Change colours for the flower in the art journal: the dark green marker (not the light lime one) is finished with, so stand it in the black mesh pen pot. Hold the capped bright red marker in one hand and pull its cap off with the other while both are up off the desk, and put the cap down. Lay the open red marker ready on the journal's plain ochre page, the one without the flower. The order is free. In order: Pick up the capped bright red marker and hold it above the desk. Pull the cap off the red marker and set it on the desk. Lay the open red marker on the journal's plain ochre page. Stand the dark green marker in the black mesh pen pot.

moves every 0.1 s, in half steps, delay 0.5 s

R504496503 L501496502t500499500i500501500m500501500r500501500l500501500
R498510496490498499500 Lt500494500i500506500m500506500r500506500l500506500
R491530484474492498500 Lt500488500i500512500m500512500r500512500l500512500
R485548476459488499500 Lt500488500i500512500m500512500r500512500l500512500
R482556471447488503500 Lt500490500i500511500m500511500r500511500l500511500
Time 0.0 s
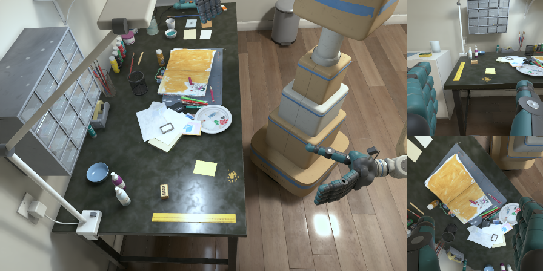C553 R475661544500600500567500426156t500404681i543593684m514593684r486593684l457593684e522543591 L575722373400507504504503600156t500597680i543407683m514407683r486407683l457407683e677681436

R484554475446492509500 Lt500490499i500511500m500511500r500511500l500511500
R489548483450496513500 Lt500490500i500511500m500511500r500511500l500511500
R495536491458502516500 Lt500490500i500511500m500511500r500511500l500511500
R501524497467506518500 Lt500490500i500511500m500511500r500511500l500511500
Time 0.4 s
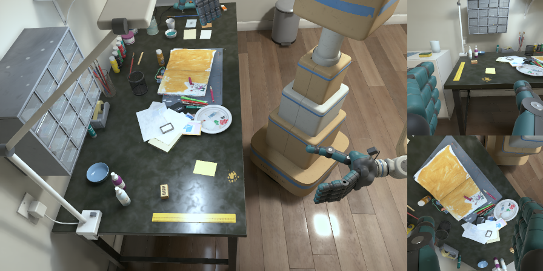C553 R473667540502598483571487431156t500404681i543593684m514593684r486593684l457593684e518548596 L575722372400507504504502600144t500587681i543417684m514417684r486417684l457417684e677681436

R506516499471506518500 Lt500490500i500511500m500511500r500511500l500511500
R511516503474508519500 Lt500490500i500511500m500511500r500511500l500511500
R512514505475512520500e520574575 Lt500490500i500511500m500511500r500511500l500511500
R512510505479512520500e522568566 Lt500490500i500511500m500511500r500511500l500511500
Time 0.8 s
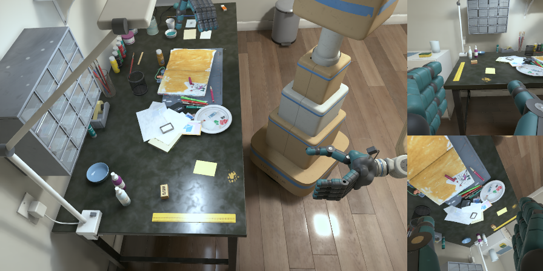C553 R470679534496586449575469441156t500404681i543593684m514593684r486593684l457593684e514562610 L575722373400507504504503600121t500577681i543430684m514430684r486430684l457430684e677681436

R510504506488510516500 Lt500490500i500511500m500511500r500511500l500511500
R507500505491508512500 Lt500490500i500512500m500512500r500512500l500512500
R508500502491508512500e527566547 Lt500490500i500512500m500512500r500512500l500512500
R511506503493510513500e538594557 Lt500489500i500512500m500512500r500512500l500512500
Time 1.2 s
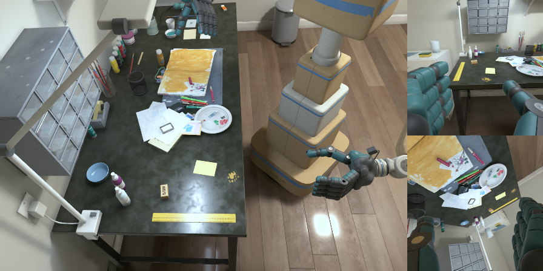C553 R470683534480573434576468443156t500404681i543593684m514593684r486593684l457593684e517577627 L575722373400507504504503600098t500566681i543443684m514443684r486443684l457443684e677681436

R514512504495514516500e549620558 Lt500489500i500513500m500513500r500513500l500513500
R512518501497514515500e556640549 Lt500489499i500506499m500506499r500506499l500506499
R510520493499510512500 Lt500488499i500506499m500506499r500506499l500506499
R509526484504504507500 Lt500488500i500504500m500504500r500504500l500504500
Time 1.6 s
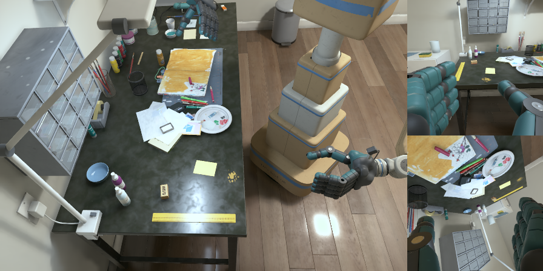C553 R470685534467564430574472439156t500404681i543593684m514593684r486593684l457593684e522589637 L575722373400507504504502600071t500555681i543458684m514458684r486458684l457458684e677681435

R505534475507500505500 Lt500488500
R502546465510494501500 Lt500497499i500501500m500501500r500501500l500501500
R499554455512488498500 Lt500489497i500506499m500506499r500506499l500506499
R497562447515482494500 Lt500495500i500501500m500501500r500501500l500501500
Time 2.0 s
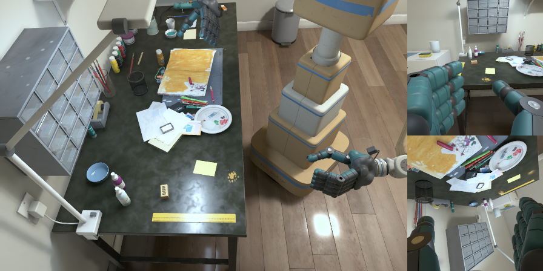C553 R471690533456559433571478433156t500404681i543593684m514593684r486593684l457593684e533618647 L575722373400507504504503600052t500545681i543467683m514467683r486467683l457467683e677681436

R496570441516478491500 Lt500493498i500503499m500503499r500503499l500503499
R494580430519470490500 Lt500487497i500504499m500504499r500504499l500504499
R492582427519464490500 Lt500500501i500498500m500498500r500498500l500498500
R496572434517466489500
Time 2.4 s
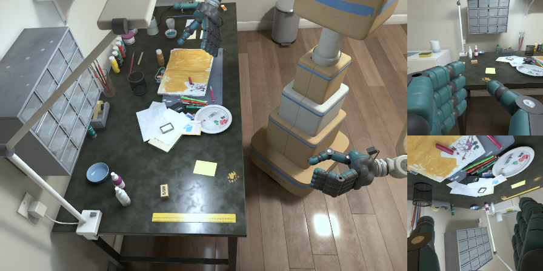C553 R471702524459564436575484436156t500404681i543593684m514593684r486593684l457593684e542651639 L575722373400507504504503600037t500535679i543472683m514472683r486472683l457472683e677681435

R500554450513472491500
R502526474509484495500
hold
hold
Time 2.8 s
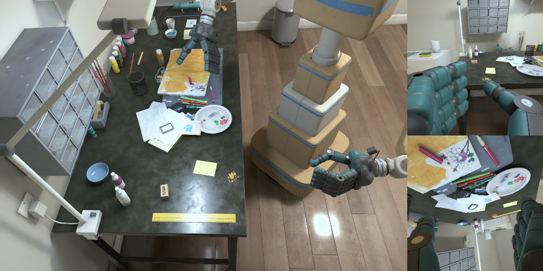C553 R470720509479575438587486453156t500404681i543593684m514593684r486593684l457593684e540675614 L575722372400507504504502600029t500528679i543473683m514473683r486473683l457473683e677681436

hold
hold
hold
L499496503
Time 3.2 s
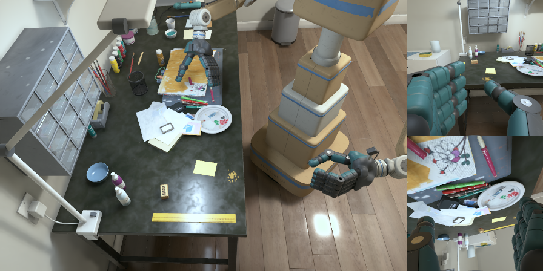C553 R470726503488579440591485462156t500404681i543593684m514593684r486593684l457593684e537679601 L575722372400507504504502600035t500531680i543471683m514471683r486471683l457471683e677681436

R500496504 L499494503
hold
hold
hold
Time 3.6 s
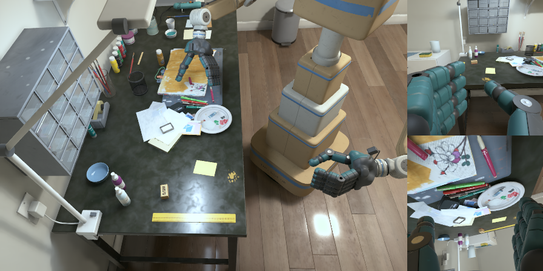C553 R470726504487579440591485462156t500404681i543593684m514593684r486593684l457593684e537679601 L575722372400507504504502600035t500532680i543471683m514471683r486471683l457471683e677681436

R498506496
R497518490500498500500
R493536483500496500500
R489552476500494500500
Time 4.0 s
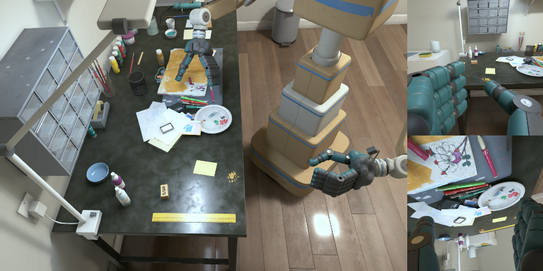C553 R470726504487579440591485461156t500404681i543593684m514593684r486593684l457593684e537679602 L575722373400507504504502600035t500532680i543471683m514471683r486471683l457471683e677681436

R487560471500494500500
R488560473500496500500
R492542481498498501500
R497522490498498501500
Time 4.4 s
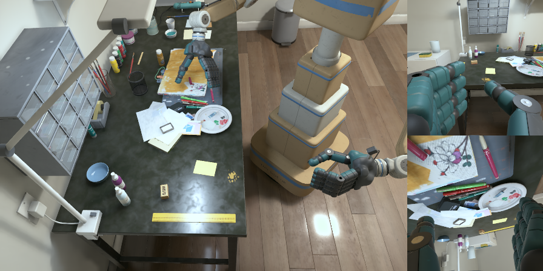C553 R468731502488579440592485463156t500404681i543593684m514593684r486593684l457593684e537681598 L575722373400507504504502600035t500532680i543471683m514471683r486471683l457471683e677681436

R499506498
R501500502
hold
L501496502
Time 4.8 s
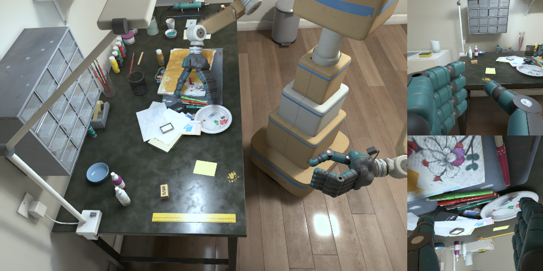C553 R466743496491579439593485467156t500404681i543593684m514593684r486593684l457593684e537684588 L575722372400507504504502600035t500532680i543471683m514471683r486471683l457471683e677681436

hold
hold
R501496502 L502496504
hold
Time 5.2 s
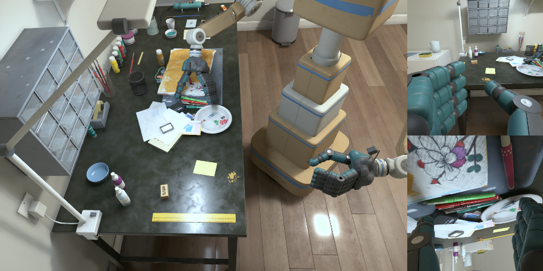C553 R465745496491578439593485467156t500404681i543593684m514593684r486593684l457593684e537684587 L575722372400507504504502600035t500532680i543471683m514471683r486471683l457471683e678681436

L504496503
R501496502
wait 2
R501498502
R501502502
R500506500502500499500
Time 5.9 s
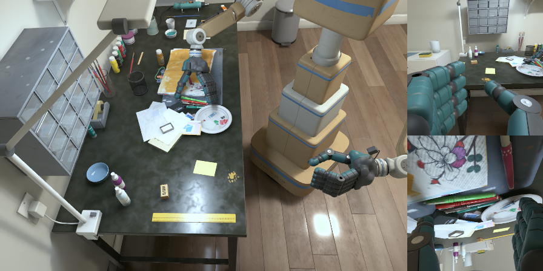C553 R465745496491578439593485467156t500404681i543593684m514593684r486593684l457593684e537684587 L575722373400507504504502600035t500532680i543471683m514471683r486471683l457471683e678681436

R502508499
R502508499
R501510502
R501508502
R501508502
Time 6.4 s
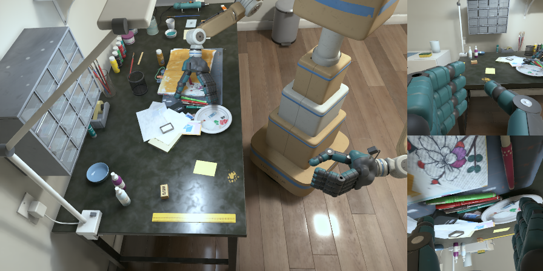C553 R465745496491579439593485467156t500404681i543593684m514593684r486593684l457593684e537684586 L575722373400507504504502600035t500532680i543471683m514471683r486471683l457471683e678681436

R501508502
R501508502
R501508502
R501508502
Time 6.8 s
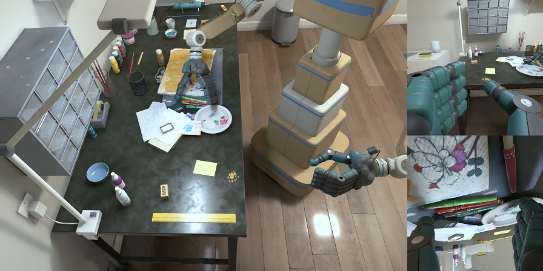C553 R465748495491579439593485467156t500404681i543593684m514593684r486593684l457593684e537684585 L575722373400507504504502600035t500532680i543471683m514471683r486471683l457471683e678681436

R501508502
R501496502
hold
hold
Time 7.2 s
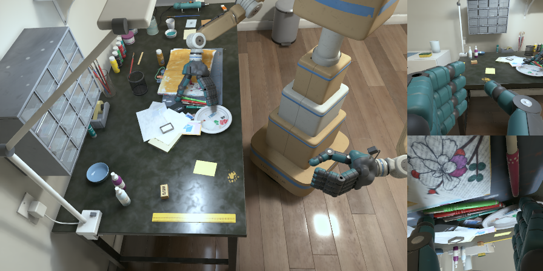C553 R465750495491579439593485467156t500404681i543593684m514593684r486593684l457593684e537684584 L575722373400507504504502600035t500532680i543471683m514471683r486471683l457471683e678681436

hold
hold
hold
R501498502500504500500
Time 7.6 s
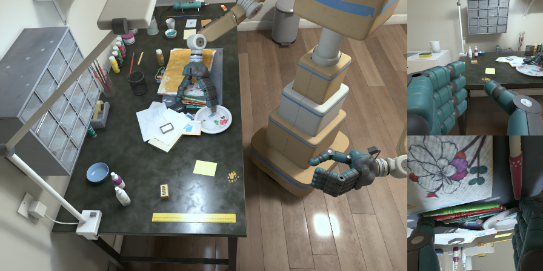C553 R465751495491579440593485467156t500404681i543593684m514593684r486593684l457593684e537685584 L576722373400507504504502600035t500532680i543471683m514471683r486471683l457471683e678681436

R500498500499508503500
R501498497499510503500
R501496497499512503500t500502500i500497500m500497500r500497500l500497500
R501496497499510503500t500508500i500492500m500492500r500492500l500492500
R500498500501508502500t500512500i500488500m500488500r500488500l500488500
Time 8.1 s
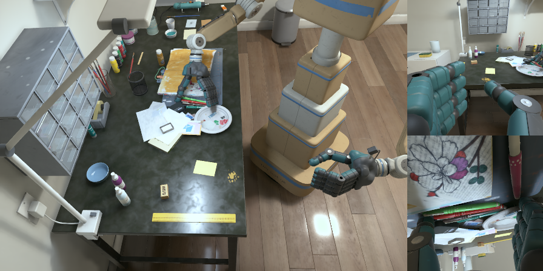C553 R465751495491579439593485466156t500404681i543593684m514593684r486593684l457593684e537685584 L575722373400507504504502600035t500532680i543471683m514471683r486471683l457471683e678681436

Ri500489500m500489500r500489500l500489500
R501498502500502500500t500510499i500491500m500491500r500491500l500491500
Rt500503499i500496500m500496500r500496500l500496500
R499498503500502500500t500503499i500497499m500497499r500497499l500497499
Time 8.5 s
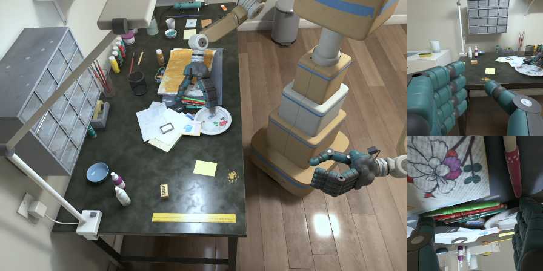C553 R465751494485579440590486459156t500405681i543591684m514591684r486591684l457591684e540686584 L575722373400507504504502600035t500532680i543471683m514471683r486471683l457471683e678681436

Rt500499500i500501500m500501500r500501500l500501500
Rt500503501i500499500m500499500r500499500l500499500
R499498503499502503500t500507502i500497501m500497501r500497501l500497501
R497498504t500509502
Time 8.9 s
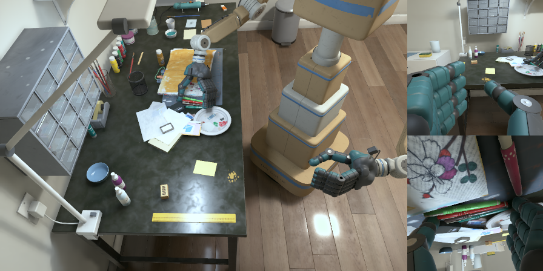C553 R465751494483579441589487456134t500418681i543578684m514578684r486578684l457578684e541686584 L575722373400507504504502600035t500532680i543471683m514471683r486471683l457471683e678681436

R499498503500502500500t500507501
Ri500497500m500497500r500497500l500497500
R499500503
Ri500497500
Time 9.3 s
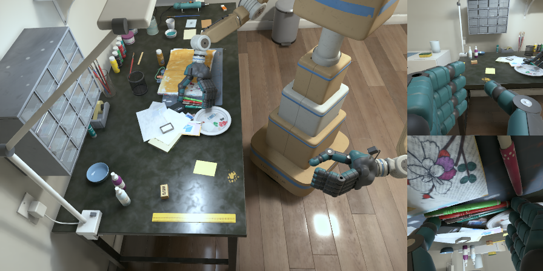C553 R464751494482579441589487456133t500419681i543578684m514578684r486578684l457578684e541687584 L575722373400507504504502600035t500532680i543471683m514471683r486471683l457471683e678681436

Rm500497500r500497500l500497500
R501498502500500500500t500503500
hold
Rt500504500i500497500
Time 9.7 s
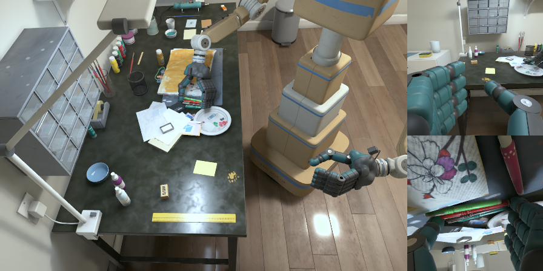C553 R464751494481579441588487454126t500424682i543576684m514576684r486576684l457576684e541687584 L575722373400507504504502600035t500532680i543471683m514471683r486471683l457471683e678681436

hold
hold
Rm500497500r500497500l500497500
hold
hold
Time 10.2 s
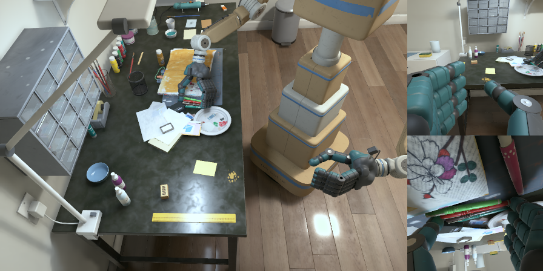C553 R464751494482579441588487454125t500423681i543575684m514575684r486575684l457575684e541687583 L575722373400507504504502600035t500532680i543471683m514471683r486471683l457471683e678681436

hold
hold
hold
hold
R499498503
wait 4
R501496502t500504501
hold
R501492502498502501500
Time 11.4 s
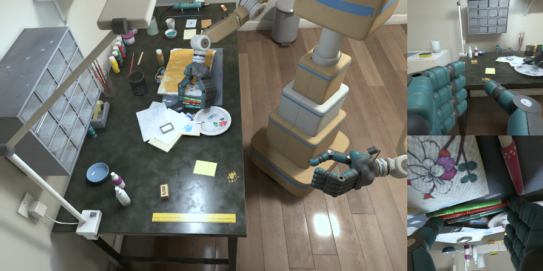C553 R464751494482579441588487454125t500423681i543574683m514574683r486574683l457574683e541686584 L575722373400507504504502600035t500532680i543471683m514471683r486471683l457471683e678681436

R501484502i500499501
R501482502t500504501
hold
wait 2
R501496502
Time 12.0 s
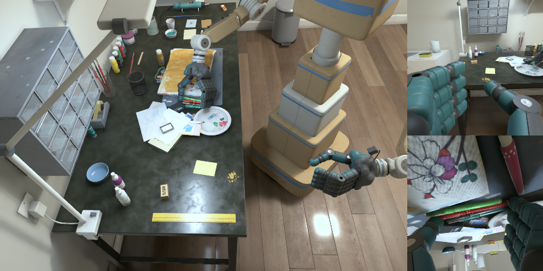C553 R464750494481579441588487454125t500423681i543574683m514574683r486574683l457574683e541687584 L575722373400507504504502600035t500532680i543471683m514471683r486471683l457471683e678681436

hold
hold
hold
hold
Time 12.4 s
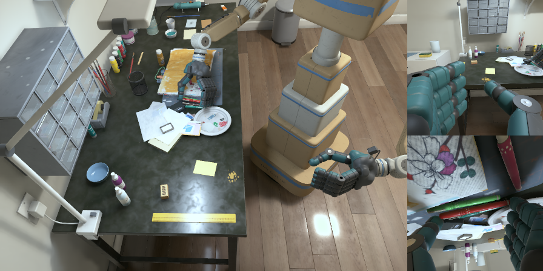C553 R464749494481578441588487454125t500423681i543574683m514574683r486574683l457574683e541686585 L575722373400507504504502600035t500532680i543471683m514471683r486471683l457471683e678681436

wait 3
R501482502 L486486521507506501500
R503466501499502498500 L468474542518514499500
R511452492501508488500 L451460565526522497500
R523446479502514474500 L442450581533526494500
R535444463502522462500 L440446591535528490500
R543450454501526452500 L446448593537530485500
R549452448501530447500 L452448592536530478500
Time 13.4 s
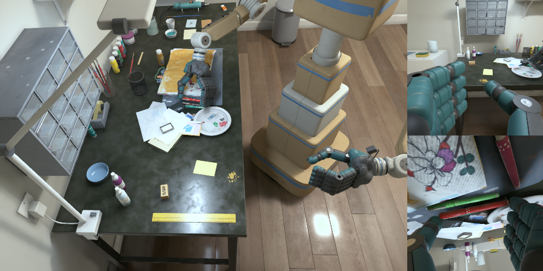C553 R464745494481578441587486453125t500423681i543574683m514574683r486574683l457574683e541686586 L572719377401507509509496600035t500532680i543471683m514471683r486471683l457471683e677682436

R550450450502530444500i500499500 L456448592534526475500
R552450449502530444500 L462448589532522471500
R552450449502532444500 L469452582530518468500
R551452452502530444500 L475454575527514465500
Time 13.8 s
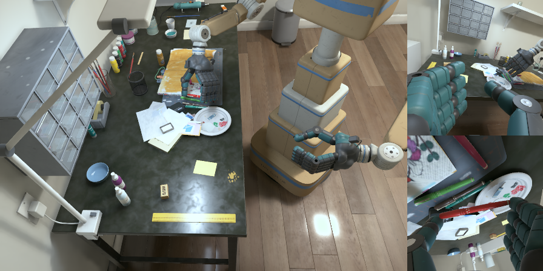C553 R471735487493583444572466440125t500423681i543574683m514574683r486574683l457574683e537685580 L559709396405509531527469591035t500532680i543471683m514471683r486471683l457471683e673684439

R550454453501528447500m500499501r500499501l500499501 L478456569525508462500
R550454453501530447500 L481456562521502459500
R551452452500530445500 L486458553519498460500
R553452451500530445500 L489464542518494465500
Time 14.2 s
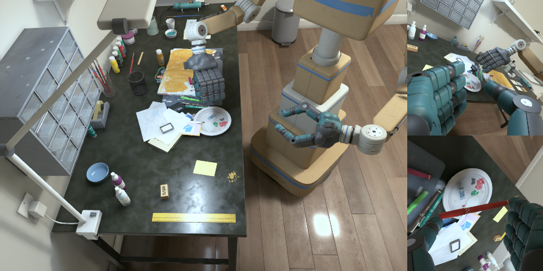C553 R484724475516581444531442425125t500422681i543574683m514574683r486574683l457574683e532683571 L550698417416520550529438573035t500532680i543471683m514471683r486471683l457471683e668686441

R553454451500532445500m500498500r500498500l500498500 L493472529514492475500
R552454454501532447500 L499484514507494487500
R554452453500530445500 L501492506
R554452453500530445500i500499500 L501496502500502500500
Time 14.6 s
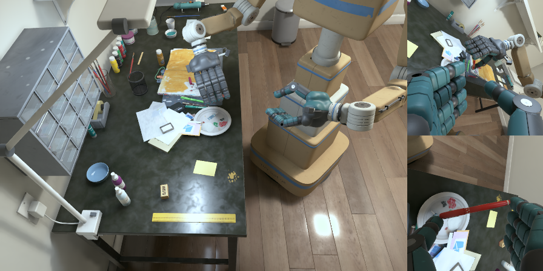C553 R493715465531574440494438421126t500423681i543574684m514574684r486574684l457574684e530681563 L546691429423534555511423563035t500532680i543471683m514471683r486471683l457471683e661687443

R552456454501530447500
R548460458501528452500
R543466466501524459500
R529476478498516471500
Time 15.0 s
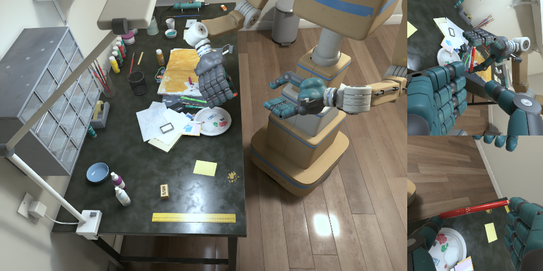C553 R504705454543559431452451428125t500423681i543574683m514574683r486574683l457574683e533682558 L545687433425540553498419558035t500532680i543471683m514471683r486471683l457471683e659688444

R517482486498510483500
R509490495500504491500
hold
hold
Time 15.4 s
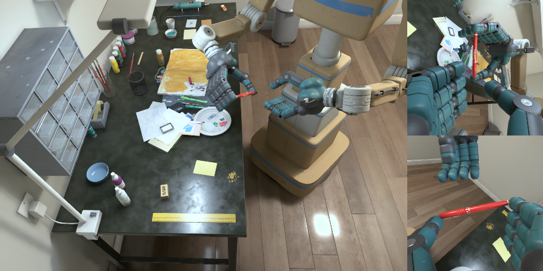C553 R515697444546542422422477442125t500423681i543574683m514574683r486574683l457574683e540686555 L545687433426540554499419558035t500532680i543471683m514471683r486471683l457471683e658687443

R500498504498500501500
hold
R501496502
L498498505t500499500
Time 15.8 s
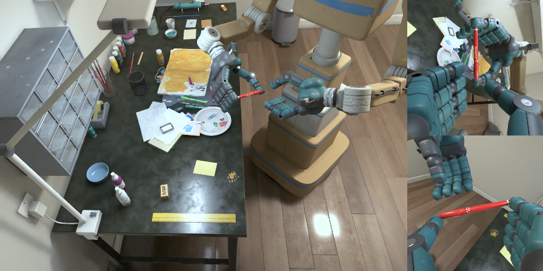C553 R517695442546540420419482444125t500423681i543574683m514574683r486574683l457574683e542686554 L545687433426540554499419558035t500532680i543471683m514471683r486471683l457471683e658687443

L493502508t500495499i500501500m500501500r500501500l500501500
L483506514t500498500
R502498504 L471510522t500496499
L465512528t500490497i500504499m500504499r500504499l500504499
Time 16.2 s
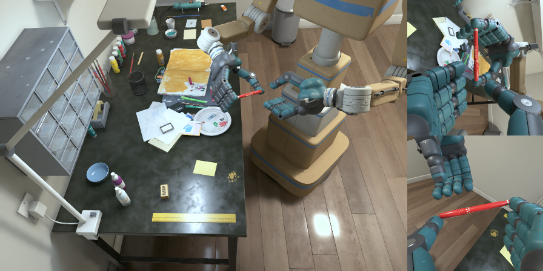C553 R517695442546539420419481444125t500423681i543574683m514574683r486574683l457574683e542687555 L545687433426540554499419558035t500532680i543471683m514471683r486471683l457471683e658687443

L465512528t500499500i500499500m500499500r500499500l500499500
L469510523t500496499i500501500m500501500r500501500l500501500
L478508519t500501502i500500501m500500501r500500501l500500501
L485506515t500499502i500503501m500503501r500503501l500503501
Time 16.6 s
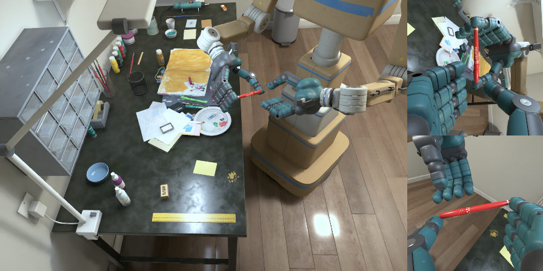C553 R517695442546539420419481444125t500423681i543574683m514574683r486574683l457574683e542687555 L541689435426540554499419558032t500529680i543472683m514472683r486472683l457472683e654689447

R503496501 L490504510t500499501i500504500m500504500r500504500l500504500
L494500506i500505500m500505500r500505500l500505500
L499498503t500496499i500502500m500502500r500502500l500502500
Lt500489496i500504499m500504499r500504499l500504499
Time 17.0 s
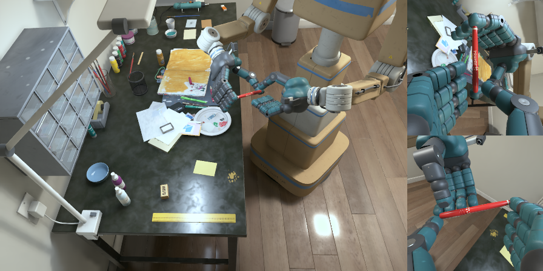C553 R517695443546539420419481444125t500423681i543574683m514574683r486574683l457574683e542687555 L534692440426540554499419558027t500525679i543473683m514473683r486473683l457473683e647690453

Lt500497500i500504500m500504500r500504500l500504500
Lt500497501i500504500m500504500r500504500l500504500
Lt500499502i500504501m500504501r500504501l500504501
Lt500497501i500504500m500504500r500504500l500504500
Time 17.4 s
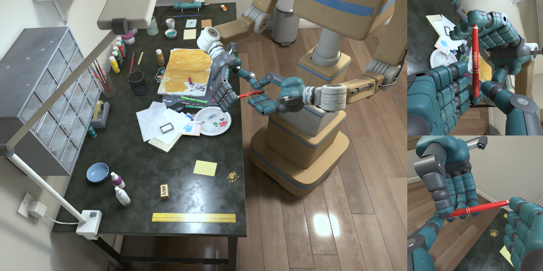C553 R517695443546539420419481444125t500423681i543574683m514574683r486574683l457574683e542687555 L532693441426540554499419558022t500525680i543477683m514477683r486477683l457477683e645690454

Rt500503500 Lt500501500i500505500m500505500r500505500l500499500
Li500506500m500506500r500506500
hold
Li500506500m500506500r500506500
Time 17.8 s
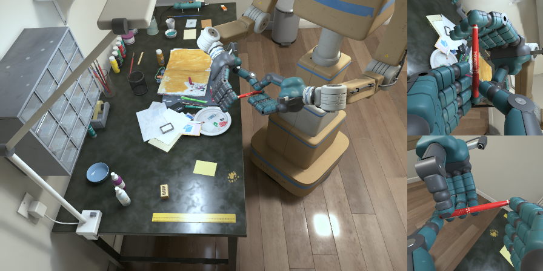C553 R517695442546539420419481444125t500423681i543574683m514574683r486574683l457574683e542687555 L533693441426540554499419558014t500520680i543481683m514481683r486481683l457481683e645690454

Rt500505501m500498500r500498500l500498500 Li500506500m500506500r500506500
Li500506499m500506499r500506499
Ri500499500 Li500507499m500507499r500507499
hold
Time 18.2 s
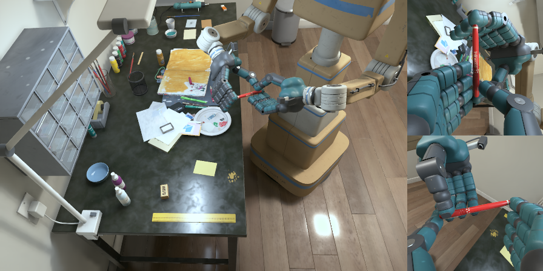C553 R517695443546539420419481444126t500422681i543574683m514574683r486574683l457574683e542686555 L533694441426540554499419558011t500521680i543484684m514484684r486484684l457484684e645690454

hold
Rm500498501r500498501l500498501
hold
hold
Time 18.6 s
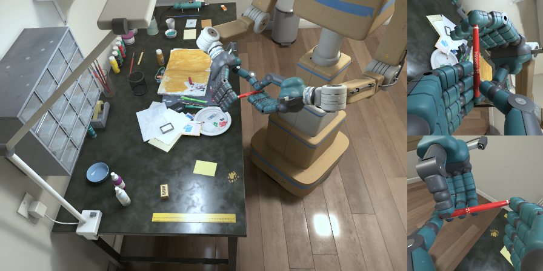C553 R517695443546539421419481444126t500422680i543574683m514574683r486574683l457574683e542686555 L533694441426540554499419558010t500522680i543485684m514485684r486485684l457485684e645690454

Lt500495499i500503499m500503499r500503499l500503499
hold
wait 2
Lt500497499
hold
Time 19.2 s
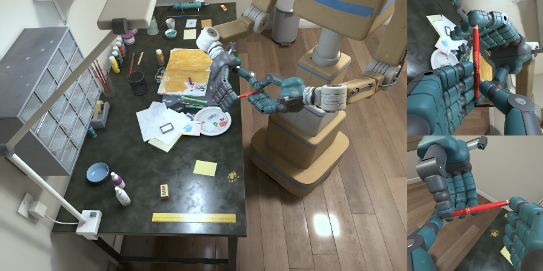C553 R517695443547539421419482444126t500422680i543574684m514574684r486574684l457574684e541686555 L533694441426540554499419559009t500522680i543486684m514486684r486486684l457486684e645690454

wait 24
Lm500504499
hold
hold
hold
Ll500503499
hold
hold
hold
hold
hold
hold
hold
hold
hold
Lr500503499
hold
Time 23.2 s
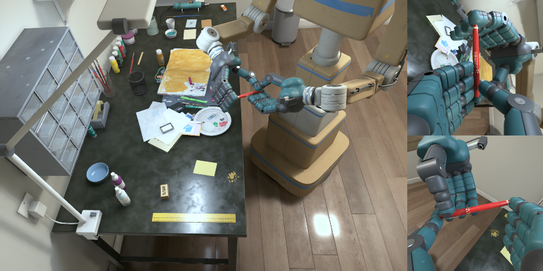C553 R517695443547539421419482444126t500422680i543574684m514574684r486574684l457574684e541686555 L533694441426540554499419559008t500520680i543486684m514486684r486486684l457486684e645690454

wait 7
Lt500498499i500502499m500502499r500502499
Lt500499500i500501500m500501500r500501500l500501500
Lt500501500i500499500m500499500r500499500l500499500
Lt500502500i500498500m500498500r500498500l500498500
Lt500503500i500498500m500498500r500498500l500498500
Lt500503500i500498500m500498500r500498500l500498500
Lt500503500i500497500m500497500r500497500l500497500
Lt500501500
Lt500499499l500498499
Rt500505501 Lt500499500
Rt500503500i500498500 Ll500499499
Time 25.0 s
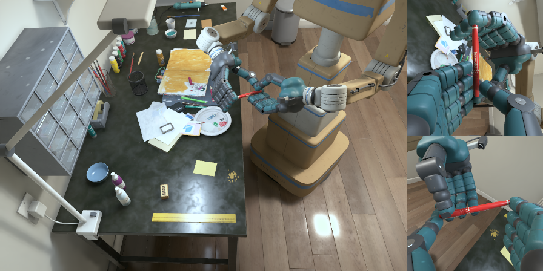C553 R517695443546539421419481444125t500422681i543574684m514574684r486574684l457574684e542686555 L533694441426540554499419558013t500523680i543484684m514484684r486484684l457484684e645690454

Rt500501500m500498500r500498500l500498500
Rt500503499i500496499m500496499r500496499l500496499 L502498504
L500498504i500501500m500501500r500501500l500500499
Rt500504500i500496500m500496500r500496500l500496500 L498498505
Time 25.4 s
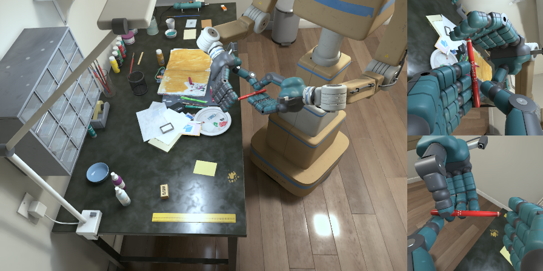C553 R517695443546539420419481444122t500425681i543573684m514573684r486573684l457573684e542686555 L533693441426540554499419558016t500523680i543481684m514481684r486481684l457481684e645690454

Rt500502500i500499500m500499500r500499500l500499500
Rt500504500i500498500m500498500r500498500l500498500 L499498503
L499498503t500497500i500505499m500505499r500505499l500502499
Rt500503500 Lt500495500i500507499m500507499r500507499
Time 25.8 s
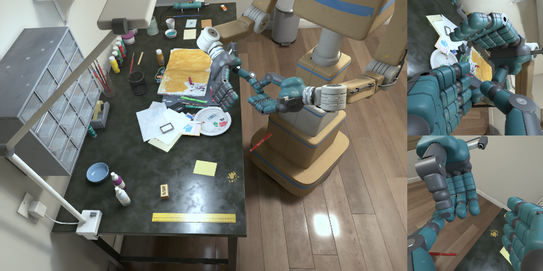C553 R517695443546539420419481444117t500426680i543569683m514569683r486569683l457569683e542686555 L532694441426540554499419558016t500523680i543481684m514481684r486481684l457481684e645690455

Rt500506501i500497500m500497500r500497500l500497500
Rt500503500i500499500m500499500r500499500l500499500 Lt500495500i500506500m500506500r500506500
Rt500504500 Lt500495500i500506500m500506500r500506500
Lt500495500
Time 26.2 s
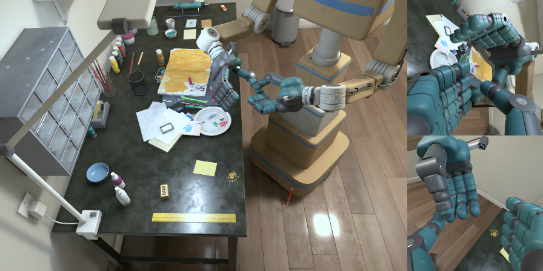C553 R517695443546539421420481444114t500427680i543567683m514567683r486567683l457567683e542686555 L532694442426540554499419558014t500522680i543482684m514482684r486482684l457482684e644690455

Rt500505501 Lt500495500i500506499m500506499r500506499
Lt500495500i500507499m500507499r500507499
Lt500499500i500502499m500502499r500502499l500502499
Rt500505501 Lt500497498i500503499m500503499r500503499l500503499
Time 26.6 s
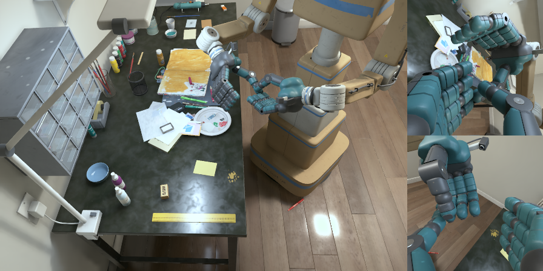C553 R517695443547539421420481443112t500428680i543566683m514566683r486566683l457566683e541686555 L532694441426540554499419559007t500518680i543485684m514485684r486485684l457485684e644690455

Rt500505501
Rt500505501
Lt500498499i500503499m500503499r500503499l500503499
Lt500499500i500502499m500502499r500502499l500502499
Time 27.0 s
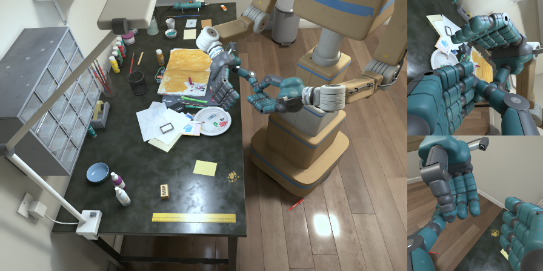C553 R517695443547539421420482443111t500429680i543566683m514566683r486566683l457566683e541686555 L532694441426540554499419559000t500513680i543487684m514487684r486487684l457487684e644690455

Rt500502501 Lt500507501i500495500m500495500r500495500l500495500
Rt500501501 L504494503t500520502i500484500m500484500r500483500l500483500
L506492499t500527502i500477500m500477500r500485500l500485500
L512492493t500524501i500481500m500481500r500479500l500479500
Rt500498499 L522488486i500488500m500488500r500487500l500487500
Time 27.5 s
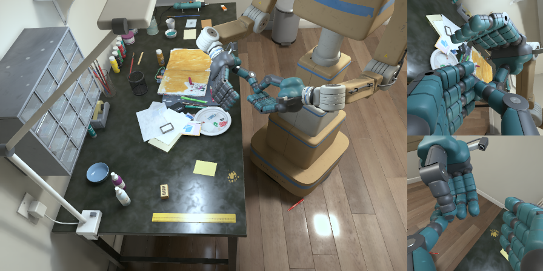C553 R517695443547539421420481444107t500432681i543566683m514566683r486566683l457566683e541686555 L532694442426540554499419559000t500511679i543488683m514488683r486488683l457488683e644690455

R502494504 L531482481r500493500l500493500
R500486504497502499500 L540478474l500498500
R500474509496502497500t500502499i500496500m500496500r500496500l500496500 L548486472499500498500
R497452515492504498500t500508500i500490500m500490500r500490500l500490500 L555516475495500491500
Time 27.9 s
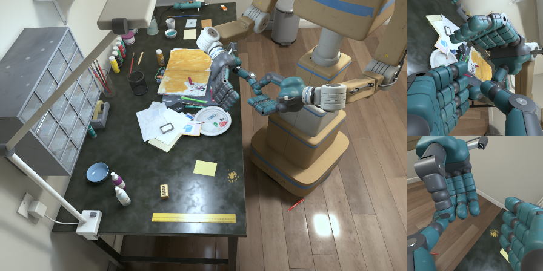C553 R517695442546539420419481444107t500433681i543566683m514566683r486566683l457566683e542686555 L533693441426540554499419558035t500531681i543470684m514470684r486470684l457470684e645690454

R493432522486506496500t500512500i500487500m500487500r500487500l500487500 L557550483491500484500
R489420526486506494500t500512500i500487500m500487500r500487500l500487500 L561578490489498479500
R490416528485506492500t500512500i500488500m500488500r500488500l500488500 L563594495486498474500
R490414528483506493500t500512500i500488500m500488500r500488500l500488500 L565600494485498472500
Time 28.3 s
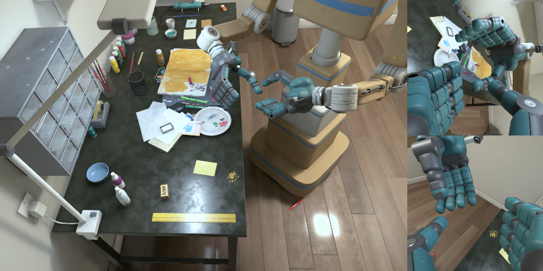C553 R516691444545537419418481446105t500433680i543564683m514564683r486564683l457564683e542687556 L543690435426542553497419559050t500539681i543464684m514464684r486464684l457464684e653689447

R490416528483506493500t500512500i500488500m500488500r500488500l500488500 L562598494485498472500
R491416525484506495500t500512500i500488500m500488500r500488500l500488500 L562598494486498474500
R491416525483506493500t500512500i500488500m500488500r500488500l500488500 L562598494486498474500
R491416525483506493500t500512500i500488500m500488500r500488500l500488500 L562600494485498472500
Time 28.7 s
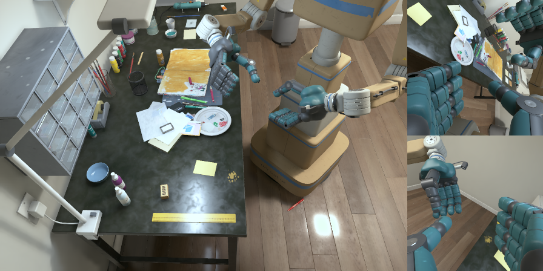C553 R514674449542526413415479452078t500444680i543549683m514549683r486549683l457549683e538686564 L556709432434558548483427566050t500540681i543464684m514464684r486464684l457464684e662690449

R491418525483506493500t500512500i500495500m500495500r500495500l500495500 L562600494484498470500
R492424523486506494500t500511500i500496500m500496500r500496500l500496500 L562600494484498470500
R493436520488504495500t500503499 L562598494485498472500
R496456514489502497500t500502500i500498500m500498500r500498500l500498500 L562600494485496472500
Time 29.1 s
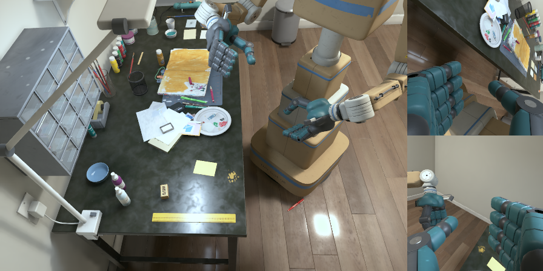C553 R512659453539516409412477458055t500455680i543536683m514536683r486536683l457536683e532683572 L568729430445573541471437572050t500540681i543464684m514464684r486464684l457464684e668692456

R499474507t500502500i500499500m500499500r500499500l500499500 L560598493484496475500
R501488502496502497500t500505499 L562598494483498473500
R503494501t500501500 L561596495485498472500
Rt500503499i500498500m500498500r500498500l500498500 L554586494487498475500
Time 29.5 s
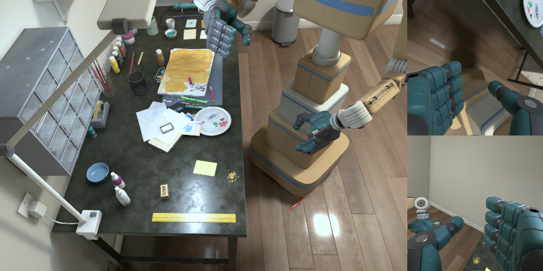C553 R510642459536505407410477464038t500466680i543529683m514529683r486529683l457529683e527679580 L583755428463588531456455578050t500540681i543464684m514464684r486464684l457464684e669693463

Rt500499500i500501500m500501500r500501500l500501500 L545572494487498480500
Rt500502500i500499500m500499500r500499500l500499500 L529548496491498487500
Rt500500501i500501500m500501500r500501500l500501500 L517524498493500492500
L507508501
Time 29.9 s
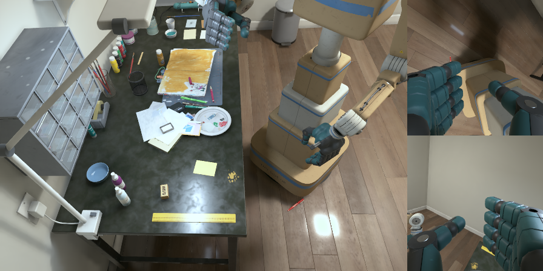C553 R510640459535503406409477465035t500468680i543529683m514529683r486529683l457529683e526678582 L597777426481596521448472581050t500540681i543464684m514464684r486464684l457464684e667695469

hold
hold
hold
hold
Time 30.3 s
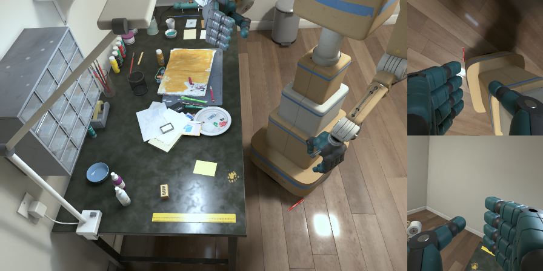C553 R510640459535503406409477465034t500468680i543528683m514528683r486528683l457528683e526678582 L602786425490598516446481582050t500540681i543464684m514464684r486464684l457464684e665695471

Ri500499500m500499500r500499500l500499500 L502498499
L501498497
R504496500
L502498499
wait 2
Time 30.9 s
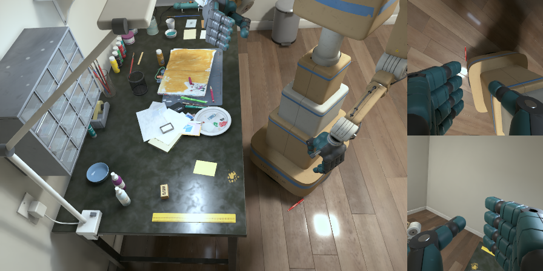C553 R510640459535503406409477465035t500468681i543529683m514529683r486529683l457529683e526678582 L603787425490598515446482582050t500540681i543464684m514464684r486464684l457464684e665695471

hold
L503500501
L503502501
Re492504493 L501506502e496510497
R503496501e487508493 L500510500e496518497
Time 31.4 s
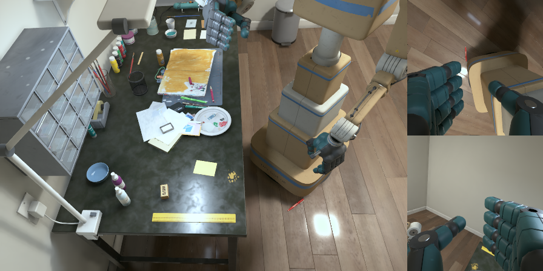C553 R510640459535503406409477465034t500468681i543528683m514528683r486528683l457528683e526678581 L602787425490598515446482582050t500540681i543464684m514464684r486464684l457464684e665695471

Re486510494 L501514502e496520497
Re486510494 L503516501e495520496
R503494501e483510493 L503520501e495522496
Re481512494 L503524501e495526496
Re480514493 L500526500e495530496
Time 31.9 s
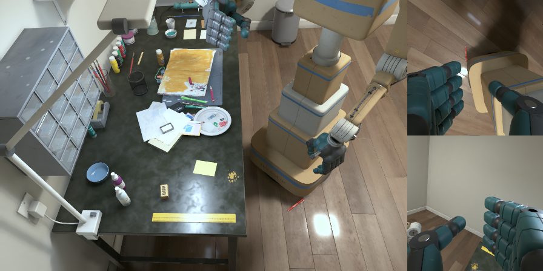C553 R510640459535503407409477465034t500468681i543528683m514528683r486528683l457528683e525679581 L603788425490598515446482582050t500540681i543464684m514464684r486464684l457464684e665697471

Re478516493 L500528500e495532496
Re477516494 L501530502e496534497
Re476516493 L503532501e496536497
Re474518494 L503536501e496540497
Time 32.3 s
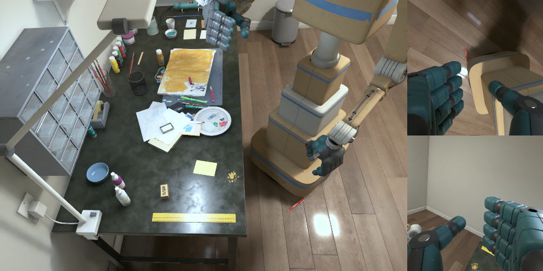C553 R510640459535503406409477465034t500468681i543528683m514528683r486528683l457528683e522682581 L603794425490598515446482582050t500540681i543464684m514464684r486464684l457464684e665702471

R503494501498500501500e473518492 L502538499e495542496
Re473518492 L500540500e495542496
Re473516492 L500540500e495542496
Re475516491 L503542501e495542496
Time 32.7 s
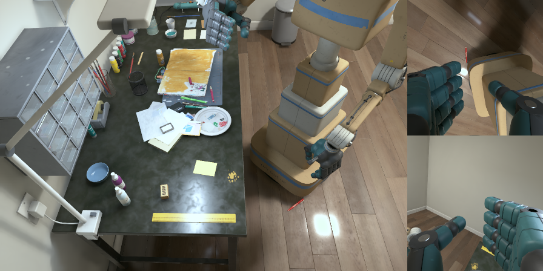C553 R510640459535503407409477465034t500468681i543528683m514528683r486528683l457528683e517685581 L603801425490598515446482582050t500540681i543464684m514464684r486464684l457464684e665709471

Re475516491 L503544501e495542496
Re475514491 L503544501e495542496
R503496501e476514490 L501542502e495542496
Re476514490 L501542502e495540496
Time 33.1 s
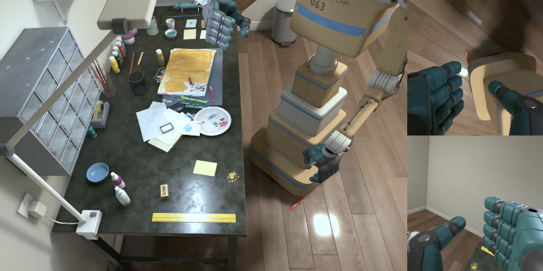C553 R510640459535503406409477465034t500468681i543528683m514528683r486528683l457528683e511688581 L603809425490598515446482582050t500540681i543464684m514464684r486464684l457464684e665719471

Re478514489 L503542501e495540496
Re478514489 L503540501e495540496
Re478514489 L502536499e495540496
Re478514489 L500536500e495540496
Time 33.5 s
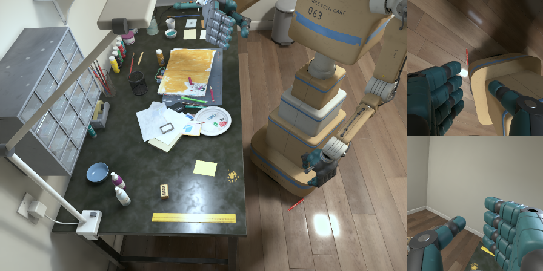C553 R510640459535503406409477465034t500468681i543528683m514528683r486528683l457528683e505691581 L603820425490598515446482582050t500540681i543464684m514464684r486464684l457464684e665728470

Re480514488 L501538502e495542496
Re480514488 L501538502e496542497
Re480514488 L502534499e498542496
Re482514487 L502532499e498542496
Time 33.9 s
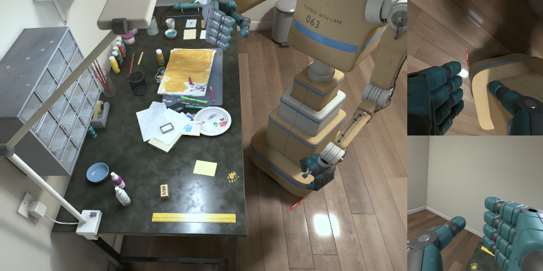C553 R510640459535503406409477465034t500468681i543528683m514528683r486528683l457528683e500693580 L603829425490598515446482582050t500540681i543464684m514464684r486464684l457464684e664737470

Re482514487 L503530501e499542498
Re484514488 L503526501e499536498
Re489512488 L502524499e497530495
Re492512489 L500520500e495522496
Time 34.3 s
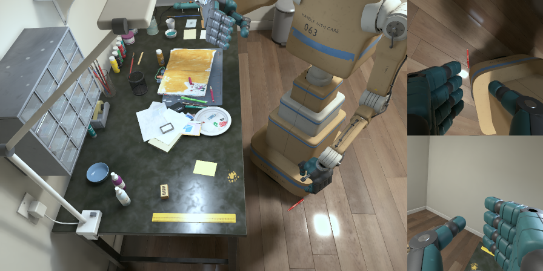C553 R510640459535503406409477465034t500468681i543528683m514528683r486528683l457528683e495695579 L603838425490598515446482582050t500540681i543464684m514464684r486464684l457464684e665746470

Re494512489 L500518500e495520496
R503498501e494512489 L500514500e495516496
Re497510490 L500510500e495512496
L500506500e495508496
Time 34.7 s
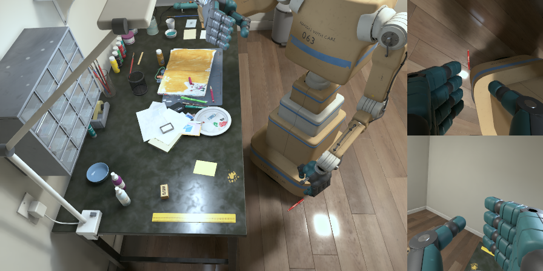C553 R510640459535503406409477465034t500468681i543528683m514528683r486528683l457528683e492696578 L603844425490598515445482582050t500540681i543464684m514464684r486464684l457464684e665754470

Le495506496
hold
L503500501
hold
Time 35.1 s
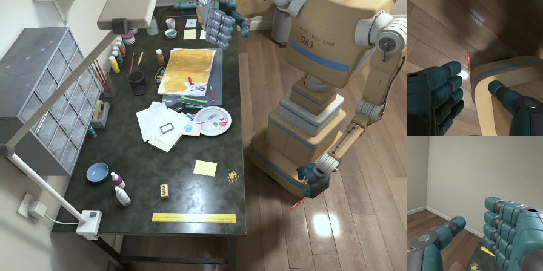C553 R510640459535503406409477465034t500468681i543528683m514528683r486528683l457528683e490697578 L603849425490598515446482582050t500540681i543464684m514464684r486464684l457464684e665757470

hold
hold
hold
L502500499
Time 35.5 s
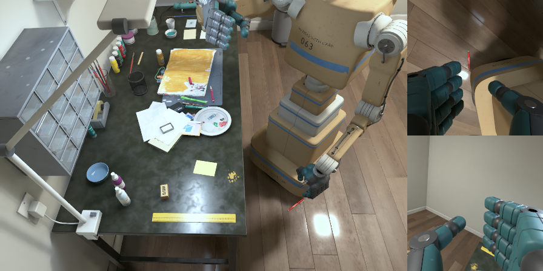C553 R510640459535503406409477465034t500468681i543528683m514528683r486528683l457528683e490697577 L602849425490598515446482582050t500540681i543464684m514464684r486464684l457464684e665758470

L502504499
Re496508488 L501508502e496512497
R504496503e493510488 L501512502e497518499
Re493508488 L501514502e496520497
Re492508486 L500516500e495520496
Re491512484 L503522501e495524496
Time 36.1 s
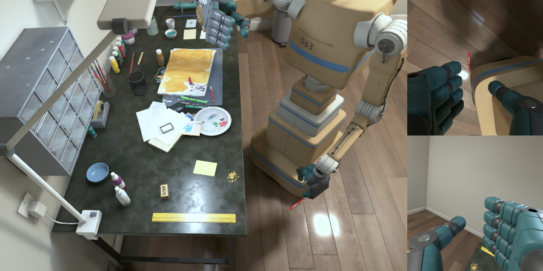C553 R510640459535503406409477465034t500468681i543528683m514528683r486528683l457528683e490697577 L603850425490598515446482582050t500540681i543464684m514464684r486464684l457464684e665758470

R504496500e491512482 L503524501500498500500e497526495
Re491512482 L502526499e497530495
Re489514483 L500530500e497532495
Re488514482 L500534500e497536495
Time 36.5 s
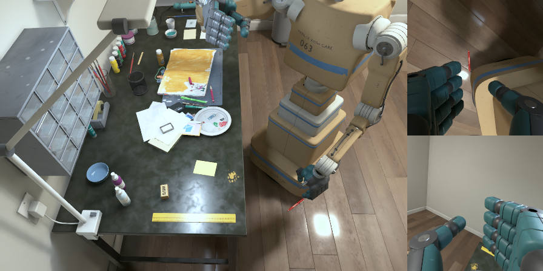C553 R510640459535503406409477465034t500468681i543528683m514528683r486528683l457528683e488698577 L603853425490598515446482582050t500540681i543464684m514464684r486464684l457464684e665762470

Re487514480 L500534500e497538495
Re487516480 L503536501e498540496
R504494503e488516477 L503538501e497540495
Re488518477 L502540499e497542495
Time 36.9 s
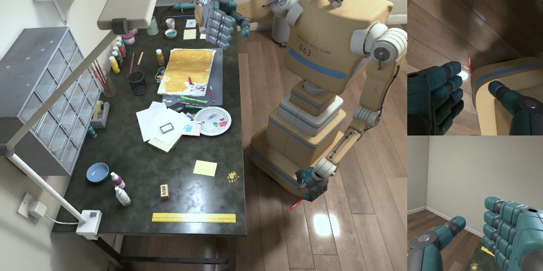C553 R510640459535503406409477465034t500468681i543528683m514528683r486528683l457528683e486699575 L603859425490598515445482581050t500540681i543464684m514464684r486464684l457464684e666768470

Re488520474 L500540500e497542495
Re488520473 L501542502e495542496
R504496500e488520473 L503542501e494542494
Re489520472 L503544501e496542493
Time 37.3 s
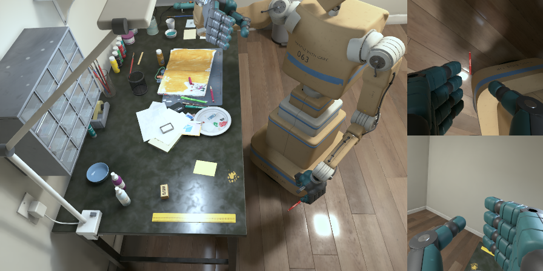C553 R510640459535503406409477465034t500468681i543528683m514528683r486528683l457528683e483701573 L603868425490598515445482582050t500540681i543464684m514464684r486464684l457464684e666777470

Re489520472 L502544499500500500500e496542493
Re488520470 L500544500e494542494
Re490520469 L500540500e497542495
Re490520469 L500538500e497540495
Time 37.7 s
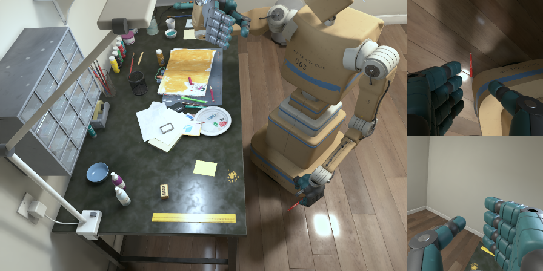C553 R510640459535503406409477465034t500468681i543528683m514528683r486528683l457528683e480703569 L603877425490598515445482582050t500540681i543464684m514464684r486464684l457464684e666786470

Re490520469 L503538501e499540494
Re490520469 L502536499e500540496
Re491520466 L500536500e499540494
Re491520466 L500536500e497540495
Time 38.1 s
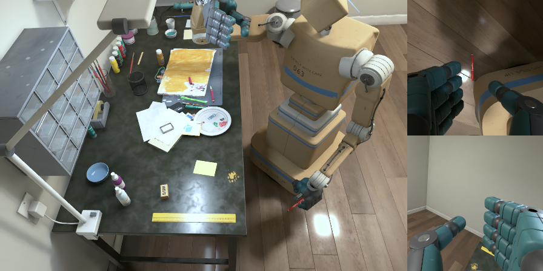C553 R510640459535503406409477465034t500468681i543528683m514528683r486528683l457528683e478706564 L603888425491598515445482581050t500540681i543464684m514464684r486464684l457464684e666795469

R504498500e493520465 L500534500e498540496
Re493520465 L500532500e500540496
Re493520465 L500530500e500540496
Re494518467 L500526500e500536496
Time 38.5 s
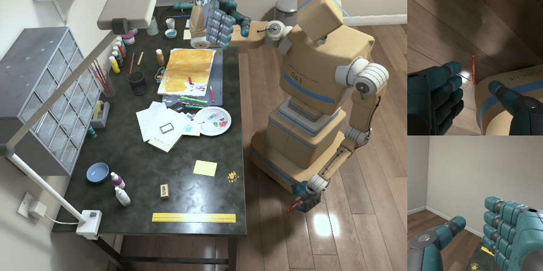C553 R510640459535503406409477465034t500468681i543528683m514528683r486528683l457528683e476709559 L603897425491598515445482581050t500540681i543464684m514464684r486464684l457464684e666804469

R503498501e496516471 L500522500e500530496
Re497514477 L500520500e497524495
Re498514479 L500518500e497520495
L500514500e497516495
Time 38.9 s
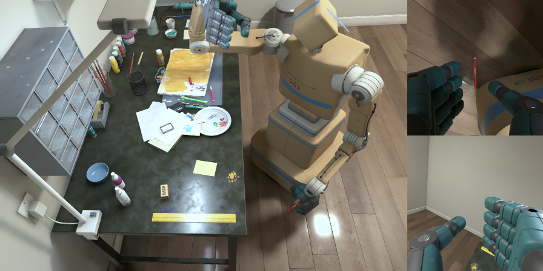C553 R510640459535503406409477465034t500468681i543528683m514528683r486528683l457528683e474712552 L603904425491598515445482582050t500540681i543464684m514464684r486464684l457464684e667812468

L500510500e498512496
R503498501 L500506500e498508496
L500504500
hold
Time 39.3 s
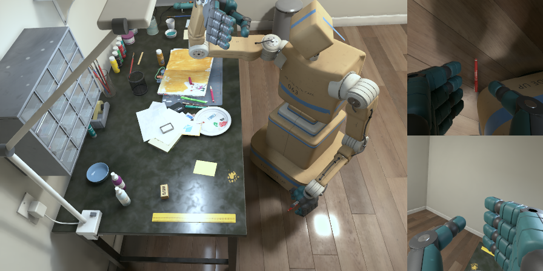C553 R510640459535503406409477465034t500468681i543528683m514528683r486528683l457528683e474713548 L603910425490598515445482582050t500540681i543464684m514464684r486464684l457464684e667818468

R503498501500498500500
hold
hold
L500506504498500501500t500496500i500504500m500504500r500504500l500504500
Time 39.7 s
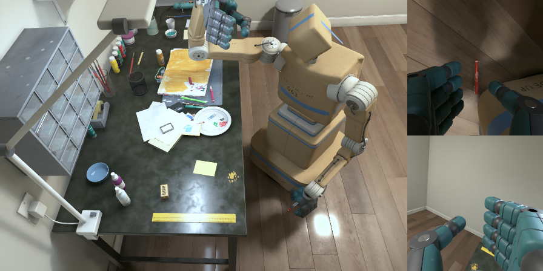C553 R510640459535503406409477465034t500468681i543528683m514528683r486528683l457528683e473714546 L603912425490598515445482582050t500540681i543464684m514464684r486464684l457464684e667820468

L498518508497500499500t500490500i500510500m500510500r500510500l500510500
L495538516494500497500t500497500i500501500m500501500r500501500l500501500
L490554524491500496500t500491498i500503499m500503499r500503499l500503499
L491564525490500494500t500496500i500504500m500504500r500504500l500504500
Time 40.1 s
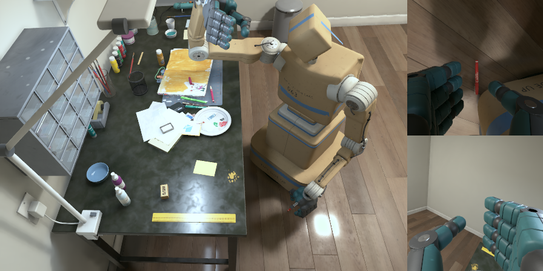C553 R510640459536503407409477465034t500468681i543528683m514528683r486528683l457528683e473714546 L603912425490598515445482582050t500540681i543464684m514464684r486464684l457464684e667820467

L492566523490500494500t500495500i500505500m500505500r500505500l500505500
L495562516t500496500i500504500m500504500r500504500l500504500
L497552511497500499500t500495499
L499536503t500488497i500505499m500505499r500505499l500505499
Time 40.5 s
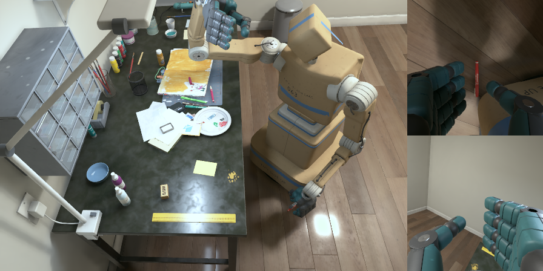C553 R510640459536503407409477465034t500468681i543528683m514528683r486528683l457528683e473714546 L602918427492599512445486582040t500535681i543469684m514469684r486469684l457469684e662821472

L501520502498500501500t500498500i500501500m500501500r500501500l500501500
L502508499t500494498i500503499m500503499r500503499l500503499
Lt500504502i500499501m500499501r500499501l500499501
hold
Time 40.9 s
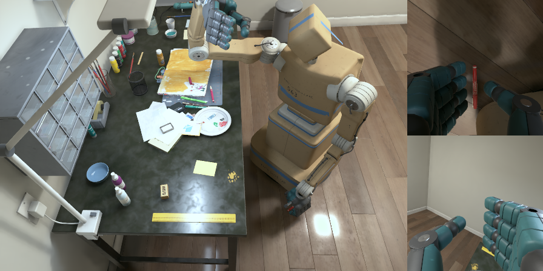C553 R510640459536503407409477465034t500468681i543528683m514528683r486528683l457528683e473714546 L600933431495600507444491583031t500530680i543473683m514473683r486473683l457473683e655822472

hold
L501498502t500503501
L501502502
L500506500
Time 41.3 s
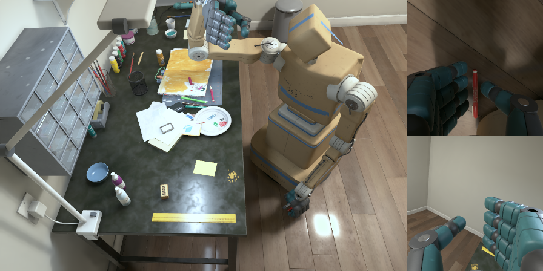C553 R510640459536503407409477465034t500468681i543528683m514528683r486528683l457528683e473714546 L600937431495600506444492583022t500524679i543476683m514476683r486476683l457476683e653822471

L500508500t500501500
L500508500
L500508500
L499508498
L501510502
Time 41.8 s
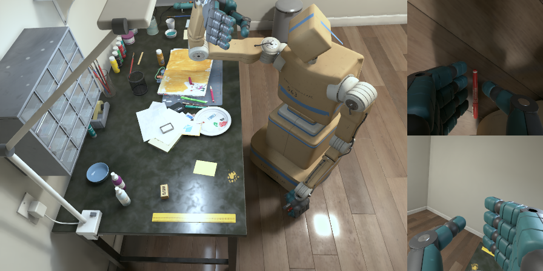C553 R510640459536503407409477465034t500468681i543528683m514528683r486528683l457528683e473714546 L600938431495600506444492583028t500528681i543474684m514474684r486474684l457474684e653822471

L501508502
L501496502
Li500499500m500499500r500499500l500499500
hold
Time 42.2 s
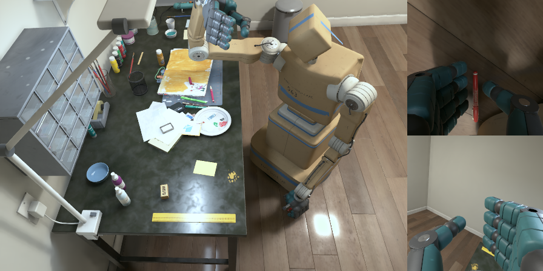C553 R510640459536503407409477465034t500468681i543528683m514528683r486528683l457528683e473714546 L600940431495600506444492583028t500528681i543474684m514474684r486474684l457474684e652822469

hold
L500498500
hold
Lt500494500i500505500m500505500r500505500l500505500
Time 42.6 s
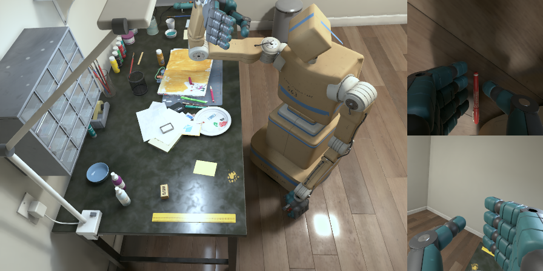C553 R510640459536503407409477465034t500468681i543528683m514528683r486528683l457528683e473714546 L600941431495600506444492583028t500528681i543475684m514475684r486475684l457475684e652822469

hold
Li500505500m500505500r500505500l500505500
Lt500497499i500501500m500501500r500501500l500501500
Lt500495498i500502499m500502499r500502499l500502499
Lt500499500i500501500m500501500r500501500l500501500
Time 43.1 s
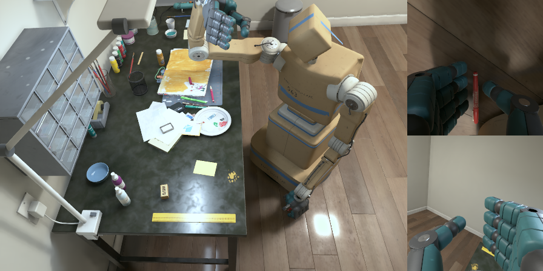C553 R510640459536503407409477465034t500468681i543528683m514528683r486528683l457528683e473714546 L600941431495600506444492583028t500528681i543475684m514475684r486475684l457475684e652822469

Lt500496500i500505500m500505500r500505500l500505500
hold
Lt500496500i500505500m500505500r500505500l500505500
Lt500496500i500505500m500505500r500505500l500505500
Lt500496500i500505500m500505500r500505500l500505500
Lt500496500i500505500m500505500r500505500l500505500
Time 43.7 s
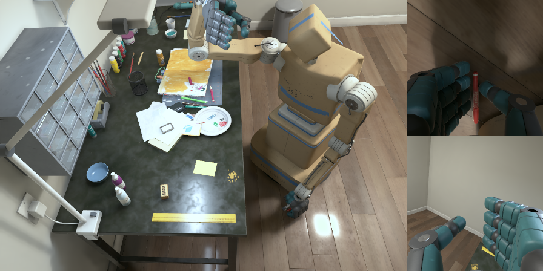C553 R510640459536503407409477465034t500468681i543528683m514528683r486528683l457528683e473714546 L600941431495600506444492583015t500522680i543480683m514480683r486480683l457480683e652822469

Lt500496500i500505500m500505500r500505500l500505500
Lt500496500i500504500m500504500r500504500l500504500
Lt500500499i500499500m500499500r500499500l500499500
Lt500498498i500500499m500500499r500500499l500500499
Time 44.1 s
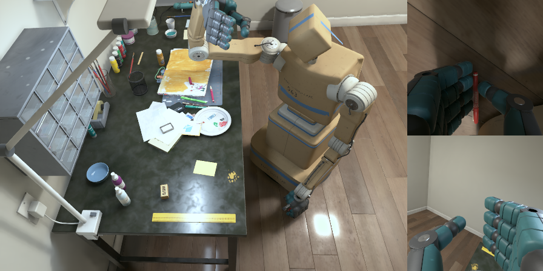C553 R510640459536503407409477465034t500468681i543528683m514528683r486528683l457528683e473714546 L600941431495600506444492583006t500518680i543486683m514486683r486486683l457486683e652822469

Lt500497498
Lt500497499i500502499m500502499r500502499l500502499
Li500501500l500501500
L497498499
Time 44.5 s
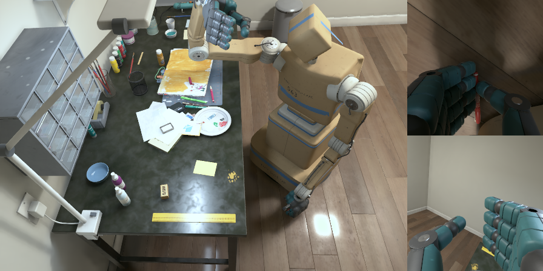C553 R510640459536503407409477465034t500468681i543528683m514528683r486528683l457528683e473714546 L600941431495600506444492583000t500515680i543491684m514491684r486491684l457491684e652822469

L493498495
L486498491
L482498487
L480498484
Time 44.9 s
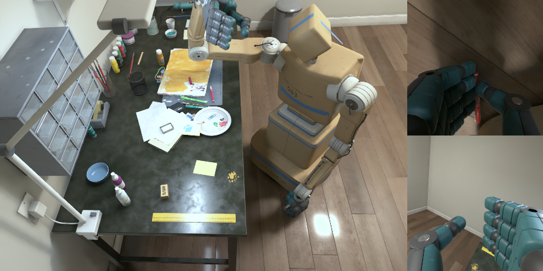C553 R510640459536503407409477465034t500468681i543528683m514528683r486528683l457528683e473714546 L600941431495600506444492583000t500514679i543491683m514491683r486491683l457491683e652822469

L482498483
L484498479
L489498476
L492496473
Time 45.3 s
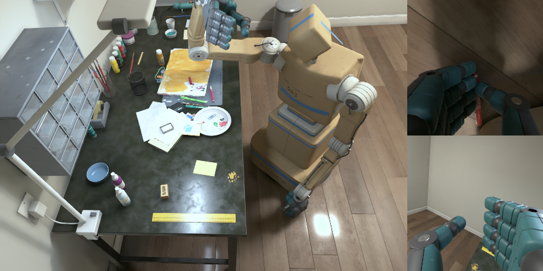C553 R510640459536503407409477465034t500468681i543528683m514528683r486528683l457528683e473714546 L598941430495600506444492583000t500513679i543491683m514491683r486491683l457491683e649822467

L495498469t500498500
L496498468t500498499i500501500l500501500
L499498478t500497499m500501500r500501500
Lt500497499
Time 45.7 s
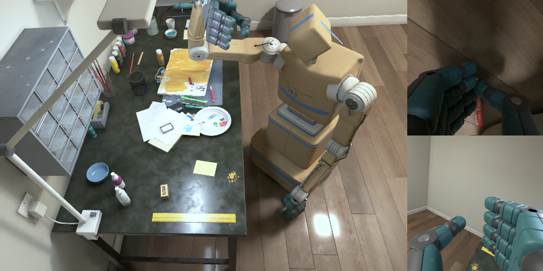C553 R510640459536503407409477465034t500468681i543528683m514528683r486528683l457528683e473714546 L594941426495600506444492583000t500513679i543492683m514492683r486492683l457492683e646822463

hold
L500494500500500500500t500500501
L500488500
L500478500501502502500t500499500
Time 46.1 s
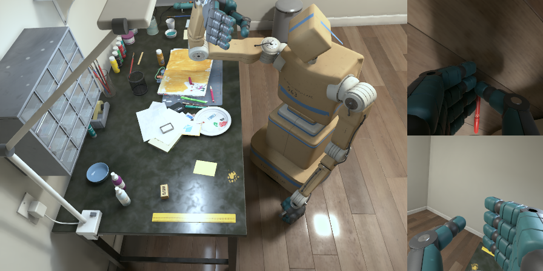C553 R510640459536503407409477465034t500468681i543528683m514528683r486528683l457528683e473714547 L593941419495600507444492583000t500512678i543492683m514492683r486492683l457492683e644822457

L503466501500506504500t500498499i500501500m500501500r500501500l500501500
L505452497499516507500t500500501i500499501m500499501r500499501l500499501
L510436493500536516500t500524509i500474507m500478507r500478507l500474507
L512426489500554525500t500555510i500443508m500443508r500443508l500443508
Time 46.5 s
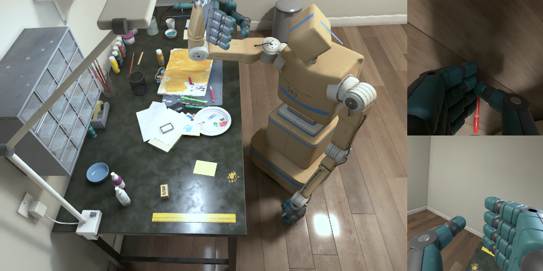C553 R510640459536503407409477465034t500468681i543528683m514528683r486528683l457528683e473714547 L593940419495600507444492583000t500512679i543492683m514492683r486492683l457492683e645822458

L515428490501558527500t500578501i500433503m500432503r500432503l500433503
L514438492502558529500t500567495i500440495l500440495
L514456501502558529500i500461492m500466494r500466494l500461492
L517470507501560527500t500525492m500479494r500479494
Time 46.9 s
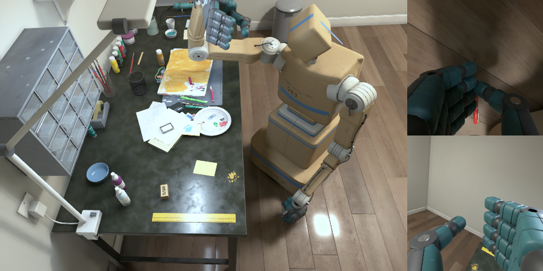C553 R510640459536503407409477465034t500468681i543528683m514528683r486528683l457528683e473714547 L594932419491599507453490588000t500512679i543491684m514491684r486491684l457491684e654822462

L517482511501558527500
L517488514502558529500
L519492515501556527500i500498499m500498499r500498499l500498499
L518492513501556527500
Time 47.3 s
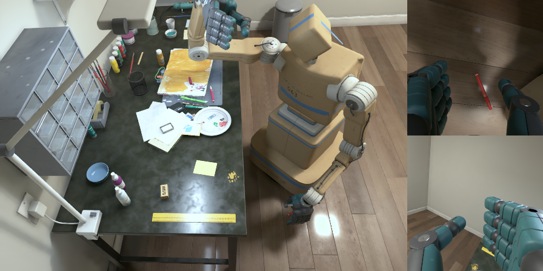C553 R510640459536503407409477465034t500468681i543528683m514528683r486528683l457528683e473714547 L596918417477596513496486599131t500579687i543423689m514423689r486423689l457423689e668819460

L519492515501558527500
L517490516501560527500
L517490514501558527500
L516490512500554525500
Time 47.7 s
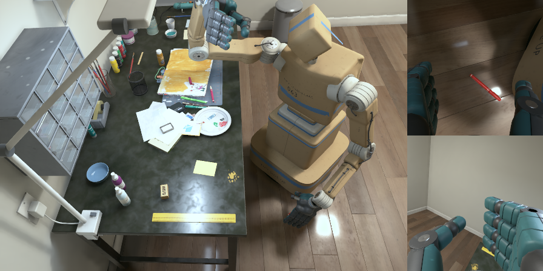C553 R510640459536503407409477465034t500468681i543528683m514528683r486528683l457528683e473714546 L600914420466591526542490590156t500595681i543408684m514408684r486408684l457408684e674817455

L515492510500544521500
L508494507501532515500
L505496504501516506500
hold
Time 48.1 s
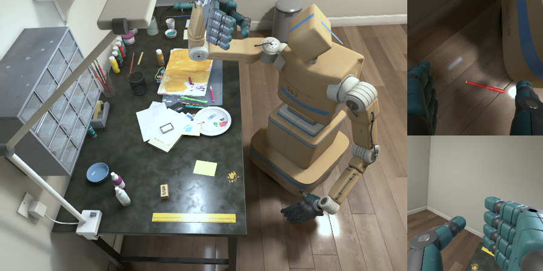C553 R510640459536503407409477465034t500468681i543528683m514528683r486528683l457528683e473714546 L603913423464584541578503562156t500596681i543407684m514407684r486407684l457407684e674815449

hold
hold
hold
hold
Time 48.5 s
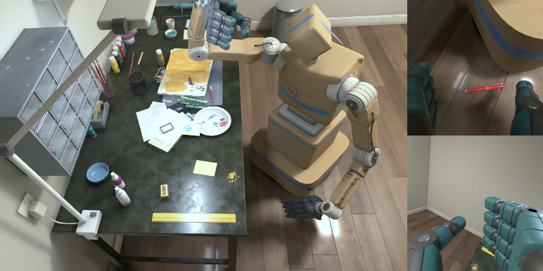C553 R510640459536503407409477465034t500468681i543528683m514528683r486528683l457528683e473714546 L606912425467579552592515536156t500596681i543407684m514407684r486407684l457407684e672815446

L498496501
hold
L498498501
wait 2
L500498500
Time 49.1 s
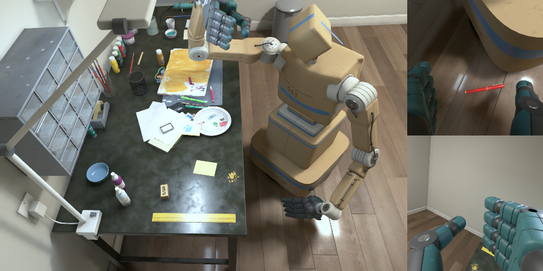C553 R510640459536503407409477465034t500468681i543528683m514528683r486528683l457528683e473714546 L606912426467579552592515537156t500596681i543407684m514407684r486407684l457407684e672815446

R504494503e500506487 L503506501e495508496
Re499508478 L504516503e495518496
Re499512473 L504522503e498526496
R501498502e498512471 L500522500500500500500e497528495
R501498502e498512476 L497516499e496522493
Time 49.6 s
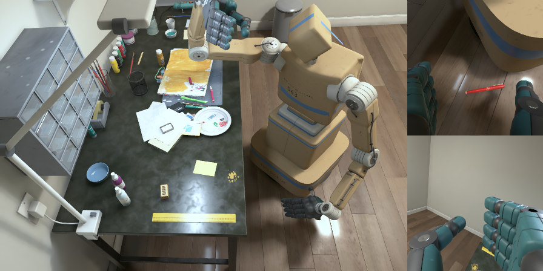C553 R510640459536503407409477465034t500468681i543528683m514528683r486528683l457528683e473714546 L606912426467579552592515537156t500596681i543407684m514407684r486407684l457407684e672815446

Re499510485 L496506497e495512496
hold
hold
hold
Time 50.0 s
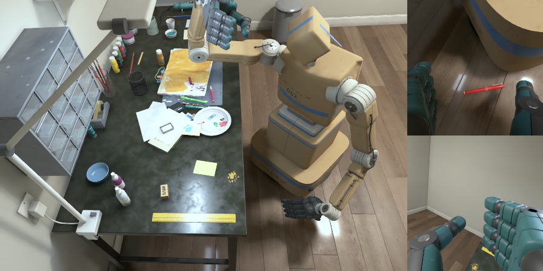C553 R510640459536503407409477465034t500468681i543528683m514528683r486528683l457528683e473715543 L606916426467579552592514537156t500596681i543407684m514407684r486407684l457407684e672820445

hold
Lt500499500
L499504503t500495500i500505500m500505500r500505500l500505500
L501514506498502501500
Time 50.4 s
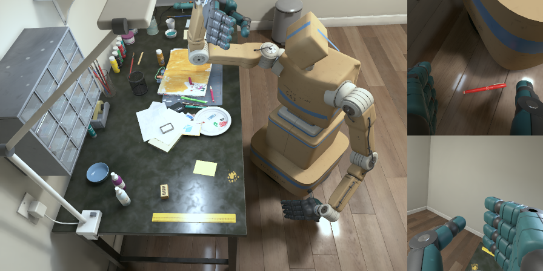C553 R510640459536503407409477465034t500468681i543528683m514528683r486528683l457528683e473715541 L606918426467579552592514537156t500596681i543407684m514407684r486407684l457407684e672821445

L500530513
L501544518499502503500i500499500m500499500r500499500l500499500
L501550520499504503500t500498501i500501500m500501500r500501500l500501500
L501548518498504501500t500499500
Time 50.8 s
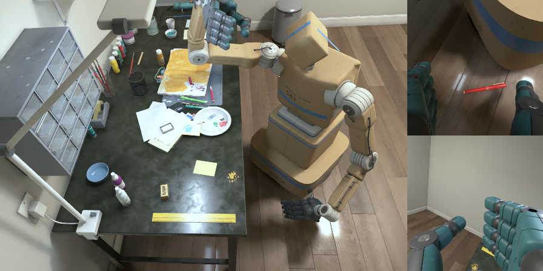C553 R510640459536503407409477465034t500468681i543528683m514528683r486528683l457528683e473715541 L606919426467579552592514536156t500594681i543409684m514409684r486409684l457409684e672821445

L499534514i500501500m500501500r500501500l500501500
L500518509t500496501i500501500m500501500r500501500l500501500
Lt500493502i500502501m500502501r500502501l500502501
Lt500500499i500501499m500501499r500501499l500501499
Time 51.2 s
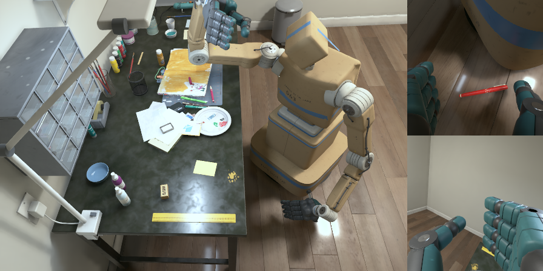C553 R510640459536503407409477465034t500468681i543528683m514528683r486528683l457528683e473715541 L606928429467578553592516534154t500591681i543411684m514411684r486411684l457411684e666823445

Lt500501500i500499500m500499500r500499500l500499500
L500498500t500499500i500501500m500501500r500501500l500501500
L500498500t500501499i500499500m500499500r500499500l500499500
Lt500498500i500502500m500502500r500502500l500502500
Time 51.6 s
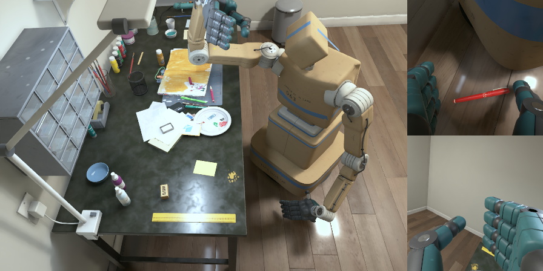C553 R510640459536503407409477465034t500468681i543528683m514528683r486528683l457528683e473715541 L606934431467579552593516534149t500588682i543413684m514413684r486413684l457413684e662824446

L500500500t500495501i500502500m500502500r500502500l500502500
L502502499i500503501m500503501r500503501l500503501
L500504500t500503498i500499499m500499499r500499499l500499499
L502506499500502500500t500505498
L500508500
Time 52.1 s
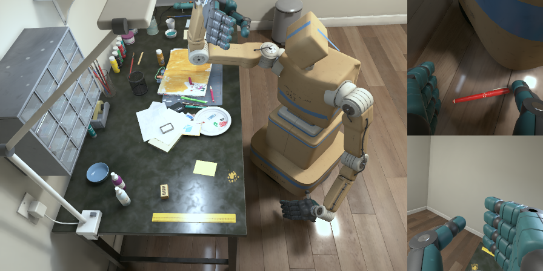C553 R510640459536503407409477465034t500468681i543528683m514528683r486528683l457528683e473715541 L606934431467579552593516534148t500587681i543413684m514413684r486413684l457413684e662824446

L501508502
L501508502
L500506500t500501500
L500506500
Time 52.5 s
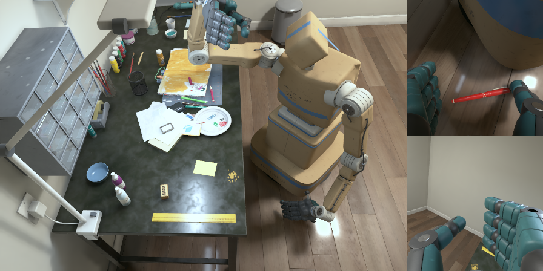C553 R510640459536503407409477465034t500468681i543528683m514528683r486528683l457528683e473715541 L606935431468579553593516533147t500587681i543414684m514414684r486414684l457414684e661824445

L500506500
L500508500
L500508500
L501496502
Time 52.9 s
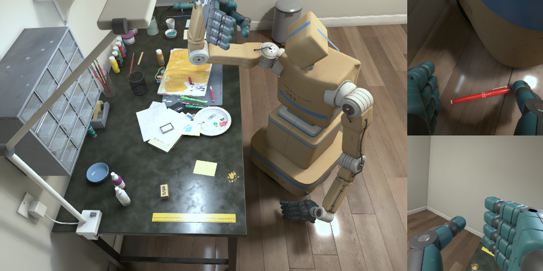C553 R510640459536503407409477465034t500468681i543528683m514528683r486528683l457528683e473715541 L606938431468579553593516533150t500589680i543414683m514414683r486414683l457414683e658825443

hold
hold
hold
hold
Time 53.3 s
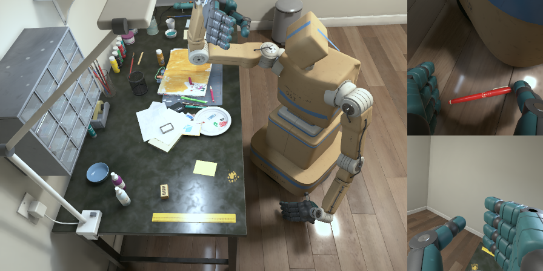C553 R510640459536503407409477465034t500468681i543528683m514528683r486528683l457528683e473715541 L606939431469579553593514533151t500590680i543414683m514414683r486414683l457414683e655825442

hold
L499496498
L501496497
hold
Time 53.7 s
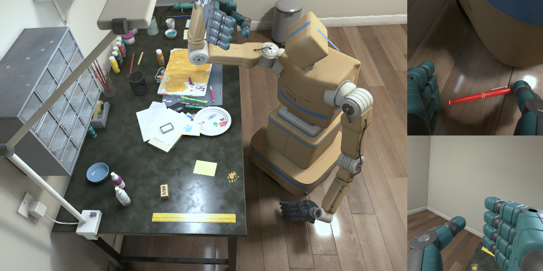C553 R510640459536503407409477465034t500468681i543528683m514528683r486528683l457528683e473715541 L606939431468579553593516533151t500590680i543414683m514414683r486414683l457414683e657825443

Lt500497500i500504500m500504500r500504500l500504500
L500496500t500491500i500506500m500506500r500506500l500506500
Lt500495500i500506500m500506500r500506500l500506500
L500496500502502499500t500495500i500506500m500506500r500506500l500506500
Lt500495500i500505500m500505500r500505500l500505500
L500496500500502500500t500498500i500501500m500501500r500501500l500501500
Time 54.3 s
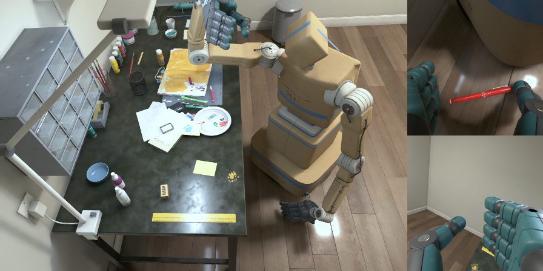C553 R510640459536503407409477465034t500468681i543528683m514528683r486528683l457528683e473715541 L606939431468579553593516533150t500590680i543414683m514414683r486414683l457414683e657825443

L504498503t500495501i500502501m500502501r500502501l500502501
L504498503500502500500t500501500i500501500m500501500r500501500l500501500
Lt500497500i500502500m500502500r500502500l500502500
L500496500t500495501i500503500m500503500r500503500l500503500
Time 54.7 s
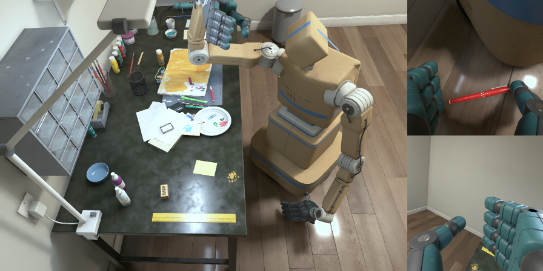C553 R510640459536503407409477465034t500468681i543528683m514528683r486528683l457528683e473715541 L606939431469579553593515532136t500583680i543421683m514421683r486421683l457421683e656825442

Lt500499500i500499500m500499500r500499500l500499500
Li500499500m500499500r500499500l500499500
Lt500501499
Lt500499499i500503500m500503500r500503500l500502500
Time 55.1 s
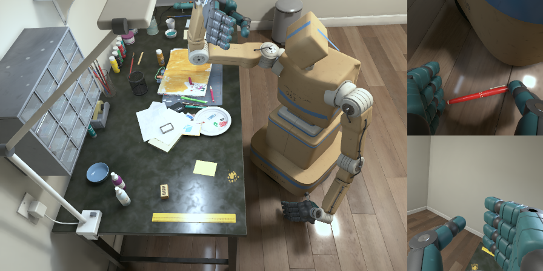C553 R510640459536503407409477465034t500468681i543528683m514528683r486528683l457528683e473715541 L607939431469579554594515531129t500579681i543425684m514425684r486425684l457425684e656825442

Lt500493500i500508500m500508500r500508500l500508500
Lt500499500i500501500m500501500r500501500l500501500
L500496500499502498500t500497501
Lt500495501i500499500m500499500r500499500l500499500
L499498503
Lt500494500i500503500m500503500r500503500l500503500
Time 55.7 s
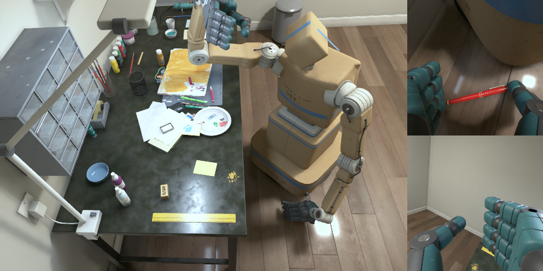C553 R510640459536503407409477465034t500468681i543528683m514528683r486528683l457528683e473715541 L607939431469579554594515531126t500578680i543426684m514426684r486426684l457426684e656825442

L498498501502500499500t500495501
Lt500495501l500504501
hold
Lt500494501
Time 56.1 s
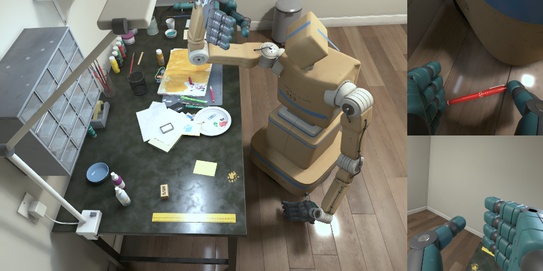C553 R510640459536503407409477465034t500468681i543528683m514528683r486528683l457528683e473715541 L607939431471579554594515530125t500577681i543425683m514425683r486425683l457425683e656825442

hold
hold
hold
hold
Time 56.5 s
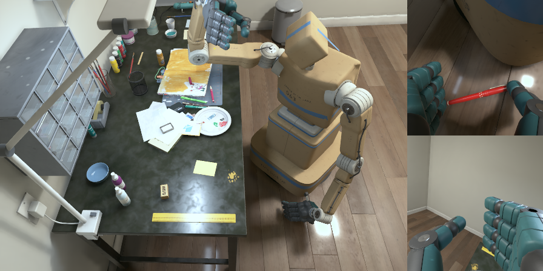C553 R510640459536503407409477465034t500468681i543528683m514528683r486528683l457528683e473715541 L606939431471579554594514530124t500576680i543426683m514426683r486426683l457426683e655825442

Lt500495501l500503501
L498496501
L498494501l500502501
L501492502
L501486502i500502500m500502500r500502500l500503500
L500478500i500502500m500502500r500502500l500502500
L499462498t500497500i500502500m500502500r500502500l500502500
L502450499i500502500m500502500r500502500l500502500
L503452501t500498499i500505500m500505500r500505500l500505500
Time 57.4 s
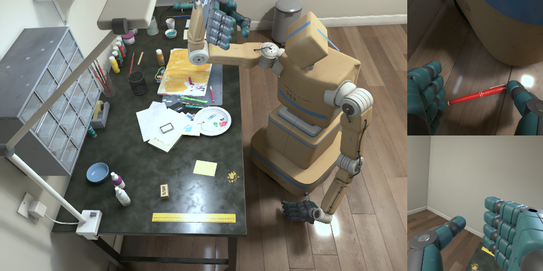C553 R510640459536503407409477465034t500468681i543528683m514528683r486528683l457528683e473715541 L606938431471579554594514530121t500574681i543427684m514427684r486427684l457427684e656825442

L501464502t500501499i500501500m500501500r500501500l500501500
L499478503t500497500i500502500m500502500r500502500l500502500
Lt500501500
Lt500497500i500502500m500502500r500502500l500502500
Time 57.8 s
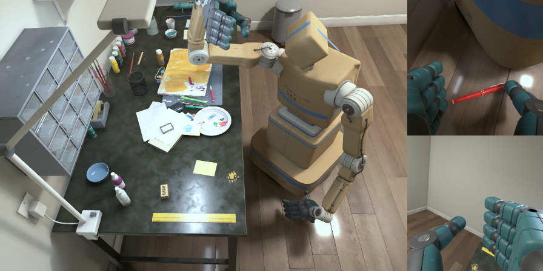C553 R510640459536503407409477465034t500468681i543528683m514528683r486528683l457528683e473715541 L606931431471579554594514530116t500571681i543429684m514429684r486429684l457429684e663824445

Lt500499500
L500498500t500500499i500500501m500500501r500500501l500500501
L500502500500498500500t500504500i500496500m500496500r500496500l500496500
L498506501t500511500i500490500m500490500r500490500l500490500
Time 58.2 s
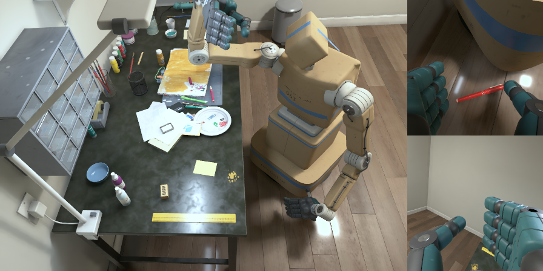C553 R510640459536503407409477465034t500468681i543528683m514528683r486528683l457528683e473715541 L606926431471579554594514530113t500570681i543432683m514432683r486432683l457432683e667824447

L499510503500496500500t500515500i500487500m500487500r500487500l500487500
L499512503498494501500t500513500i500489500m500489500r500489500l500489500
L497512504498494501500
L497512504500494500500
L497512504500494500500
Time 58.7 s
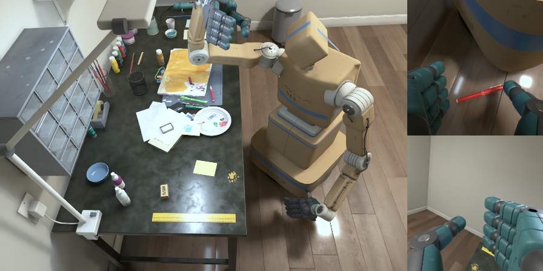C553 R510640459536503407409477465034t500468681i543528683m514528683r486528683l457528683e473715541 L606927431471579554594514531114t500571680i543431684m514431684r486431684l457431684e666824446

L499514503500494500500
L498516501
L501516502498498501500
L501516502
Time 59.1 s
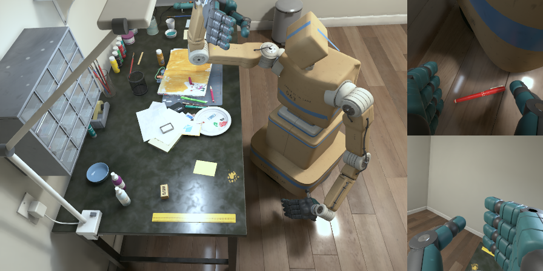C553 R510640459536503407409477465034t500468681i543528683m514528683r486528683l457528683e473715541 L606930432468579553593514535141t500585681i543418684m514418684r486418684l457418684e665824447

L500516500
L499514498
L500510500
L501504502
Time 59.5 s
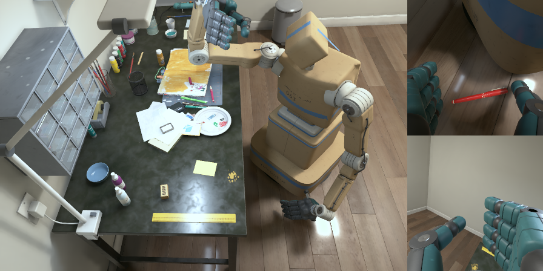C553 R510640459536503407409477465034t500468681i543528683m514528683r486528683l457528683e473715541 L605934432466578552591514538142t500586680i543418684m514418684r486418684l457418684e662825446

hold
hold
hold
Lt500495500i500504500m500504500r500504500l500504500
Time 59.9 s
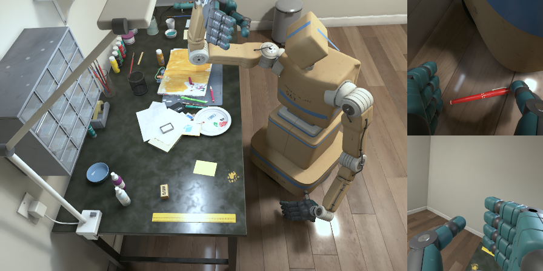C553 R510640459536503407409477465034t500468681i543528683m514528683r486528683l457528683e473715541 L606938432466579551591514538142t500586680i543418684m514418684r486418684l457418684e659825445

hold
L498498501500502500500i500504500m500504500r500504500l500504500
Lt500499500i500499500m500499500r500499500l500499500
L500498500498502501500t500497501i500501500m500501500r500501500l500501500
Lt500500499i500499500m500499500r500499500l500499500
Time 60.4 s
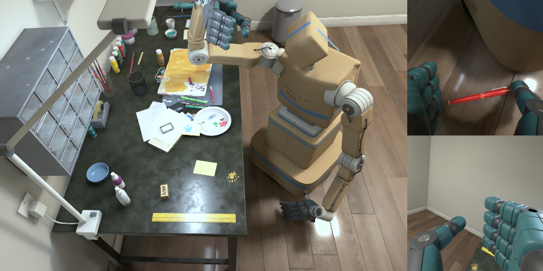C553 R510640459536503407409477465034t500468681i543528683m514528683r486528683l457528683e473715541 L606939432466579551591515538141t500585681i543419684m514419684r486419684l457419684e659825445

L501496502t500497501i500501500m500501500r500501500l500501500
Lt500494501i500502500m500502500r500502500l500502500
Lt500493501i500503500m500503500r500503500l500503500
Lt500494501
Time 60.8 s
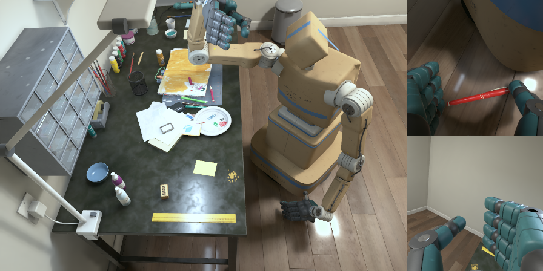C553 R510640459536503407409477465034t500468681i543528683m514528683r486528683l457528683e473715541 L606939432467579551592515537133t500581681i543422684m514422684r486422684l457422684e658825444

Lt500502500i500499500m500499500r500499500l500499500
Lt500503499i500500499m500500499r500500499
L500498500i500506500m500506500r500506500
Lt500502499i500505500m500505500r500505500
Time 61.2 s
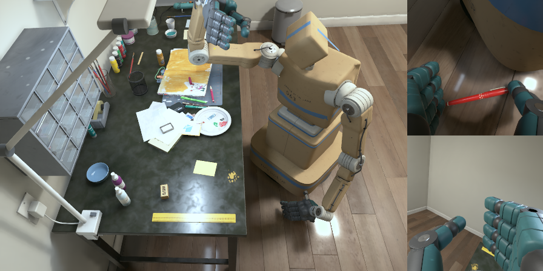C553 R510640459536503407409477465034t500468681i543528683m514528683r486528683l457528683e473715541 L606939432467579551592515537128t500577681i543423684m514423684r486423684l457423684e659825445

Lt500498500i500500501m500500501r500500501l500500501
L500498500501500502500t500494501i500500501m500500501r500500501l500499500
hold
Li500501500m500501500r500501500l500501500
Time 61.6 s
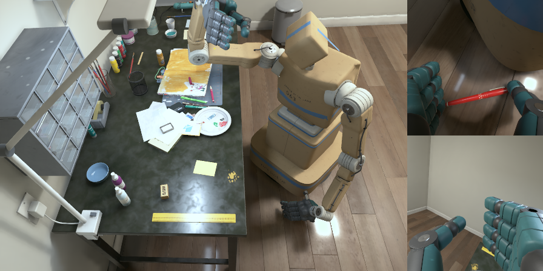C553 R510640459536503407409477465034t500468681i543528683m514528683r486528683l457528683e473715541 L606939432467579551592515537129t500578681i543424684m514424684r486424684l457424684e658825445

hold
Ll500502500
hold
Li500501500m500501500r500501500
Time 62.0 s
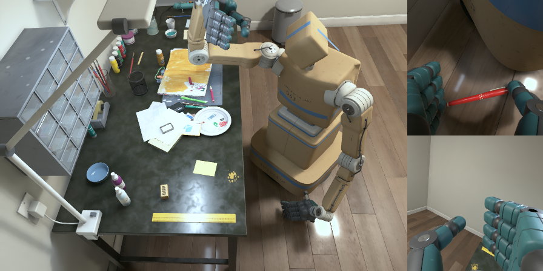C553 R510640459536503407409477465034t500468681i543528683m514528683r486528683l457528683e473715541 L606939432466579552592515537127t500578681i543424684m514424684r486424684l457424684e658825444

hold
hold
Li500501500m500501500r500501500
Lt500495501
L498498501500502500500
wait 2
Li500502500m500502500r500502500
hold
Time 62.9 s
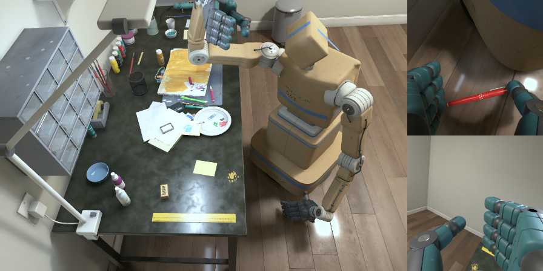C553 R510640459536503407409477465034t500468681i543528683m514528683r486528683l457528683e473715541 L605939432466579552592515537126t500577681i543425684m514425684r486425684l457425684e658825444

hold
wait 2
L500496500
L500494500t500496500
L500490500
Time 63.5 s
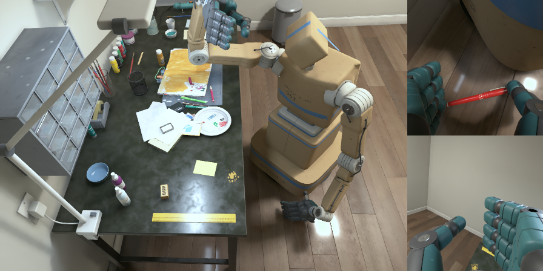C553 R510640459536503407409477465034t500468681i543528683m514528683r486528683l457528683e473715541 L605939432467579552592515536126t500577681i543425684m514425684r486425684l457425684e657825444

L500484500i500501500m500501500r500501500
L500480500t500497501
L500484500
Lt500497501
Lt500496501i500502500m500502500r500502500l500502500
hold
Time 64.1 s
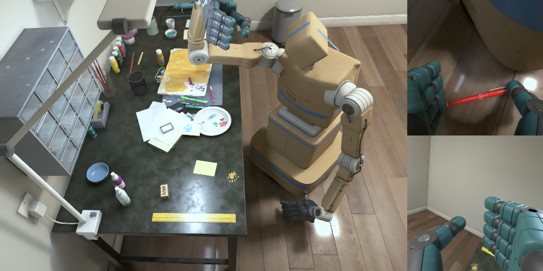C553 R510640459536503407409477465034t500468681i543528683m514528683r486528683l457528683e473715541 L605938432467579552592515536126t500577681i543425684m514425684r486425684l457425684e659825445

hold
hold
hold
hold
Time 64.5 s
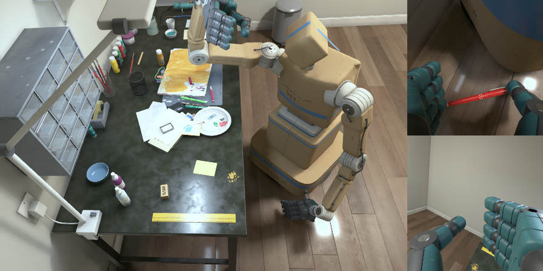C553 R510640459536503407409477465034t500468681i543528683m514528683r486528683l457528683e473715541 L605936432467579552592515536126t500577681i543425684m514425684r486425684l457425684e661825446

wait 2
L501490497
L501482493
L502470487
L502460483
L503450480
L500442479500500500500
L501430477
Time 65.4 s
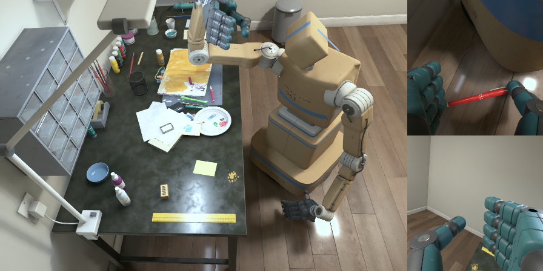C553 R510640459536503407409477465034t500468681i543528683m514528683r486528683l457528683e473715541 L605934431467579552592515536126t500577681i543425684m514425684r486425684l457425684e662824446

L501424477
L500422475
L498424476
L499430478
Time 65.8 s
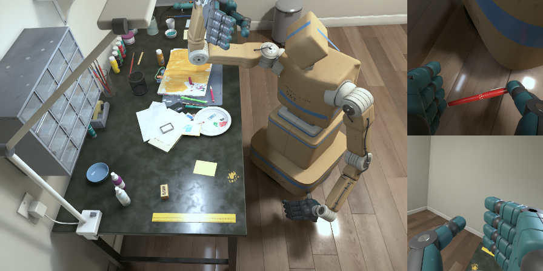C553 R510640459536503407409477465034t500468681i543528683m514528683r486528683l457528683e473715541 L606924427467579551592515536126t500577681i543425684m514425684r486425684l457425684e669823446

L499438482
L500456487
L500472491
hold
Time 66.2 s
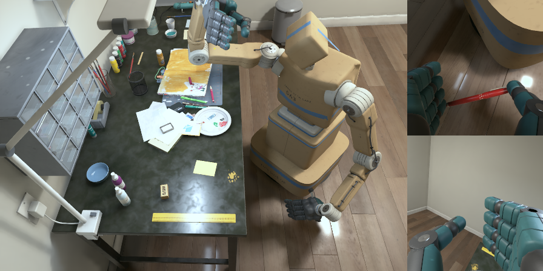C553 R510640459536503407409477465034t500468681i543528683m514528683r486528683l457528683e473715541 L606908422467579551592515536126t500577681i543425684m514425684r486425684l457425684e677819443

hold
hold
hold
L500496500
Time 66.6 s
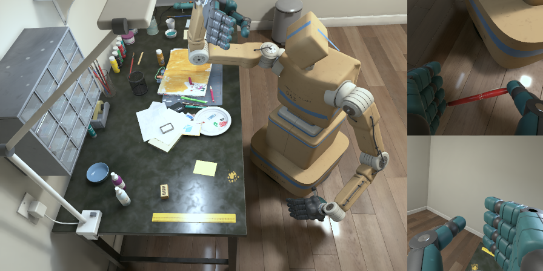C553 R510640459536503407409477465034t500468681i543528683m514528683r486528683l457528683e473715541 L606899419467579552592515536126t500577681i543425684m514425684r486425684l457425684e682816439

R501498502 L500492500
Re498506501 L500490500e495496498
L500488500e494492501
R502498504e499504507 L500484500e491490500
Re499504510 L500480500e494488501
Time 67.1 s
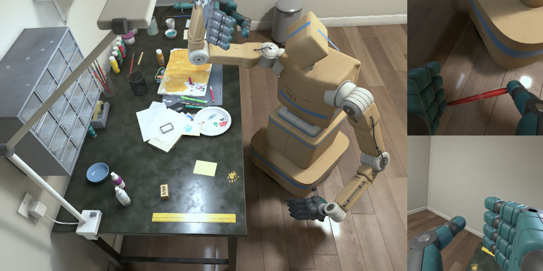C553 R510640459536503407409477465034t500468681i543528683m514528683r486528683l457528683e473715541 L605898419467579552592515536126t500577681i543425684m514425684r486425684l457425684e682816439

Re499502512 L500476500e494484501
R499498503e500502513 L500474500e492482502
Re502500517 L500472500e492478502
Re501500520 L500468500e490476503
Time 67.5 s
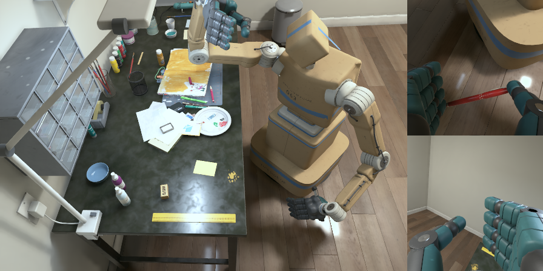C553 R510640459536503407409477465034t500468681i543528683m514528683r486528683l457528683e473715543 L605896419467579552592515536126t500577681i543425684m514425684r486425684l457425684e681814439

Re503498519 L499466503498500501500e493472504
R501500502e504498520 L499464503e493472504
Re504498520 L500462500500500500500e490468503
Re505496522 L502458499e488466499
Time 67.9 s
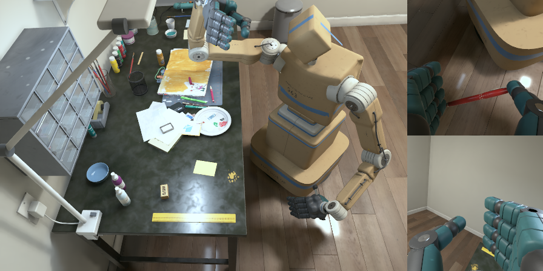C553 R510640459536503407409477465034t500468681i543528683m514528683r486528683l457528683e473714547 L605890418467579552592515536126t500577681i543425684m514425684r486425684l457425684e681809440

Re507494521 L500456500e489464501
Re507494521 L500456500e490462503
R499500503e507494521 L500456500e489462501
Re509494520 L501452502e492462502
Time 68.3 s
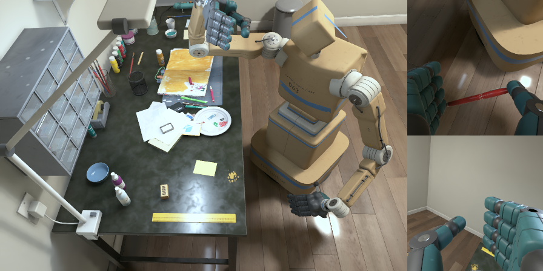C553 R510640459536503407409477465034t500468681i543528683m514528683r486528683l457528683e474712553 L605883419466579552592516536126t500577681i543425684m514425684r486425684l457425684e681802441

Re509492518 L501452502e494462501
Re509492516 L501452502e494462501
Re510492515 L501450502e493460499
Re509492513 L500452500e491460500
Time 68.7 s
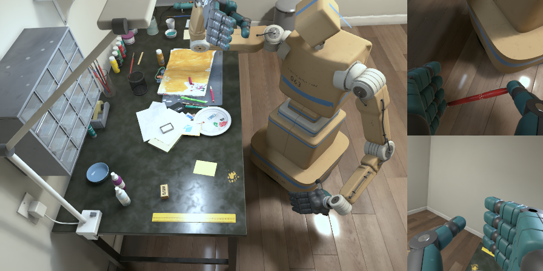C553 R510640459536503407409477465034t500468681i543528683m514528683r486528683l457528683e476710559 L605874418467579552592516536126t500577681i543425684m514425684r486425684l457425684e680794442

Re511492512 L500452500e491460500
Re510492510 L501452502e491460500
R502496504e512492509 L503454501e491460500
Re511494508 L503456501e491460500
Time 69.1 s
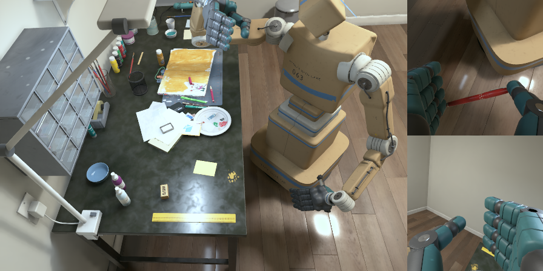C553 R510640459536503407409477465034t500468681i543528683m514528683r486528683l457528683e478707565 L605864419467579552592516536126t500577681i543425684m514425684r486425684l457425684e680785443

Re513494507 L501456502e491460500
Re513494507 L501456502e488460499
Re514494504 L501460502e488460499
Re514496504 L501462502e488460499
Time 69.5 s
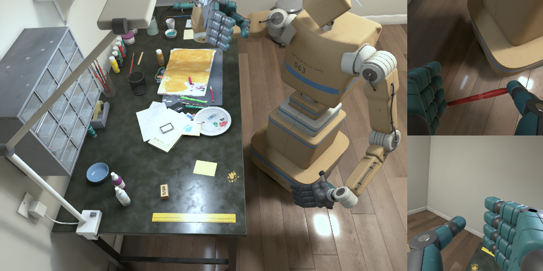C553 R510640459536503407409477464034t500468681i543528683m514528683r486528683l457528683e481704570 L605854418467579552592516536126t500577681i543425684m514425684r486425684l457425684e679776443

Re514496504 L500462500e486460499
Re514496501 L500464500e487462498
R501496502e511498499 L501468502e490468499
Re510498497 L503472501e492474498
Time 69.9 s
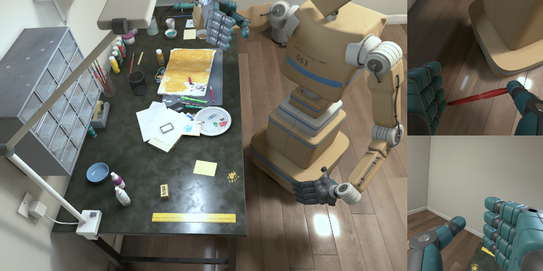C553 R510640459536503407409477464034t500468681i543528683m514528683r486528683l457528683e483701573 L605846419467579552592516536126t500577681i543425684m514425684r486425684l457425684e679767444

Re510498497 L503474501e492478498
Re507500496 L501476502e492480498
L501478502e492484498
R502494504 L501482502e493488495
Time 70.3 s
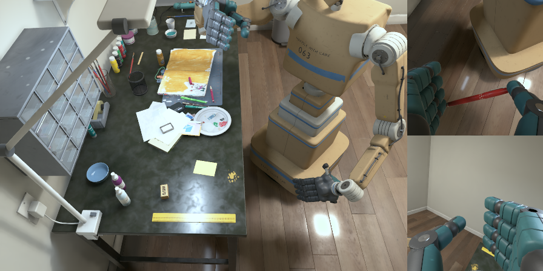C553 R510640459536503407409477464034t500468681i543528683m514528683r486528683l457528683e486700575 L605838419467579552592516536126t500577681i543425684m514425684r486425684l457425684e677759445

L501486502e493490495
L501490502
L500494500500500500500
hold
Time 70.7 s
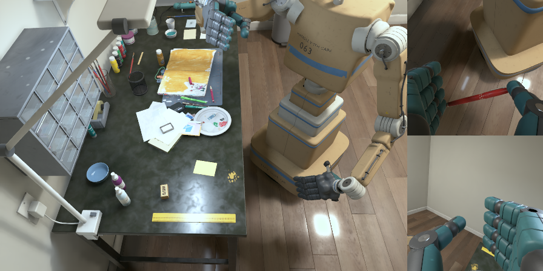C553 R510640459536503407409477464034t500468681i543528683m514528683r486528683l457528683e488699576 L605834419467579552592515536126t500577681i543425684m514425684r486425684l457425684e677754445

hold
hold
hold
hold
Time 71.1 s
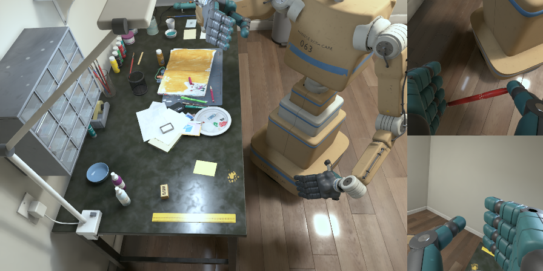C553 R510640459536503407409477464034t500468681i543528683m514528683r486528683l457528683e489698577 L605833419467579552592515536126t500577681i543425684m514425684r486425684l457425684e677753445

L501494502
L501492502
R502498504e505506493 L502488499e493490495
Re509504495 L502484499e491484496
Re508504493 L500480500e491482496
Re510504493 L501480502e492482498
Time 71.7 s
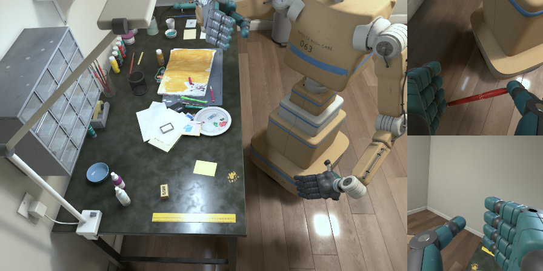C553 R510640459536503407409477464034t500468681i543528683m514528683r486528683l457528683e489698577 L605832419467579552592515536126t500577681i543425684m514425684r486425684l457425684e677753445

R501498502e510504493 L500476500e492480498
Re512502493 L500472500e492476498
Re513502495 L501468502e492472498
Re516500496 L501466502e492470498
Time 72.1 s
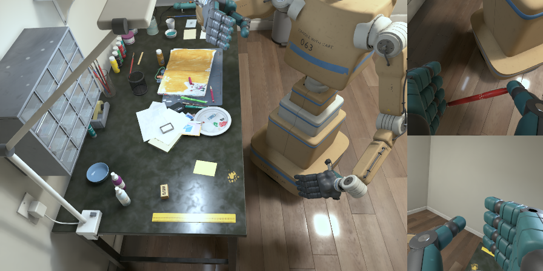C553 R510640459536503407410477464034t500468681i543528683m514528683r486528683l457528683e490697578 L605830419467579552592515536126t500577681i543425684m514425684r486425684l457425684e677750445

Re518500495 L501464502e490466499
R501498502e518500495 L500462500e489464497
Re520498496 L500462500e489464497
R501500502e520498496 L501460502e492462498
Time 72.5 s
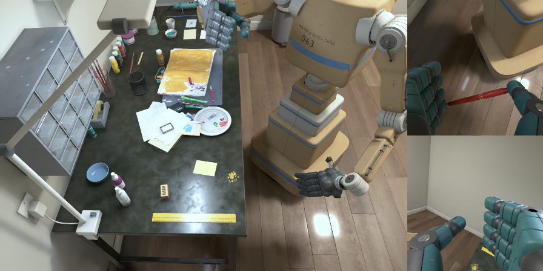C553 R510640459536503407410477464034t500468681i543528683m514528683r486528683l457528683e492697578 L605824419467579552592515536126t500577681i543425684m514425684r486425684l457425684e677745445

Re523496497 L501456502e492460498
Re523496497 L501454502e492458498
Re523494497 L501452502e492458498
Re525494496 L501452502e494458497
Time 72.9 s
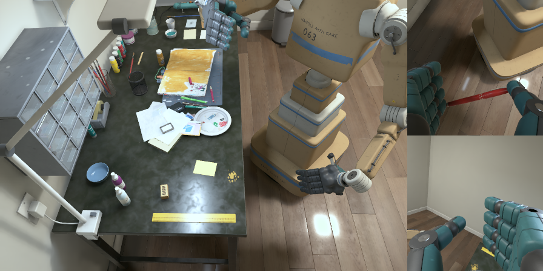C553 R510640459536503407409477464034t500468681i543528683m514528683r486528683l457528683e496695579 L605817419467579552592515536126t500577681i543425684m514425684r486425684l457425684e676737445

Re525492496 L501452502e494458497
Re525492496 L500452500e494456497
Re525492496 L503452501e494458497
Re525490496 L501452502e494458497
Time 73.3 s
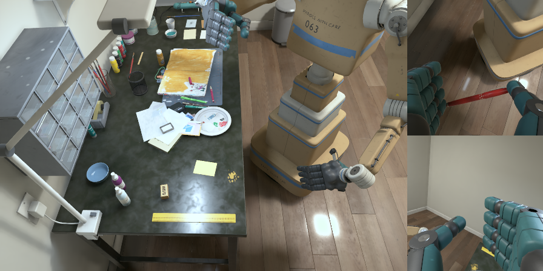C553 R510640459536502407410477464034t500468681i543528683m514528683r486528683l457528683e501694580 L605806419467579552592515536126t500577681i543425684m514425684r486425684l457425684e676728446

Re527490495 L501452502e494458497
Re525488496 L501456502l500501500e491458496
Re527488495 L501456502e491458496
Re527486495 L501456502e491458496
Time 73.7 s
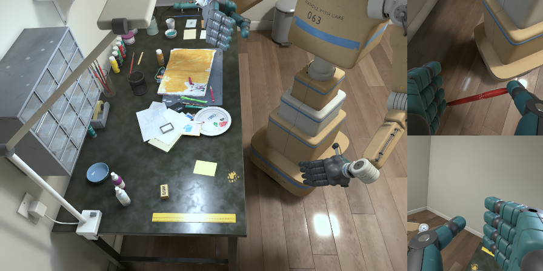C553 R510640459536502407409477464034t500468681i543528683m514528683r486528683l457528683e506691581 L605797419467579552592515536126t500577681i543425684m514425684r486425684l457425684e677719446

Re527484495 L501456502e491456496
Re527484495 L503456501e491456496
Re527482495 L500458500e490458494
Re527482495 L500460500e488458495
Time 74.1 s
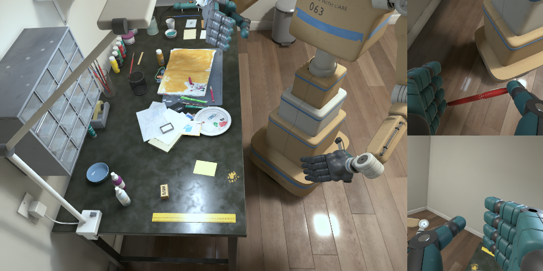C553 R510640459536502407410477464034t500468681i543528683m514528683r486528683l457528683e512688581 L605787419467579552592515536126t500577681i543425684m514425684r486425684l457425684e676710446

Re524480494 L501464502e488460495
Re521482493 L501466502e491464496
Re517486493 L501470502e491470496
Re513488495 L501472502e493474495
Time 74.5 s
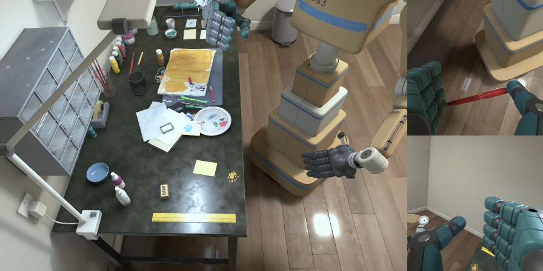C553 R510640459536502407410477464034t500468681i543528683m514528683r486528683l457528683e518685581 L605779419467579552592515536126t500577681i543425684m514425684r486425684l457425684e676700446

Re511488494 L501474502e494478497
Re508490493 L501476502e494480497
L501480502e493484495
L501484502e493488495
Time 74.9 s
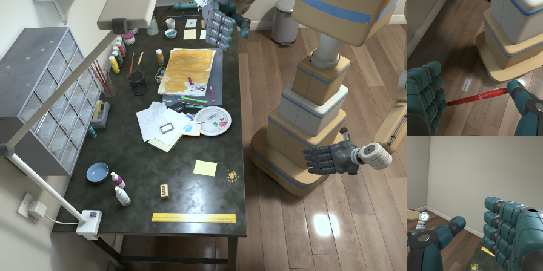C553 R510640459536502407410477464034t500468681i543528683m514528683r486528683l457528683e523681581 L605773419467579552592515536126t500577681i543425684m514425684r486425684l457425684e675692446

R504494503 L501488502e493492495
L501490502
R502496504
hold
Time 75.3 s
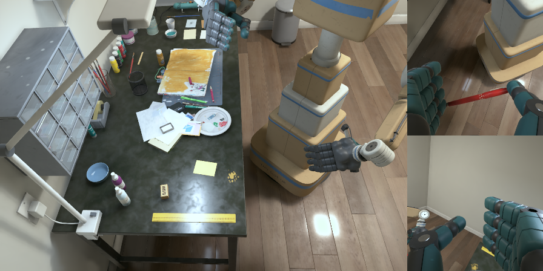C553 R510640459536502407410477464034t500468681i543528683m514528683r486528683l457528683e525679581 L605768419467579552592515536126t500577681i543425684m514425684r486425684l457425684e675688446

hold
hold
hold
hold
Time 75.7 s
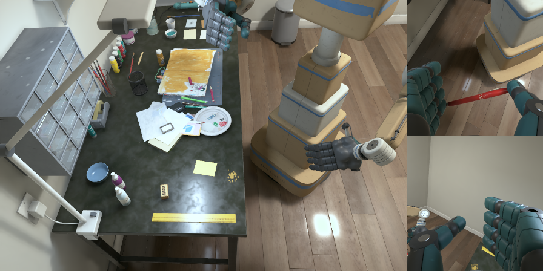C553 R510640459536503407410477464034t500468681i543528683m514528683r486528683l457528683e526678581 L605767419467579552592515536126t500577681i543425684m514425684r486425684l457425684e676687446

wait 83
R498504501503502496500 L494490501501500502500
R493514499509502491500 L483478502500500504500
R483530498516502483500 L468460504500500509500
R476546497521504475500 L454444507501498511500
R469560496526506468500 L441430509503498514500
R466568496531506465500 L433422511502498517500
R463570495534506461500 L431418510501498520500
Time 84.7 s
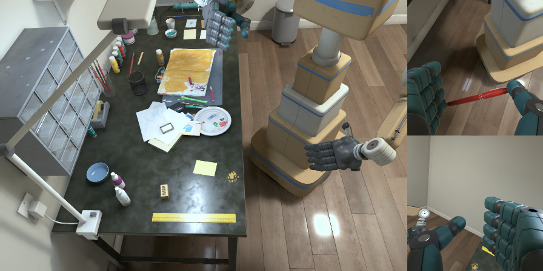C553 R510641459535503407409479465034t500468681i543528683m514528683r486528683l457528683e526678581 L604766419466578552592516536126t500577681i543425684m514425684r486425684l457425684e676687446

R462570493534506461500 L430418508503500519500
R462572493534506461500 L426416510503500519500
R462572493533506464500 L426418510503498519500
R462572493535506463500 L425422513503498519500
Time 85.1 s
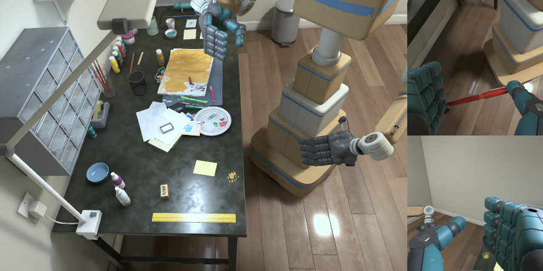C553 R504653457534512407406505466034t500468681i543528683m514528683r486528683l457528683e526679579 L593753420459574552590524537126t500577681i543425684m514425684r486425684l457425684e675687446

R464572492534506461500 L425430513503498519500
R464572492534506461500 L421436513502498517500
R464568492533506464500 L422444515501498515500
R467560493531506470500 L419448519501500515500
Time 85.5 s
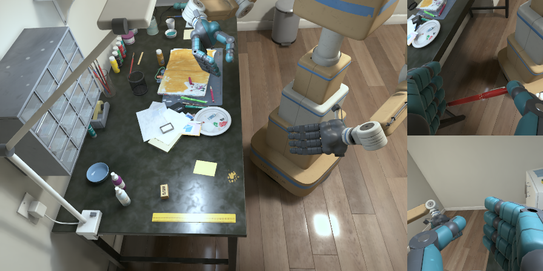C553 R495669456536524410412540475034t500468681i543528683m514528683r486528683l457528683e524677573 L577736422449568553586535538126t500577681i543425684m514425684r486425684l457425683e670687445

R475550495525504475500 L419456519501500515500
R486534499518504483500 L416464520502498512500
R493518499511502492500 L417470522501498511500
L415470523502498512500
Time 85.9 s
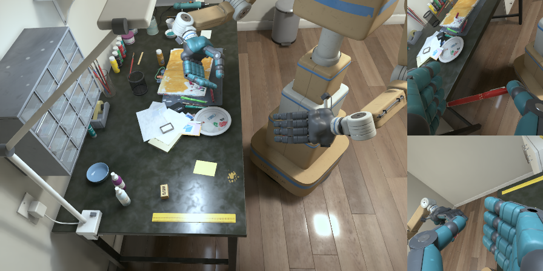C553 R485688453543535417431572494034t500468681i543528683m514528683r486528683l457528683e519673563 L557720425439559553579546540126t500577681i543425683m514425684r486425684l457425683e660688444

L412472522500498513500
L410472523499498512500
R503496501 L412474522501498511500
L415474523501498511500
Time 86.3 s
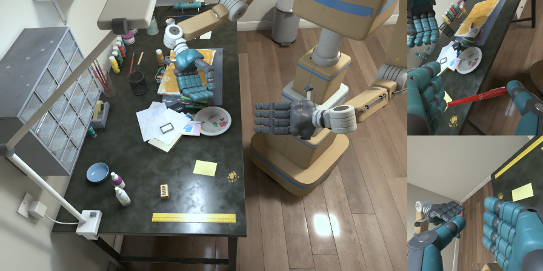C553 R481697452547539421442581506034t500468681i543528683m514528683r486528683l457528683e516669556 L540713429435553554575551541126t500577681i543425683m514425683r486425683l457425683e646688446

L418476521499498512500
L425476517499498510500
L438478515500498509500
L458484511
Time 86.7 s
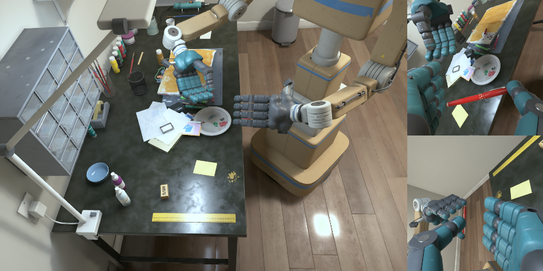C553 R481697452547540421442581507034t500468681i543528683m514528683r486528683l457528683e516669556 L520707434430547554570557542126t500577681i543425683m514425684r486425683l457425683e631685449

L478490505499498503500
L492494502499498503500
hold
hold
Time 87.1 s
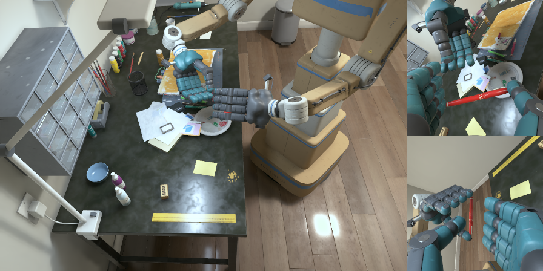C553 R480697453547540421442581507034t500468681i543528683m514528683r486528683l457528683e516669556 L502702438427541554566562543126t500577681i543425683m514425683r486425683l457425683e619680450

hold
hold
hold
L507496501
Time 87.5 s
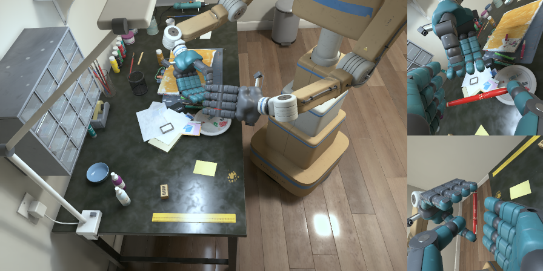C553 R481697453547540421442581507034t500468681i543528683m514528683r486528683l457528683e516669556 L497701440425539554564563543126t500577681i543425683m514425683r486425683l457425683e617679450

hold
L506496499
hold
hold
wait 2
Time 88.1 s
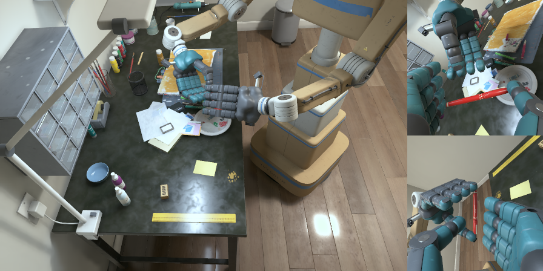C553 R481697453547540421442581507034t500468681i543528683m514528683r486528683l457528683e516669556 L497701440425539553564563543126t500577681i543425683m514425683r486425683l457425683e617679450

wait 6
R508500493t500502499
R515504485t500504499i500499500m500499500r500499500l500499500
R524512473499502498500t500503500i500498500m500498500r500498500l500498500
R532518462t500502500i500499500m500499500r500499500l500499500
R535520460t500504499i500499500m500499500r500499500l500499500
R530514463t500503500i500497500m500497500r500497500l500497500
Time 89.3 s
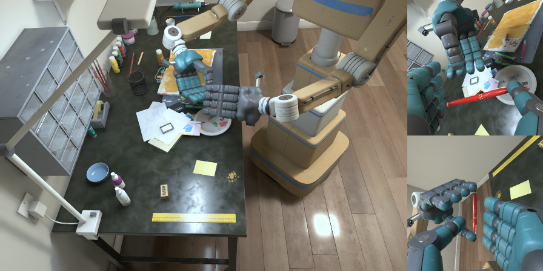C553 R481698452547540421442581507034t500468681i543528683m514528683r486528683l457528683e516669555 L497701439425539553564563543126t500577681i543425683m514425683r486425683l457425683e617679450

R523510472t500502499i500499500m500499500r500499500l500499500
R518506479t500501500i500499500m500499500r500499500l500499500
R513504486
R510502490t500503500i500499500m500499500r500499500l500499500
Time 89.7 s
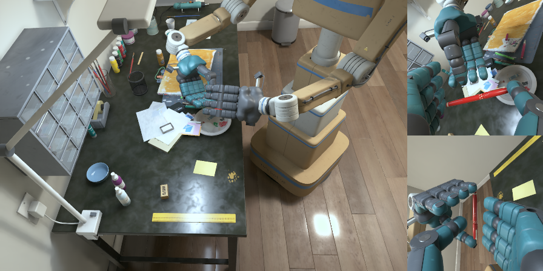C553 R486702445547539421443582507030t500471680i543527683m514527683r486527683l457527683e520671550 L498701439425539553564563543126t500577681i543425683m514425683r486425683l457425683e617679450

Rt500500501i500501500m500501500r500501500l500501500
Rt500502500i500499500m500499500r500499500l500499500
Rt500500501i500499500m500499500r500499500l500499500
Rt500502500i500499500m500499500r500499500l500499500
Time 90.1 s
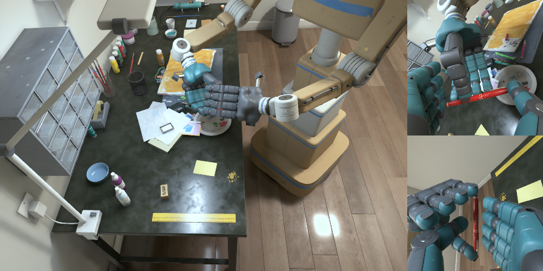C553 R490705439547539421443582507026t500473680i543525683m514525683r486525683l457525683e522672546 L497701439425539553564563543126t500577681i543425683m514425684r486425683l457425683e617679450

Rt500504499i500499500m500499500r500499500l500499500
Rt500499500
Rt500499500
R504496500
hold
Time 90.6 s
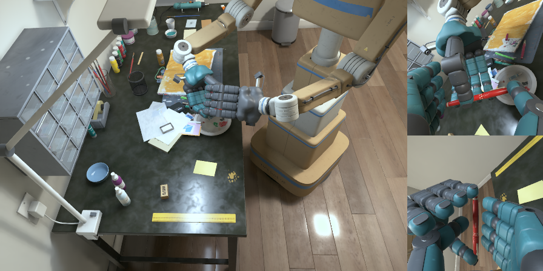C553 R490705439547539421443582507023t500474680i543524683m514524683r486524683l457524683e522672546 L497701439425539553564563543126t500577681i543425683m514425683r486425683l457425683e617679450

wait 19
R504498500t500501500i500498500m500498500r500498500l500498500
Rt500503499i500499500m500499500r500499500l500499500
R506498499t500501500
Rt500503499
R506498499t500507497i500497499m500497499r500497499l500497499
R506498499t500503500i500496500m500496500r500496500l500496500
Rt500502501
Rt500501502i500497501m500497501r500497501l500497501
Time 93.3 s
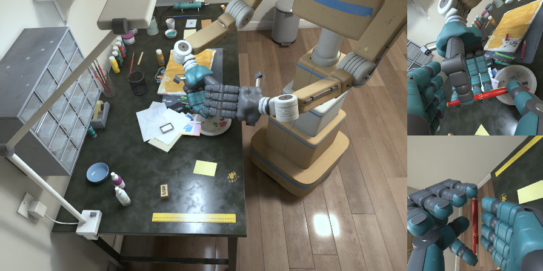C553 R490705438547539421443582507021t500476680i543523683m514523683r486523683l457523683e522672546 L497701439425539553564563543126t500577681i543425683m514425684r486425683l457425683e617679450

Rt500502502i500496501m500496501r500496501l500496501
Rt500504500i500496500m500496500r500496500l500496500
Rt500505500i500495500m500495500r500495500l500499500
Rt500502500i500494500m500494500r500494500l500501500
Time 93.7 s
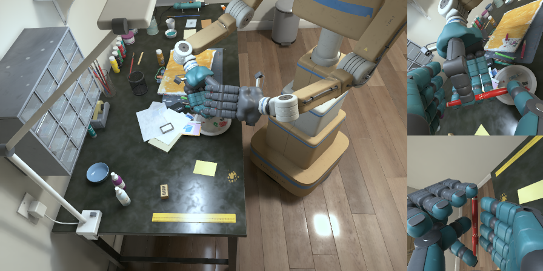C553 R490706438547539421443582507014t500479679i543519683m514519683r486519683l457519683e523672545 L497701439425539553564563543126t500577681i543425683m514425683r486425683l457425683e617679450

Rt500500499
Ri500494500m500494500r500499500
Rt500500499i500493499m500493499
Rr500500499
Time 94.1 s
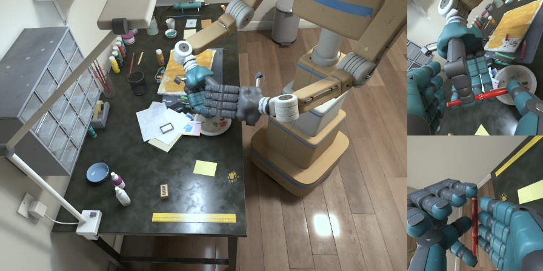C553 R490706438547539421443582507009t500481681i543516684m514516684r486516684l457516684e523672545 L498701439425539553564563543126t500577681i543425683m514425683r486425684l457425683e617679450

Ri500497499m500497499r500497499l500497499
Rt500511496i500494498m500494498r500494498l500494498
Rt500520491i500490496m500490496r500490496l500490496
Rt500526488i500487495m500487495r500488495l500488495
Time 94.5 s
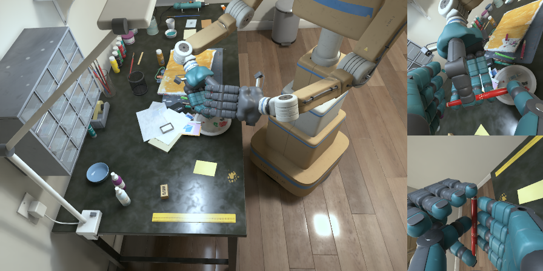C553 R490706438546539421442581507009t500479680i543514684m514514684r486514684l457514684e523672545 L498701439425539553564563543126t500577681i543425683m514425683r486425683l457425683e617679450

Rt500524489r500488495l500488495
hold
Rt500522490
hold
hold
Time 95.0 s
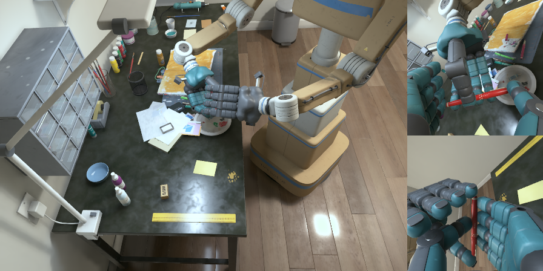C553 R490706438547539421442581507004t500483679i543513684m514513684r486513684l457513684e523672545 L497701439425539554564563543126t500577681i543425683m514425683r486425683l457425683e617679450

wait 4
Rt500511495i500493497m500493497r500494497l500494497
Rt500501500i500501500m500501500r500501500l500501500
Rt500499500
Rt500498500i500501500m500501500r500501500l500501500
Rt500498500i500501500m500501500r500501500l500501500
Rt500497500i500502500m500502500r500502500l500502500
Rt500496499i500503499m500504499r500504499l500504499
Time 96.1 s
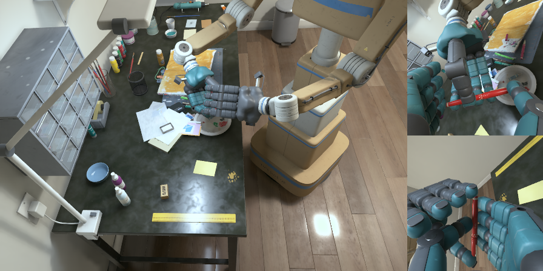C553 R490706438546539421442581507007t500482679i543515684m514515684r486515684l457515684e523672545 L497701439425539554564563543126t500577681i543425683m514425683r486425683l457425683e617679450

Rt500498499m500503499r500502499
Rt500500499m500501500
Rt500501501i500503500m500503500r500503500l500503500
Rt500500501i500502500m500502500r500502500l500502500
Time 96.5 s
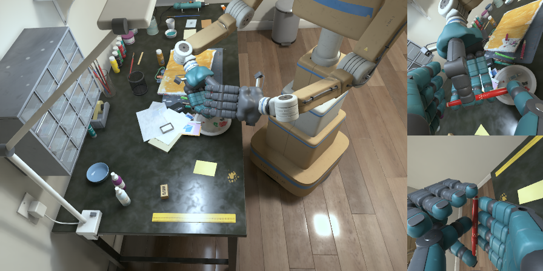C553 R490706438547539421443582507011t500479679i543517684m514517684r486517684l457517684e523672545 L498701439425539553564563543126t500577681i543425683m514425683r486425683l457425683e617679450

Rt500499502
hold
Rt500499501
R502494499
hold
R499494498
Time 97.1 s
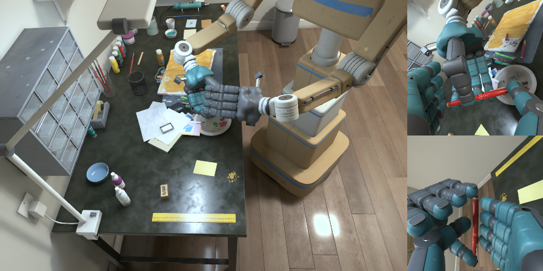C553 R490706438547539421443582507017t500477680i543521684m514521684r486521684l457521684e523672545 L497701439425539553564563543126t500577681i543425683m514425683r486425683l457425683e617679450

R499492498
R499490498
R499492498
hold
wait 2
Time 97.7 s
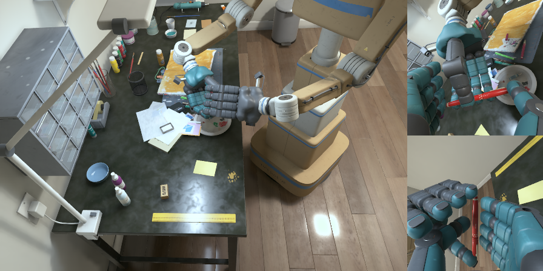C553 R490705438547539421443582507017t500477680i543521684m514521684r486521684l457521684e522671545 L497701439425539553564563543126t500577681i543425683m514425683r486425683l457425683e617679450

hold
hold
hold
hold
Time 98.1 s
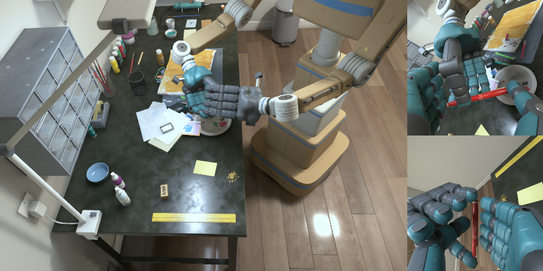C553 R489705437547539421443582507018t500477680i543521684m514521684r486521684l457521684e521671544 L497701439425539553564563543126t500577681i543425683m514425683r486425683l457425683e617679450

hold
hold
Rt500505500i500495500m500495500r500495500l500495500
hold
Rt500505500i500495500m500495500r500495500l500495500
Rt500505500i500494500m500494500r500494500l500494500
Rt500501500i500494500m500494500r500494500l500500499
Ri500494500m500499500r500499500l500501500
Rt500500499i500493499m500500499
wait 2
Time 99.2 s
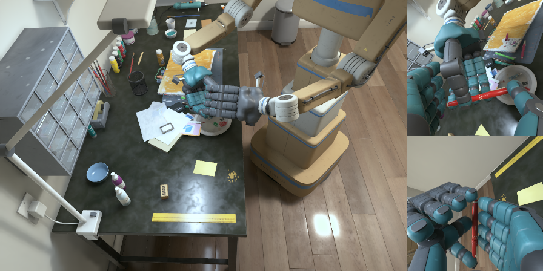C553 R489705437547539421443582507008t500481681i543515684m514515684r486515684l457515684e521671544 L498701439425539553564563543126t500577681i543425683m514425683r486425683l457425683e617679450

hold
hold
hold
Ri500498499m500498499r500498499l500498499
Rt500510496i500494498m500494498r500494498l500494498
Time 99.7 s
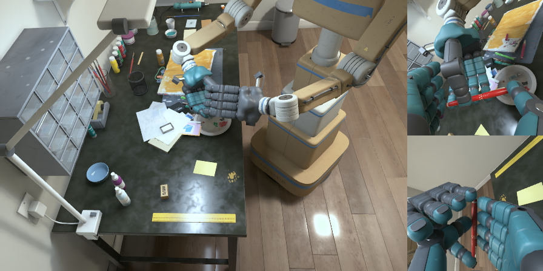C553 R489705437547539421443582507009t500480681i543515684m514515684r486515684l457515684e521671544 L498701439425539553564563543126t500577681i543425683m514425683r486425683l457425683e617679450

Rt500519491i500490496m500490496r500490496l500490496
Rt500526488i500487495m500487495r500487495l500487495
hold
Rt500524489
Rt500523489
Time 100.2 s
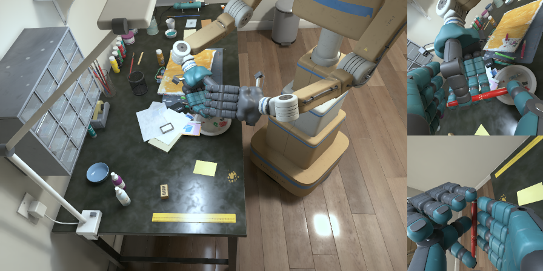C553 R489705437547539421442582507009t500480680i543514684m514514684r486514684l457514684e521671544 L498701439425539553564563543126t500577681i543425683m514425683r486425683l457425683e617679450

hold
hold
hold
hold
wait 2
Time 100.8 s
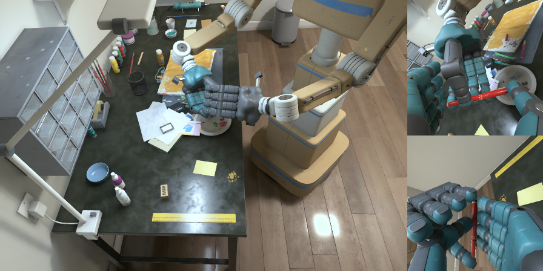C553 R489705437546539421442581507005t500482679i543513684m514513684r486513684l457513684e521671544 L498701439425539554564563543126t500577681i543425683m514425683r486425683l457425683e617679450

hold
hold
Lt500498500i500501500m500501500r500501500
L504496500t500501500i500499500m500499500r500499500l500499500
hold
Lt500502500i500498500m500498500r500498500l500498500
Lt500503500i500497500m500497500r500497500l500497500
Lt500505500i500495500m500495500r500495500l500495500
Lt500507500i500495500m500495500r500495500l500494500
Li500496500m500496500r500496500l500496500
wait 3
L506496499
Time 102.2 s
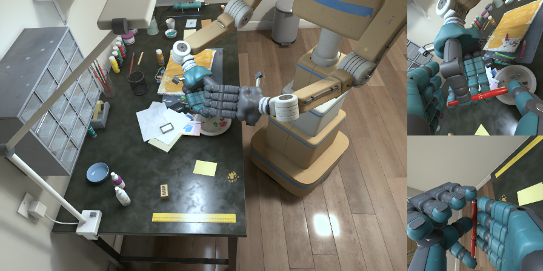C553 R489705437547539421443582507005t500482679i543513684m514513684r486513684l457513684e521671544 L498701439425539553564563543135t500581681i543421683m514421683r486421683l457421683e617679450

L508494498
L512492496
L521488489
L533482480
L541478475498500501500
L544478472495502503500t500499500i500502500m500502500r500502500l500502500
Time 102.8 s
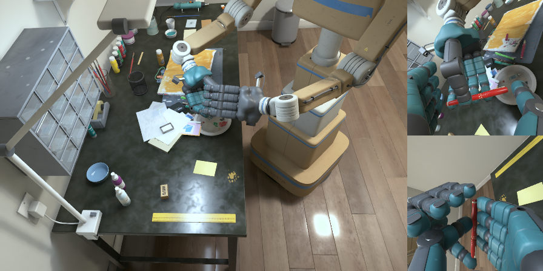C553 R489705437547539421443582507005t500482679i543513684m514513684r486513684l457513684e521671544 L498701439425539553564563543143t500586680i543418683m514418683r486418683l457418683e618679450

L539482479489508508500t500493500i500508500m500508500r500508500l500508500
L529490487483512514500t500488500i500512500m500512500r500512500l500512500
L520500496476514520500t500489500i500512500m500512500r500512500l500512500
L514504501473516521500t500489500i500512500m500512500r500512500l500512500
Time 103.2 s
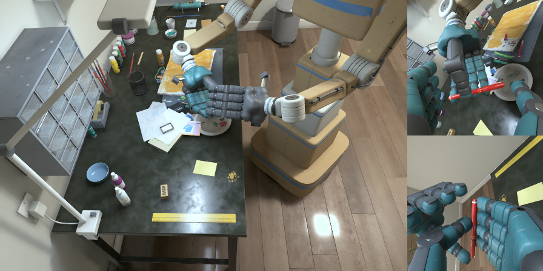C553 R489705437547539421443582507005t500482679i543513684m514513684r486513684l457513684e521671544 L504698435425540553564564543143t500586680i543418683m514418683r486418683l457418683e622681448

L513506502468516522500t500489500i500512500m500512500r500512500l500512500
L513506502468516522500t500489500i500512500m500512500r500512500l500512500
L514508504471518522500t500489500i500512500m500512500r500512500l500512500
L511506503471518522500t500489500i500512500m500512500r500512500l500512500
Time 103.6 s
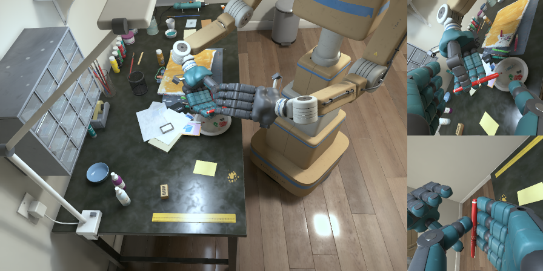C553 R489705437547539421443582507005t500482679i543513684m514513684r486513684l457513684e521671544 L510697432425539553559577526120t500576681i543430683m514430683r486430683l457430683e627682445

L511506503470516521500t500489500i500512500m500512500r500512500l500512500
L513506502468516522500t500489500i500512500m500512500r500512500l500512500
Rt500522490i500487494 L513506502469516523500t500489500i500512500m500512500r500512500l500512500
L513506502469516523500t500489500i500512500m500512500r500512500l500512500
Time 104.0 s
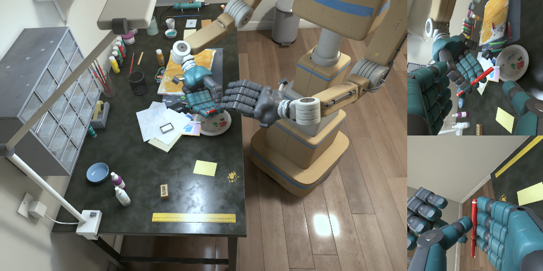C553 R489705437547539421443582507005t500482679i543513684m514513684r486513684l457513684e521671544 L512698432425539554548588503098t500566681i543442683m514442683r486442683l457442683e629683446

L513506502470516521500t500489500i500512500m500512500r500512500l500512500
L513506502470516521500t500488500i500512500m500512500r500512500l500512500
L511506503474516519500t500488500i500505500m500505500r500505500l500505500
L507506505477514517500t500488500i500505500m500505500r500505500l500505500
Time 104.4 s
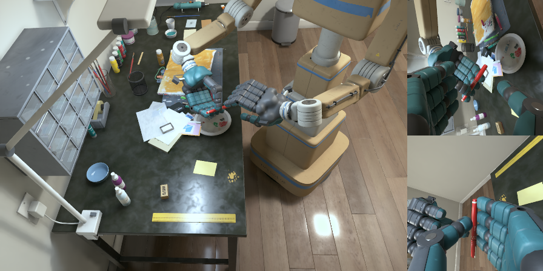C553 R489705437547539421443582507005t500482679i543513684m514513684r486513684l457513684e521671544 L514700432425539554531592476073t500555681i543456684m514456684r486456684l457456684e630684447

L503504505483510514500i500501500m500501500r500501500l500501500
L501504506485508510500t500497499i500503500m500503500r500503500l500503500
L499504507489504506500t500498499i500501500m500501500r500501500l500501500
L498502508493502504500t500498499
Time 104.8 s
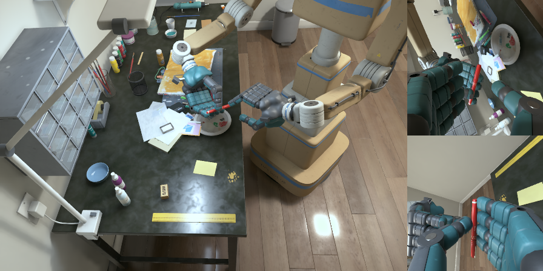C553 R489705437547539421443582507005t500482679i543513684m514513684r486513684l457513684e521671544 L516703433426539554512588453049t500544681i543469684m514469684r486469684l457469684e632685447

L496502509t500496500i500501500m500501500r500501500l500501500
L495502507t500499500
L494500506
L496500505t500497500i500501500m500501500r500501500l500501500
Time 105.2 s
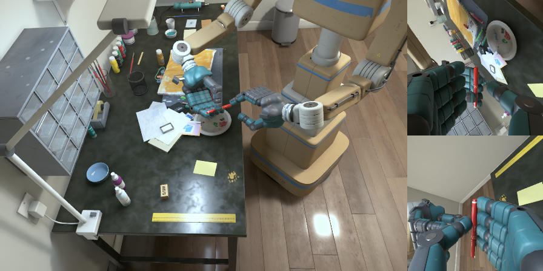C553 R489705437547539421443582507005t500482679i543513684m514513684r486513684l457513684e521671544 L516704434426540554502582443040t500537680i543471684m514471684r486471684l457471684e632685448

L498498505i500499500m500499500r500499500l500499500
Lt500498500i500501500m500501500r500501500l500501500
L503496501t500498500i500499500m500499500r500499500l500499500
hold
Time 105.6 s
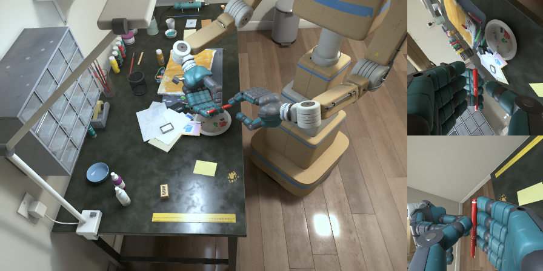C553 R489705437547539421443582507005t500482679i543513684m514513684r486513684l457513684e521671544 L514705435426540554501581442037t500535680i543472683m514472683r486472683l457472683e630685450

Li500502500m500502500r500502500l500502500
L498500505i500501500m500501500r500501500l500501500
L493502508500502500500t500493498i500503499m500503499r500503499l500503499
L485504515502502499500t500497500i500502500m500502500r500502500l500502500
L480506518t500495499
L482506517499502498500t500501501i500500501m500500501r500500501l500500501
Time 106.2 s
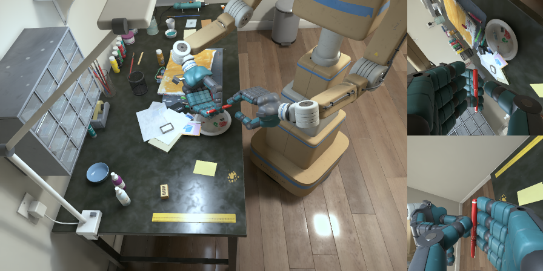C553 R489705437547539421443582507005t500482679i543513684m514513684r486513684l457513684e521671544 L514706436426540554501581442034t500532680i543472683m514472683r486472683l457472683e630685450

L485504515t500500501
L489504513t500492498i500504499m500504499r500504499l500504499
L491504509t500500501i500502500m500502500r500502500l500502500
L491502509t500499500
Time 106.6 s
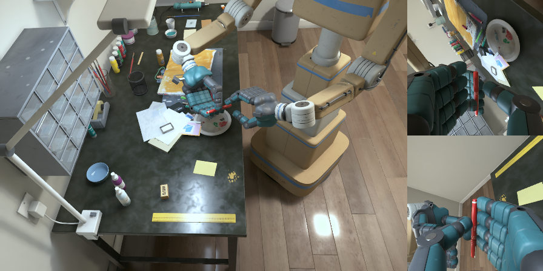C553 R489705437547539421443582507005t500482679i543513684m514513684r486513684l457513684e521671544 L510707438427540555501582443028t500528680i543475683m514475683r486475683l457475683e627684451

L491502509t500492498i500504499m500504499r500504499l500504499
L493502508t500500501i500501500m500501500r500501500l500501500
R504494500 L495500507t500494498i500503499m500503499r500503499l500503499
Lt500502501i500499500m500499500r500499500l500499500
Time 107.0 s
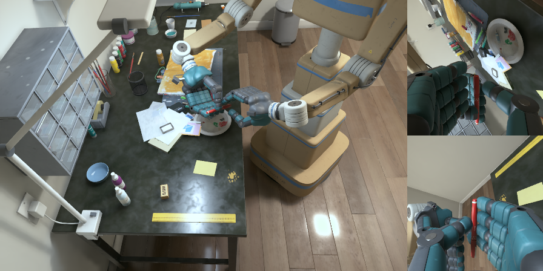C553 R489705437547539421443582507005t500482679i543513684m514513684r486513684l457513684e521671544 L507709441427541555501582442024t500526680i543477683m514477683r486477683l457477683e624683452

L501498502
Ll500499501
hold
Lt500500501i500501501m500500501r500500501
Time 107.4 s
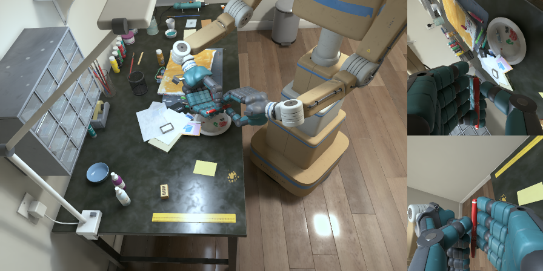C553 R489705437547539421443582507005t500482679i543513684m514513684r486513684l457513684e521671544 L505710443427541555501582442020t500524679i543478683m514478683r486478683l457478683e622683453

Lt500496500i500504500m500504500r500504500l500504500
hold
Lt500495500i500505500m500505500r500505500l500505500
Lt500496500i500505500m500505500r500505500l500505500
Lt500501500
Li500505500m500505500r500505500l500505500
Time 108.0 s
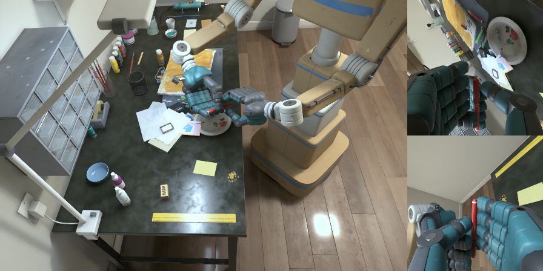C553 R489705437547539421443582507005t500482679i543513684m514513684r486513684l457513684e521671544 L504711443427541555501582442020t500524680i543478684m514478684r486478684l457478684e622683454

Li500505500m500505500r500505500l500505500
Li500505500m500505500r500505500l500505500
Li500505500m500499500r500499500l500505500
R505496502 Li500502500m500501500r500501500l500502500
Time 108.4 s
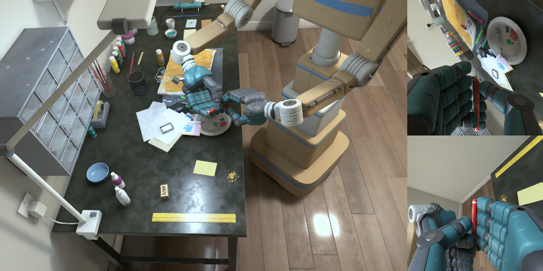C553 R489705437547539421443582507005t500482679i543513684m514513684r486513684l457513684e521671544 L504711443427541555501581442011t500521680i543484683m514484683r486484683l457484683e622683454

Lt500492497i500503498m500503498r500503498l500503498
Rt500521491i500486494m500488495r500488495l500488495 L504496500t500482493i500507497m500507497r500507497l500507497
Lt500474488i500511495m500511495r500511495l500511495
hold
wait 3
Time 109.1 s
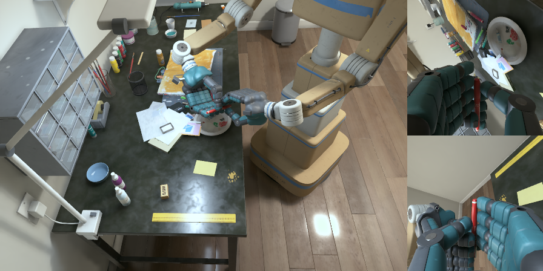C553 R489705437547539421443582507005t500482679i543513684m514513684r486513684l457513684e521671544 L504710443427541555501581442007t500521680i543488683m514488683r486488683l457488683e622683454

L505496502
hold
L506498503
L507498505
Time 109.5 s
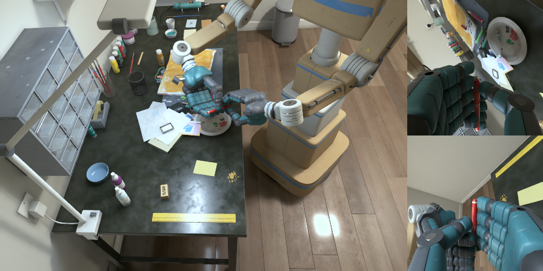C553 R489705437547539421443582507005t500482679i543513684m514513684r486513684l457513684e521671544 L505710443427541555501581442005t500520679i543489683m514488683r486488683l457489683e622683454

L507500505
L509500504
L510500506
L510500506
L511500508501498502500
L511502508
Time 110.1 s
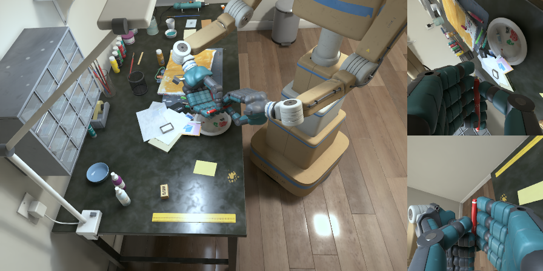C553 R489705437547539421443582507005t500482679i543513684m514513684r486513684l457513684e521671544 L505711443427540555501581442005t500520679i543489683m514488683r486488683l457489683e622683454

L511502508
L507500505500500500500
hold
hold
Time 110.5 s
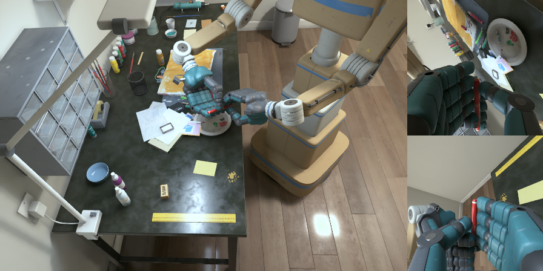C553 R490705438547539421443582507005t500482679i543513684m514513684r486513684l457513684e522671545 L505711444426540555501581442005t500520679i543489683m514489683r486489683l457489683e623684455

hold
L510500506
L511502508500500500500
L512502509
L512502509
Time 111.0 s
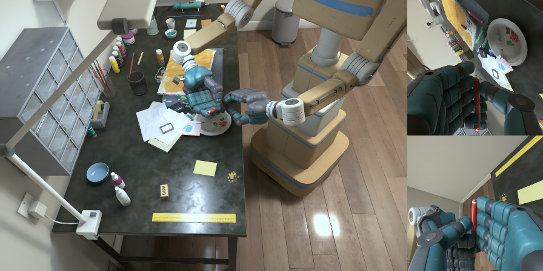C553 R490705438547539421443582507005t500482679i543513684m514513684r486513684l457512684e522671544 L506711444426540554501581442005t500520679i543489683m514488683r486488683l457489683e624685456

L514502509t500478490
L514502509t500483493i500508497m500508497r500508497l500508497
L512502509t500485494i500507497m500507497r500507497l500507497
L513502511
L516502512
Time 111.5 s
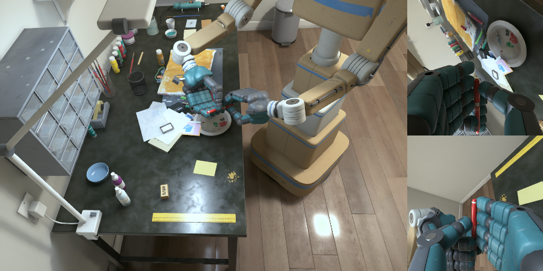C553 R489705437547539421443582507005t500482679i543512684m514512684r486512684l457512683e521671544 L507712446426540554501581442005t500520679i543489683m514488683r486488683l457489683e625686458

Ri500486493 L516504512
L517506514
L519508515
L520506516
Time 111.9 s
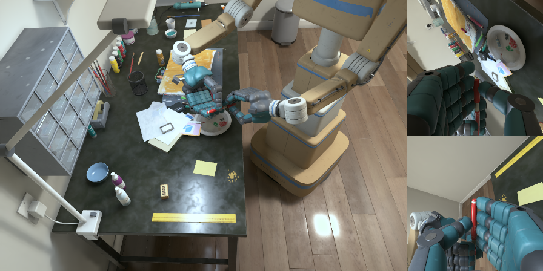C553 R489705437547539421443582507005t500482679i543512684m514512684r486512684l457512683e521671544 L509714448426540554501581442006t500520679i543488683m514488683r486488683l457488683e627687460

L520504516501500502500
L517504514
L514502509
L509500504
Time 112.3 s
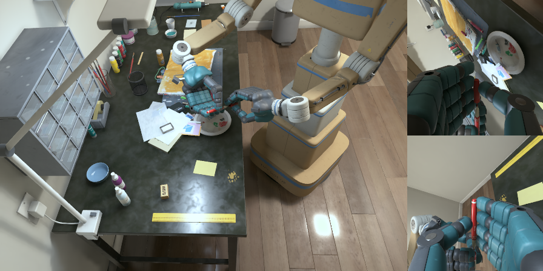C553 R489705437547539421443582507005t500482679i543512683m514512683r486512683l457512683e521671544 L513716450426540554501581442006t500520679i543488683m514488683r486488683l457488683e629689464

hold
L503498501
hold
hold
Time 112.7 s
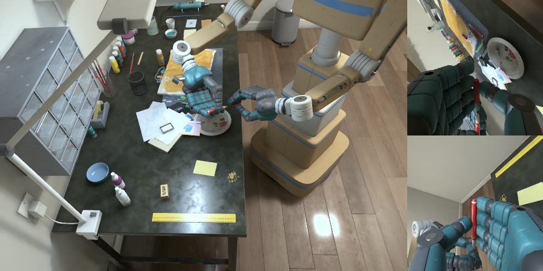C553 R489705437547539421443582507005t500482679i543512683m514512683r486512683l457512683e521671544 L516717453425539554501581442006t500520679i543488683m514488683r486488683l457488683e632690467

R499494507
R491490514
R478486527
R467480540 L502498499499498498500
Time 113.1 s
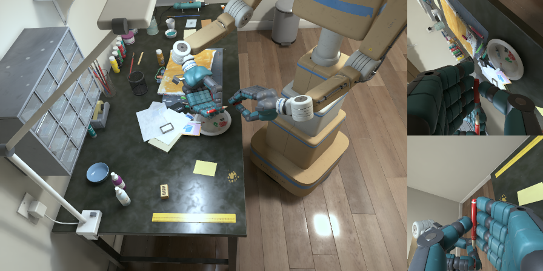C553 R489705437547539421443582507005t500482679i543512683m514512683r486512683l457512683e521671544 L516718453426539554501582442006t500520679i543488683m514488683r486488683l457488683e632690467

R460480556504500503500 L498502492499494494500
R458484570506498506500 L492506486500490487500
R464494585511496512500 L487512475500482475500
R473504597518496517500 L482518467498476467500t500484494
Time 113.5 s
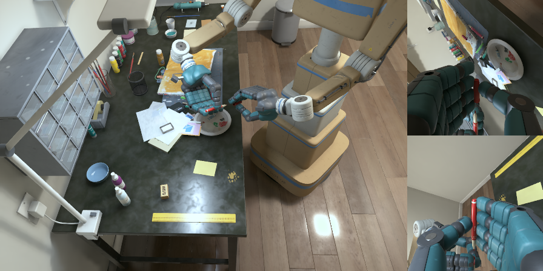C553 R485703441546540421443582507005t500482679i543512683m514512683r486512683l457512683e520670546 L516718453426539554501582442006t500520679i543488683m514488683r486488683l457488683e632690467

R477512605523494522500 L478520459498470462500t500482493i500509497m500509497r500509497l500509497
R481518612525492525500 L476524456499468460500t500480491i500510496m500510496r500510496l500510496
R482520614526492527500 L475526454498468458500t500477490i500511496m500511496r500511496l500511496
R482522614526492527500 L475526454498468458500
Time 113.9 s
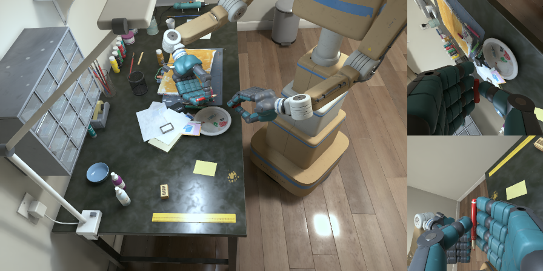C553 R477701455545546423439578510005t500482679i543512683m514512683r486512683l457512683e514668555 L514720450426548548515581443006t500520679i543488683m514488683r486488683l457488683e630690467

R484520613526492527500 L475524457498468458500
R483522616528492526500 L475526457498468458500
R484522613528494526500 L480526463497474465500
R484522613528494526500 L486530469496478472500
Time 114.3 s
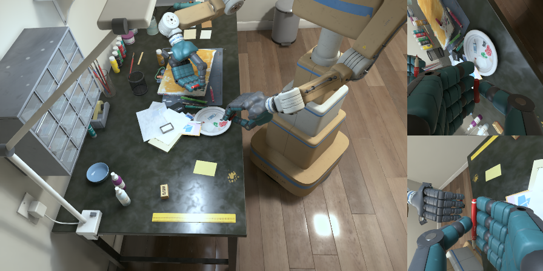C553 R472706480538567436425563521005t500482679i543512683m514512683r486512683l457512683e514668572 L508726440435569532550571450005t500520679i543488683m514488683r486488683l457489683e621685465

R484522613528492526500 L493534479497484481500
R485520611525492525500 L499538489497492490500
R485522611525494525500 L504542495
R485522615528494526500 L506540499
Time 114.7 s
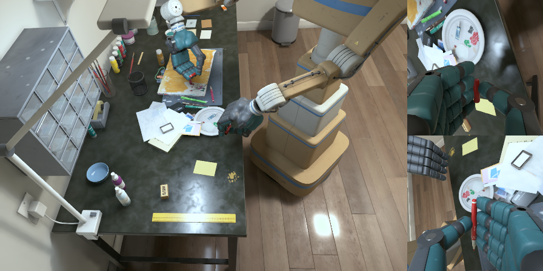C553 R467712505525584453413541527005t500482679i543512683m514512683r486512683l457512683e515667588 L502733431452586519578551464005t500520679i543489684m514489684r486489684l457489684e607676458

R483522616529492528500 L504530500
R482524614529492528500 L505520502500500500500t500478490
R484526613528494526500 L505510502t500483493i500508496m500508496r500508496l500508496
R486526612525494525500 Lt500485494i500507497m500507497r500507497l500507497
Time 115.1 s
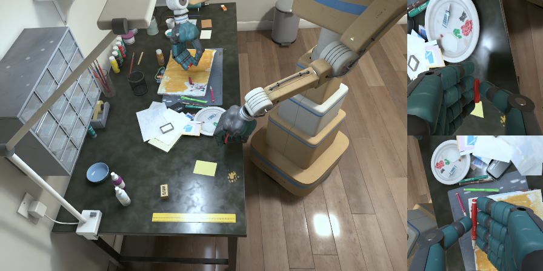C553 R463718533507596474405514528005t500482679i543512683m514512683r486512683l457512683e519664604 L500744428460590515585543469005t500520679i543489684m514489684r486489684l457489684e601670454

R488528595521494523500
R491536573518496517500
R496544543513498511500
R501550518506500506500i500485492
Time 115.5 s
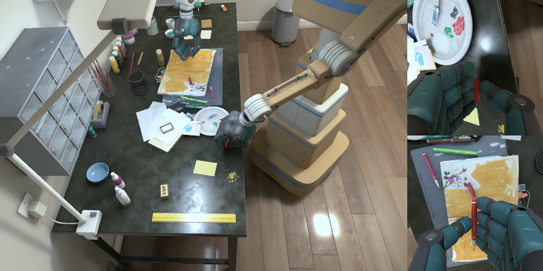C553 R459724555490599492403493524005t500482679i543512683m514512683r486512683l457512683e525659619 L500749428460590515585543469005t500520679i543489684m514489684r486489684l457489683e600668453

R504552503
R504550500
R504538498
R504524500
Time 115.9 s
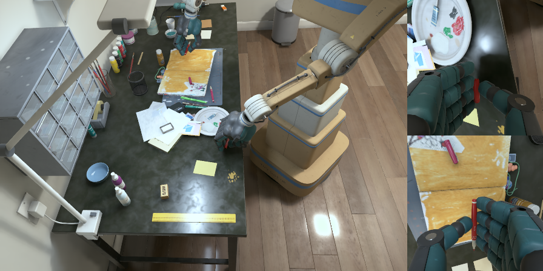C553 R456732572478597504404477519005t500482679i543512683m514512683r486512683l457512683e532660625 L500749428460590515585543469006t500520679i543488683m514488683r486488683l457488683e600668453

R502508499
hold
hold
R504496500
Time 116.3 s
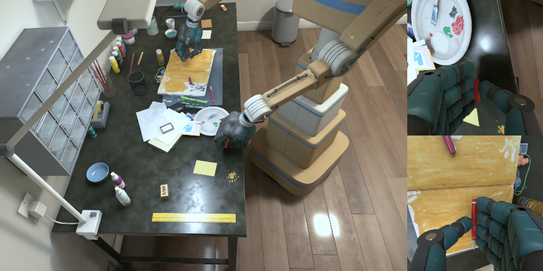C553 R456744573477597504405477519004t500482679i543512683m514512683r486512683l457512683e536667621 L500749427460590515585543469006t500520679i543488683m514488683r486488683l457488683e600668453

hold
R505496504
R505496509
R505498513
R505500518
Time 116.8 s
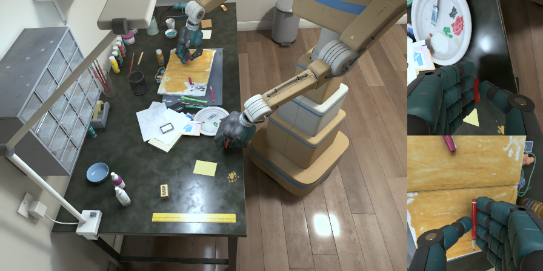C553 R456745573477597504405476519004t500482679i543512683m514512683r486512683l457512683e537668620 L500749427460590515585543469006t500520679i543488683m514488683r486488683l457488683e600668453

R506500520
R506498515
R504496507
hold
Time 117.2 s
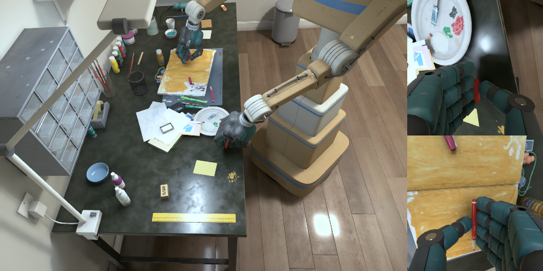C553 R456745574477597504405476519004t500482679i543512683m514512683r486512683l457512683e537667621 L500749427460590515585543469006t500520679i543488683m514488683r486488683l457488683e600668453

Rt500520492
hold
hold
R503500501 L504498503
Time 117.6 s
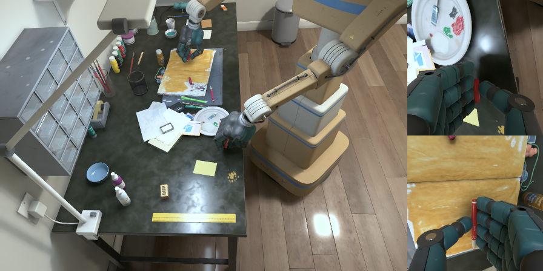C553 R457746577477597504405476519004t500482679i543512683m514512683r486512683l457512683e538666623 L500749428460590515585543469006t500520679i543488683m514488683r486488683l457488683e600668453

R503502501 L504500503
R503504501 L504502503
R502506499 L504504500
R502506499t500522491i500486493m500490496r500490496l500491496 L504508500
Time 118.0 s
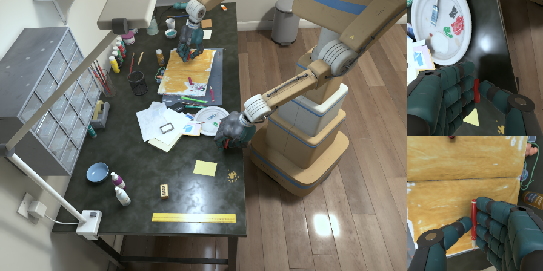C553 R457746577477597504405476519005t500481680i543512683m514512683r486512683l457512683e538666623 L500749427460590515585543469006t500520679i543488683m514488683r486488683l457488683e600668453

R503506501 L505508502
R504506500 L505506502
R503496501 L505494502
R503496501
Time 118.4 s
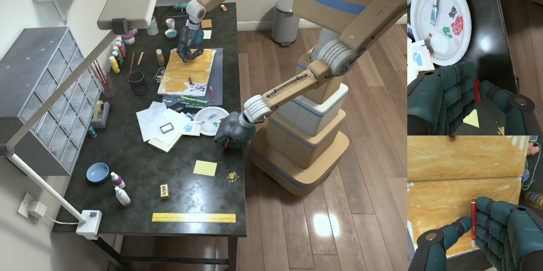C553 R457748577477597504405476519005t500481680i543511683m514511683r486511683l457511683e538667623 L500750428460590515585543469006t500520679i543488683m514488683r486488683l457488683e599667453

hold
hold
hold
hold
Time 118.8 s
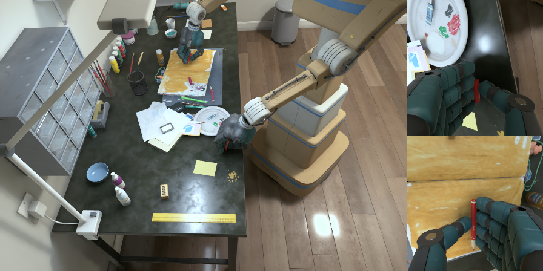C553 R457749577477597504405476519004t500481680i543511683m514511683r486511683l457511683e538668622 L500752427460590515585543469006t500520679i543488683m514488683r486488683l457488683e599666452

hold
L505498502
L505500502
L504500500
L504502500
L505494502
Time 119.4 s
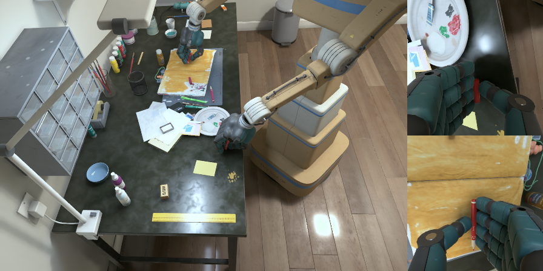C553 R457749577477597504405476519005t500481680i543511683m514511683r486511683l457511683e538668622 L500752427460590515585543469006t500520679i543488683m514488683r486488683l457488683e599667452

Lt500484494i500508497m500508497r500508497l500508497
hold
hold
Rt500523490m500491496r500491496l500492497
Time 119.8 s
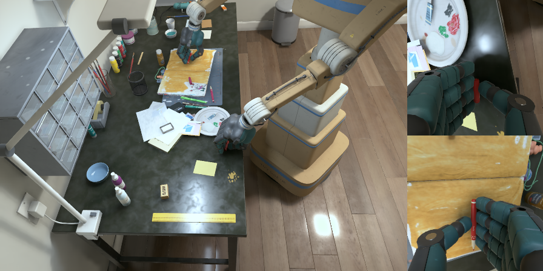C553 R457749577477597504405476519005t500481680i543511683m514511683r486511683l457511683e539668622 L500752427460590515585543469006t500520679i543488683m514488683r486488683l457488683e598666452

hold
Rt500519492i500489494m500493497r500493497l500493497 Lt500487495i500506497m500507497r500507497l500506497
Rt500507497i500496498m500497499r500497499l500497499 Lt500495498i500502499m500503499r500503499l500502499
Rt500499500i500501500m500501500r500501500l500501500 Lt500501500i500499500m500499500r500499500l500499500
Ri500501500m500501500r500501500l500501500 Lt500501500i500499500m500499500r500499500l500499500
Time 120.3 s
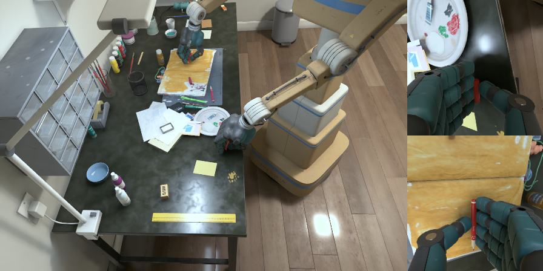C553 R457749577477597504405476519006t500480680i543512683m514512683r486512683l457512683e538668622 L500752427460590515585543469007t500520679i543488684m514488684r486488684l457488684e599666452

Rt500498500i500502500m500502500r500502500l500502500 Lt500502500i500498500m500498500r500498500l500498500
R504496500t500497500i500502500m500502500r500502500l500502500 Lt500502500i500498500m500498500r500498500l500498500
Rt500494500i500506500m500506500r500506500l500506500 Lt500506500i500494500m500494500r500494500l500494500
Rt500492500i500508500m500510500r500510500l500508500 Lt500509501i500491500m500489500r500489500l500491500
Rt500491500i500507500m500508500r500508500l500507500 Lt500511502m500492500r500492500
Rt500491500 Lt500511502
Ri500502500l500502500 Lt500511502
Lt500511502
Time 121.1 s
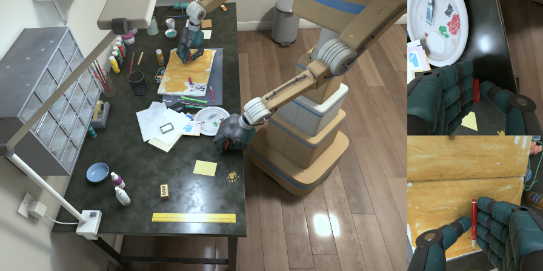C553 R457749577477597504405476519012t500478680i543515683m514515683r486515683l457515683e539668622 L500752427460590515585543469012t500522679i543484684m514484684r486484684l457484684e599666452

Rt500495501 Lt500511503
hold
Lt500511503
R503494501 L510502501
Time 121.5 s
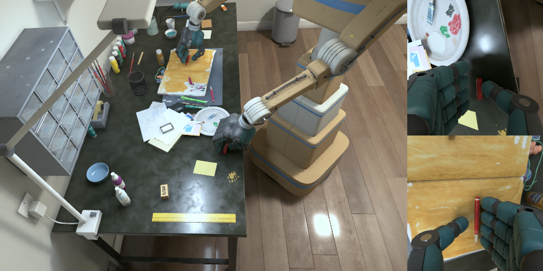C553 R457748577477597504405476519025t500472679i543523683m514523683r486523683l457523683e538667622 L500751427460590515585543469025t500527679i543477684m514477684r486477684l457477684e598666452

R503488501t500491501i500505500m500505500r500505500l500505500 L510498501t500515502i500496500m500496500r500496500l500496500
R502472499t500485501i500511500m500511500r500511500l500511500 L510486501t500518502i500494500m500494500r500494500l500494500
R502456499t500486500i500515500m500515500r500515500l500515500 L510470501t500518501
R503444501t500485500i500518500m500518500r500518500l500518500 L505452502
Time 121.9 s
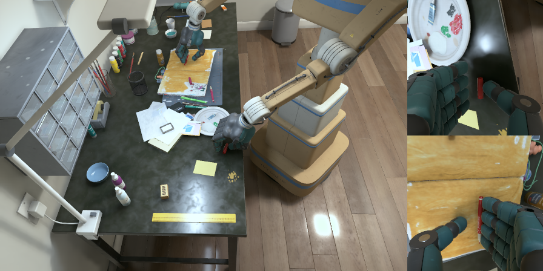C553 R457748577477597504405476519027t500470679i543523683m514523683r486523683l457523683e538668622 L499751427460590515585543469027t500530680i543477684m514477684r486477684l457477684e598666452

R504442503t500484500i500518500m500518500r500518500l500518500 L503438501t500497499
R501454502t500482500i500519500m500519500r500519500l500519500 L503436501t500490499
R501470502t500480500i500519500m500519500r500519500l500519500 L503440501t500487499
R502484499t500480500i500519500m500519500r500519500l500519500 L503454501t500490499
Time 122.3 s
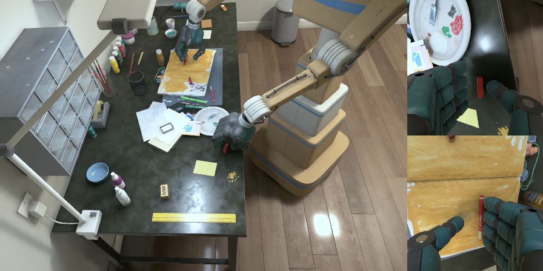C553 R457743577476597504405476519046t500460681i543533683m514533683r486533683l457533683e537665625 L500748427460590515585543469045t500542682i543472684m514472684r486472684l457472684e600668453

R502490499t500479500i500519500m500519500r500519500l500519500 L503470501
Rt500479500i500517500m500517500r500517500l500517500 L504486500
Rt500479500i500518500m500518500r500518500l500518500 L502492499
Rt500485499i500514500m500514500r500514500l500514500
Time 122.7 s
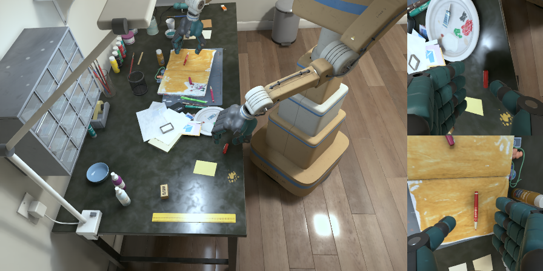C553 R457734577477597504405476519091t500440681i543557684m514557684r486557684l457557684e534658629 L500734428460590514585543469041t500538681i543471684m514471684r486471684l457471684e602671455

hold
Lt500499500
hold
hold
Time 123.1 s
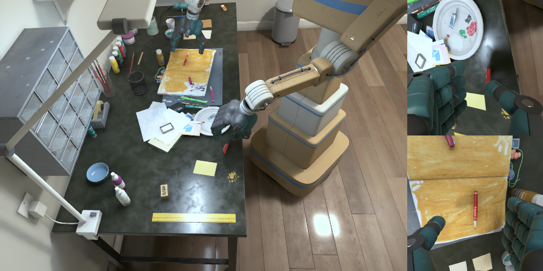C553 R457734577477597504405476519130t500420681i543576684m514576684r486576684l457576684e534657629 L500732428460590515585543469037t500534680i543471684m514471684r486471684l457471684e602670455

hold
R502496499
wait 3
R506494486499482498500
R510492467500460496500
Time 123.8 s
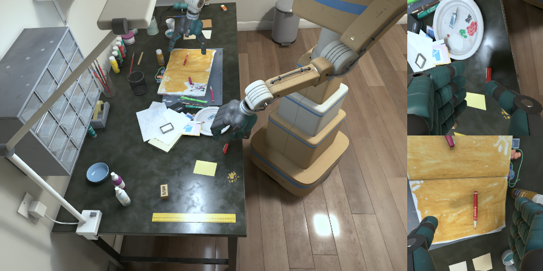C553 R457734577477597504405476519147t500412680i543586684m514586684r486586684l457586684e534658629 L500732427460590515585543469037t500533680i543471684m514471684r486471684l457471684e602670455

R511488449500442496500
R512486439498432496500
R516486432498426496500
R517486430497424499500
R518486429496424502500
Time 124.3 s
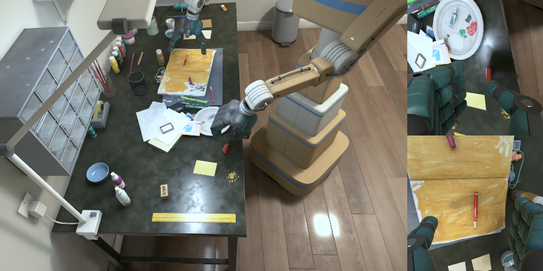C553 R457734575478597502403478510147t500412680i543586684m514586684r486586684l457586684e533658628 L500732428460590515585543469037t500533680i543471684m514471684r486471684l457471684e602670455

R517488427495422503500
R519488426492422507500
R519490426491424509500
R519490426491426512500
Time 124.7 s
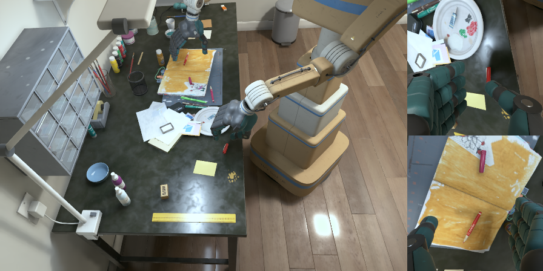C553 R459732561483598490411480459147t500412680i543586684m514586684r486586684l457586684e532661623 L500732427460590515585543469037t500533680i543471684m514471684r486471684l457471684e602670455

R521492425491426512500
R523494424488426516500
R524496421487426518500
R525496423486426521500
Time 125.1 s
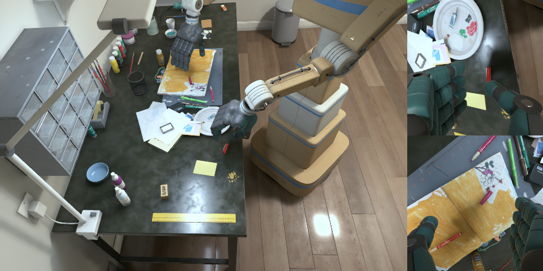C553 R463730545489597477449475417147t500412680i543586684m514586684r486586684l457586684e530666616 L500732427460590515585543469037t500533680i543471684m514471684r486471684l457471684e602670455

R525496423485426522500
R526500422484428525500
R527498420483428527500
R530500420481428528500
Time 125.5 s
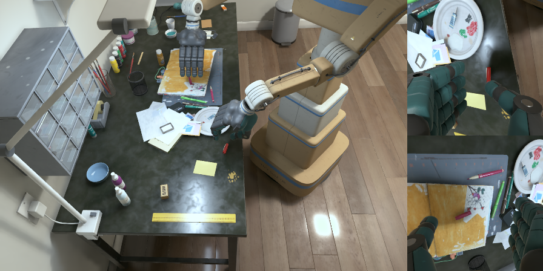C553 R468729525496593464512464407147t500412680i543586684m514586684r486586684l457586684e530672607 L500732427460590515585543469037t500533680i543471684m514471684r486471684l457471684e602670455

R531498418479426532500
R532498419477430533500
R531500427477436533500
R526512443480450527500
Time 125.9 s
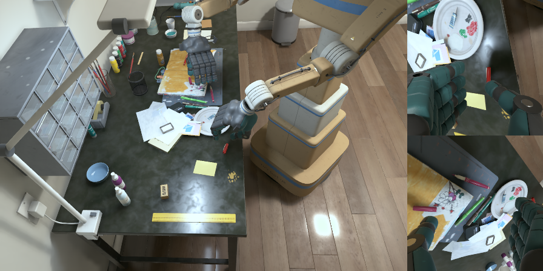C553 R472730510503589454560462429147t500412680i543586684m514586684r486586684l457586684e531678596 L500732427460590515585543469037t500533680i543471684m514471684r486471684l457471684e602670455

R519526463487468518500
R510530481494486510500
R504526495
R504514503500500500500
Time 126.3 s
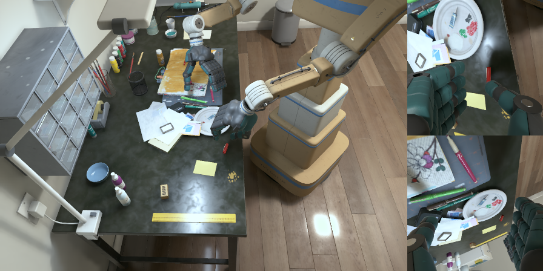C553 R478730492511582444594473478147t500412680i543586684m514586684r486586684l457586684e533682584 L500732427460590515585543469037t500533680i543471684m514471684r486471684l457471684e602670455

hold
hold
hold
R502504499500502500500
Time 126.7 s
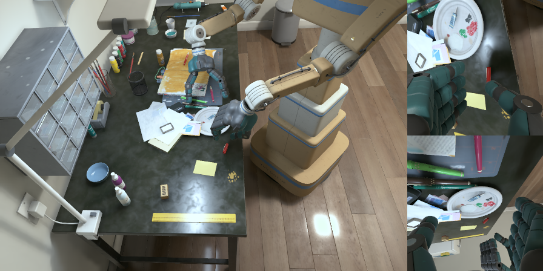C553 R481737485513579440599484501147t500412680i543586684m514586684r486586684l457586684e536684579 L500732427460590515585543469037t500533680i543471684m514471684r486471684l457471684e602670455

R502516499
R502530499501504502500
R504540498499508503500
R504540498499508503500
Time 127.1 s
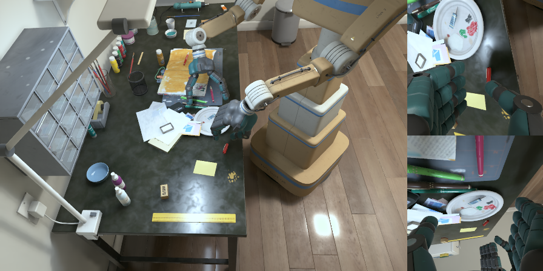C553 R481738485514579440599483501147t500412680i543586684m514586684r486586684l457586684e536684579 L500732427460590515585543469037t500533680i543471684m514471684r486471684l457471684e602670455

R503532501
R498518501501504502500
R494508501501506502500
R489502501501506502500
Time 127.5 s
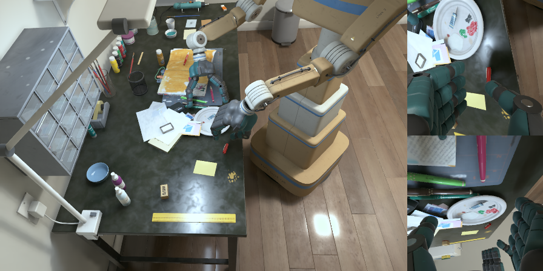C553 R481746484511579439599484497147t500412680i543585684m514585684r486585684l457585684e538686577 L500732427460590515585543469037t500533680i543471684m514471684r486471684l457471684e602670455

R487498500501506502500
R484494500500506500500
R485494501500508500500
R485496501500508500500
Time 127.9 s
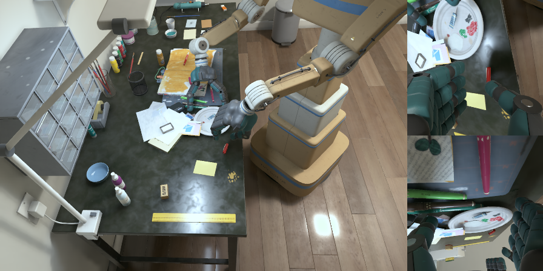C553 R480750484508579439599485494147t500412680i543586684m514586684r486586684l457586684e539687576 L500732427460590515585543469037t500533680i543471684m514471684r486471684l457471684e602670455

R487498500501508502500
R485496501501508502500
R488496502500508500500
R487498505498510501500
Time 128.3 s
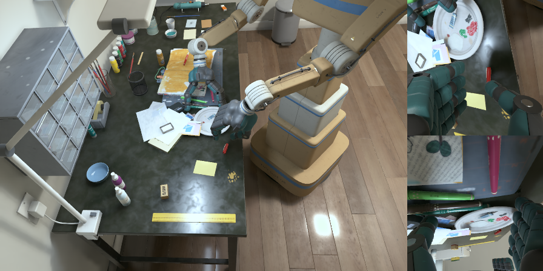C553 R476750485505579439598485488147t500412680i543586684m514586684r486586684l457586684e538686576 L500732427460590515585543469037t500533680i543471684m514471684r486471684l457471684e602670455

R487498505500512500500
R490498507500516500500
R494498506500518500500
R500498504500512500500
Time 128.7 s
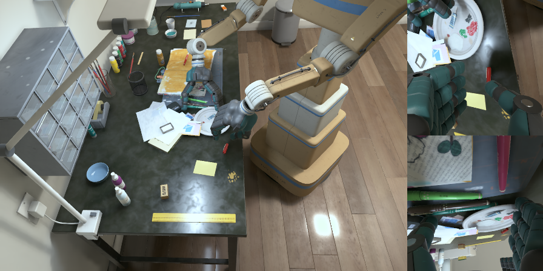C553 R472750485501579439597485483147t500412680i543586684m514586684r486586684l457586684e537685576 L500732427460590515585543469037t500533680i543471684m514471684r486471684l457471684e602670455

hold
hold
hold
R503498501
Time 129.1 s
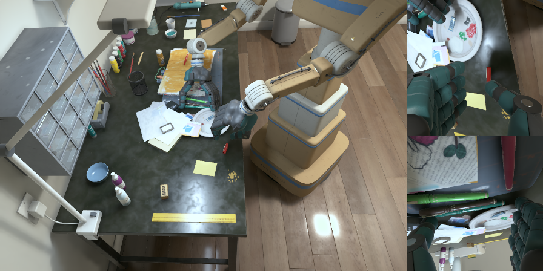C553 R469751486495579439595484472147t500412680i543586684m514586684r486586684l457586684e538686577 L500732427460590515585543469037t500533680i543471684m514471684r486471684l457471684e602670455

R503498501500502500500
R503500501500504500500
R504500500500504500500t500503500i500498500m500498500r500498500l500498500
R503500501501504502500t500505500i500496500m500496500r500496500l500496500
Ri500496500m500496500r500496500l500496500
R502498499500502500500t500505500i500496500m500496500r500496500l500496500
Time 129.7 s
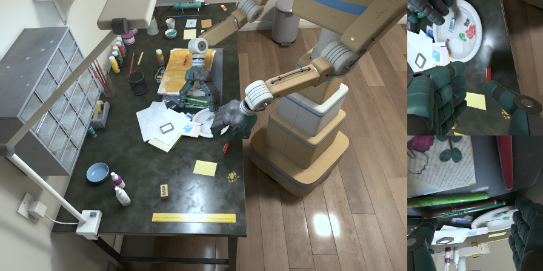C553 R469751486494579439594485470147t500412680i543586684m514586684r486586684l457586684e539686577 L500732427460590515585543469037t500533680i543471684m514471684r486471684l457471684e602670455

R502498499t500505500i500496500m500496500r500496500l500496500
R500498500500502500500i500496500m500496500r500496500l500496500
R500498500500504500500t500502501i500501500m500501500r500501500l500501500
R500498500t500505501i500499500m500499500r500499500l500499500
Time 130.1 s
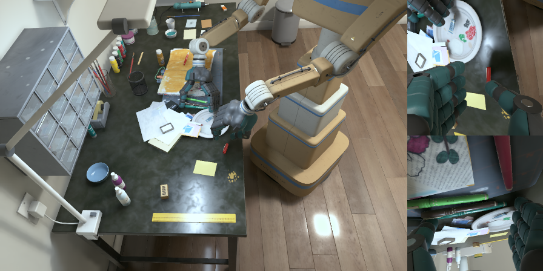C553 R469751486491579439594486468141t500415680i543582684m514582684r486582684l457582684e540687577 L500732427460590515585543469037t500533680i543471684m514471684r486471684l457471684e602670455

R501498502t500507501i500498500m500498500r500498500l500498500
R501498502t500509501i500496500m500496500r500496500l500496500
hold
Rt500507501i500497500m500497500r500497500l500497500
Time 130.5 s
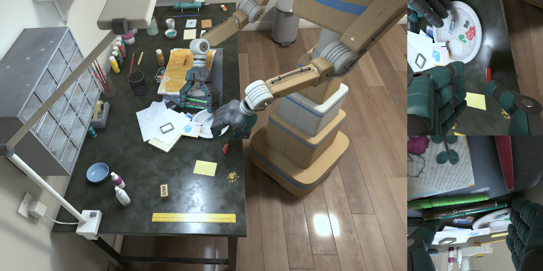C553 R468751486490579439593486466134t500418680i543579684m514579684r486579684l457579684e540687577 L500732427460590515585543469037t500533680i543471684m514471684r486471684l457471684e602670455

Rt500504500i500497500m500497500r500497500l500497500
hold
hold
R503500501500500500500t500505501i500496501m500497501r500497501l500497501
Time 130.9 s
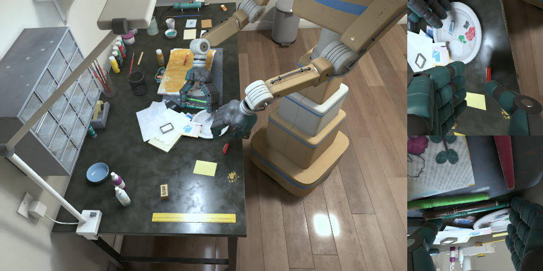C553 R468751486489579439593486465127t500424681i543577684m514577684r486577684l457577684e540687577 L500732427460590515585543469037t500533680i543471684m514471684r486471684l457471684e602670455

hold
hold
Ri500497500m500497500r500497500l500497500
hold
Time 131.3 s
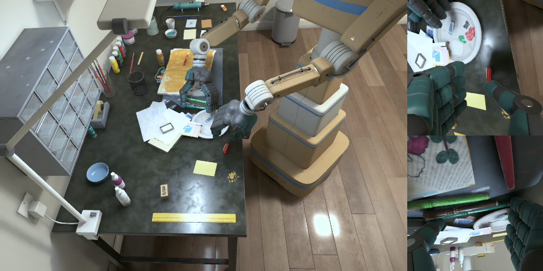C553 R468751486490579439593486465125t500425681i543576683m514576683r486576683l457576683e540687577 L500732427460590515585543469037t500533680i543471684m514471684r486471684l457471684e602670455

R503500501500502500500
hold
hold
hold
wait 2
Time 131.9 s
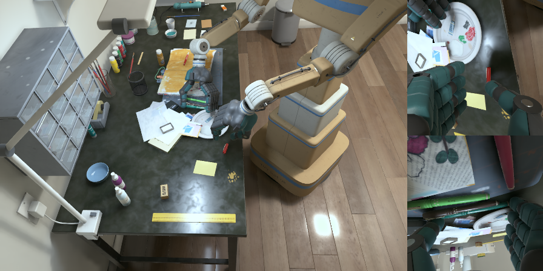C553 R468751486489579439592485465124t500425681i543575683m514575683r486575683l457575683e540687577 L500732427460590515585543469037t500533680i543471684m514471684r486471684l457471684e602670455

R504498503
R504496503
R503490501t500504500
R503484501
R503472501t500503500i500498500m500498500r500498500l500498500
R503462501t500503500i500498500m500498500r500498500l500498500
R502470499t500502500i500497500m500497500r500497500l500497500
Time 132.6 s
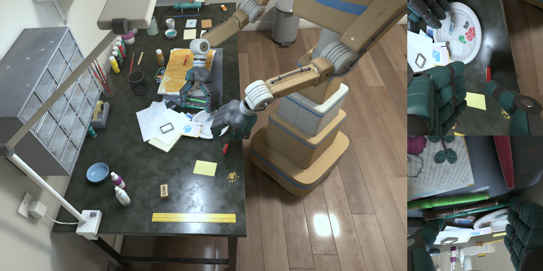C553 R468751486489579439592485465124t500425681i543575683m514575683r486575683l457575683e540687577 L500732427460590515585543469037t500533680i543471684m514471684r486471684l457471684e602670455

Ri500495500m500495500r500495500l500495500
Ri500495500m500495500r500495500l500495500
R503496501i500499500m500499500r500499500l500499500
R506496499t500502500i500501500m500501500r500501500l500501500
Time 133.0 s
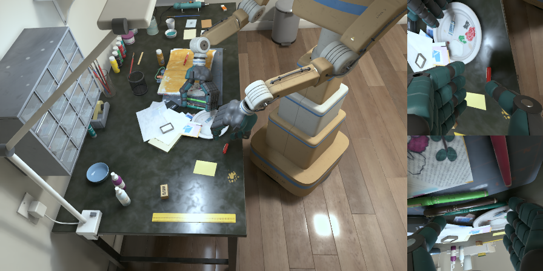C553 R468747487489579440592485464118t500429681i543572684m514572684r486572684l457572684e540687579 L500732427460590515585543469037t500533680i543471684m514471684r486471684l457471684e602670455

R512496498500498500500t500497500i500506500m500506500r500506500l500506500
R521496493500496500500t500489500i500511500m500511500r500511500l500511500
R534496486501494502500t500485500i500512500m500512500r500512500l500512500
R543496483501492502500i500509500m500509500r500509500l500509500
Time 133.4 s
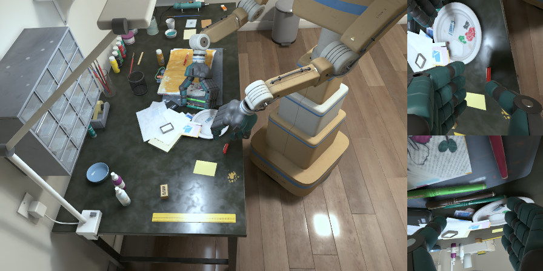C553 R468746487489579440592485465112t500430681i543568684m514568684r486568684l457568684e540686579 L500732427460590515585543469037t500533680i543471684m514471684r486471684l457471684e602670455

R548498483500492500500
R549498481500492500500
R547496482500490500500
R545498483500490500500
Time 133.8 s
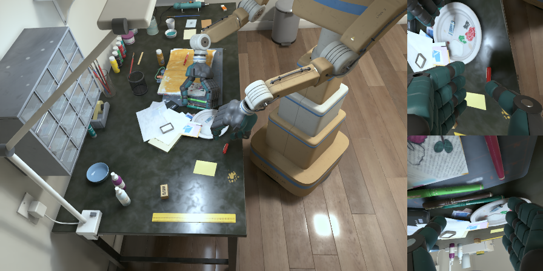C553 R471745485490579439593485466124t500425681i543575684m514575684r486575684l457575684e542688579 L500732427460590515585543469037t500533680i543471684m514471684r486471684l457471684e602670455

R538502486499492498500
R528508489498494496500
R513514495499498494500
R505516502500502491500
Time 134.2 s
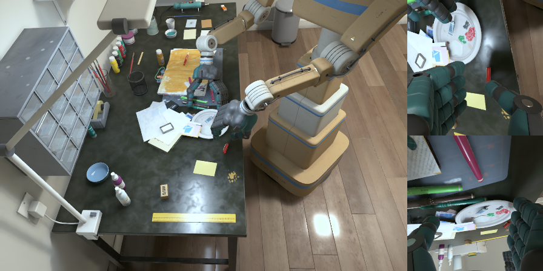C553 R481746481494579439595486472141t500415681i543582684m514582684r486582684l457582684e548690576 L500732427460590515585543469037t500533680i543471684m514471684r486471684l457471684e602670455

R504510507500504496500
R506504511499506498500
R507498510500506500500
R506496506500506500500
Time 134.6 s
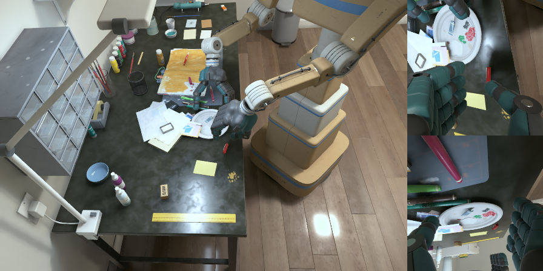C553 R488747479498579438596484477141t500415681i543582684m514582684r486582684l457582684e551691575 L500732427460590515585543469037t500533680i543471684m514471684r486471684l457471684e602670455

hold
hold
R501496502
hold
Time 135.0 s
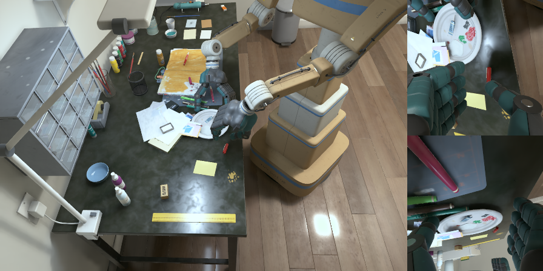C553 R488750480499579438595481474141t500415681i543582684m514582684r486582684l457582684e552692576 L500732427460590515585543469037t500533680i543471684m514471684r486471684l457471684e602670455

hold
R498496501501498502500
R491496500
R485496501499496503500
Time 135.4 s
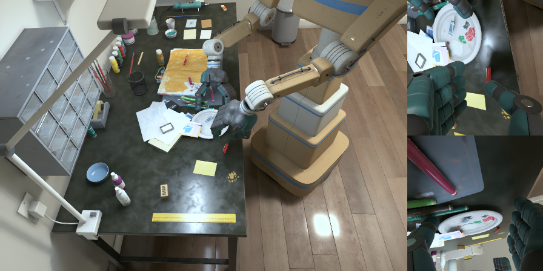C553 R488750481498579438594481472141t500415681i543582684m514582684r486582684l457582684e553692576 L500732427460590515585543469037t500533680i543471684m514471684r486471684l457471684e602670455

R480496504
R475496504502500504500
R475496504502502504500
R475498504499504503500
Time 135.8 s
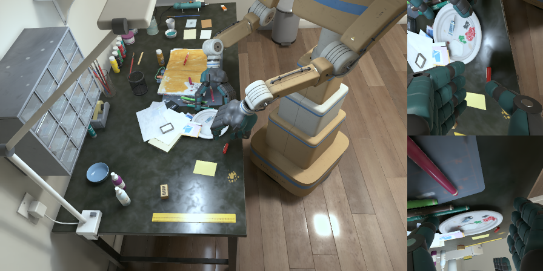C553 R488750481498579439595482473141t500415681i543582684m514582684r486582684l457582684e551691576 L500732427460590515585543469037t500533680i543471684m514471684r486471684l457471684e602670455

R475498504499504503500
R473498505
R474496507501504502500
R477498508501504502500
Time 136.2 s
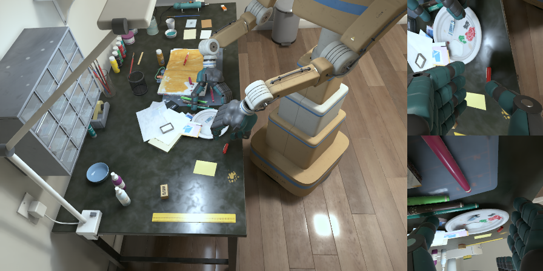C553 R482750482497579439595484474141t500415681i543582684m514582684r486582684l457582684e547690576 L500732427460590515585543469037t500533680i543471684m514471684r486471684l457471684e602670455

R479496507500506504500
R483496507500506504500
R489498508501508502500
R491498509500512500500
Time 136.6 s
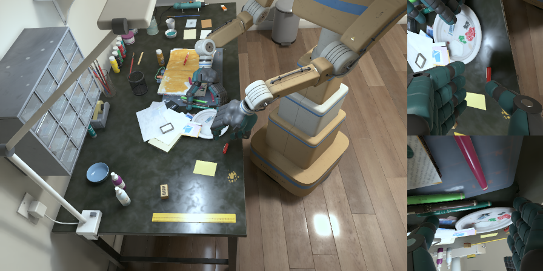C553 R475750483494579439595485471141t500415681i543582684m514582684r486582684l457582684e543688576 L500732427460590515585543469037t500533680i543471684m514471684r486471684l457471684e602670455

R496496509500514500500
R500496509501512502500
R504496507501510502500
hold
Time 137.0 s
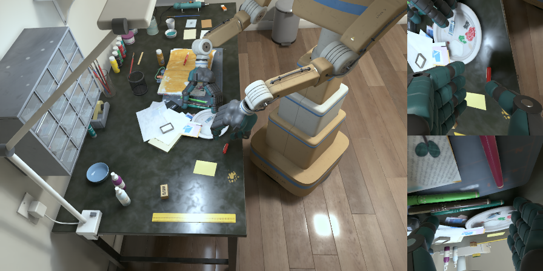C553 R471751484491579439594486468141t500415681i543582684m514582684r486582684l457582684e542688577 L500732427460590515585543469037t500533680i543471684m514471684r486471684l457471684e602670455

R503496501498502501500
hold
hold
hold
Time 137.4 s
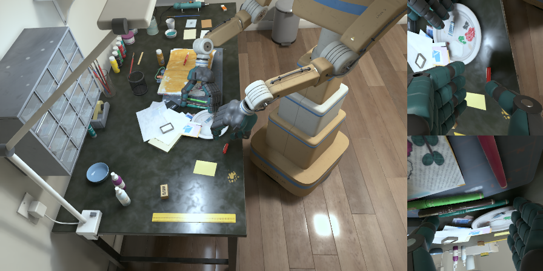C553 R470751486484579441590487458141t500415681i543582684m514582684r486582684l457582684e544689578 L500732427460590515585543469037t500533680i543471684m514471684r486471684l457471684e602670455

R503496501t500503500i500496500m500496500r500496500l500496500
R503498501t500504500i500495500m500495500r500495500l500495500
R501498502502502499500t500504500
Rt500502500i500501500m500501500r500501500l500501500
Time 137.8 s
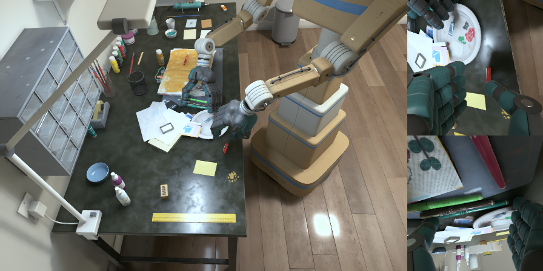C553 R470751487484579440590486458141t500415681i543582684m514582684r486582684l457582684e545689579 L500732427460590515585543469037t500533680i543471684m514471684r486471684l457471684e602670455

R502498499500502500500t500502500i500499500m500499500r500499500l500499500
Rt500505501i500498500m500498500r500498500l500498500
R503498501500502500500t500507501i500496500m500496500r500496500l500496500
R503498501t500507501
Rt500507501i500497500m500497500r500497500l500497500
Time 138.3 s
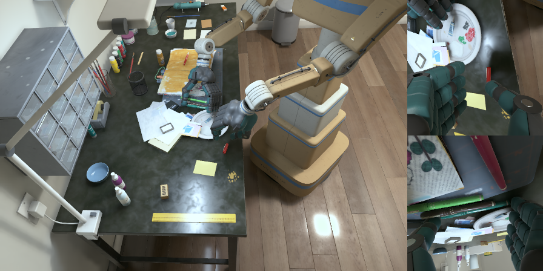C553 R470751487484579441589486457133t500419681i543578684m514578684r486578684l457578684e545689578 L500732427460590515585543469037t500533680i543471684m514471684r486471684l457471684e602670455

Rt500498499i500501500m500501500r500501500l500501500
hold
Rt500497499
Rm500497500r500497500l500497500
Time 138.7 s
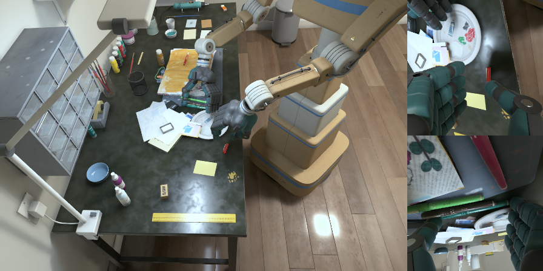C553 R470751487483579441589487456128t500422681i543576684m514576684r486576684l457576684e545689578 L500732427460590515585543469037t500533680i543471684m514471684r486471684l457471684e602670455

Rt500499500m500491500r500491500l500491500
Rt500502500m500499500r500499500l500499500
R503500501t500505501i500500501
Rt500507501i500501500m500500501r500500501l500500501
R504500500t500507501i500498500
Rt500506501m500498500r500498500l500498500
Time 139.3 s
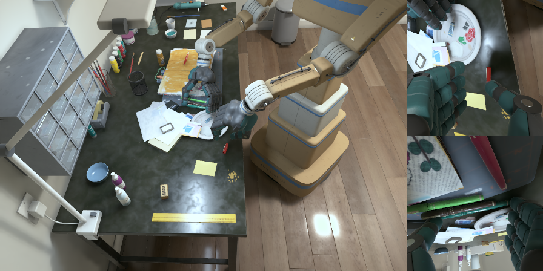C553 R470751487483579441589486456129t500421680i543576684m514575684r486575684l457575684e545689578 L500732427460590515585543469037t500533680i543471684m514471684r486471684l457471684e602670455

R506500499i500498500
Ri500498500m500498500r500498500l500498500
hold
Rt500506501i500498500m500498500r500498500l500498500
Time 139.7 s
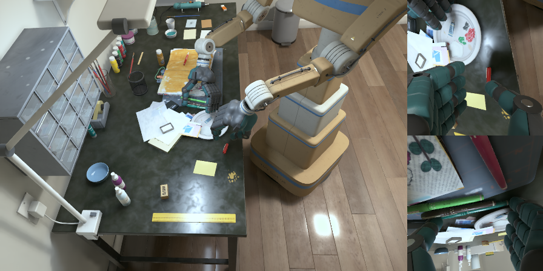C553 R470751487483579441589486456126t500423681i543575684m514575684r486575684l457575684e545689578 L500732428460590515585543469037t500533680i543471684m514471684r486471684l457471684e602670455

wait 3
R504500500499500498500i500497501
Rm500498501r500498501l500498501
hold
hold
Ri500498500m500498500r500498500l500498500
Rt500505501
R504498500
R504494500
R504488500
R504478500
R503464501i500498500
R502450499t500503500
R502450499m500499500r500499500l500499500
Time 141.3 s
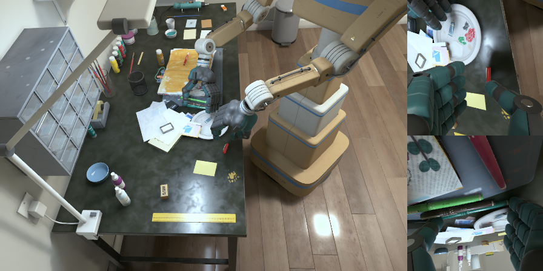C553 R470751487483579441589486456125t500423681i543574684m514574684r486574684l457574684e545689578 L500732427460590515585543469037t500533680i543471684m514471684r486471684l457471684e602670455

R502460499t500500499i500498500m500498500r500498500l500498500
R502474499t500502499i500495500m500495500r500495500l500495500
Rt500502499
Ri500496500m500496500r500496500l500496500
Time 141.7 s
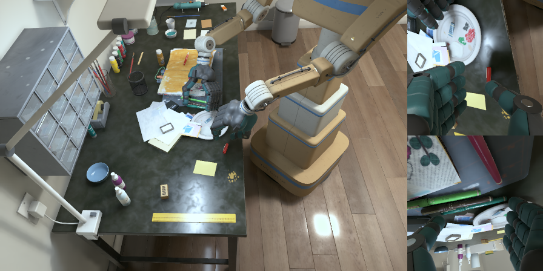C553 R470744487483579441588486456119t500427681i543573684m514573684r486573684l457573684e544688580 L500732427460590515585543469037t500533680i543471684m514471684r486471684l457471684e602670455

Rt500502500i500499500m500499500r500499500l500499500
Rt500499500
R503498501t500493500i500506500m500506500r500506500l500506500
R503502501t500487500i500512500m500512500r500512500l500512500
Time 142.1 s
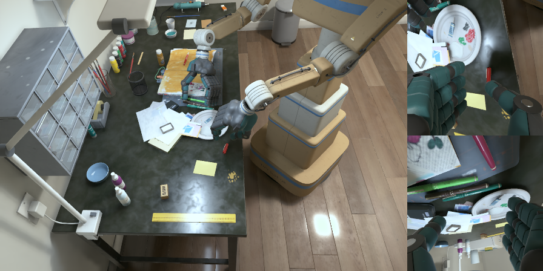C553 R470739487483579441588485456114t500429681i543569684m514569684r486569684l457569684e543688581 L500732427460590515585543469037t500533680i543471684m514471684r486471684l457471684e602670455

R503508501t500486500i500513500m500513500r500513500l500513500
R504510498t500490500
R504510498
R502510499501498502500
R503510501
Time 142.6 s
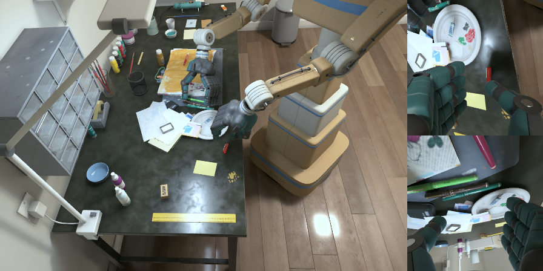C553 R470740487484579441589485456121t500426681i543573684m514573684r486573684l457573684e543688581 L500732427460590515585543469037t500533680i543471684m514471684r486471684l457471684e602670455

R503510501
R503512501498500501500
R504514498
R504516500
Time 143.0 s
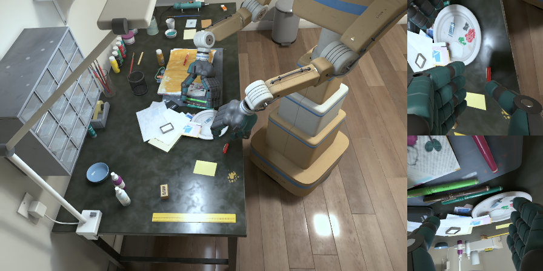C553 R470743486484579441589486457140t500416680i543581684m514581684r486581684l457581684e544688580 L500732427460590515585543469037t500533680i543471684m514471684r486471684l457471684e602670455

R503516501501500502500
R503516501
R502512499
R503506501
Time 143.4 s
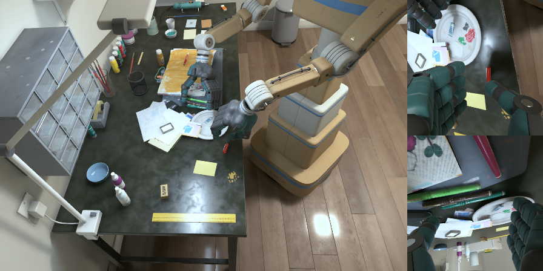C553 R470746486484578440589486457140t500416680i543581684m514581684r486581684l457581684e544689580 L500732427460590515585543469037t500533680i543471684m514471684r486471684l457471684e602670455

hold
hold
hold
R502496499t500505500i500496500m500496500r500496500l500496500
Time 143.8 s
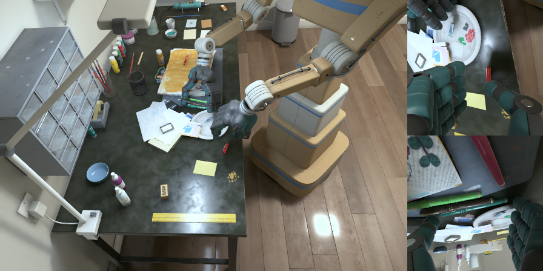C553 R470751486483579440589486457140t500416680i543581684m514581684r486581684l457581684e545689578 L500732427460590515585543469037t500533680i543471684m514471684r486471684l457471684e602670455

hold
Ri500496500m500496500r500496500l500496500
Rt500502500i500499500m500499500r500499500l500499500
Ri500499500m500499500r500499500l500499500
Rt500502500
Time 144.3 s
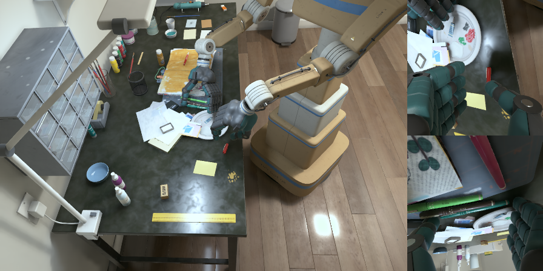C553 R470751486483579441589486457139t500416681i543581684m514581684r486581684l457581684e545689578 L500732427460590515585543469037t500533680i543471684m514471684r486471684l457471684e602670455

Rt500500499
Rt500502500
Rt500499500
hold
Rt500503500i500498500m500498500r500498500l500498500
R502496499500502500500t500505500i500493500m500493500r500493500l500493500
Rt500507500i500495500m500495500r500495500l500495500
R503496501t500502501i500501500m500501500r500501500l500501500
R503496501502500499500t500503501i500502500m500502500r500502500l500502500
Rt500505501i500499500m500499500r500499500l500499500
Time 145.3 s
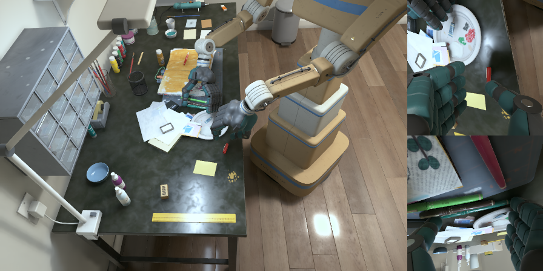C553 R470751486483579441589486457130t500421680i543576684m514576684r486576684l457576684e545689578 L500732427460590515585543469037t500533680i543471684m514471684r486471684l457471684e602670455

R503498501i500497500
R503498501499502498500
Rm500498500r500498500l500498500
hold
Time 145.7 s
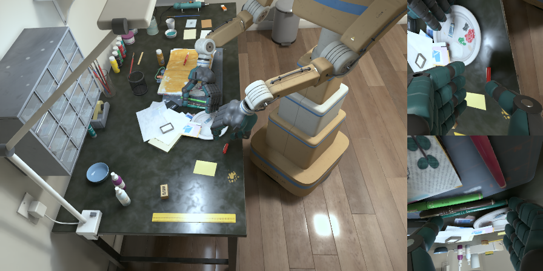C553 R470751486483579441589486456125t500424681i543575684m514575684r486575684l457575684e545689578 L500732427460590515585543469037t500533680i543471684m514471684r486471684l457471684e602670455

hold
hold
R506498499500498500500
R509500495500496500500
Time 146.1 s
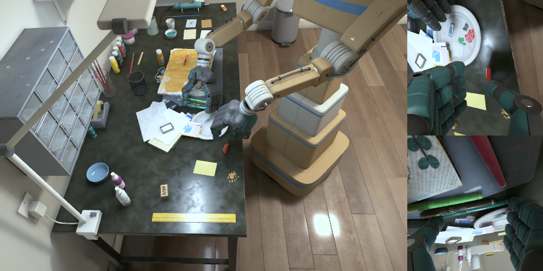C553 R470751486483579441588486455123t500425681i543574684m514573684r486573684l457573684e545689578 L500732427460590515585543469037t500533680i543471684m514471684r486471684l457471684e602670455

R510500493499494498500
R511500492499494498500
R511500492499496498500
R512500493499496498500
R509500495
hold
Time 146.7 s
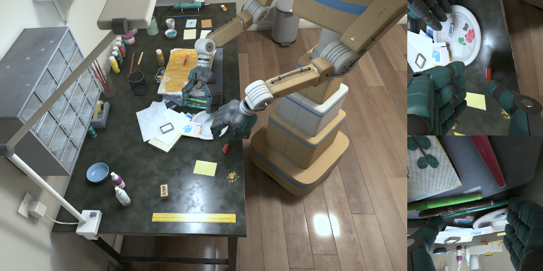C553 R470751485484579441590486458123t500424680i543573683m514573683r486573683l457573683e545689577 L500732428460590515585543469037t500533680i543471684m514471684r486471684l457471684e602670455

hold
R506500499
hold
hold
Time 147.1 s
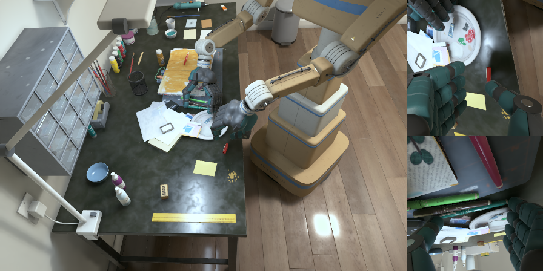C553 R471751484486579440591487460123t500424680i543573683m514573683r486573683l457573683e545689577 L500732427460590515585543469037t500533680i543471684m514471684r486471684l457471684e602670455

hold
hold
hold
hold
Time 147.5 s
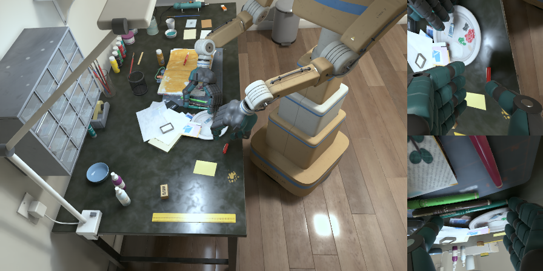C553 R471751484486579440591487460123t500424680i543573683m514573683r486573683l457573683e545689577 L500732427460590515585543469037t500533680i543471684m514471684r486471684l457471684e602670455

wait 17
R503496501500500500500
hold
hold
hold
R504500498499500498500t500503500i500499500
R505502497498500496500t500501500i500499500m500499500r500499500l500499500
R506502499t500499500i500501500m500501500r500501500l500501500
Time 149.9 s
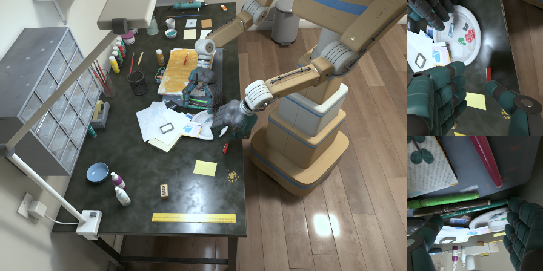C553 R471751485485579441591487460123t500424680i543573683m514573683r486573683l457573683e545689577 L500732427460590515585543469037t500533680i543471684m514471684r486471684l457471684e602670455

Rt500499500i500502500m500502500r500502500l500502500
R505502502498500496500t500498500i500503500m500503500r500503500l500503500
R505504502t500497500i500504500m500504500r500504500l500504500
Rt500497501
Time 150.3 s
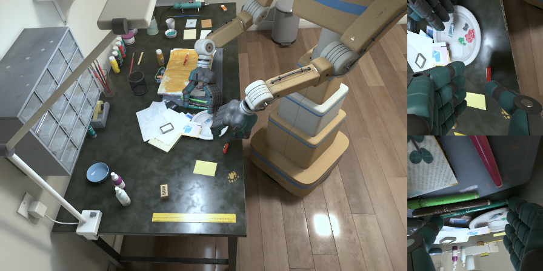C553 R471751484486579440591486460124t500423680i543573683m514573683r486573683l457573683e545689577 L500732427460590515585543469037t500533680i543471684m514471684r486471684l457471684e602670455

R503502501499502498500
R503502501
Rt500498500
L503496501
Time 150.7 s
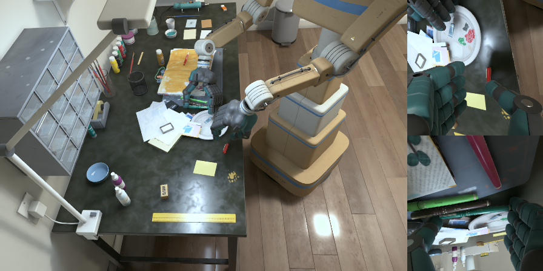C553 R472751484487579440591485460129t500421680i543576684m514576684r486576684l457576684e544689577 L500732427460590515585543469037t500533680i543471684m514471684r486471684l457471684e602670455

Rt500497500
Rt500500499i500497500m500497500r500497500l500497500
R504502503500500496500t500507500i500492500m500492500r500492500l500492500
R502502504t500502500i500499500m500499500r500499500l500499500
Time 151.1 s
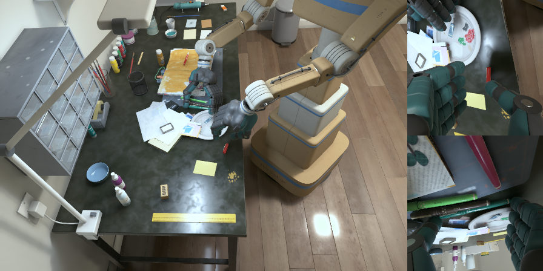C553 R472751484486578440590486460131t500421681i543577684m514577684r486577684l457577684e545689577 L500732427460590515585543469037t500533680i543471684m514471684r486471684l457471684e602670455

Rt500503500i500499500m500499500r500499500l500499500
R505504504500502496500t500503501
Rt500504500i500497500m500498500r500498500l500498500
R505504504t500504500
Rt500504500m500498500r500498500l500498500
Rt500505501m500497500r500497500l500497500
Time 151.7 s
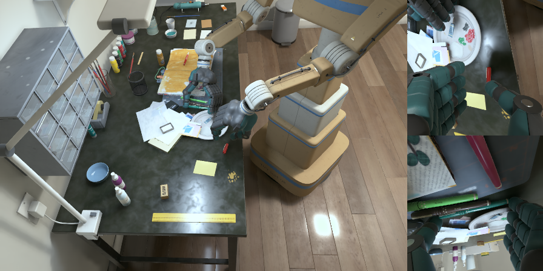C553 R471751484486579440590485460126t500422680i543574683m514574683r486574683l457574683e544689577 L500732427460590515585543469037t500533680i543471684m514471684r486471684l457471684e602670455

R503496501500500500500t500506501i500497500
hold
hold
hold
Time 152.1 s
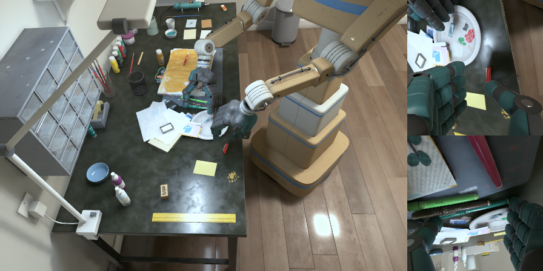C553 R471751485486579440590485460125t500422680i543573683m514573683r486573683l457573683e544689577 L500732427460590515585543469037t500533680i543471684m514471684r486471684l457471684e602670455

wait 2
Rt500502500i500499500m500499500r500499500l500499500
Rt500499500i500501500m500501500r500501500l500501500
R504494500501500502500
Rt500498500i500502500m500502500r500502500l500502500
R503494501t500498500i500503500m500503500r500503500l500503500
R502496504500498500500t500496500i500504500m500504500r500504500l500504500
Rt500497500
R503498501t500499500
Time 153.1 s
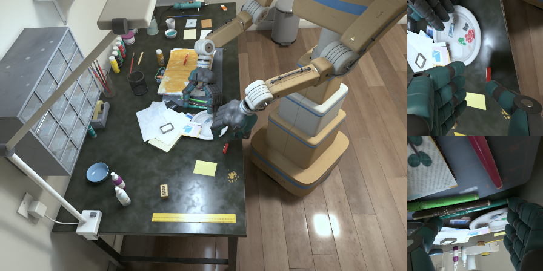C553 R471751485486579440590485460126t500421680i543574683m514574683r486574683l457574683e545689577 L500732427460590515585543469037t500533680i543471684m514471684r486471684l457471684e602670455

hold
hold
hold
R503496501
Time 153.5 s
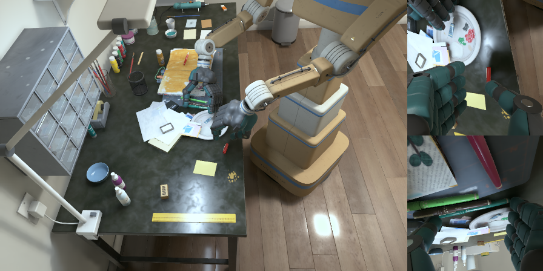C553 R471751485486579440591486460133t500418680i543577683m514577683r486577683l457577683e545689577 L500732427460590515585543469037t500533680i543471684m514471684r486471684l457471684e602670455

R504496503500502500500
hold
R503498501500502500500
hold
R503498501499500498500
R503496501500500500500t500501501
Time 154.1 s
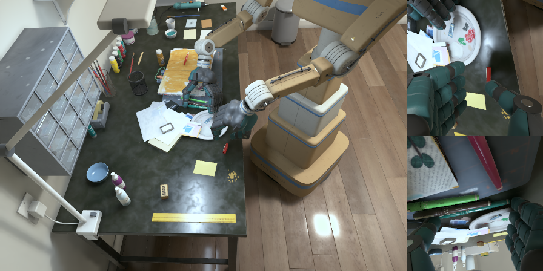C553 R471751485486579440591486460133t500418680i543578683m514578683r486578683l457578683e545689578 L500732427460590515585543469037t500533680i543471684m514471684r486471684l457471684e602670455

hold
hold
hold
hold
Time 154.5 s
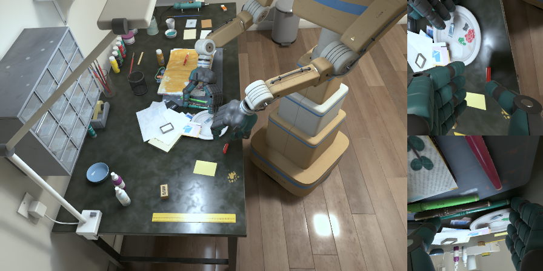C553 R471751485486579440590485459133t500418680i543578683m514578683r486578683l457578683e545689578 L500732427460590515585543469037t500533680i543471684m514471684r486471684l457471684e602670455

hold
Rt500506500i500494500m500494500r500494500l500494500
Rt500511500i500488500m500488500r500488500l500488500
Rt500503501i500498501m500498501r500498501l500498501
Rt500503501i500500501m500500501r500500501l500500501
hold
R504498500t500506501i500497500m500497500r500497500l500497500
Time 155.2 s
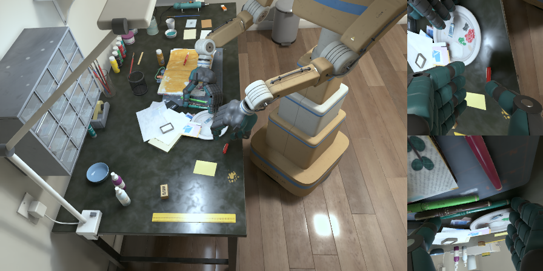C553 R471751485485579440590486459131t500419680i543577683m514577683r486577683l457577683e545689578 L500732427460590515585543469037t500533680i543471684m514471684r486471684l457471684e602670455

hold
hold
hold
hold
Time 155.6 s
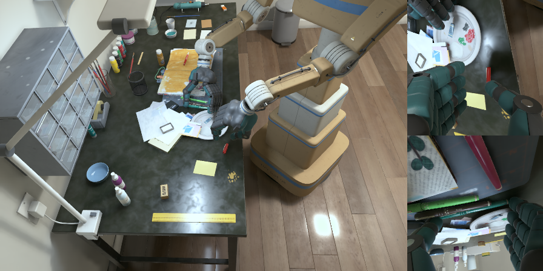C553 R471751485486579440590485459126t500422681i543575684m514575684r486575684l457575684e545689578 L500732427460590515585543469037t500533680i543471684m514471684r486471684l457471684e602670455

hold
R504496500
hold
R504490498
R502484499
R502480499
R503486501
hold
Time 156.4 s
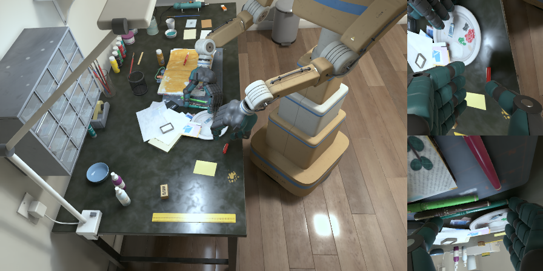C553 R472751485486579440590485459125t500422680i543573683m514573683r486573683l457573683e545689578 L500732427460590515585543469037t500533680i543471684m514471684r486471684l457471684e602670455

hold
hold
hold
hold
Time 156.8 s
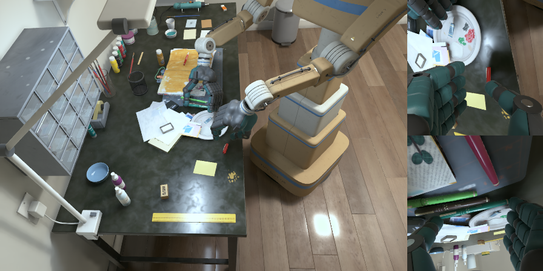C553 R472749485486579440590485459125t500423680i543573683m514573683r486573683l457573683e545689578 L500732427460590515585543469037t500533680i543471684m514471684r486471684l457471684e602670455

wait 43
R503488501 L505488497510490497500
R503476501 L508478493523478492500
R504458498 L510466490537462485500
R504448495500502496500 L514460488550450480500
R507448487501508486500 L515456485557446479500
R510452476503514476500 L515454485558444478500
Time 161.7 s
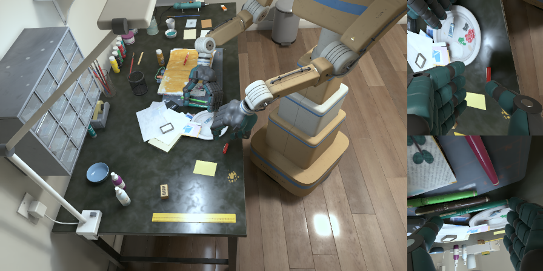C553 R472748485486579440590485459125t500423680i543573683m514573683r486573683l457573683e545689579 L500732427460590516586543473037t500533680i543471684m514471684r486471684l457471684e602670454

R513460466503522467500 L515454485558444478500
R516470462502526458500 L516454487559444479500
R517474459504526452500 L518454488561442478500
R518472458504528452500 L519454490560440477500
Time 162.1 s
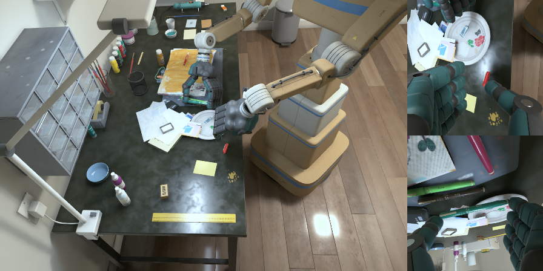C553 R472740485487579441589483457125t500423680i543573683m514573683r486573683l457573683e543688579 L502725425464588531593535511037t500533680i543471684m514471684r486471684l457471684e599662443

R518470458504528452500 L519454490560442477500
R518472458502528453500 L518456491559444479500
R516472457502528453500 L518456491559444479500
R517474459505526454500 L519458492559444479500
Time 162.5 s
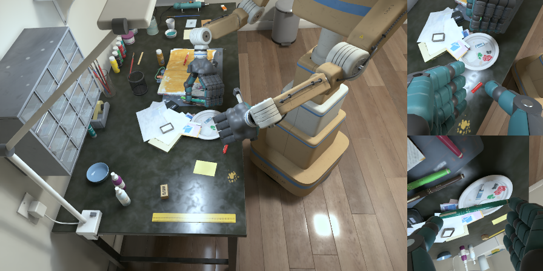C553 R475733477499582443572462443125t500423680i543573683m514573683r486573683l457573683e535685570 L504716422460575552581503559037t500533680i543471684m514471684r486471684l457471684e601656433

R518472458505526454500 L517458493559442479500
R519472460503528455500 L517460493555446480500
R519474463502528453500 L513468495543460486500
R518474461502528453500 L508476498529474491500
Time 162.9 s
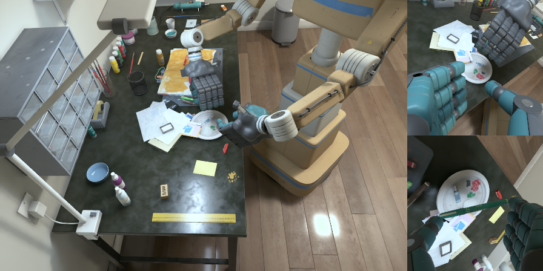C553 R478728468516581443540442429125t500423680i543573683m514573683r486573683l457573683e528680561 L506707419446558561546460579037t500533680i543471684m514471684r486471684l457471684e610662430

R517476459503528455500 L504488500514486497500
R517476459503528455500
R518474461503528455500
R520472462502530453500
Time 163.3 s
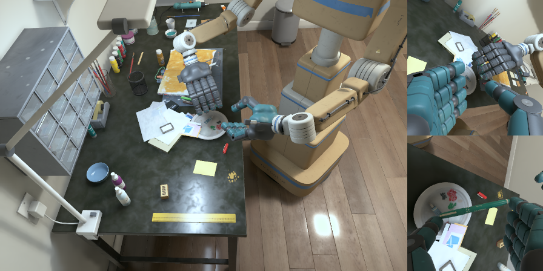C553 R482723459532574441503437423125t500423680i543573683m514573683r486573683l457573683e523675553 L509698417430543557506424565037t500533680i543471684m514471684r486471684l457471684e622672432

R520474462503530455500
R520476462503528455500
R519476463501526456500
R519478467501526459500
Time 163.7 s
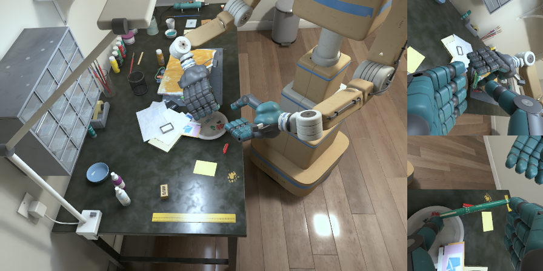C553 R485718450543562434465445425125t500423680i543573683m514573683r486573683l457573683e520671547 L509696417426540554498419558037t500533680i543471684m514471684r486471684l457471684e624674433

R516482475502520470500
R513488486501512481500
R506490494
R503494501499502498500
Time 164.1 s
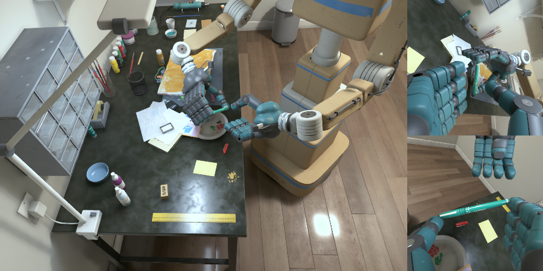C553 R489713441547548426433465435125t500423680i543573683m514573683r486573683l457573683e521670543 L510696417426540554499419558037t500533680i543471684m514471684r486471684l457471684e624674433

hold
hold
R504496503
hold
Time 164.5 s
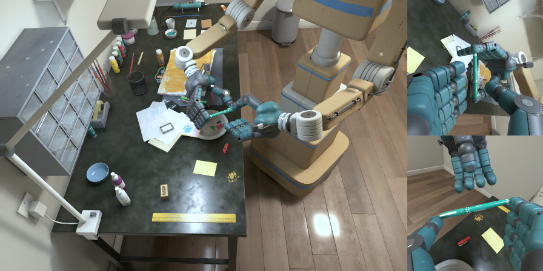C553 R491710435546540421419481444125t500423680i543573683m514573683r486573683l457573683e523671543 L510696417426540554499419558037t500533680i543471684m514471684r486471684l457471684e624674433

L502496504
hold
hold
hold
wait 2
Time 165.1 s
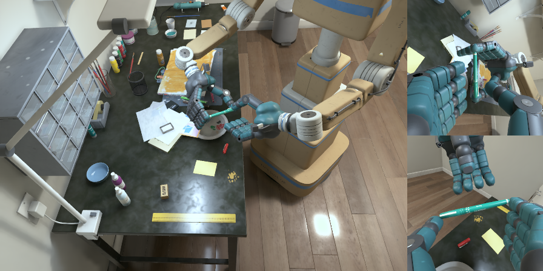C553 R491710435546539420419481444125t500423680i543573683m514573683r486573683l457573683e523672543 L509696417426540554499419558037t500533680i543471684m514471684r486471684l457471684e624674433

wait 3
L497500506t500498500i500503499m500503499r500503499l500503499
L490502510502502499500i500502499m500502499r500502499l500502499
L476506515501502497500t500493498i500504499m500504499r500504499l500504499
L466512521499502498500t500499500i500501500m500501500r500501500l500501500
L461514525499504498500t500494499i500502500m500502500r500502500l500502500
L463514524t500500501
L473510521t500499500
L483508518499500498500t500491497i500504499m500504499r500504499l500504499
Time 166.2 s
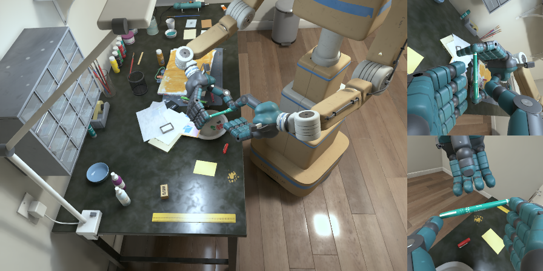C553 R491710435546539420419481444125t500423680i543573683m514573683r486573683l457573683e523672543 L507698419427540555498418558033t500531680i543473683m514473683r486473683l457473683e621673434

L489504513t500499500i500499500m500499500r500499500l500499500
Rt500506501 L493500508t500492497i500503499m500503499r500503499l500503499
L498500505t500502502i500500501m500500501r500500501l500500501
Lt500498500i500501500m500501500r500501500l500501500
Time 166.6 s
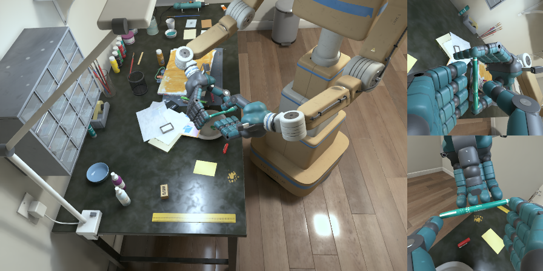C553 R491710435546539420419481444125t500423680i543573683m514573683r486573683l457573683e523672543 L499701423428541556499418558028t500528680i543474683m514474683r486474683l457474683e613669436

Lt500492497i500504499m500504499r500504499l500504499
Lt500500501i500500501m500500501r500500501l500500501
Lt500496499i500502500m500502500r500502500l500502500
Lt500505503i500499501m500499501r500499501l500499501
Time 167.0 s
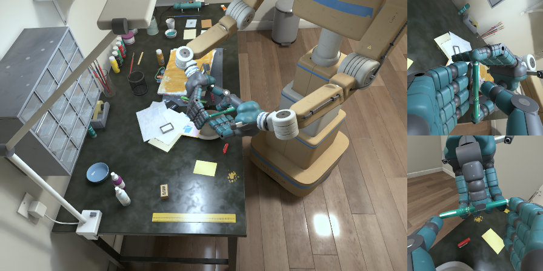C553 R491710436546539420419481444125t500423680i543573683m514573683r486573683l457573683e523672543 L496703425429541556499418558022t500524678i543476683m514476683r486476683l457476683e611668437

L505494502
hold
Lt500503501
hold
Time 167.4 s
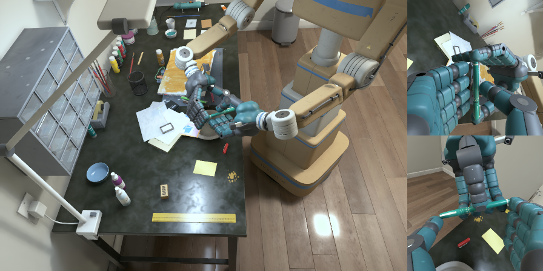C553 R491710435546539420419481444125t500423680i543573683m514573683r486573683l457573683e523672543 L496703425429541556498419558018t500522678i543478683m514478683r486478683l457478683e611668437

hold
hold
hold
hold
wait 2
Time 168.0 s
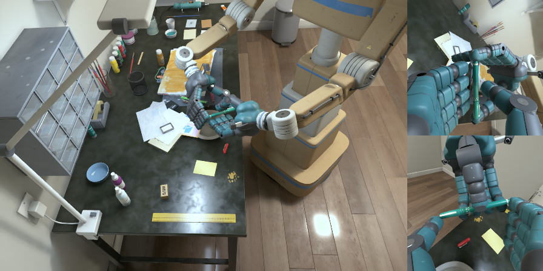C553 R491710435546539420419481444125t500423680i543573683m514573683r486573683l457573683e523672543 L496703425429541556498419558023t500526681i543477683m514477683r486477683l457477683e611668437

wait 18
Lt500498500i500501500m500501500r500501500l500501500
Lt500495500i500505500m500505500r500505500l500505500
hold
Lt500495500i500505500m500505500r500505500l500505500
Lt500495500i500505500m500505500r500505500l500505500
Lt500495500i500505500m500505500r500505500l500505500
Lt500495500i500505500m500505500r500505500l500505500
Lt500499500i500505500m500505500r500505500l500499500
Li500506500m500500499r500501500l500499500
Lt500500499m500500499
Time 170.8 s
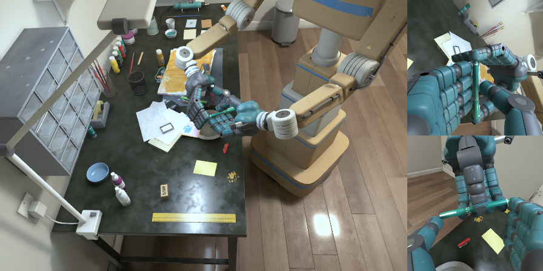C553 R491710435546539420419481444125t500423680i543573683m514573683r486573683l457573683e523672543 L496703425429541556498419558012t500521680i543483683m514483683r486483683l457483683e611668437

Li500506499r500500499
hold
hold
Lm500499500
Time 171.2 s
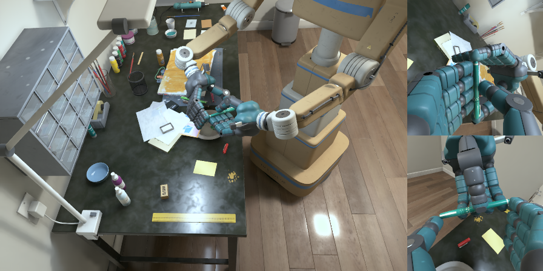C553 R491710436546539420419482444125t500423680i543573683m514573683r486573683l457573683e523672543 L496703425429542556498419558008t500520681i543486684m514486684r486486684l457486684e611668437

hold
Lt500498500i500501500m500501500r500501500l500501500
Lt500491497i500504499m500504499r500504499l500504499
Lt500484493i500507497m500507497r500507497l500507497
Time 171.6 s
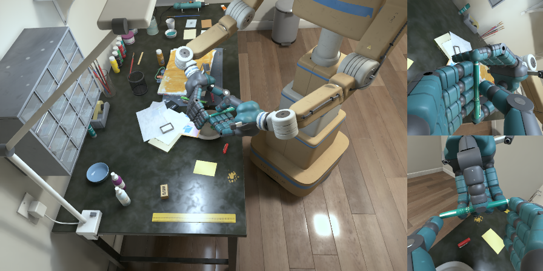C553 R491710436546539420419481444125t500423680i543573683m514573683r486573683l457573683e523672543 L496703425429542556498419558009t500521681i543486684m514486684r486486684l457486684e611668437

Lt500480491i500509496m500509496r500509496l500509496
hold
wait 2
Rt500504500
hold
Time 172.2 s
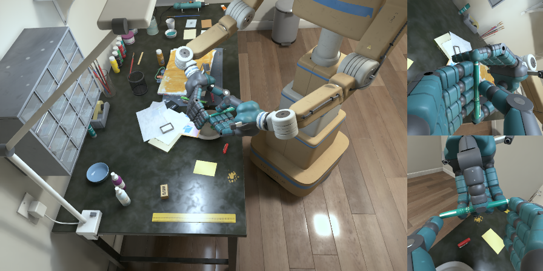C553 R491710436546539420419482444124t500423681i543573683m514573683r486573683l457573683e523672543 L496703425429542556499419558006t500519680i543487683m514487683r486487683l457487683e611668437

hold
hold
hold
Rt500502501
hold
hold
Rt500504500i500497500m500497500r500497500l500497500
hold
hold
Rt500503501
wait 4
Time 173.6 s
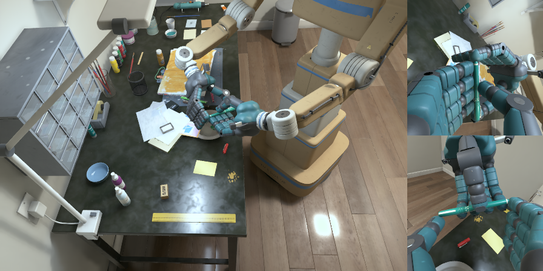C553 R491710435546539420419481444120t500426681i543572683m514572683r486572683l457572683e523671543 L496703425429542557498419558005t500518680i543487683m514487683r486487683l457487683e611668437

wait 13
Lt500483493m500509497r500509497l500509497
hold
hold
Rt500499501i500501501m500501501r500501501l500501501
R504494503t500494500i500505501m500505501r500505501l500505501
R505494504t500490499i500507500m500508500r500508500l500508500
R503494505t500490499i500508500m500507500r500507500l500507500 L504496503
R501494506t500492499
R497490511t500496500i500503500
R490484524t500498500i500501500
R481476540t500503500i500498500m500498500r500498500l500498500
R475472550t500509500i500492500m500492500r500492500l500492500
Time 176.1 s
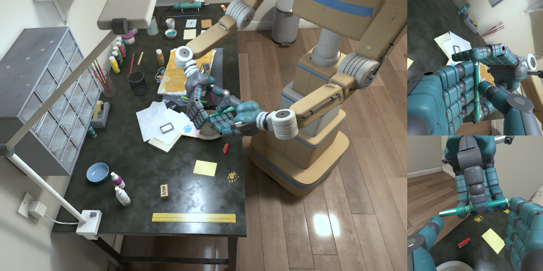C553 R491710436546539420419481444131t500421681i543578684m514578684r486578684l457578684e523672543 L496703425429542556498419558005t500519680i543487683m514487683r486487683l457487683e611668437

R473472551t500512500i500489500m500489500r500489500l500489500
R476472545502502499500t500511500i500489500m500489500r500489500l500489500
R483474536504504495500t500511500i500489500m500489500r500489500l500489500 L503496501502498499500
R491478521508508493500t500511500i500489500m500489500r500489500l500489500 L502496499504496498500
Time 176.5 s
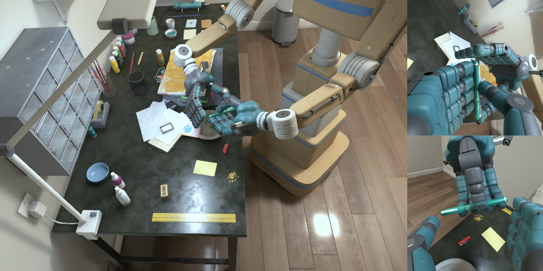C553 R488708439546539420419481444140t500415680i543581684m514581684r486581684l457581684e521672547 L496703425429541556498419558005t500519680i543487683m514487683r486487683l457487683e611668437

R496482509510510493500t500511500i500489500m500489500r500489500l500489500 L502496499505494497500
R499482503510512490500t500511500i500489500m500489500r500489500l500489500 L501498497509492495500
R499482503512512489500t500511500i500488500m500488500r500488500l500488500 L498498496511490494500
R499484503513512491500t500511500i500488500m500488500r500488500l500488500 L495498496512486493500
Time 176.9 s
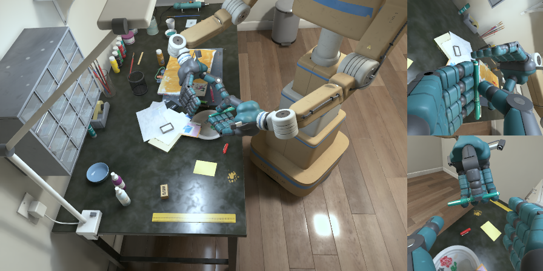C553 R482703450545540420418482445118t500426681i543570684m514570684r486570684l457570684e518671555 L496703425429542556498418558005t500519680i543487683m514487683r486487683l457487683e611668437

R499482503513514491500t500511500i500488500m500488500r500488500l500488500 L495498496514484492500
R499482503512514489500t500511500i500488500m500488500r500488500l500488500 L494500494516482491500
R498482501510512490500t500512500i500488500m500488500r500488500l500488500 L492498493518480491500
R498482501511512492500t500512500i500488500m500488500r500488500l500488500 L492500493518480488500
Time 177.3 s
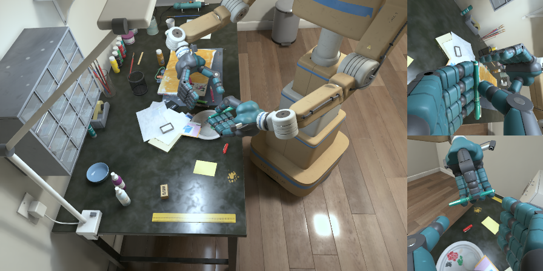C553 R481700452541543420413492451094t500437681i543557684m514557684r486557684l457557684e518672558 L495703425427541555493416553005t500519680i543487683m514487683r486487683l457487683e612669437

R498482501513512491500t500512500i500487500m500487500r500487500l500487500 L494500494518480488500
R498484501512512489500t500512500i500494500m500494500r500494500l500494500 L493500492518480491500
R500484500510512490500t500513500i500494500m500494500r500494500l500494500 L493500492518480491500
R499484498511512492500t500503499i500498499m500498499r500498499l500498499 L492498493519480490500
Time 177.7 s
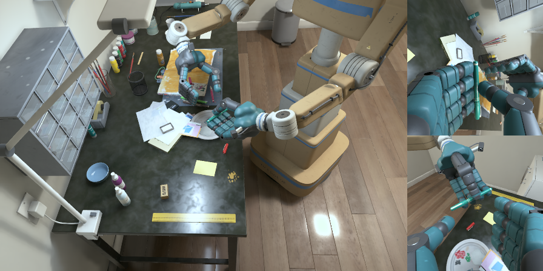C553 R479697452537549421408506461065t500450681i543541684m514541684r486541684l457541684e518672559 L492704423422539549480410539005t500519680i543487683m514487683r486487683l457487683e612670438

R499486498511512492500t500504498i500496499m500496499r500496499l500496499 L493498495519480490500
R500488496511510492500t500505500i500498500m500498500r500498500l500498500 L493498495517482489500
R501490493511510492500t500503499i500499500m500499500r500499500l500499500 L492498493517480489500
R500490491510510493500t500504499 L492498493518480491500
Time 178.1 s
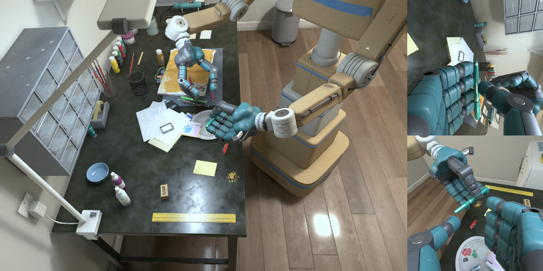C553 R478694453534553422406515470044t500461681i543531684m514531684r486531684l457531684e518672560 L490705421419539544469408525005t500519680i543487683m514487683r486487683l457487683e612671440

R501490490510510493500t500503500 L493500492518480491500
R501492490510510493500t500502500i500499500m500499500r500499500l500499500 L494498494518480488500
R501492490510510493500t500500501i500500501m500500501r500500501l500500501 L493498495517480489500
R501494490510510493500t500500501i500499500m500499500r500499500l500499500 L493500495518482491500
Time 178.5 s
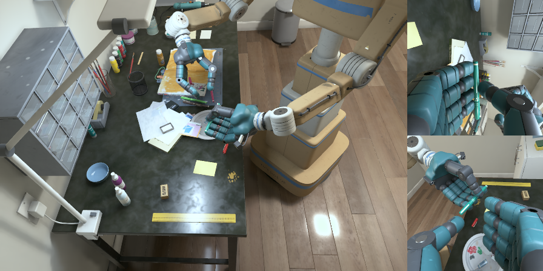C553 R477692452531557424405524480035t500466680i543527683m514527683r486527683l457527683e517671558 L487705419417541538458409506005t500519680i543487683m514487683r486487683l457487683e612672441

R501492488508508493500t500503500i500498500m500498500r500498500l500498500 L492500493519482490500
R501492488508508493500t500501500i500500499m500500499r500500499l500500499 L491498491518480488500
R501492488511510494500i500501500m500501500r500501500l500501500 L492496493517480489500
R501492490511510494500i500501500m500501500r500501500l500501500 L495496496514482492500
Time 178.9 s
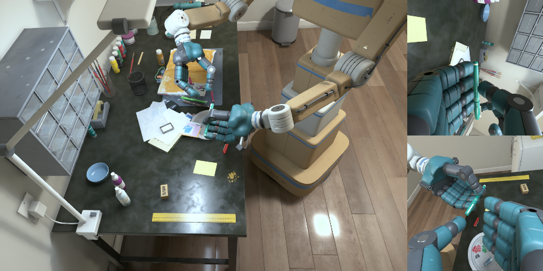C553 R477691450528561426405531489032t500469680i543527683m514527683r486527683l457527683e516670555 L485706417415543531451414487005t500519680i543487683m514487683r486487683l457487683e611672443

R501492490510510493500 L498498496512488493500
R501494488510510493500 L500498500507494496500
R501494488510510493500
R501492488510508493500
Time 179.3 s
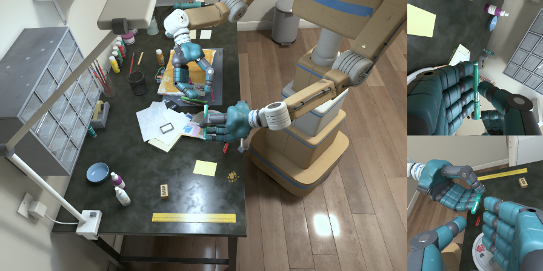C553 R476691447527565429407537498031t500470680i543526683m514526683r486526683l457526683e516668551 L482707415415546525448421468005t500519680i543487683m514487683r486487683l457487683e609671444

R501492490510508493500
R501492488508510493500
R501492490509510495500
R501494493509508495500
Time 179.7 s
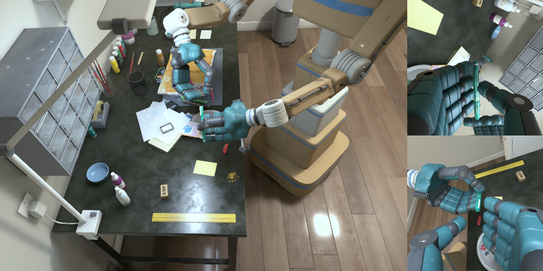C553 R475690444526569432410543509031t500470680i543527683m514527683r486527683l457527683e515666547 L481707414415548522447426458005t500519680i543487683m514487683r486487683l457487683e608671444

R501494493507506496500
R503496496504504498500
hold
Lt500484494m500510496r500509496l500509496
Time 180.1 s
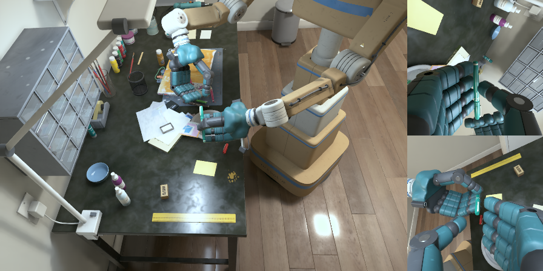C553 R474689442525572435413546518031t500470680i543527683m514527683r486527683l457527683e514664543 L481707414415548522447426458005t500519680i543487683m514487683r486487683l457487683e608671444

hold
R504496498t500503500i500498500m500498500r500498500l500498500
R504502495t500502500i500499500m500499500r500499500l500499500
R506508490t500505499i500498500m500498500r500498500l500498500
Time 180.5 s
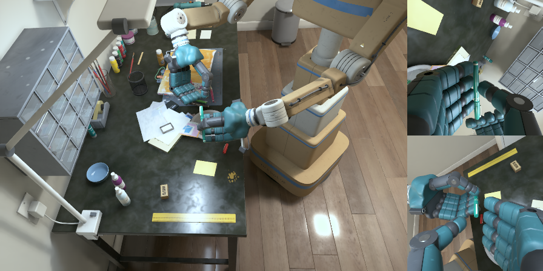C553 R474689441524573437415548523031t500470680i543527683m514527683r486527683l457527683e514663541 L481707414415548522447426458005t500519680i543487683m514487683r486487683l457487683e608671444

R509518484t500501500i500500501m500500501r500500501l500500501
R511524478t500503499i500499500m500499500r500499500l500499500
R511524478500500500500t500501500i500498500m500498500r500498500l500498500
R510518481i500499499m500499499r500499499l500499499
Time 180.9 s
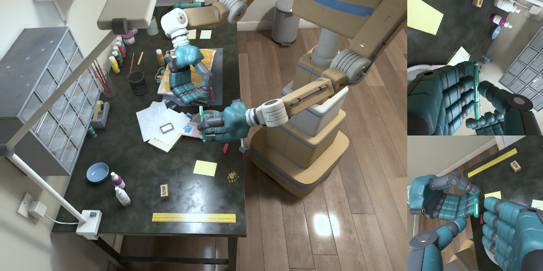C553 R474690441524573437415548522029t500471680i543526683m514526683r486526683l457526683e514663541 L481707415415548522447426458005t500519680i543488683m514488683r486488683l457488683e608671444

R509512486t500503499i500498499m500498499r500498499l500498499
R507508492t500499501i500499500m500499500r500499500l500499500
Rt500501500
R504498500t500503499i500498500m500498500r500498500l500498500
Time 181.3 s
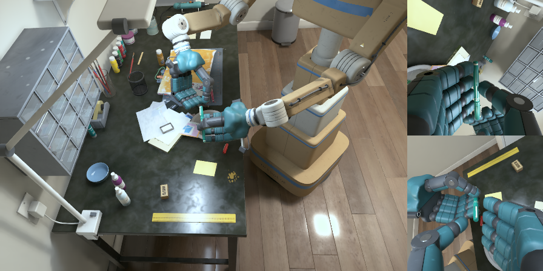C553 R475694437525573437415548522027t500473680i543526684m514526684r486526684l457526684e516663537 L481707414415548522447426458005t500519680i543488683m514488683r486488683l457488683e608671444

Rt500501500i500499500m500499500r500499500l500499500
Rt500504500i500496500m500496500r500496500l500496500
Rt500503501i500496500m500496500r500496500l500496500
Ri500496500m500496500r500496500l500496500
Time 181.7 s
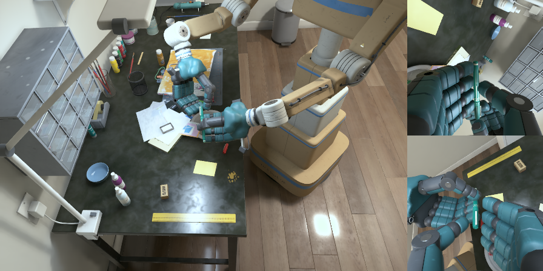C553 R476698434525573437415548522024t500474680i543524683m514524683r486524683l457524683e517663535 L481707414415548522447426458005t500519680i543488683m514488683r486488683l457488683e608671444

Rt500504500i500496500m500496500r500496500l500496500
Rt500504500i500496500m500496500r500496500l500496500
Rt500505500i500496500m500496500r500496500l500496500
Ri500496500m500496500r500496500l500496500
Rt500504500i500496500m500496500r500496500l500496500
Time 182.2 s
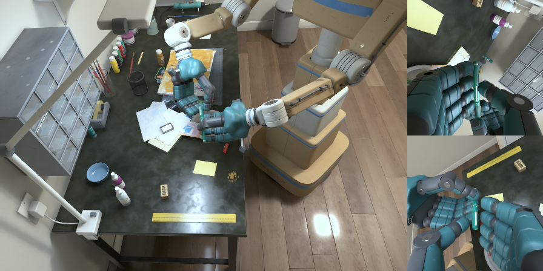C553 R476698434525573437415548522017t500477680i543519683m514519683r486519683l457519683e517663535 L481707414415548522447426458005t500519680i543488683m514488683r486488683l457488683e608671444

Rt500499500i500496500m500496500r500496500l500496500
Rt500499500i500496500m500496500r500496500l500496500
Ri500496500m500501500r500496500l500496500 L505494502500500500500
Rt500501500i500499500m500501500r500499500l500499500
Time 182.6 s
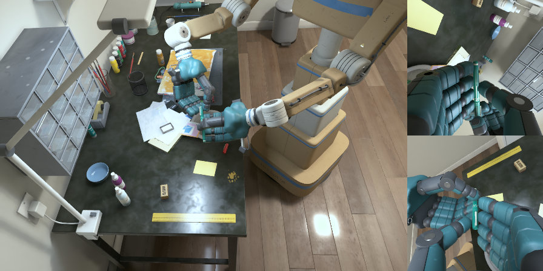C553 R476698434525573437415548522009t500480680i543516683m514516683r486516683l457516683e517663535 L481707414415548522447426458005t500519680i543488683m514488683r486488683l457488683e608671444

Rt500504499m500501500
Rt500507497i500499499m500499499r500499499l500499499
Rt500508497i500498499m500498499r500498499l500498499
hold
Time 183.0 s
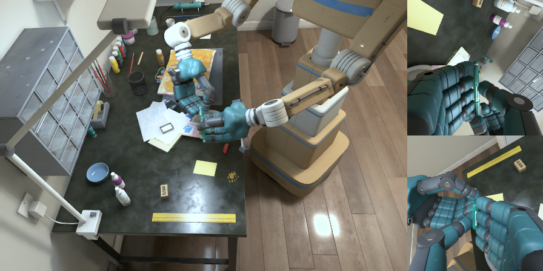C553 R476698434525573437415548522005t500480681i543511683m514511683r486511683l457511683e517663535 L481707414415548522447426458005t500519680i543488683m514488683r486488683l457488683e608671444

hold
Lt500492497i500504498m500505498r500505498l500505498
Lt500501500i500501500m500501500r500501500l500501500
R505496502 Li500499500m500499500r500499500l500499500
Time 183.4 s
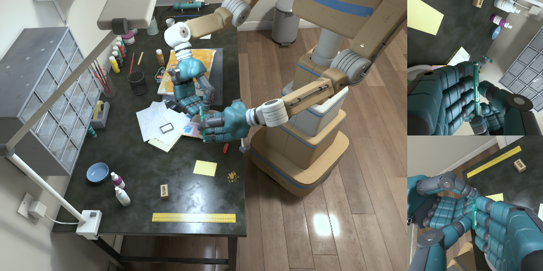C553 R476698434525573436415548522004t500481680i543511683m514511683r486511683l457511683e517663535 L481707414415548522447426458005t500519680i543488683m514488683r486488683l457488683e608671445

Lt500501500i500498500m500498500r500498500l500498500
Lt500501500i500497500m500497500r500497500l500497500
Lt500503500i500497500m500497500r500497500l500497500
Lt500509500i500490500m500489500r500490500l500490500
hold
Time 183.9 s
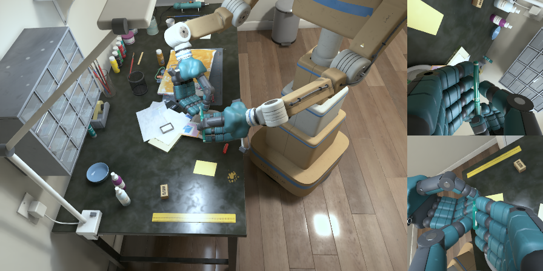C553 R476698434525573436415548522003t500482680i543511683m514511683r486511683l457511683e517663535 L481707414415548522447426458008t500521680i543487684m514487684r486487684l457487684e609671445

Lt500505500
Rt500504499m500497499r500497499 Li500497500m500497500r500497500l500497500
hold
hold
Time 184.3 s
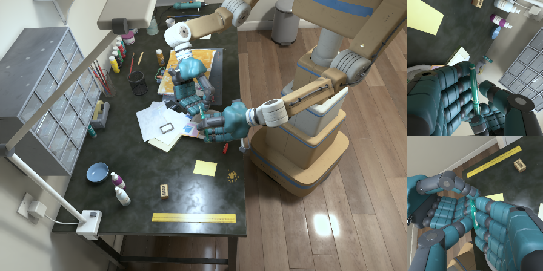C553 R476698434525573437415548522002t500483679i543511683m514511683r486511683l457511683e517663535 L481707414415548522447426458019t500525680i543480684m514480684r486480684l457480684e608671444

hold
hold
hold
hold
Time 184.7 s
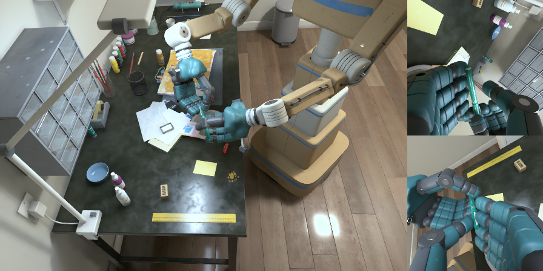C553 R476698434525573437415548522001t500484679i543511683m514511683r486511683l457511683e517663535 L481707414415548522447426458027t500528680i543475684m514475684r486475684l457475684e608671444

L507494501
L512492498
L524488494t500505500i500495500m500495500r500495500l500495500
L535482488t500511500i500489500m500489500r500489500l500489500
R495494512502494504500 L543476483t500511500
R480492527504482512500 L551474481500500500500
R461488546509470520500 L553472480
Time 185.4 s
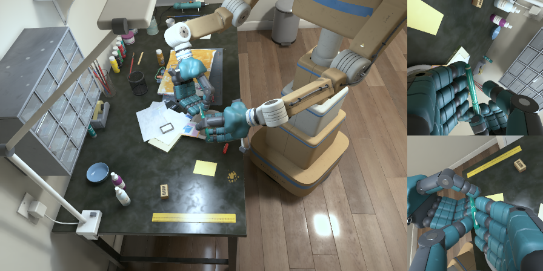C553 R476698434525573437415548522001t500484679i543511683m514511683r486511683l457511683e517663535 L481707414415548522447426458027t500528680i543475684m514475684r486475684l457475684e609671444

R443488567511458528500 L551474481
R434486576513452532500 L541478487
R433486579515450533500i500498499m500497499r500497499l500498499 L527486490
R434484581515448533500 L513490495
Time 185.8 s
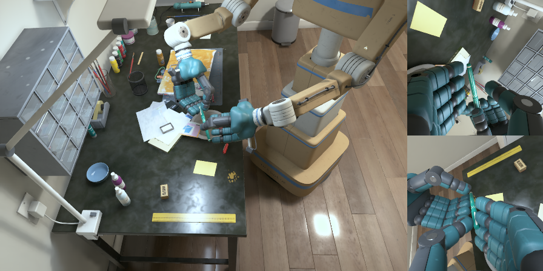C553 R475698436525574438413546520001t500484679i543511683m514511683r486511683l457511683e515661536 L489704411415548522447426458045t500536681i543466684m514466684r486466684l457466684e616675443

R434486583514446535500
R432486584514446535500m500497499
R435486582514448535500
R437484582514448535500
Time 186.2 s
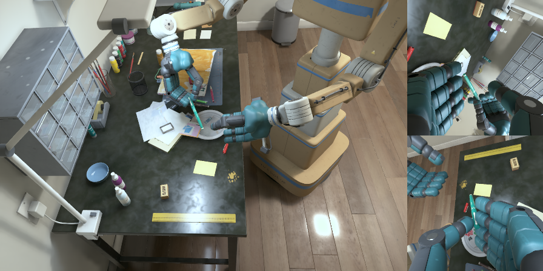C553 R462696450526584453404526493001t500484679i543511683m514511683r486511683l457511683e506649535 L498699407415549521447426458049t500539681i543464684m514464684r486464684l457464684e623678441

R438486579514450535500
R436486580514450535500
R436488580514450535500
R437488582514450535500
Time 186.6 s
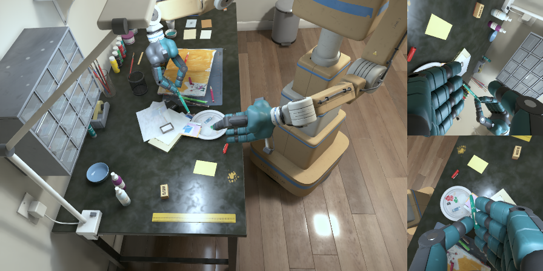C553 R446694468519594471410505456001t500484679i543510683m514510683r486510683l457510683e501640537 L499699407415548522447426458049t500539681i543464684m514464684r486464684l457464684e623678441

R437488582514450535500
R439490581514448534500
R439490581514448534500
R435488582514450534500
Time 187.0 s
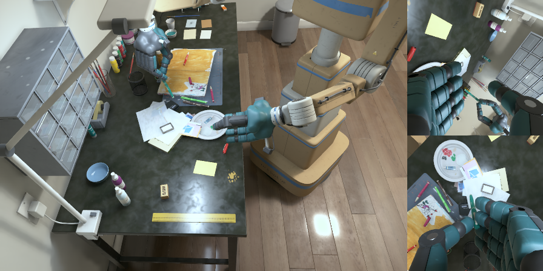C553 R431692486502599486435490425001t500484679i543510683m514510683r486510683l457510683e498639543 L499699407415548522447426458049t500539681i543464684m514464684r486464684l457464684e623678441

R437488582514450534500
R442488574513454532500
R449490566511460528500
R463490549508470523500
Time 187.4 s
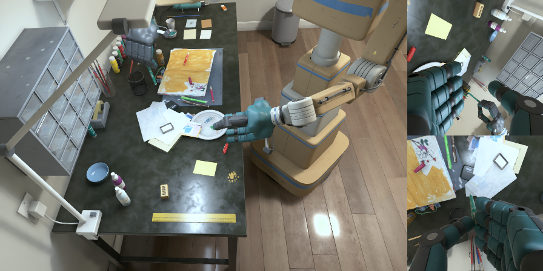C553 R416691504481598492472487405001t500484679i543510683m514510683r486510683l457510683e497643555 L499699407415548522447426458049t500539681i543464684m514464684r486464684l457464684e623678441

R480494534506480515500 L504498500
R492494515502490508500
R498494505
Rt500502500
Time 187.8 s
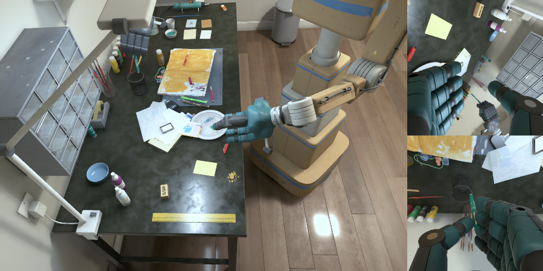C553 R401689521462592491510495401001t500484679i543510683m514510683r486510683l457510683e497646570 L499699407415548522447426458049t500539681i543464684m514464684r486464684l457464684e623678441

Rt500501500i500499500r500498499l500499500
hold
R505496502
hold
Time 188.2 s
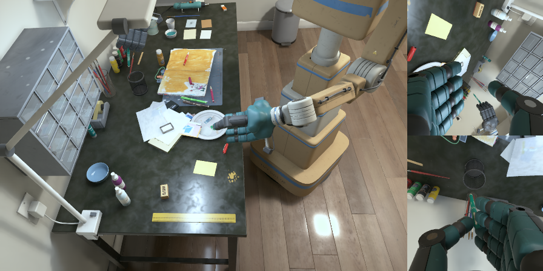C553 R396689527455588488524500403001t500484679i543510683m514510683r486510683l457510683e498646575 L499699407415548522447426458049t500539681i543464684m514464684r486464684l457464684e623678441

R507498501
R511502499500500500500
R518516499501500497500
R527530499500500496500
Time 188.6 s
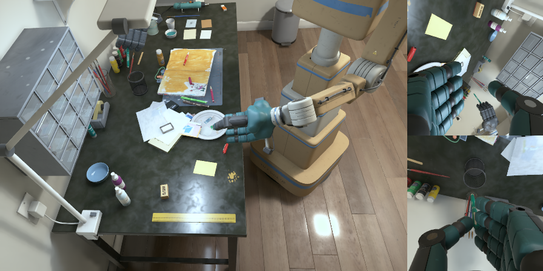C553 R396688527454588489524500403001t500483680i543510683m514510683r486510683l457510683e498646575 L499699407415548522447426458049t500539681i543464684m514464684r486464684l457464684e623678441

R531540499499500494500
R527544499499500494500
R518550499500500496500
R508554498
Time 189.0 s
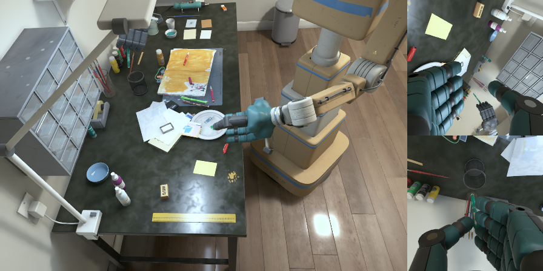C553 R398691527455589489524500403001t500483680i543510683m514510683r486510683l457510683e499648575 L499699407415548522447426458049t500539681i543464684m514464684r486464684l457464684e623678441

R499556498
R496556500
R492552502500500500500t500503499i500499500m500497499r500498499l500499500
R494548501t500504499i500498500r500497499l500498500
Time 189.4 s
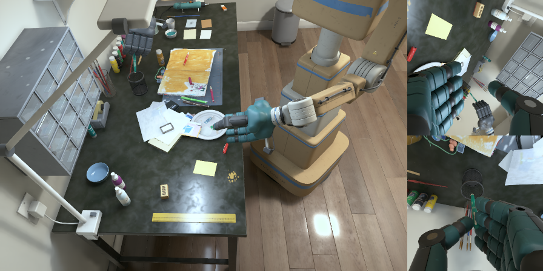C553 R402700526459590488524498403001t500483680i543510683m514510683r486510683l457510683e501652576 L499699407415548522447426458049t500539681i543464684m514464684r486464684l457464684e623678441

R496538500
R499522503m500496498
R501506502t500505498i500498499l500498499
Rt500504499m500497499
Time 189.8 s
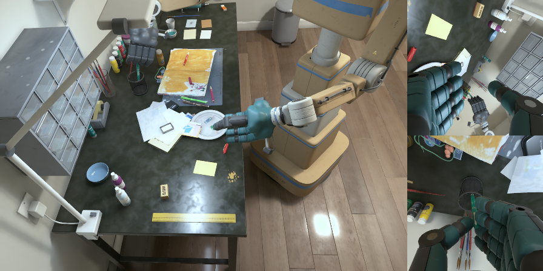C553 R401713526460591488524498403001t500483680i543510683m514510683r486510683l457510683e502654571 L499699407415548522447426458049t500539681i543464684m514464684r486464684l457464684e623678441

Rt500503499i500499500r500498499l500499500
hold
hold
R504494500
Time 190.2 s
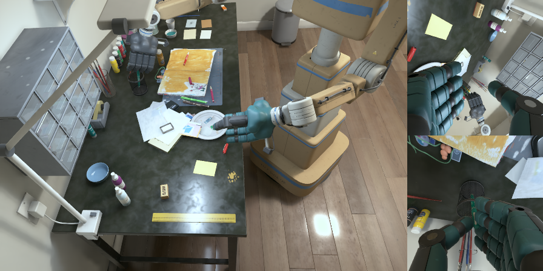C553 R399721526460591488524498403001t500483680i543510683m514510683r486510683l457510683e502654568 L499699407415548522447426458049t500539681i543464684m514464684r486464684l457464684e623678441

hold
R504496500
R505500502
R504502500
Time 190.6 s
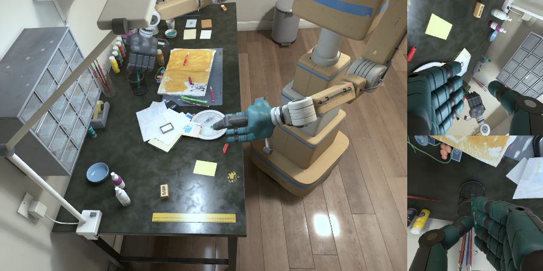C553 R399722526460591488524498403001t500483680i543510683m514510683r486510683l457510683e502654568 L499699407415548522447426458049t500539681i543464684m514464684r486464684l457464684e623678441

R503504501
R503504501
R504504503
R504502500
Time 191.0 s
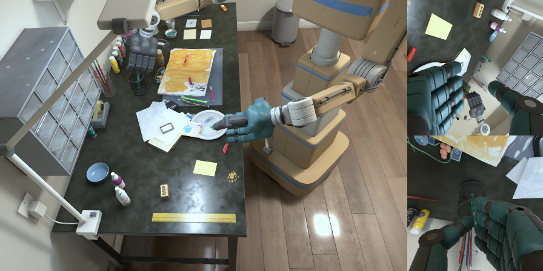C553 R399722526460591488524498403001t500483680i543510683m514510683r486510683l457510683e502654567 L499699407415548522447426458049t500539681i543464684m514464684r486464684l457464684e623678441

R504502500
R504504500
R503504501
R504504500
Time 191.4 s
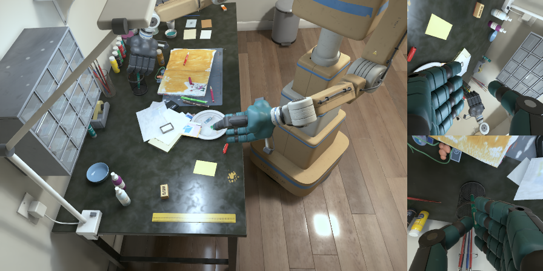C553 R398724526460591488524498403001t500483680i543510683m514510683r486510683l457510683e502654566 L499699407415548522447426458049t500539681i543464684m514464684r486464684l457464684e623678441

R510494501
hold
R505494504
hold
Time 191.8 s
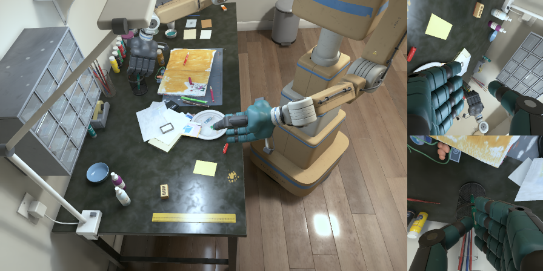C553 R397726526459591488524498403001t500483680i543510683m514510683r486510683l457510683e502653564 L499699407415548522447426458049t500539681i543464684m514464684r486464684l457464684e623678441

R507494501
hold
Rt500502500m500498500r500499500
R505494502t500500499i500499500m500499500r500499500l500499500
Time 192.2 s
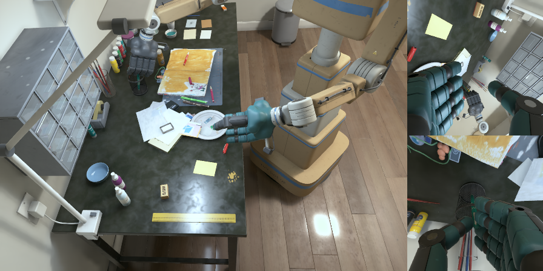C553 R397726526460591488524498403001t500483680i543510683m514510683r486510683l457510683e502653565 L499699407415548522447426458049t500539681i543464684m514464684r486464684l457464684e623678441

Rt500499500i500501500m500501500r500501500l500501500
Rt500498500i500502500m500502500r500502500l500502500
Rt500498500i500503500m500503500r500503500l500503500
Rt500497500i500504500m500504500r500504500l500504500
Rt500492500i500510500m500510500r500510500l500510500
Rt500493500m500511500r500511500
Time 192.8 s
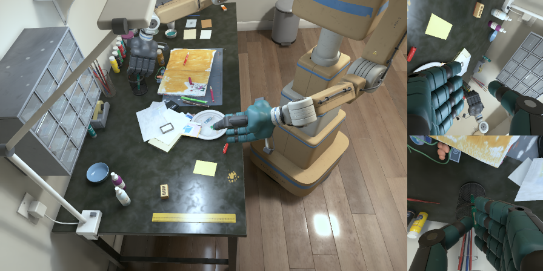C553 R398726526460591488524498403003t500482680i543511683m514511683r486511683l457511683e502653565 L499699407415548522447426458049t500539681i543464684m514464684r486464684l457464684e623678441

Rt500495500i500507500m500508500r500508500l500507500
Rm500503500r500503500
Ri500501500m500501500r500501500l500501500
hold
hold
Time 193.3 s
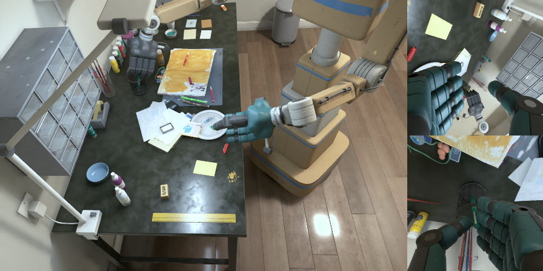C553 R398726526460591488524498403018t500476680i543520683m514520683r486520683l457520683e502653565 L499699407415548522447426458049t500539681i543464684m514464684r486464684l457464684e623678441

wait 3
R505490502
R507488501
R507480501t500496500i500504500m500504500r500504500l500504500
R508472502
R506462503
R508458502
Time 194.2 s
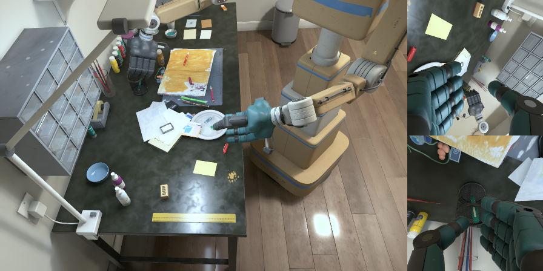C553 R398726526460591488524498403021t500475680i543522683m514522683r486522683l457522683e502653565 L499699407415548522447426458049t500539681i543464684m514464684r486464684l457464684e623678441

R508458502i500501500m500501500r500501500l500501500
R507466501
R505480502
R504488500
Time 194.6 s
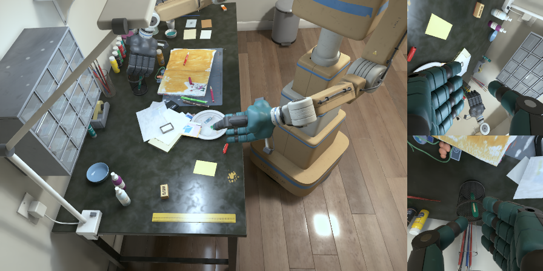C553 R398721526459591488524498403028t500472680i543525684m514525684r486525684l457525684e502654567 L499699407415548522447426458049t500539681i543464684m514464684r486464684l457464684e623678441

hold
hold
hold
hold
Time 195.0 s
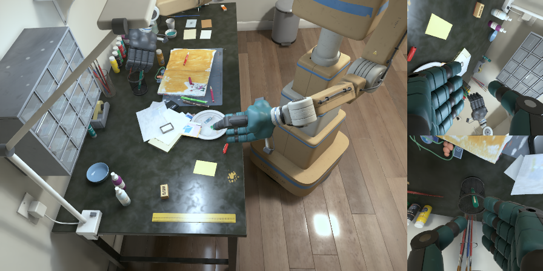C553 R399715527460591488524498403029t500471680i543526684m514526684r486526684l457526684e502653570 L499699407415548522447426458049t500539681i543464684m514464684r486464684l457464684e623678441

hold
R505494502
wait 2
R516488505t500497500i500503500m500503500r500503500l500503500
R527480508t500492500i500508500m500508500r500508500l500508500
R547470516t500490500i500510500m500510500r500510500l500510500
R567458519i500507500m500507500r500507500l500507500
R583448523
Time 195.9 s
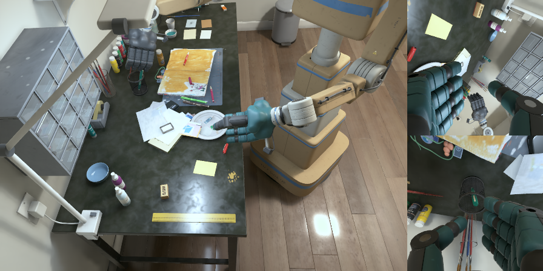C553 R399715526460591488524498403029t500471680i543526684m514526684r486526684l457526684e502653570 L499699407415548522447426458049t500539681i543464684m514464684r486464684l457464684e623678441

R591444526
R588448525
R575456521
R551468514
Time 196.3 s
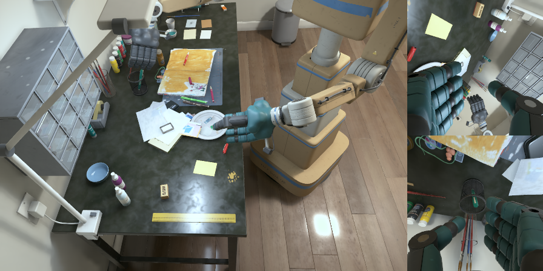C553 R406710529459591489524499403044t500464680i543534684m514534684r486534684l457534684e506658581 L499699407415548522447426458049t500539681i543464684m514464684r486464684l457464684e623678441

R532480508
R517488502
hold
R504496503
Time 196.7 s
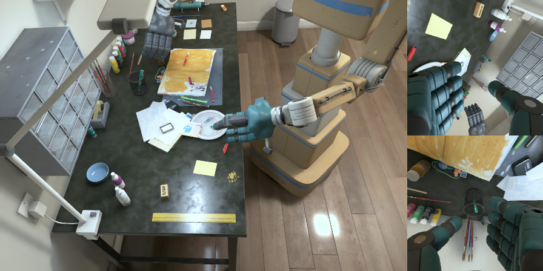C553 R425699534458590488524499403049t500461680i543536684m514536684r486536684l457536684e511659598 L499699407415548522447426458049t500539681i543464684m514464684r486464684l457464684e623678441

hold
hold
hold
hold
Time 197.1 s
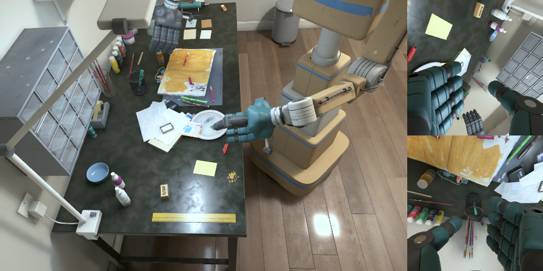C553 R430696535459591488524498403049t500461680i543536684m514536684r486536684l457536684e512658601 L499699407415548522447426458049t500539681i543464684m514464684r486464684l457464684e623678441

R500496500
hold
hold
R504494500
hold
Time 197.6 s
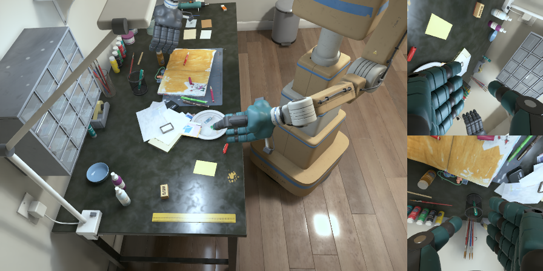C553 R430696535460591489524498403049t500461680i543536684m514536684r486536684l457536684e512657602 L499699407415548522447426458049t500539681i543464684m514464684r486464684l457464684e623678441

hold
hold
hold
hold
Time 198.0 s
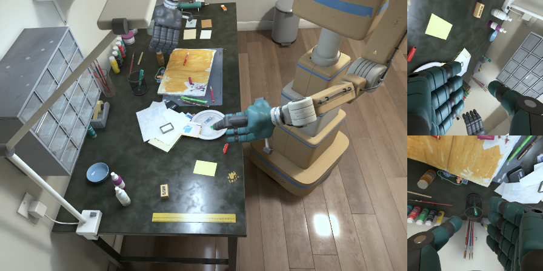C553 R430696535460591489524498403049t500461680i543536684m514536684r486536684l457536684e512657601 L499699407415548522447426458049t500539681i543464684m514464684r486464684l457464684e623678441

hold
hold
hold
hold
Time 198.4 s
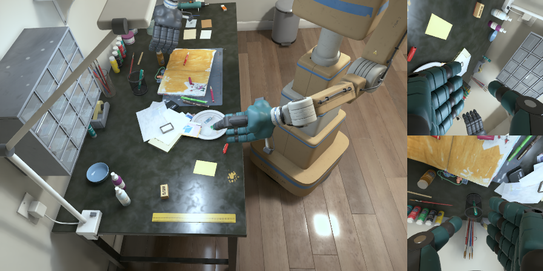C553 R430696535460591489524498403049t500461680i543536684m514536684r486536684l457536684e512657601 L499699407415548522447426458049t500539681i543464684m514464684r486464684l457464684e623678441

hold
hold
hold
hold
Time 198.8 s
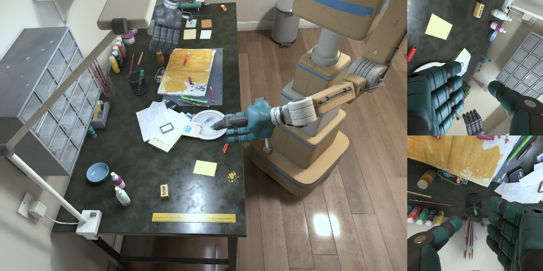C553 R430696535460591489524498403049t500461680i543536684m514536684r486536684l457536684e512657601 L499699407415548522447426458049t500539681i543464684m514464684r486464684l457464684e623678441

done
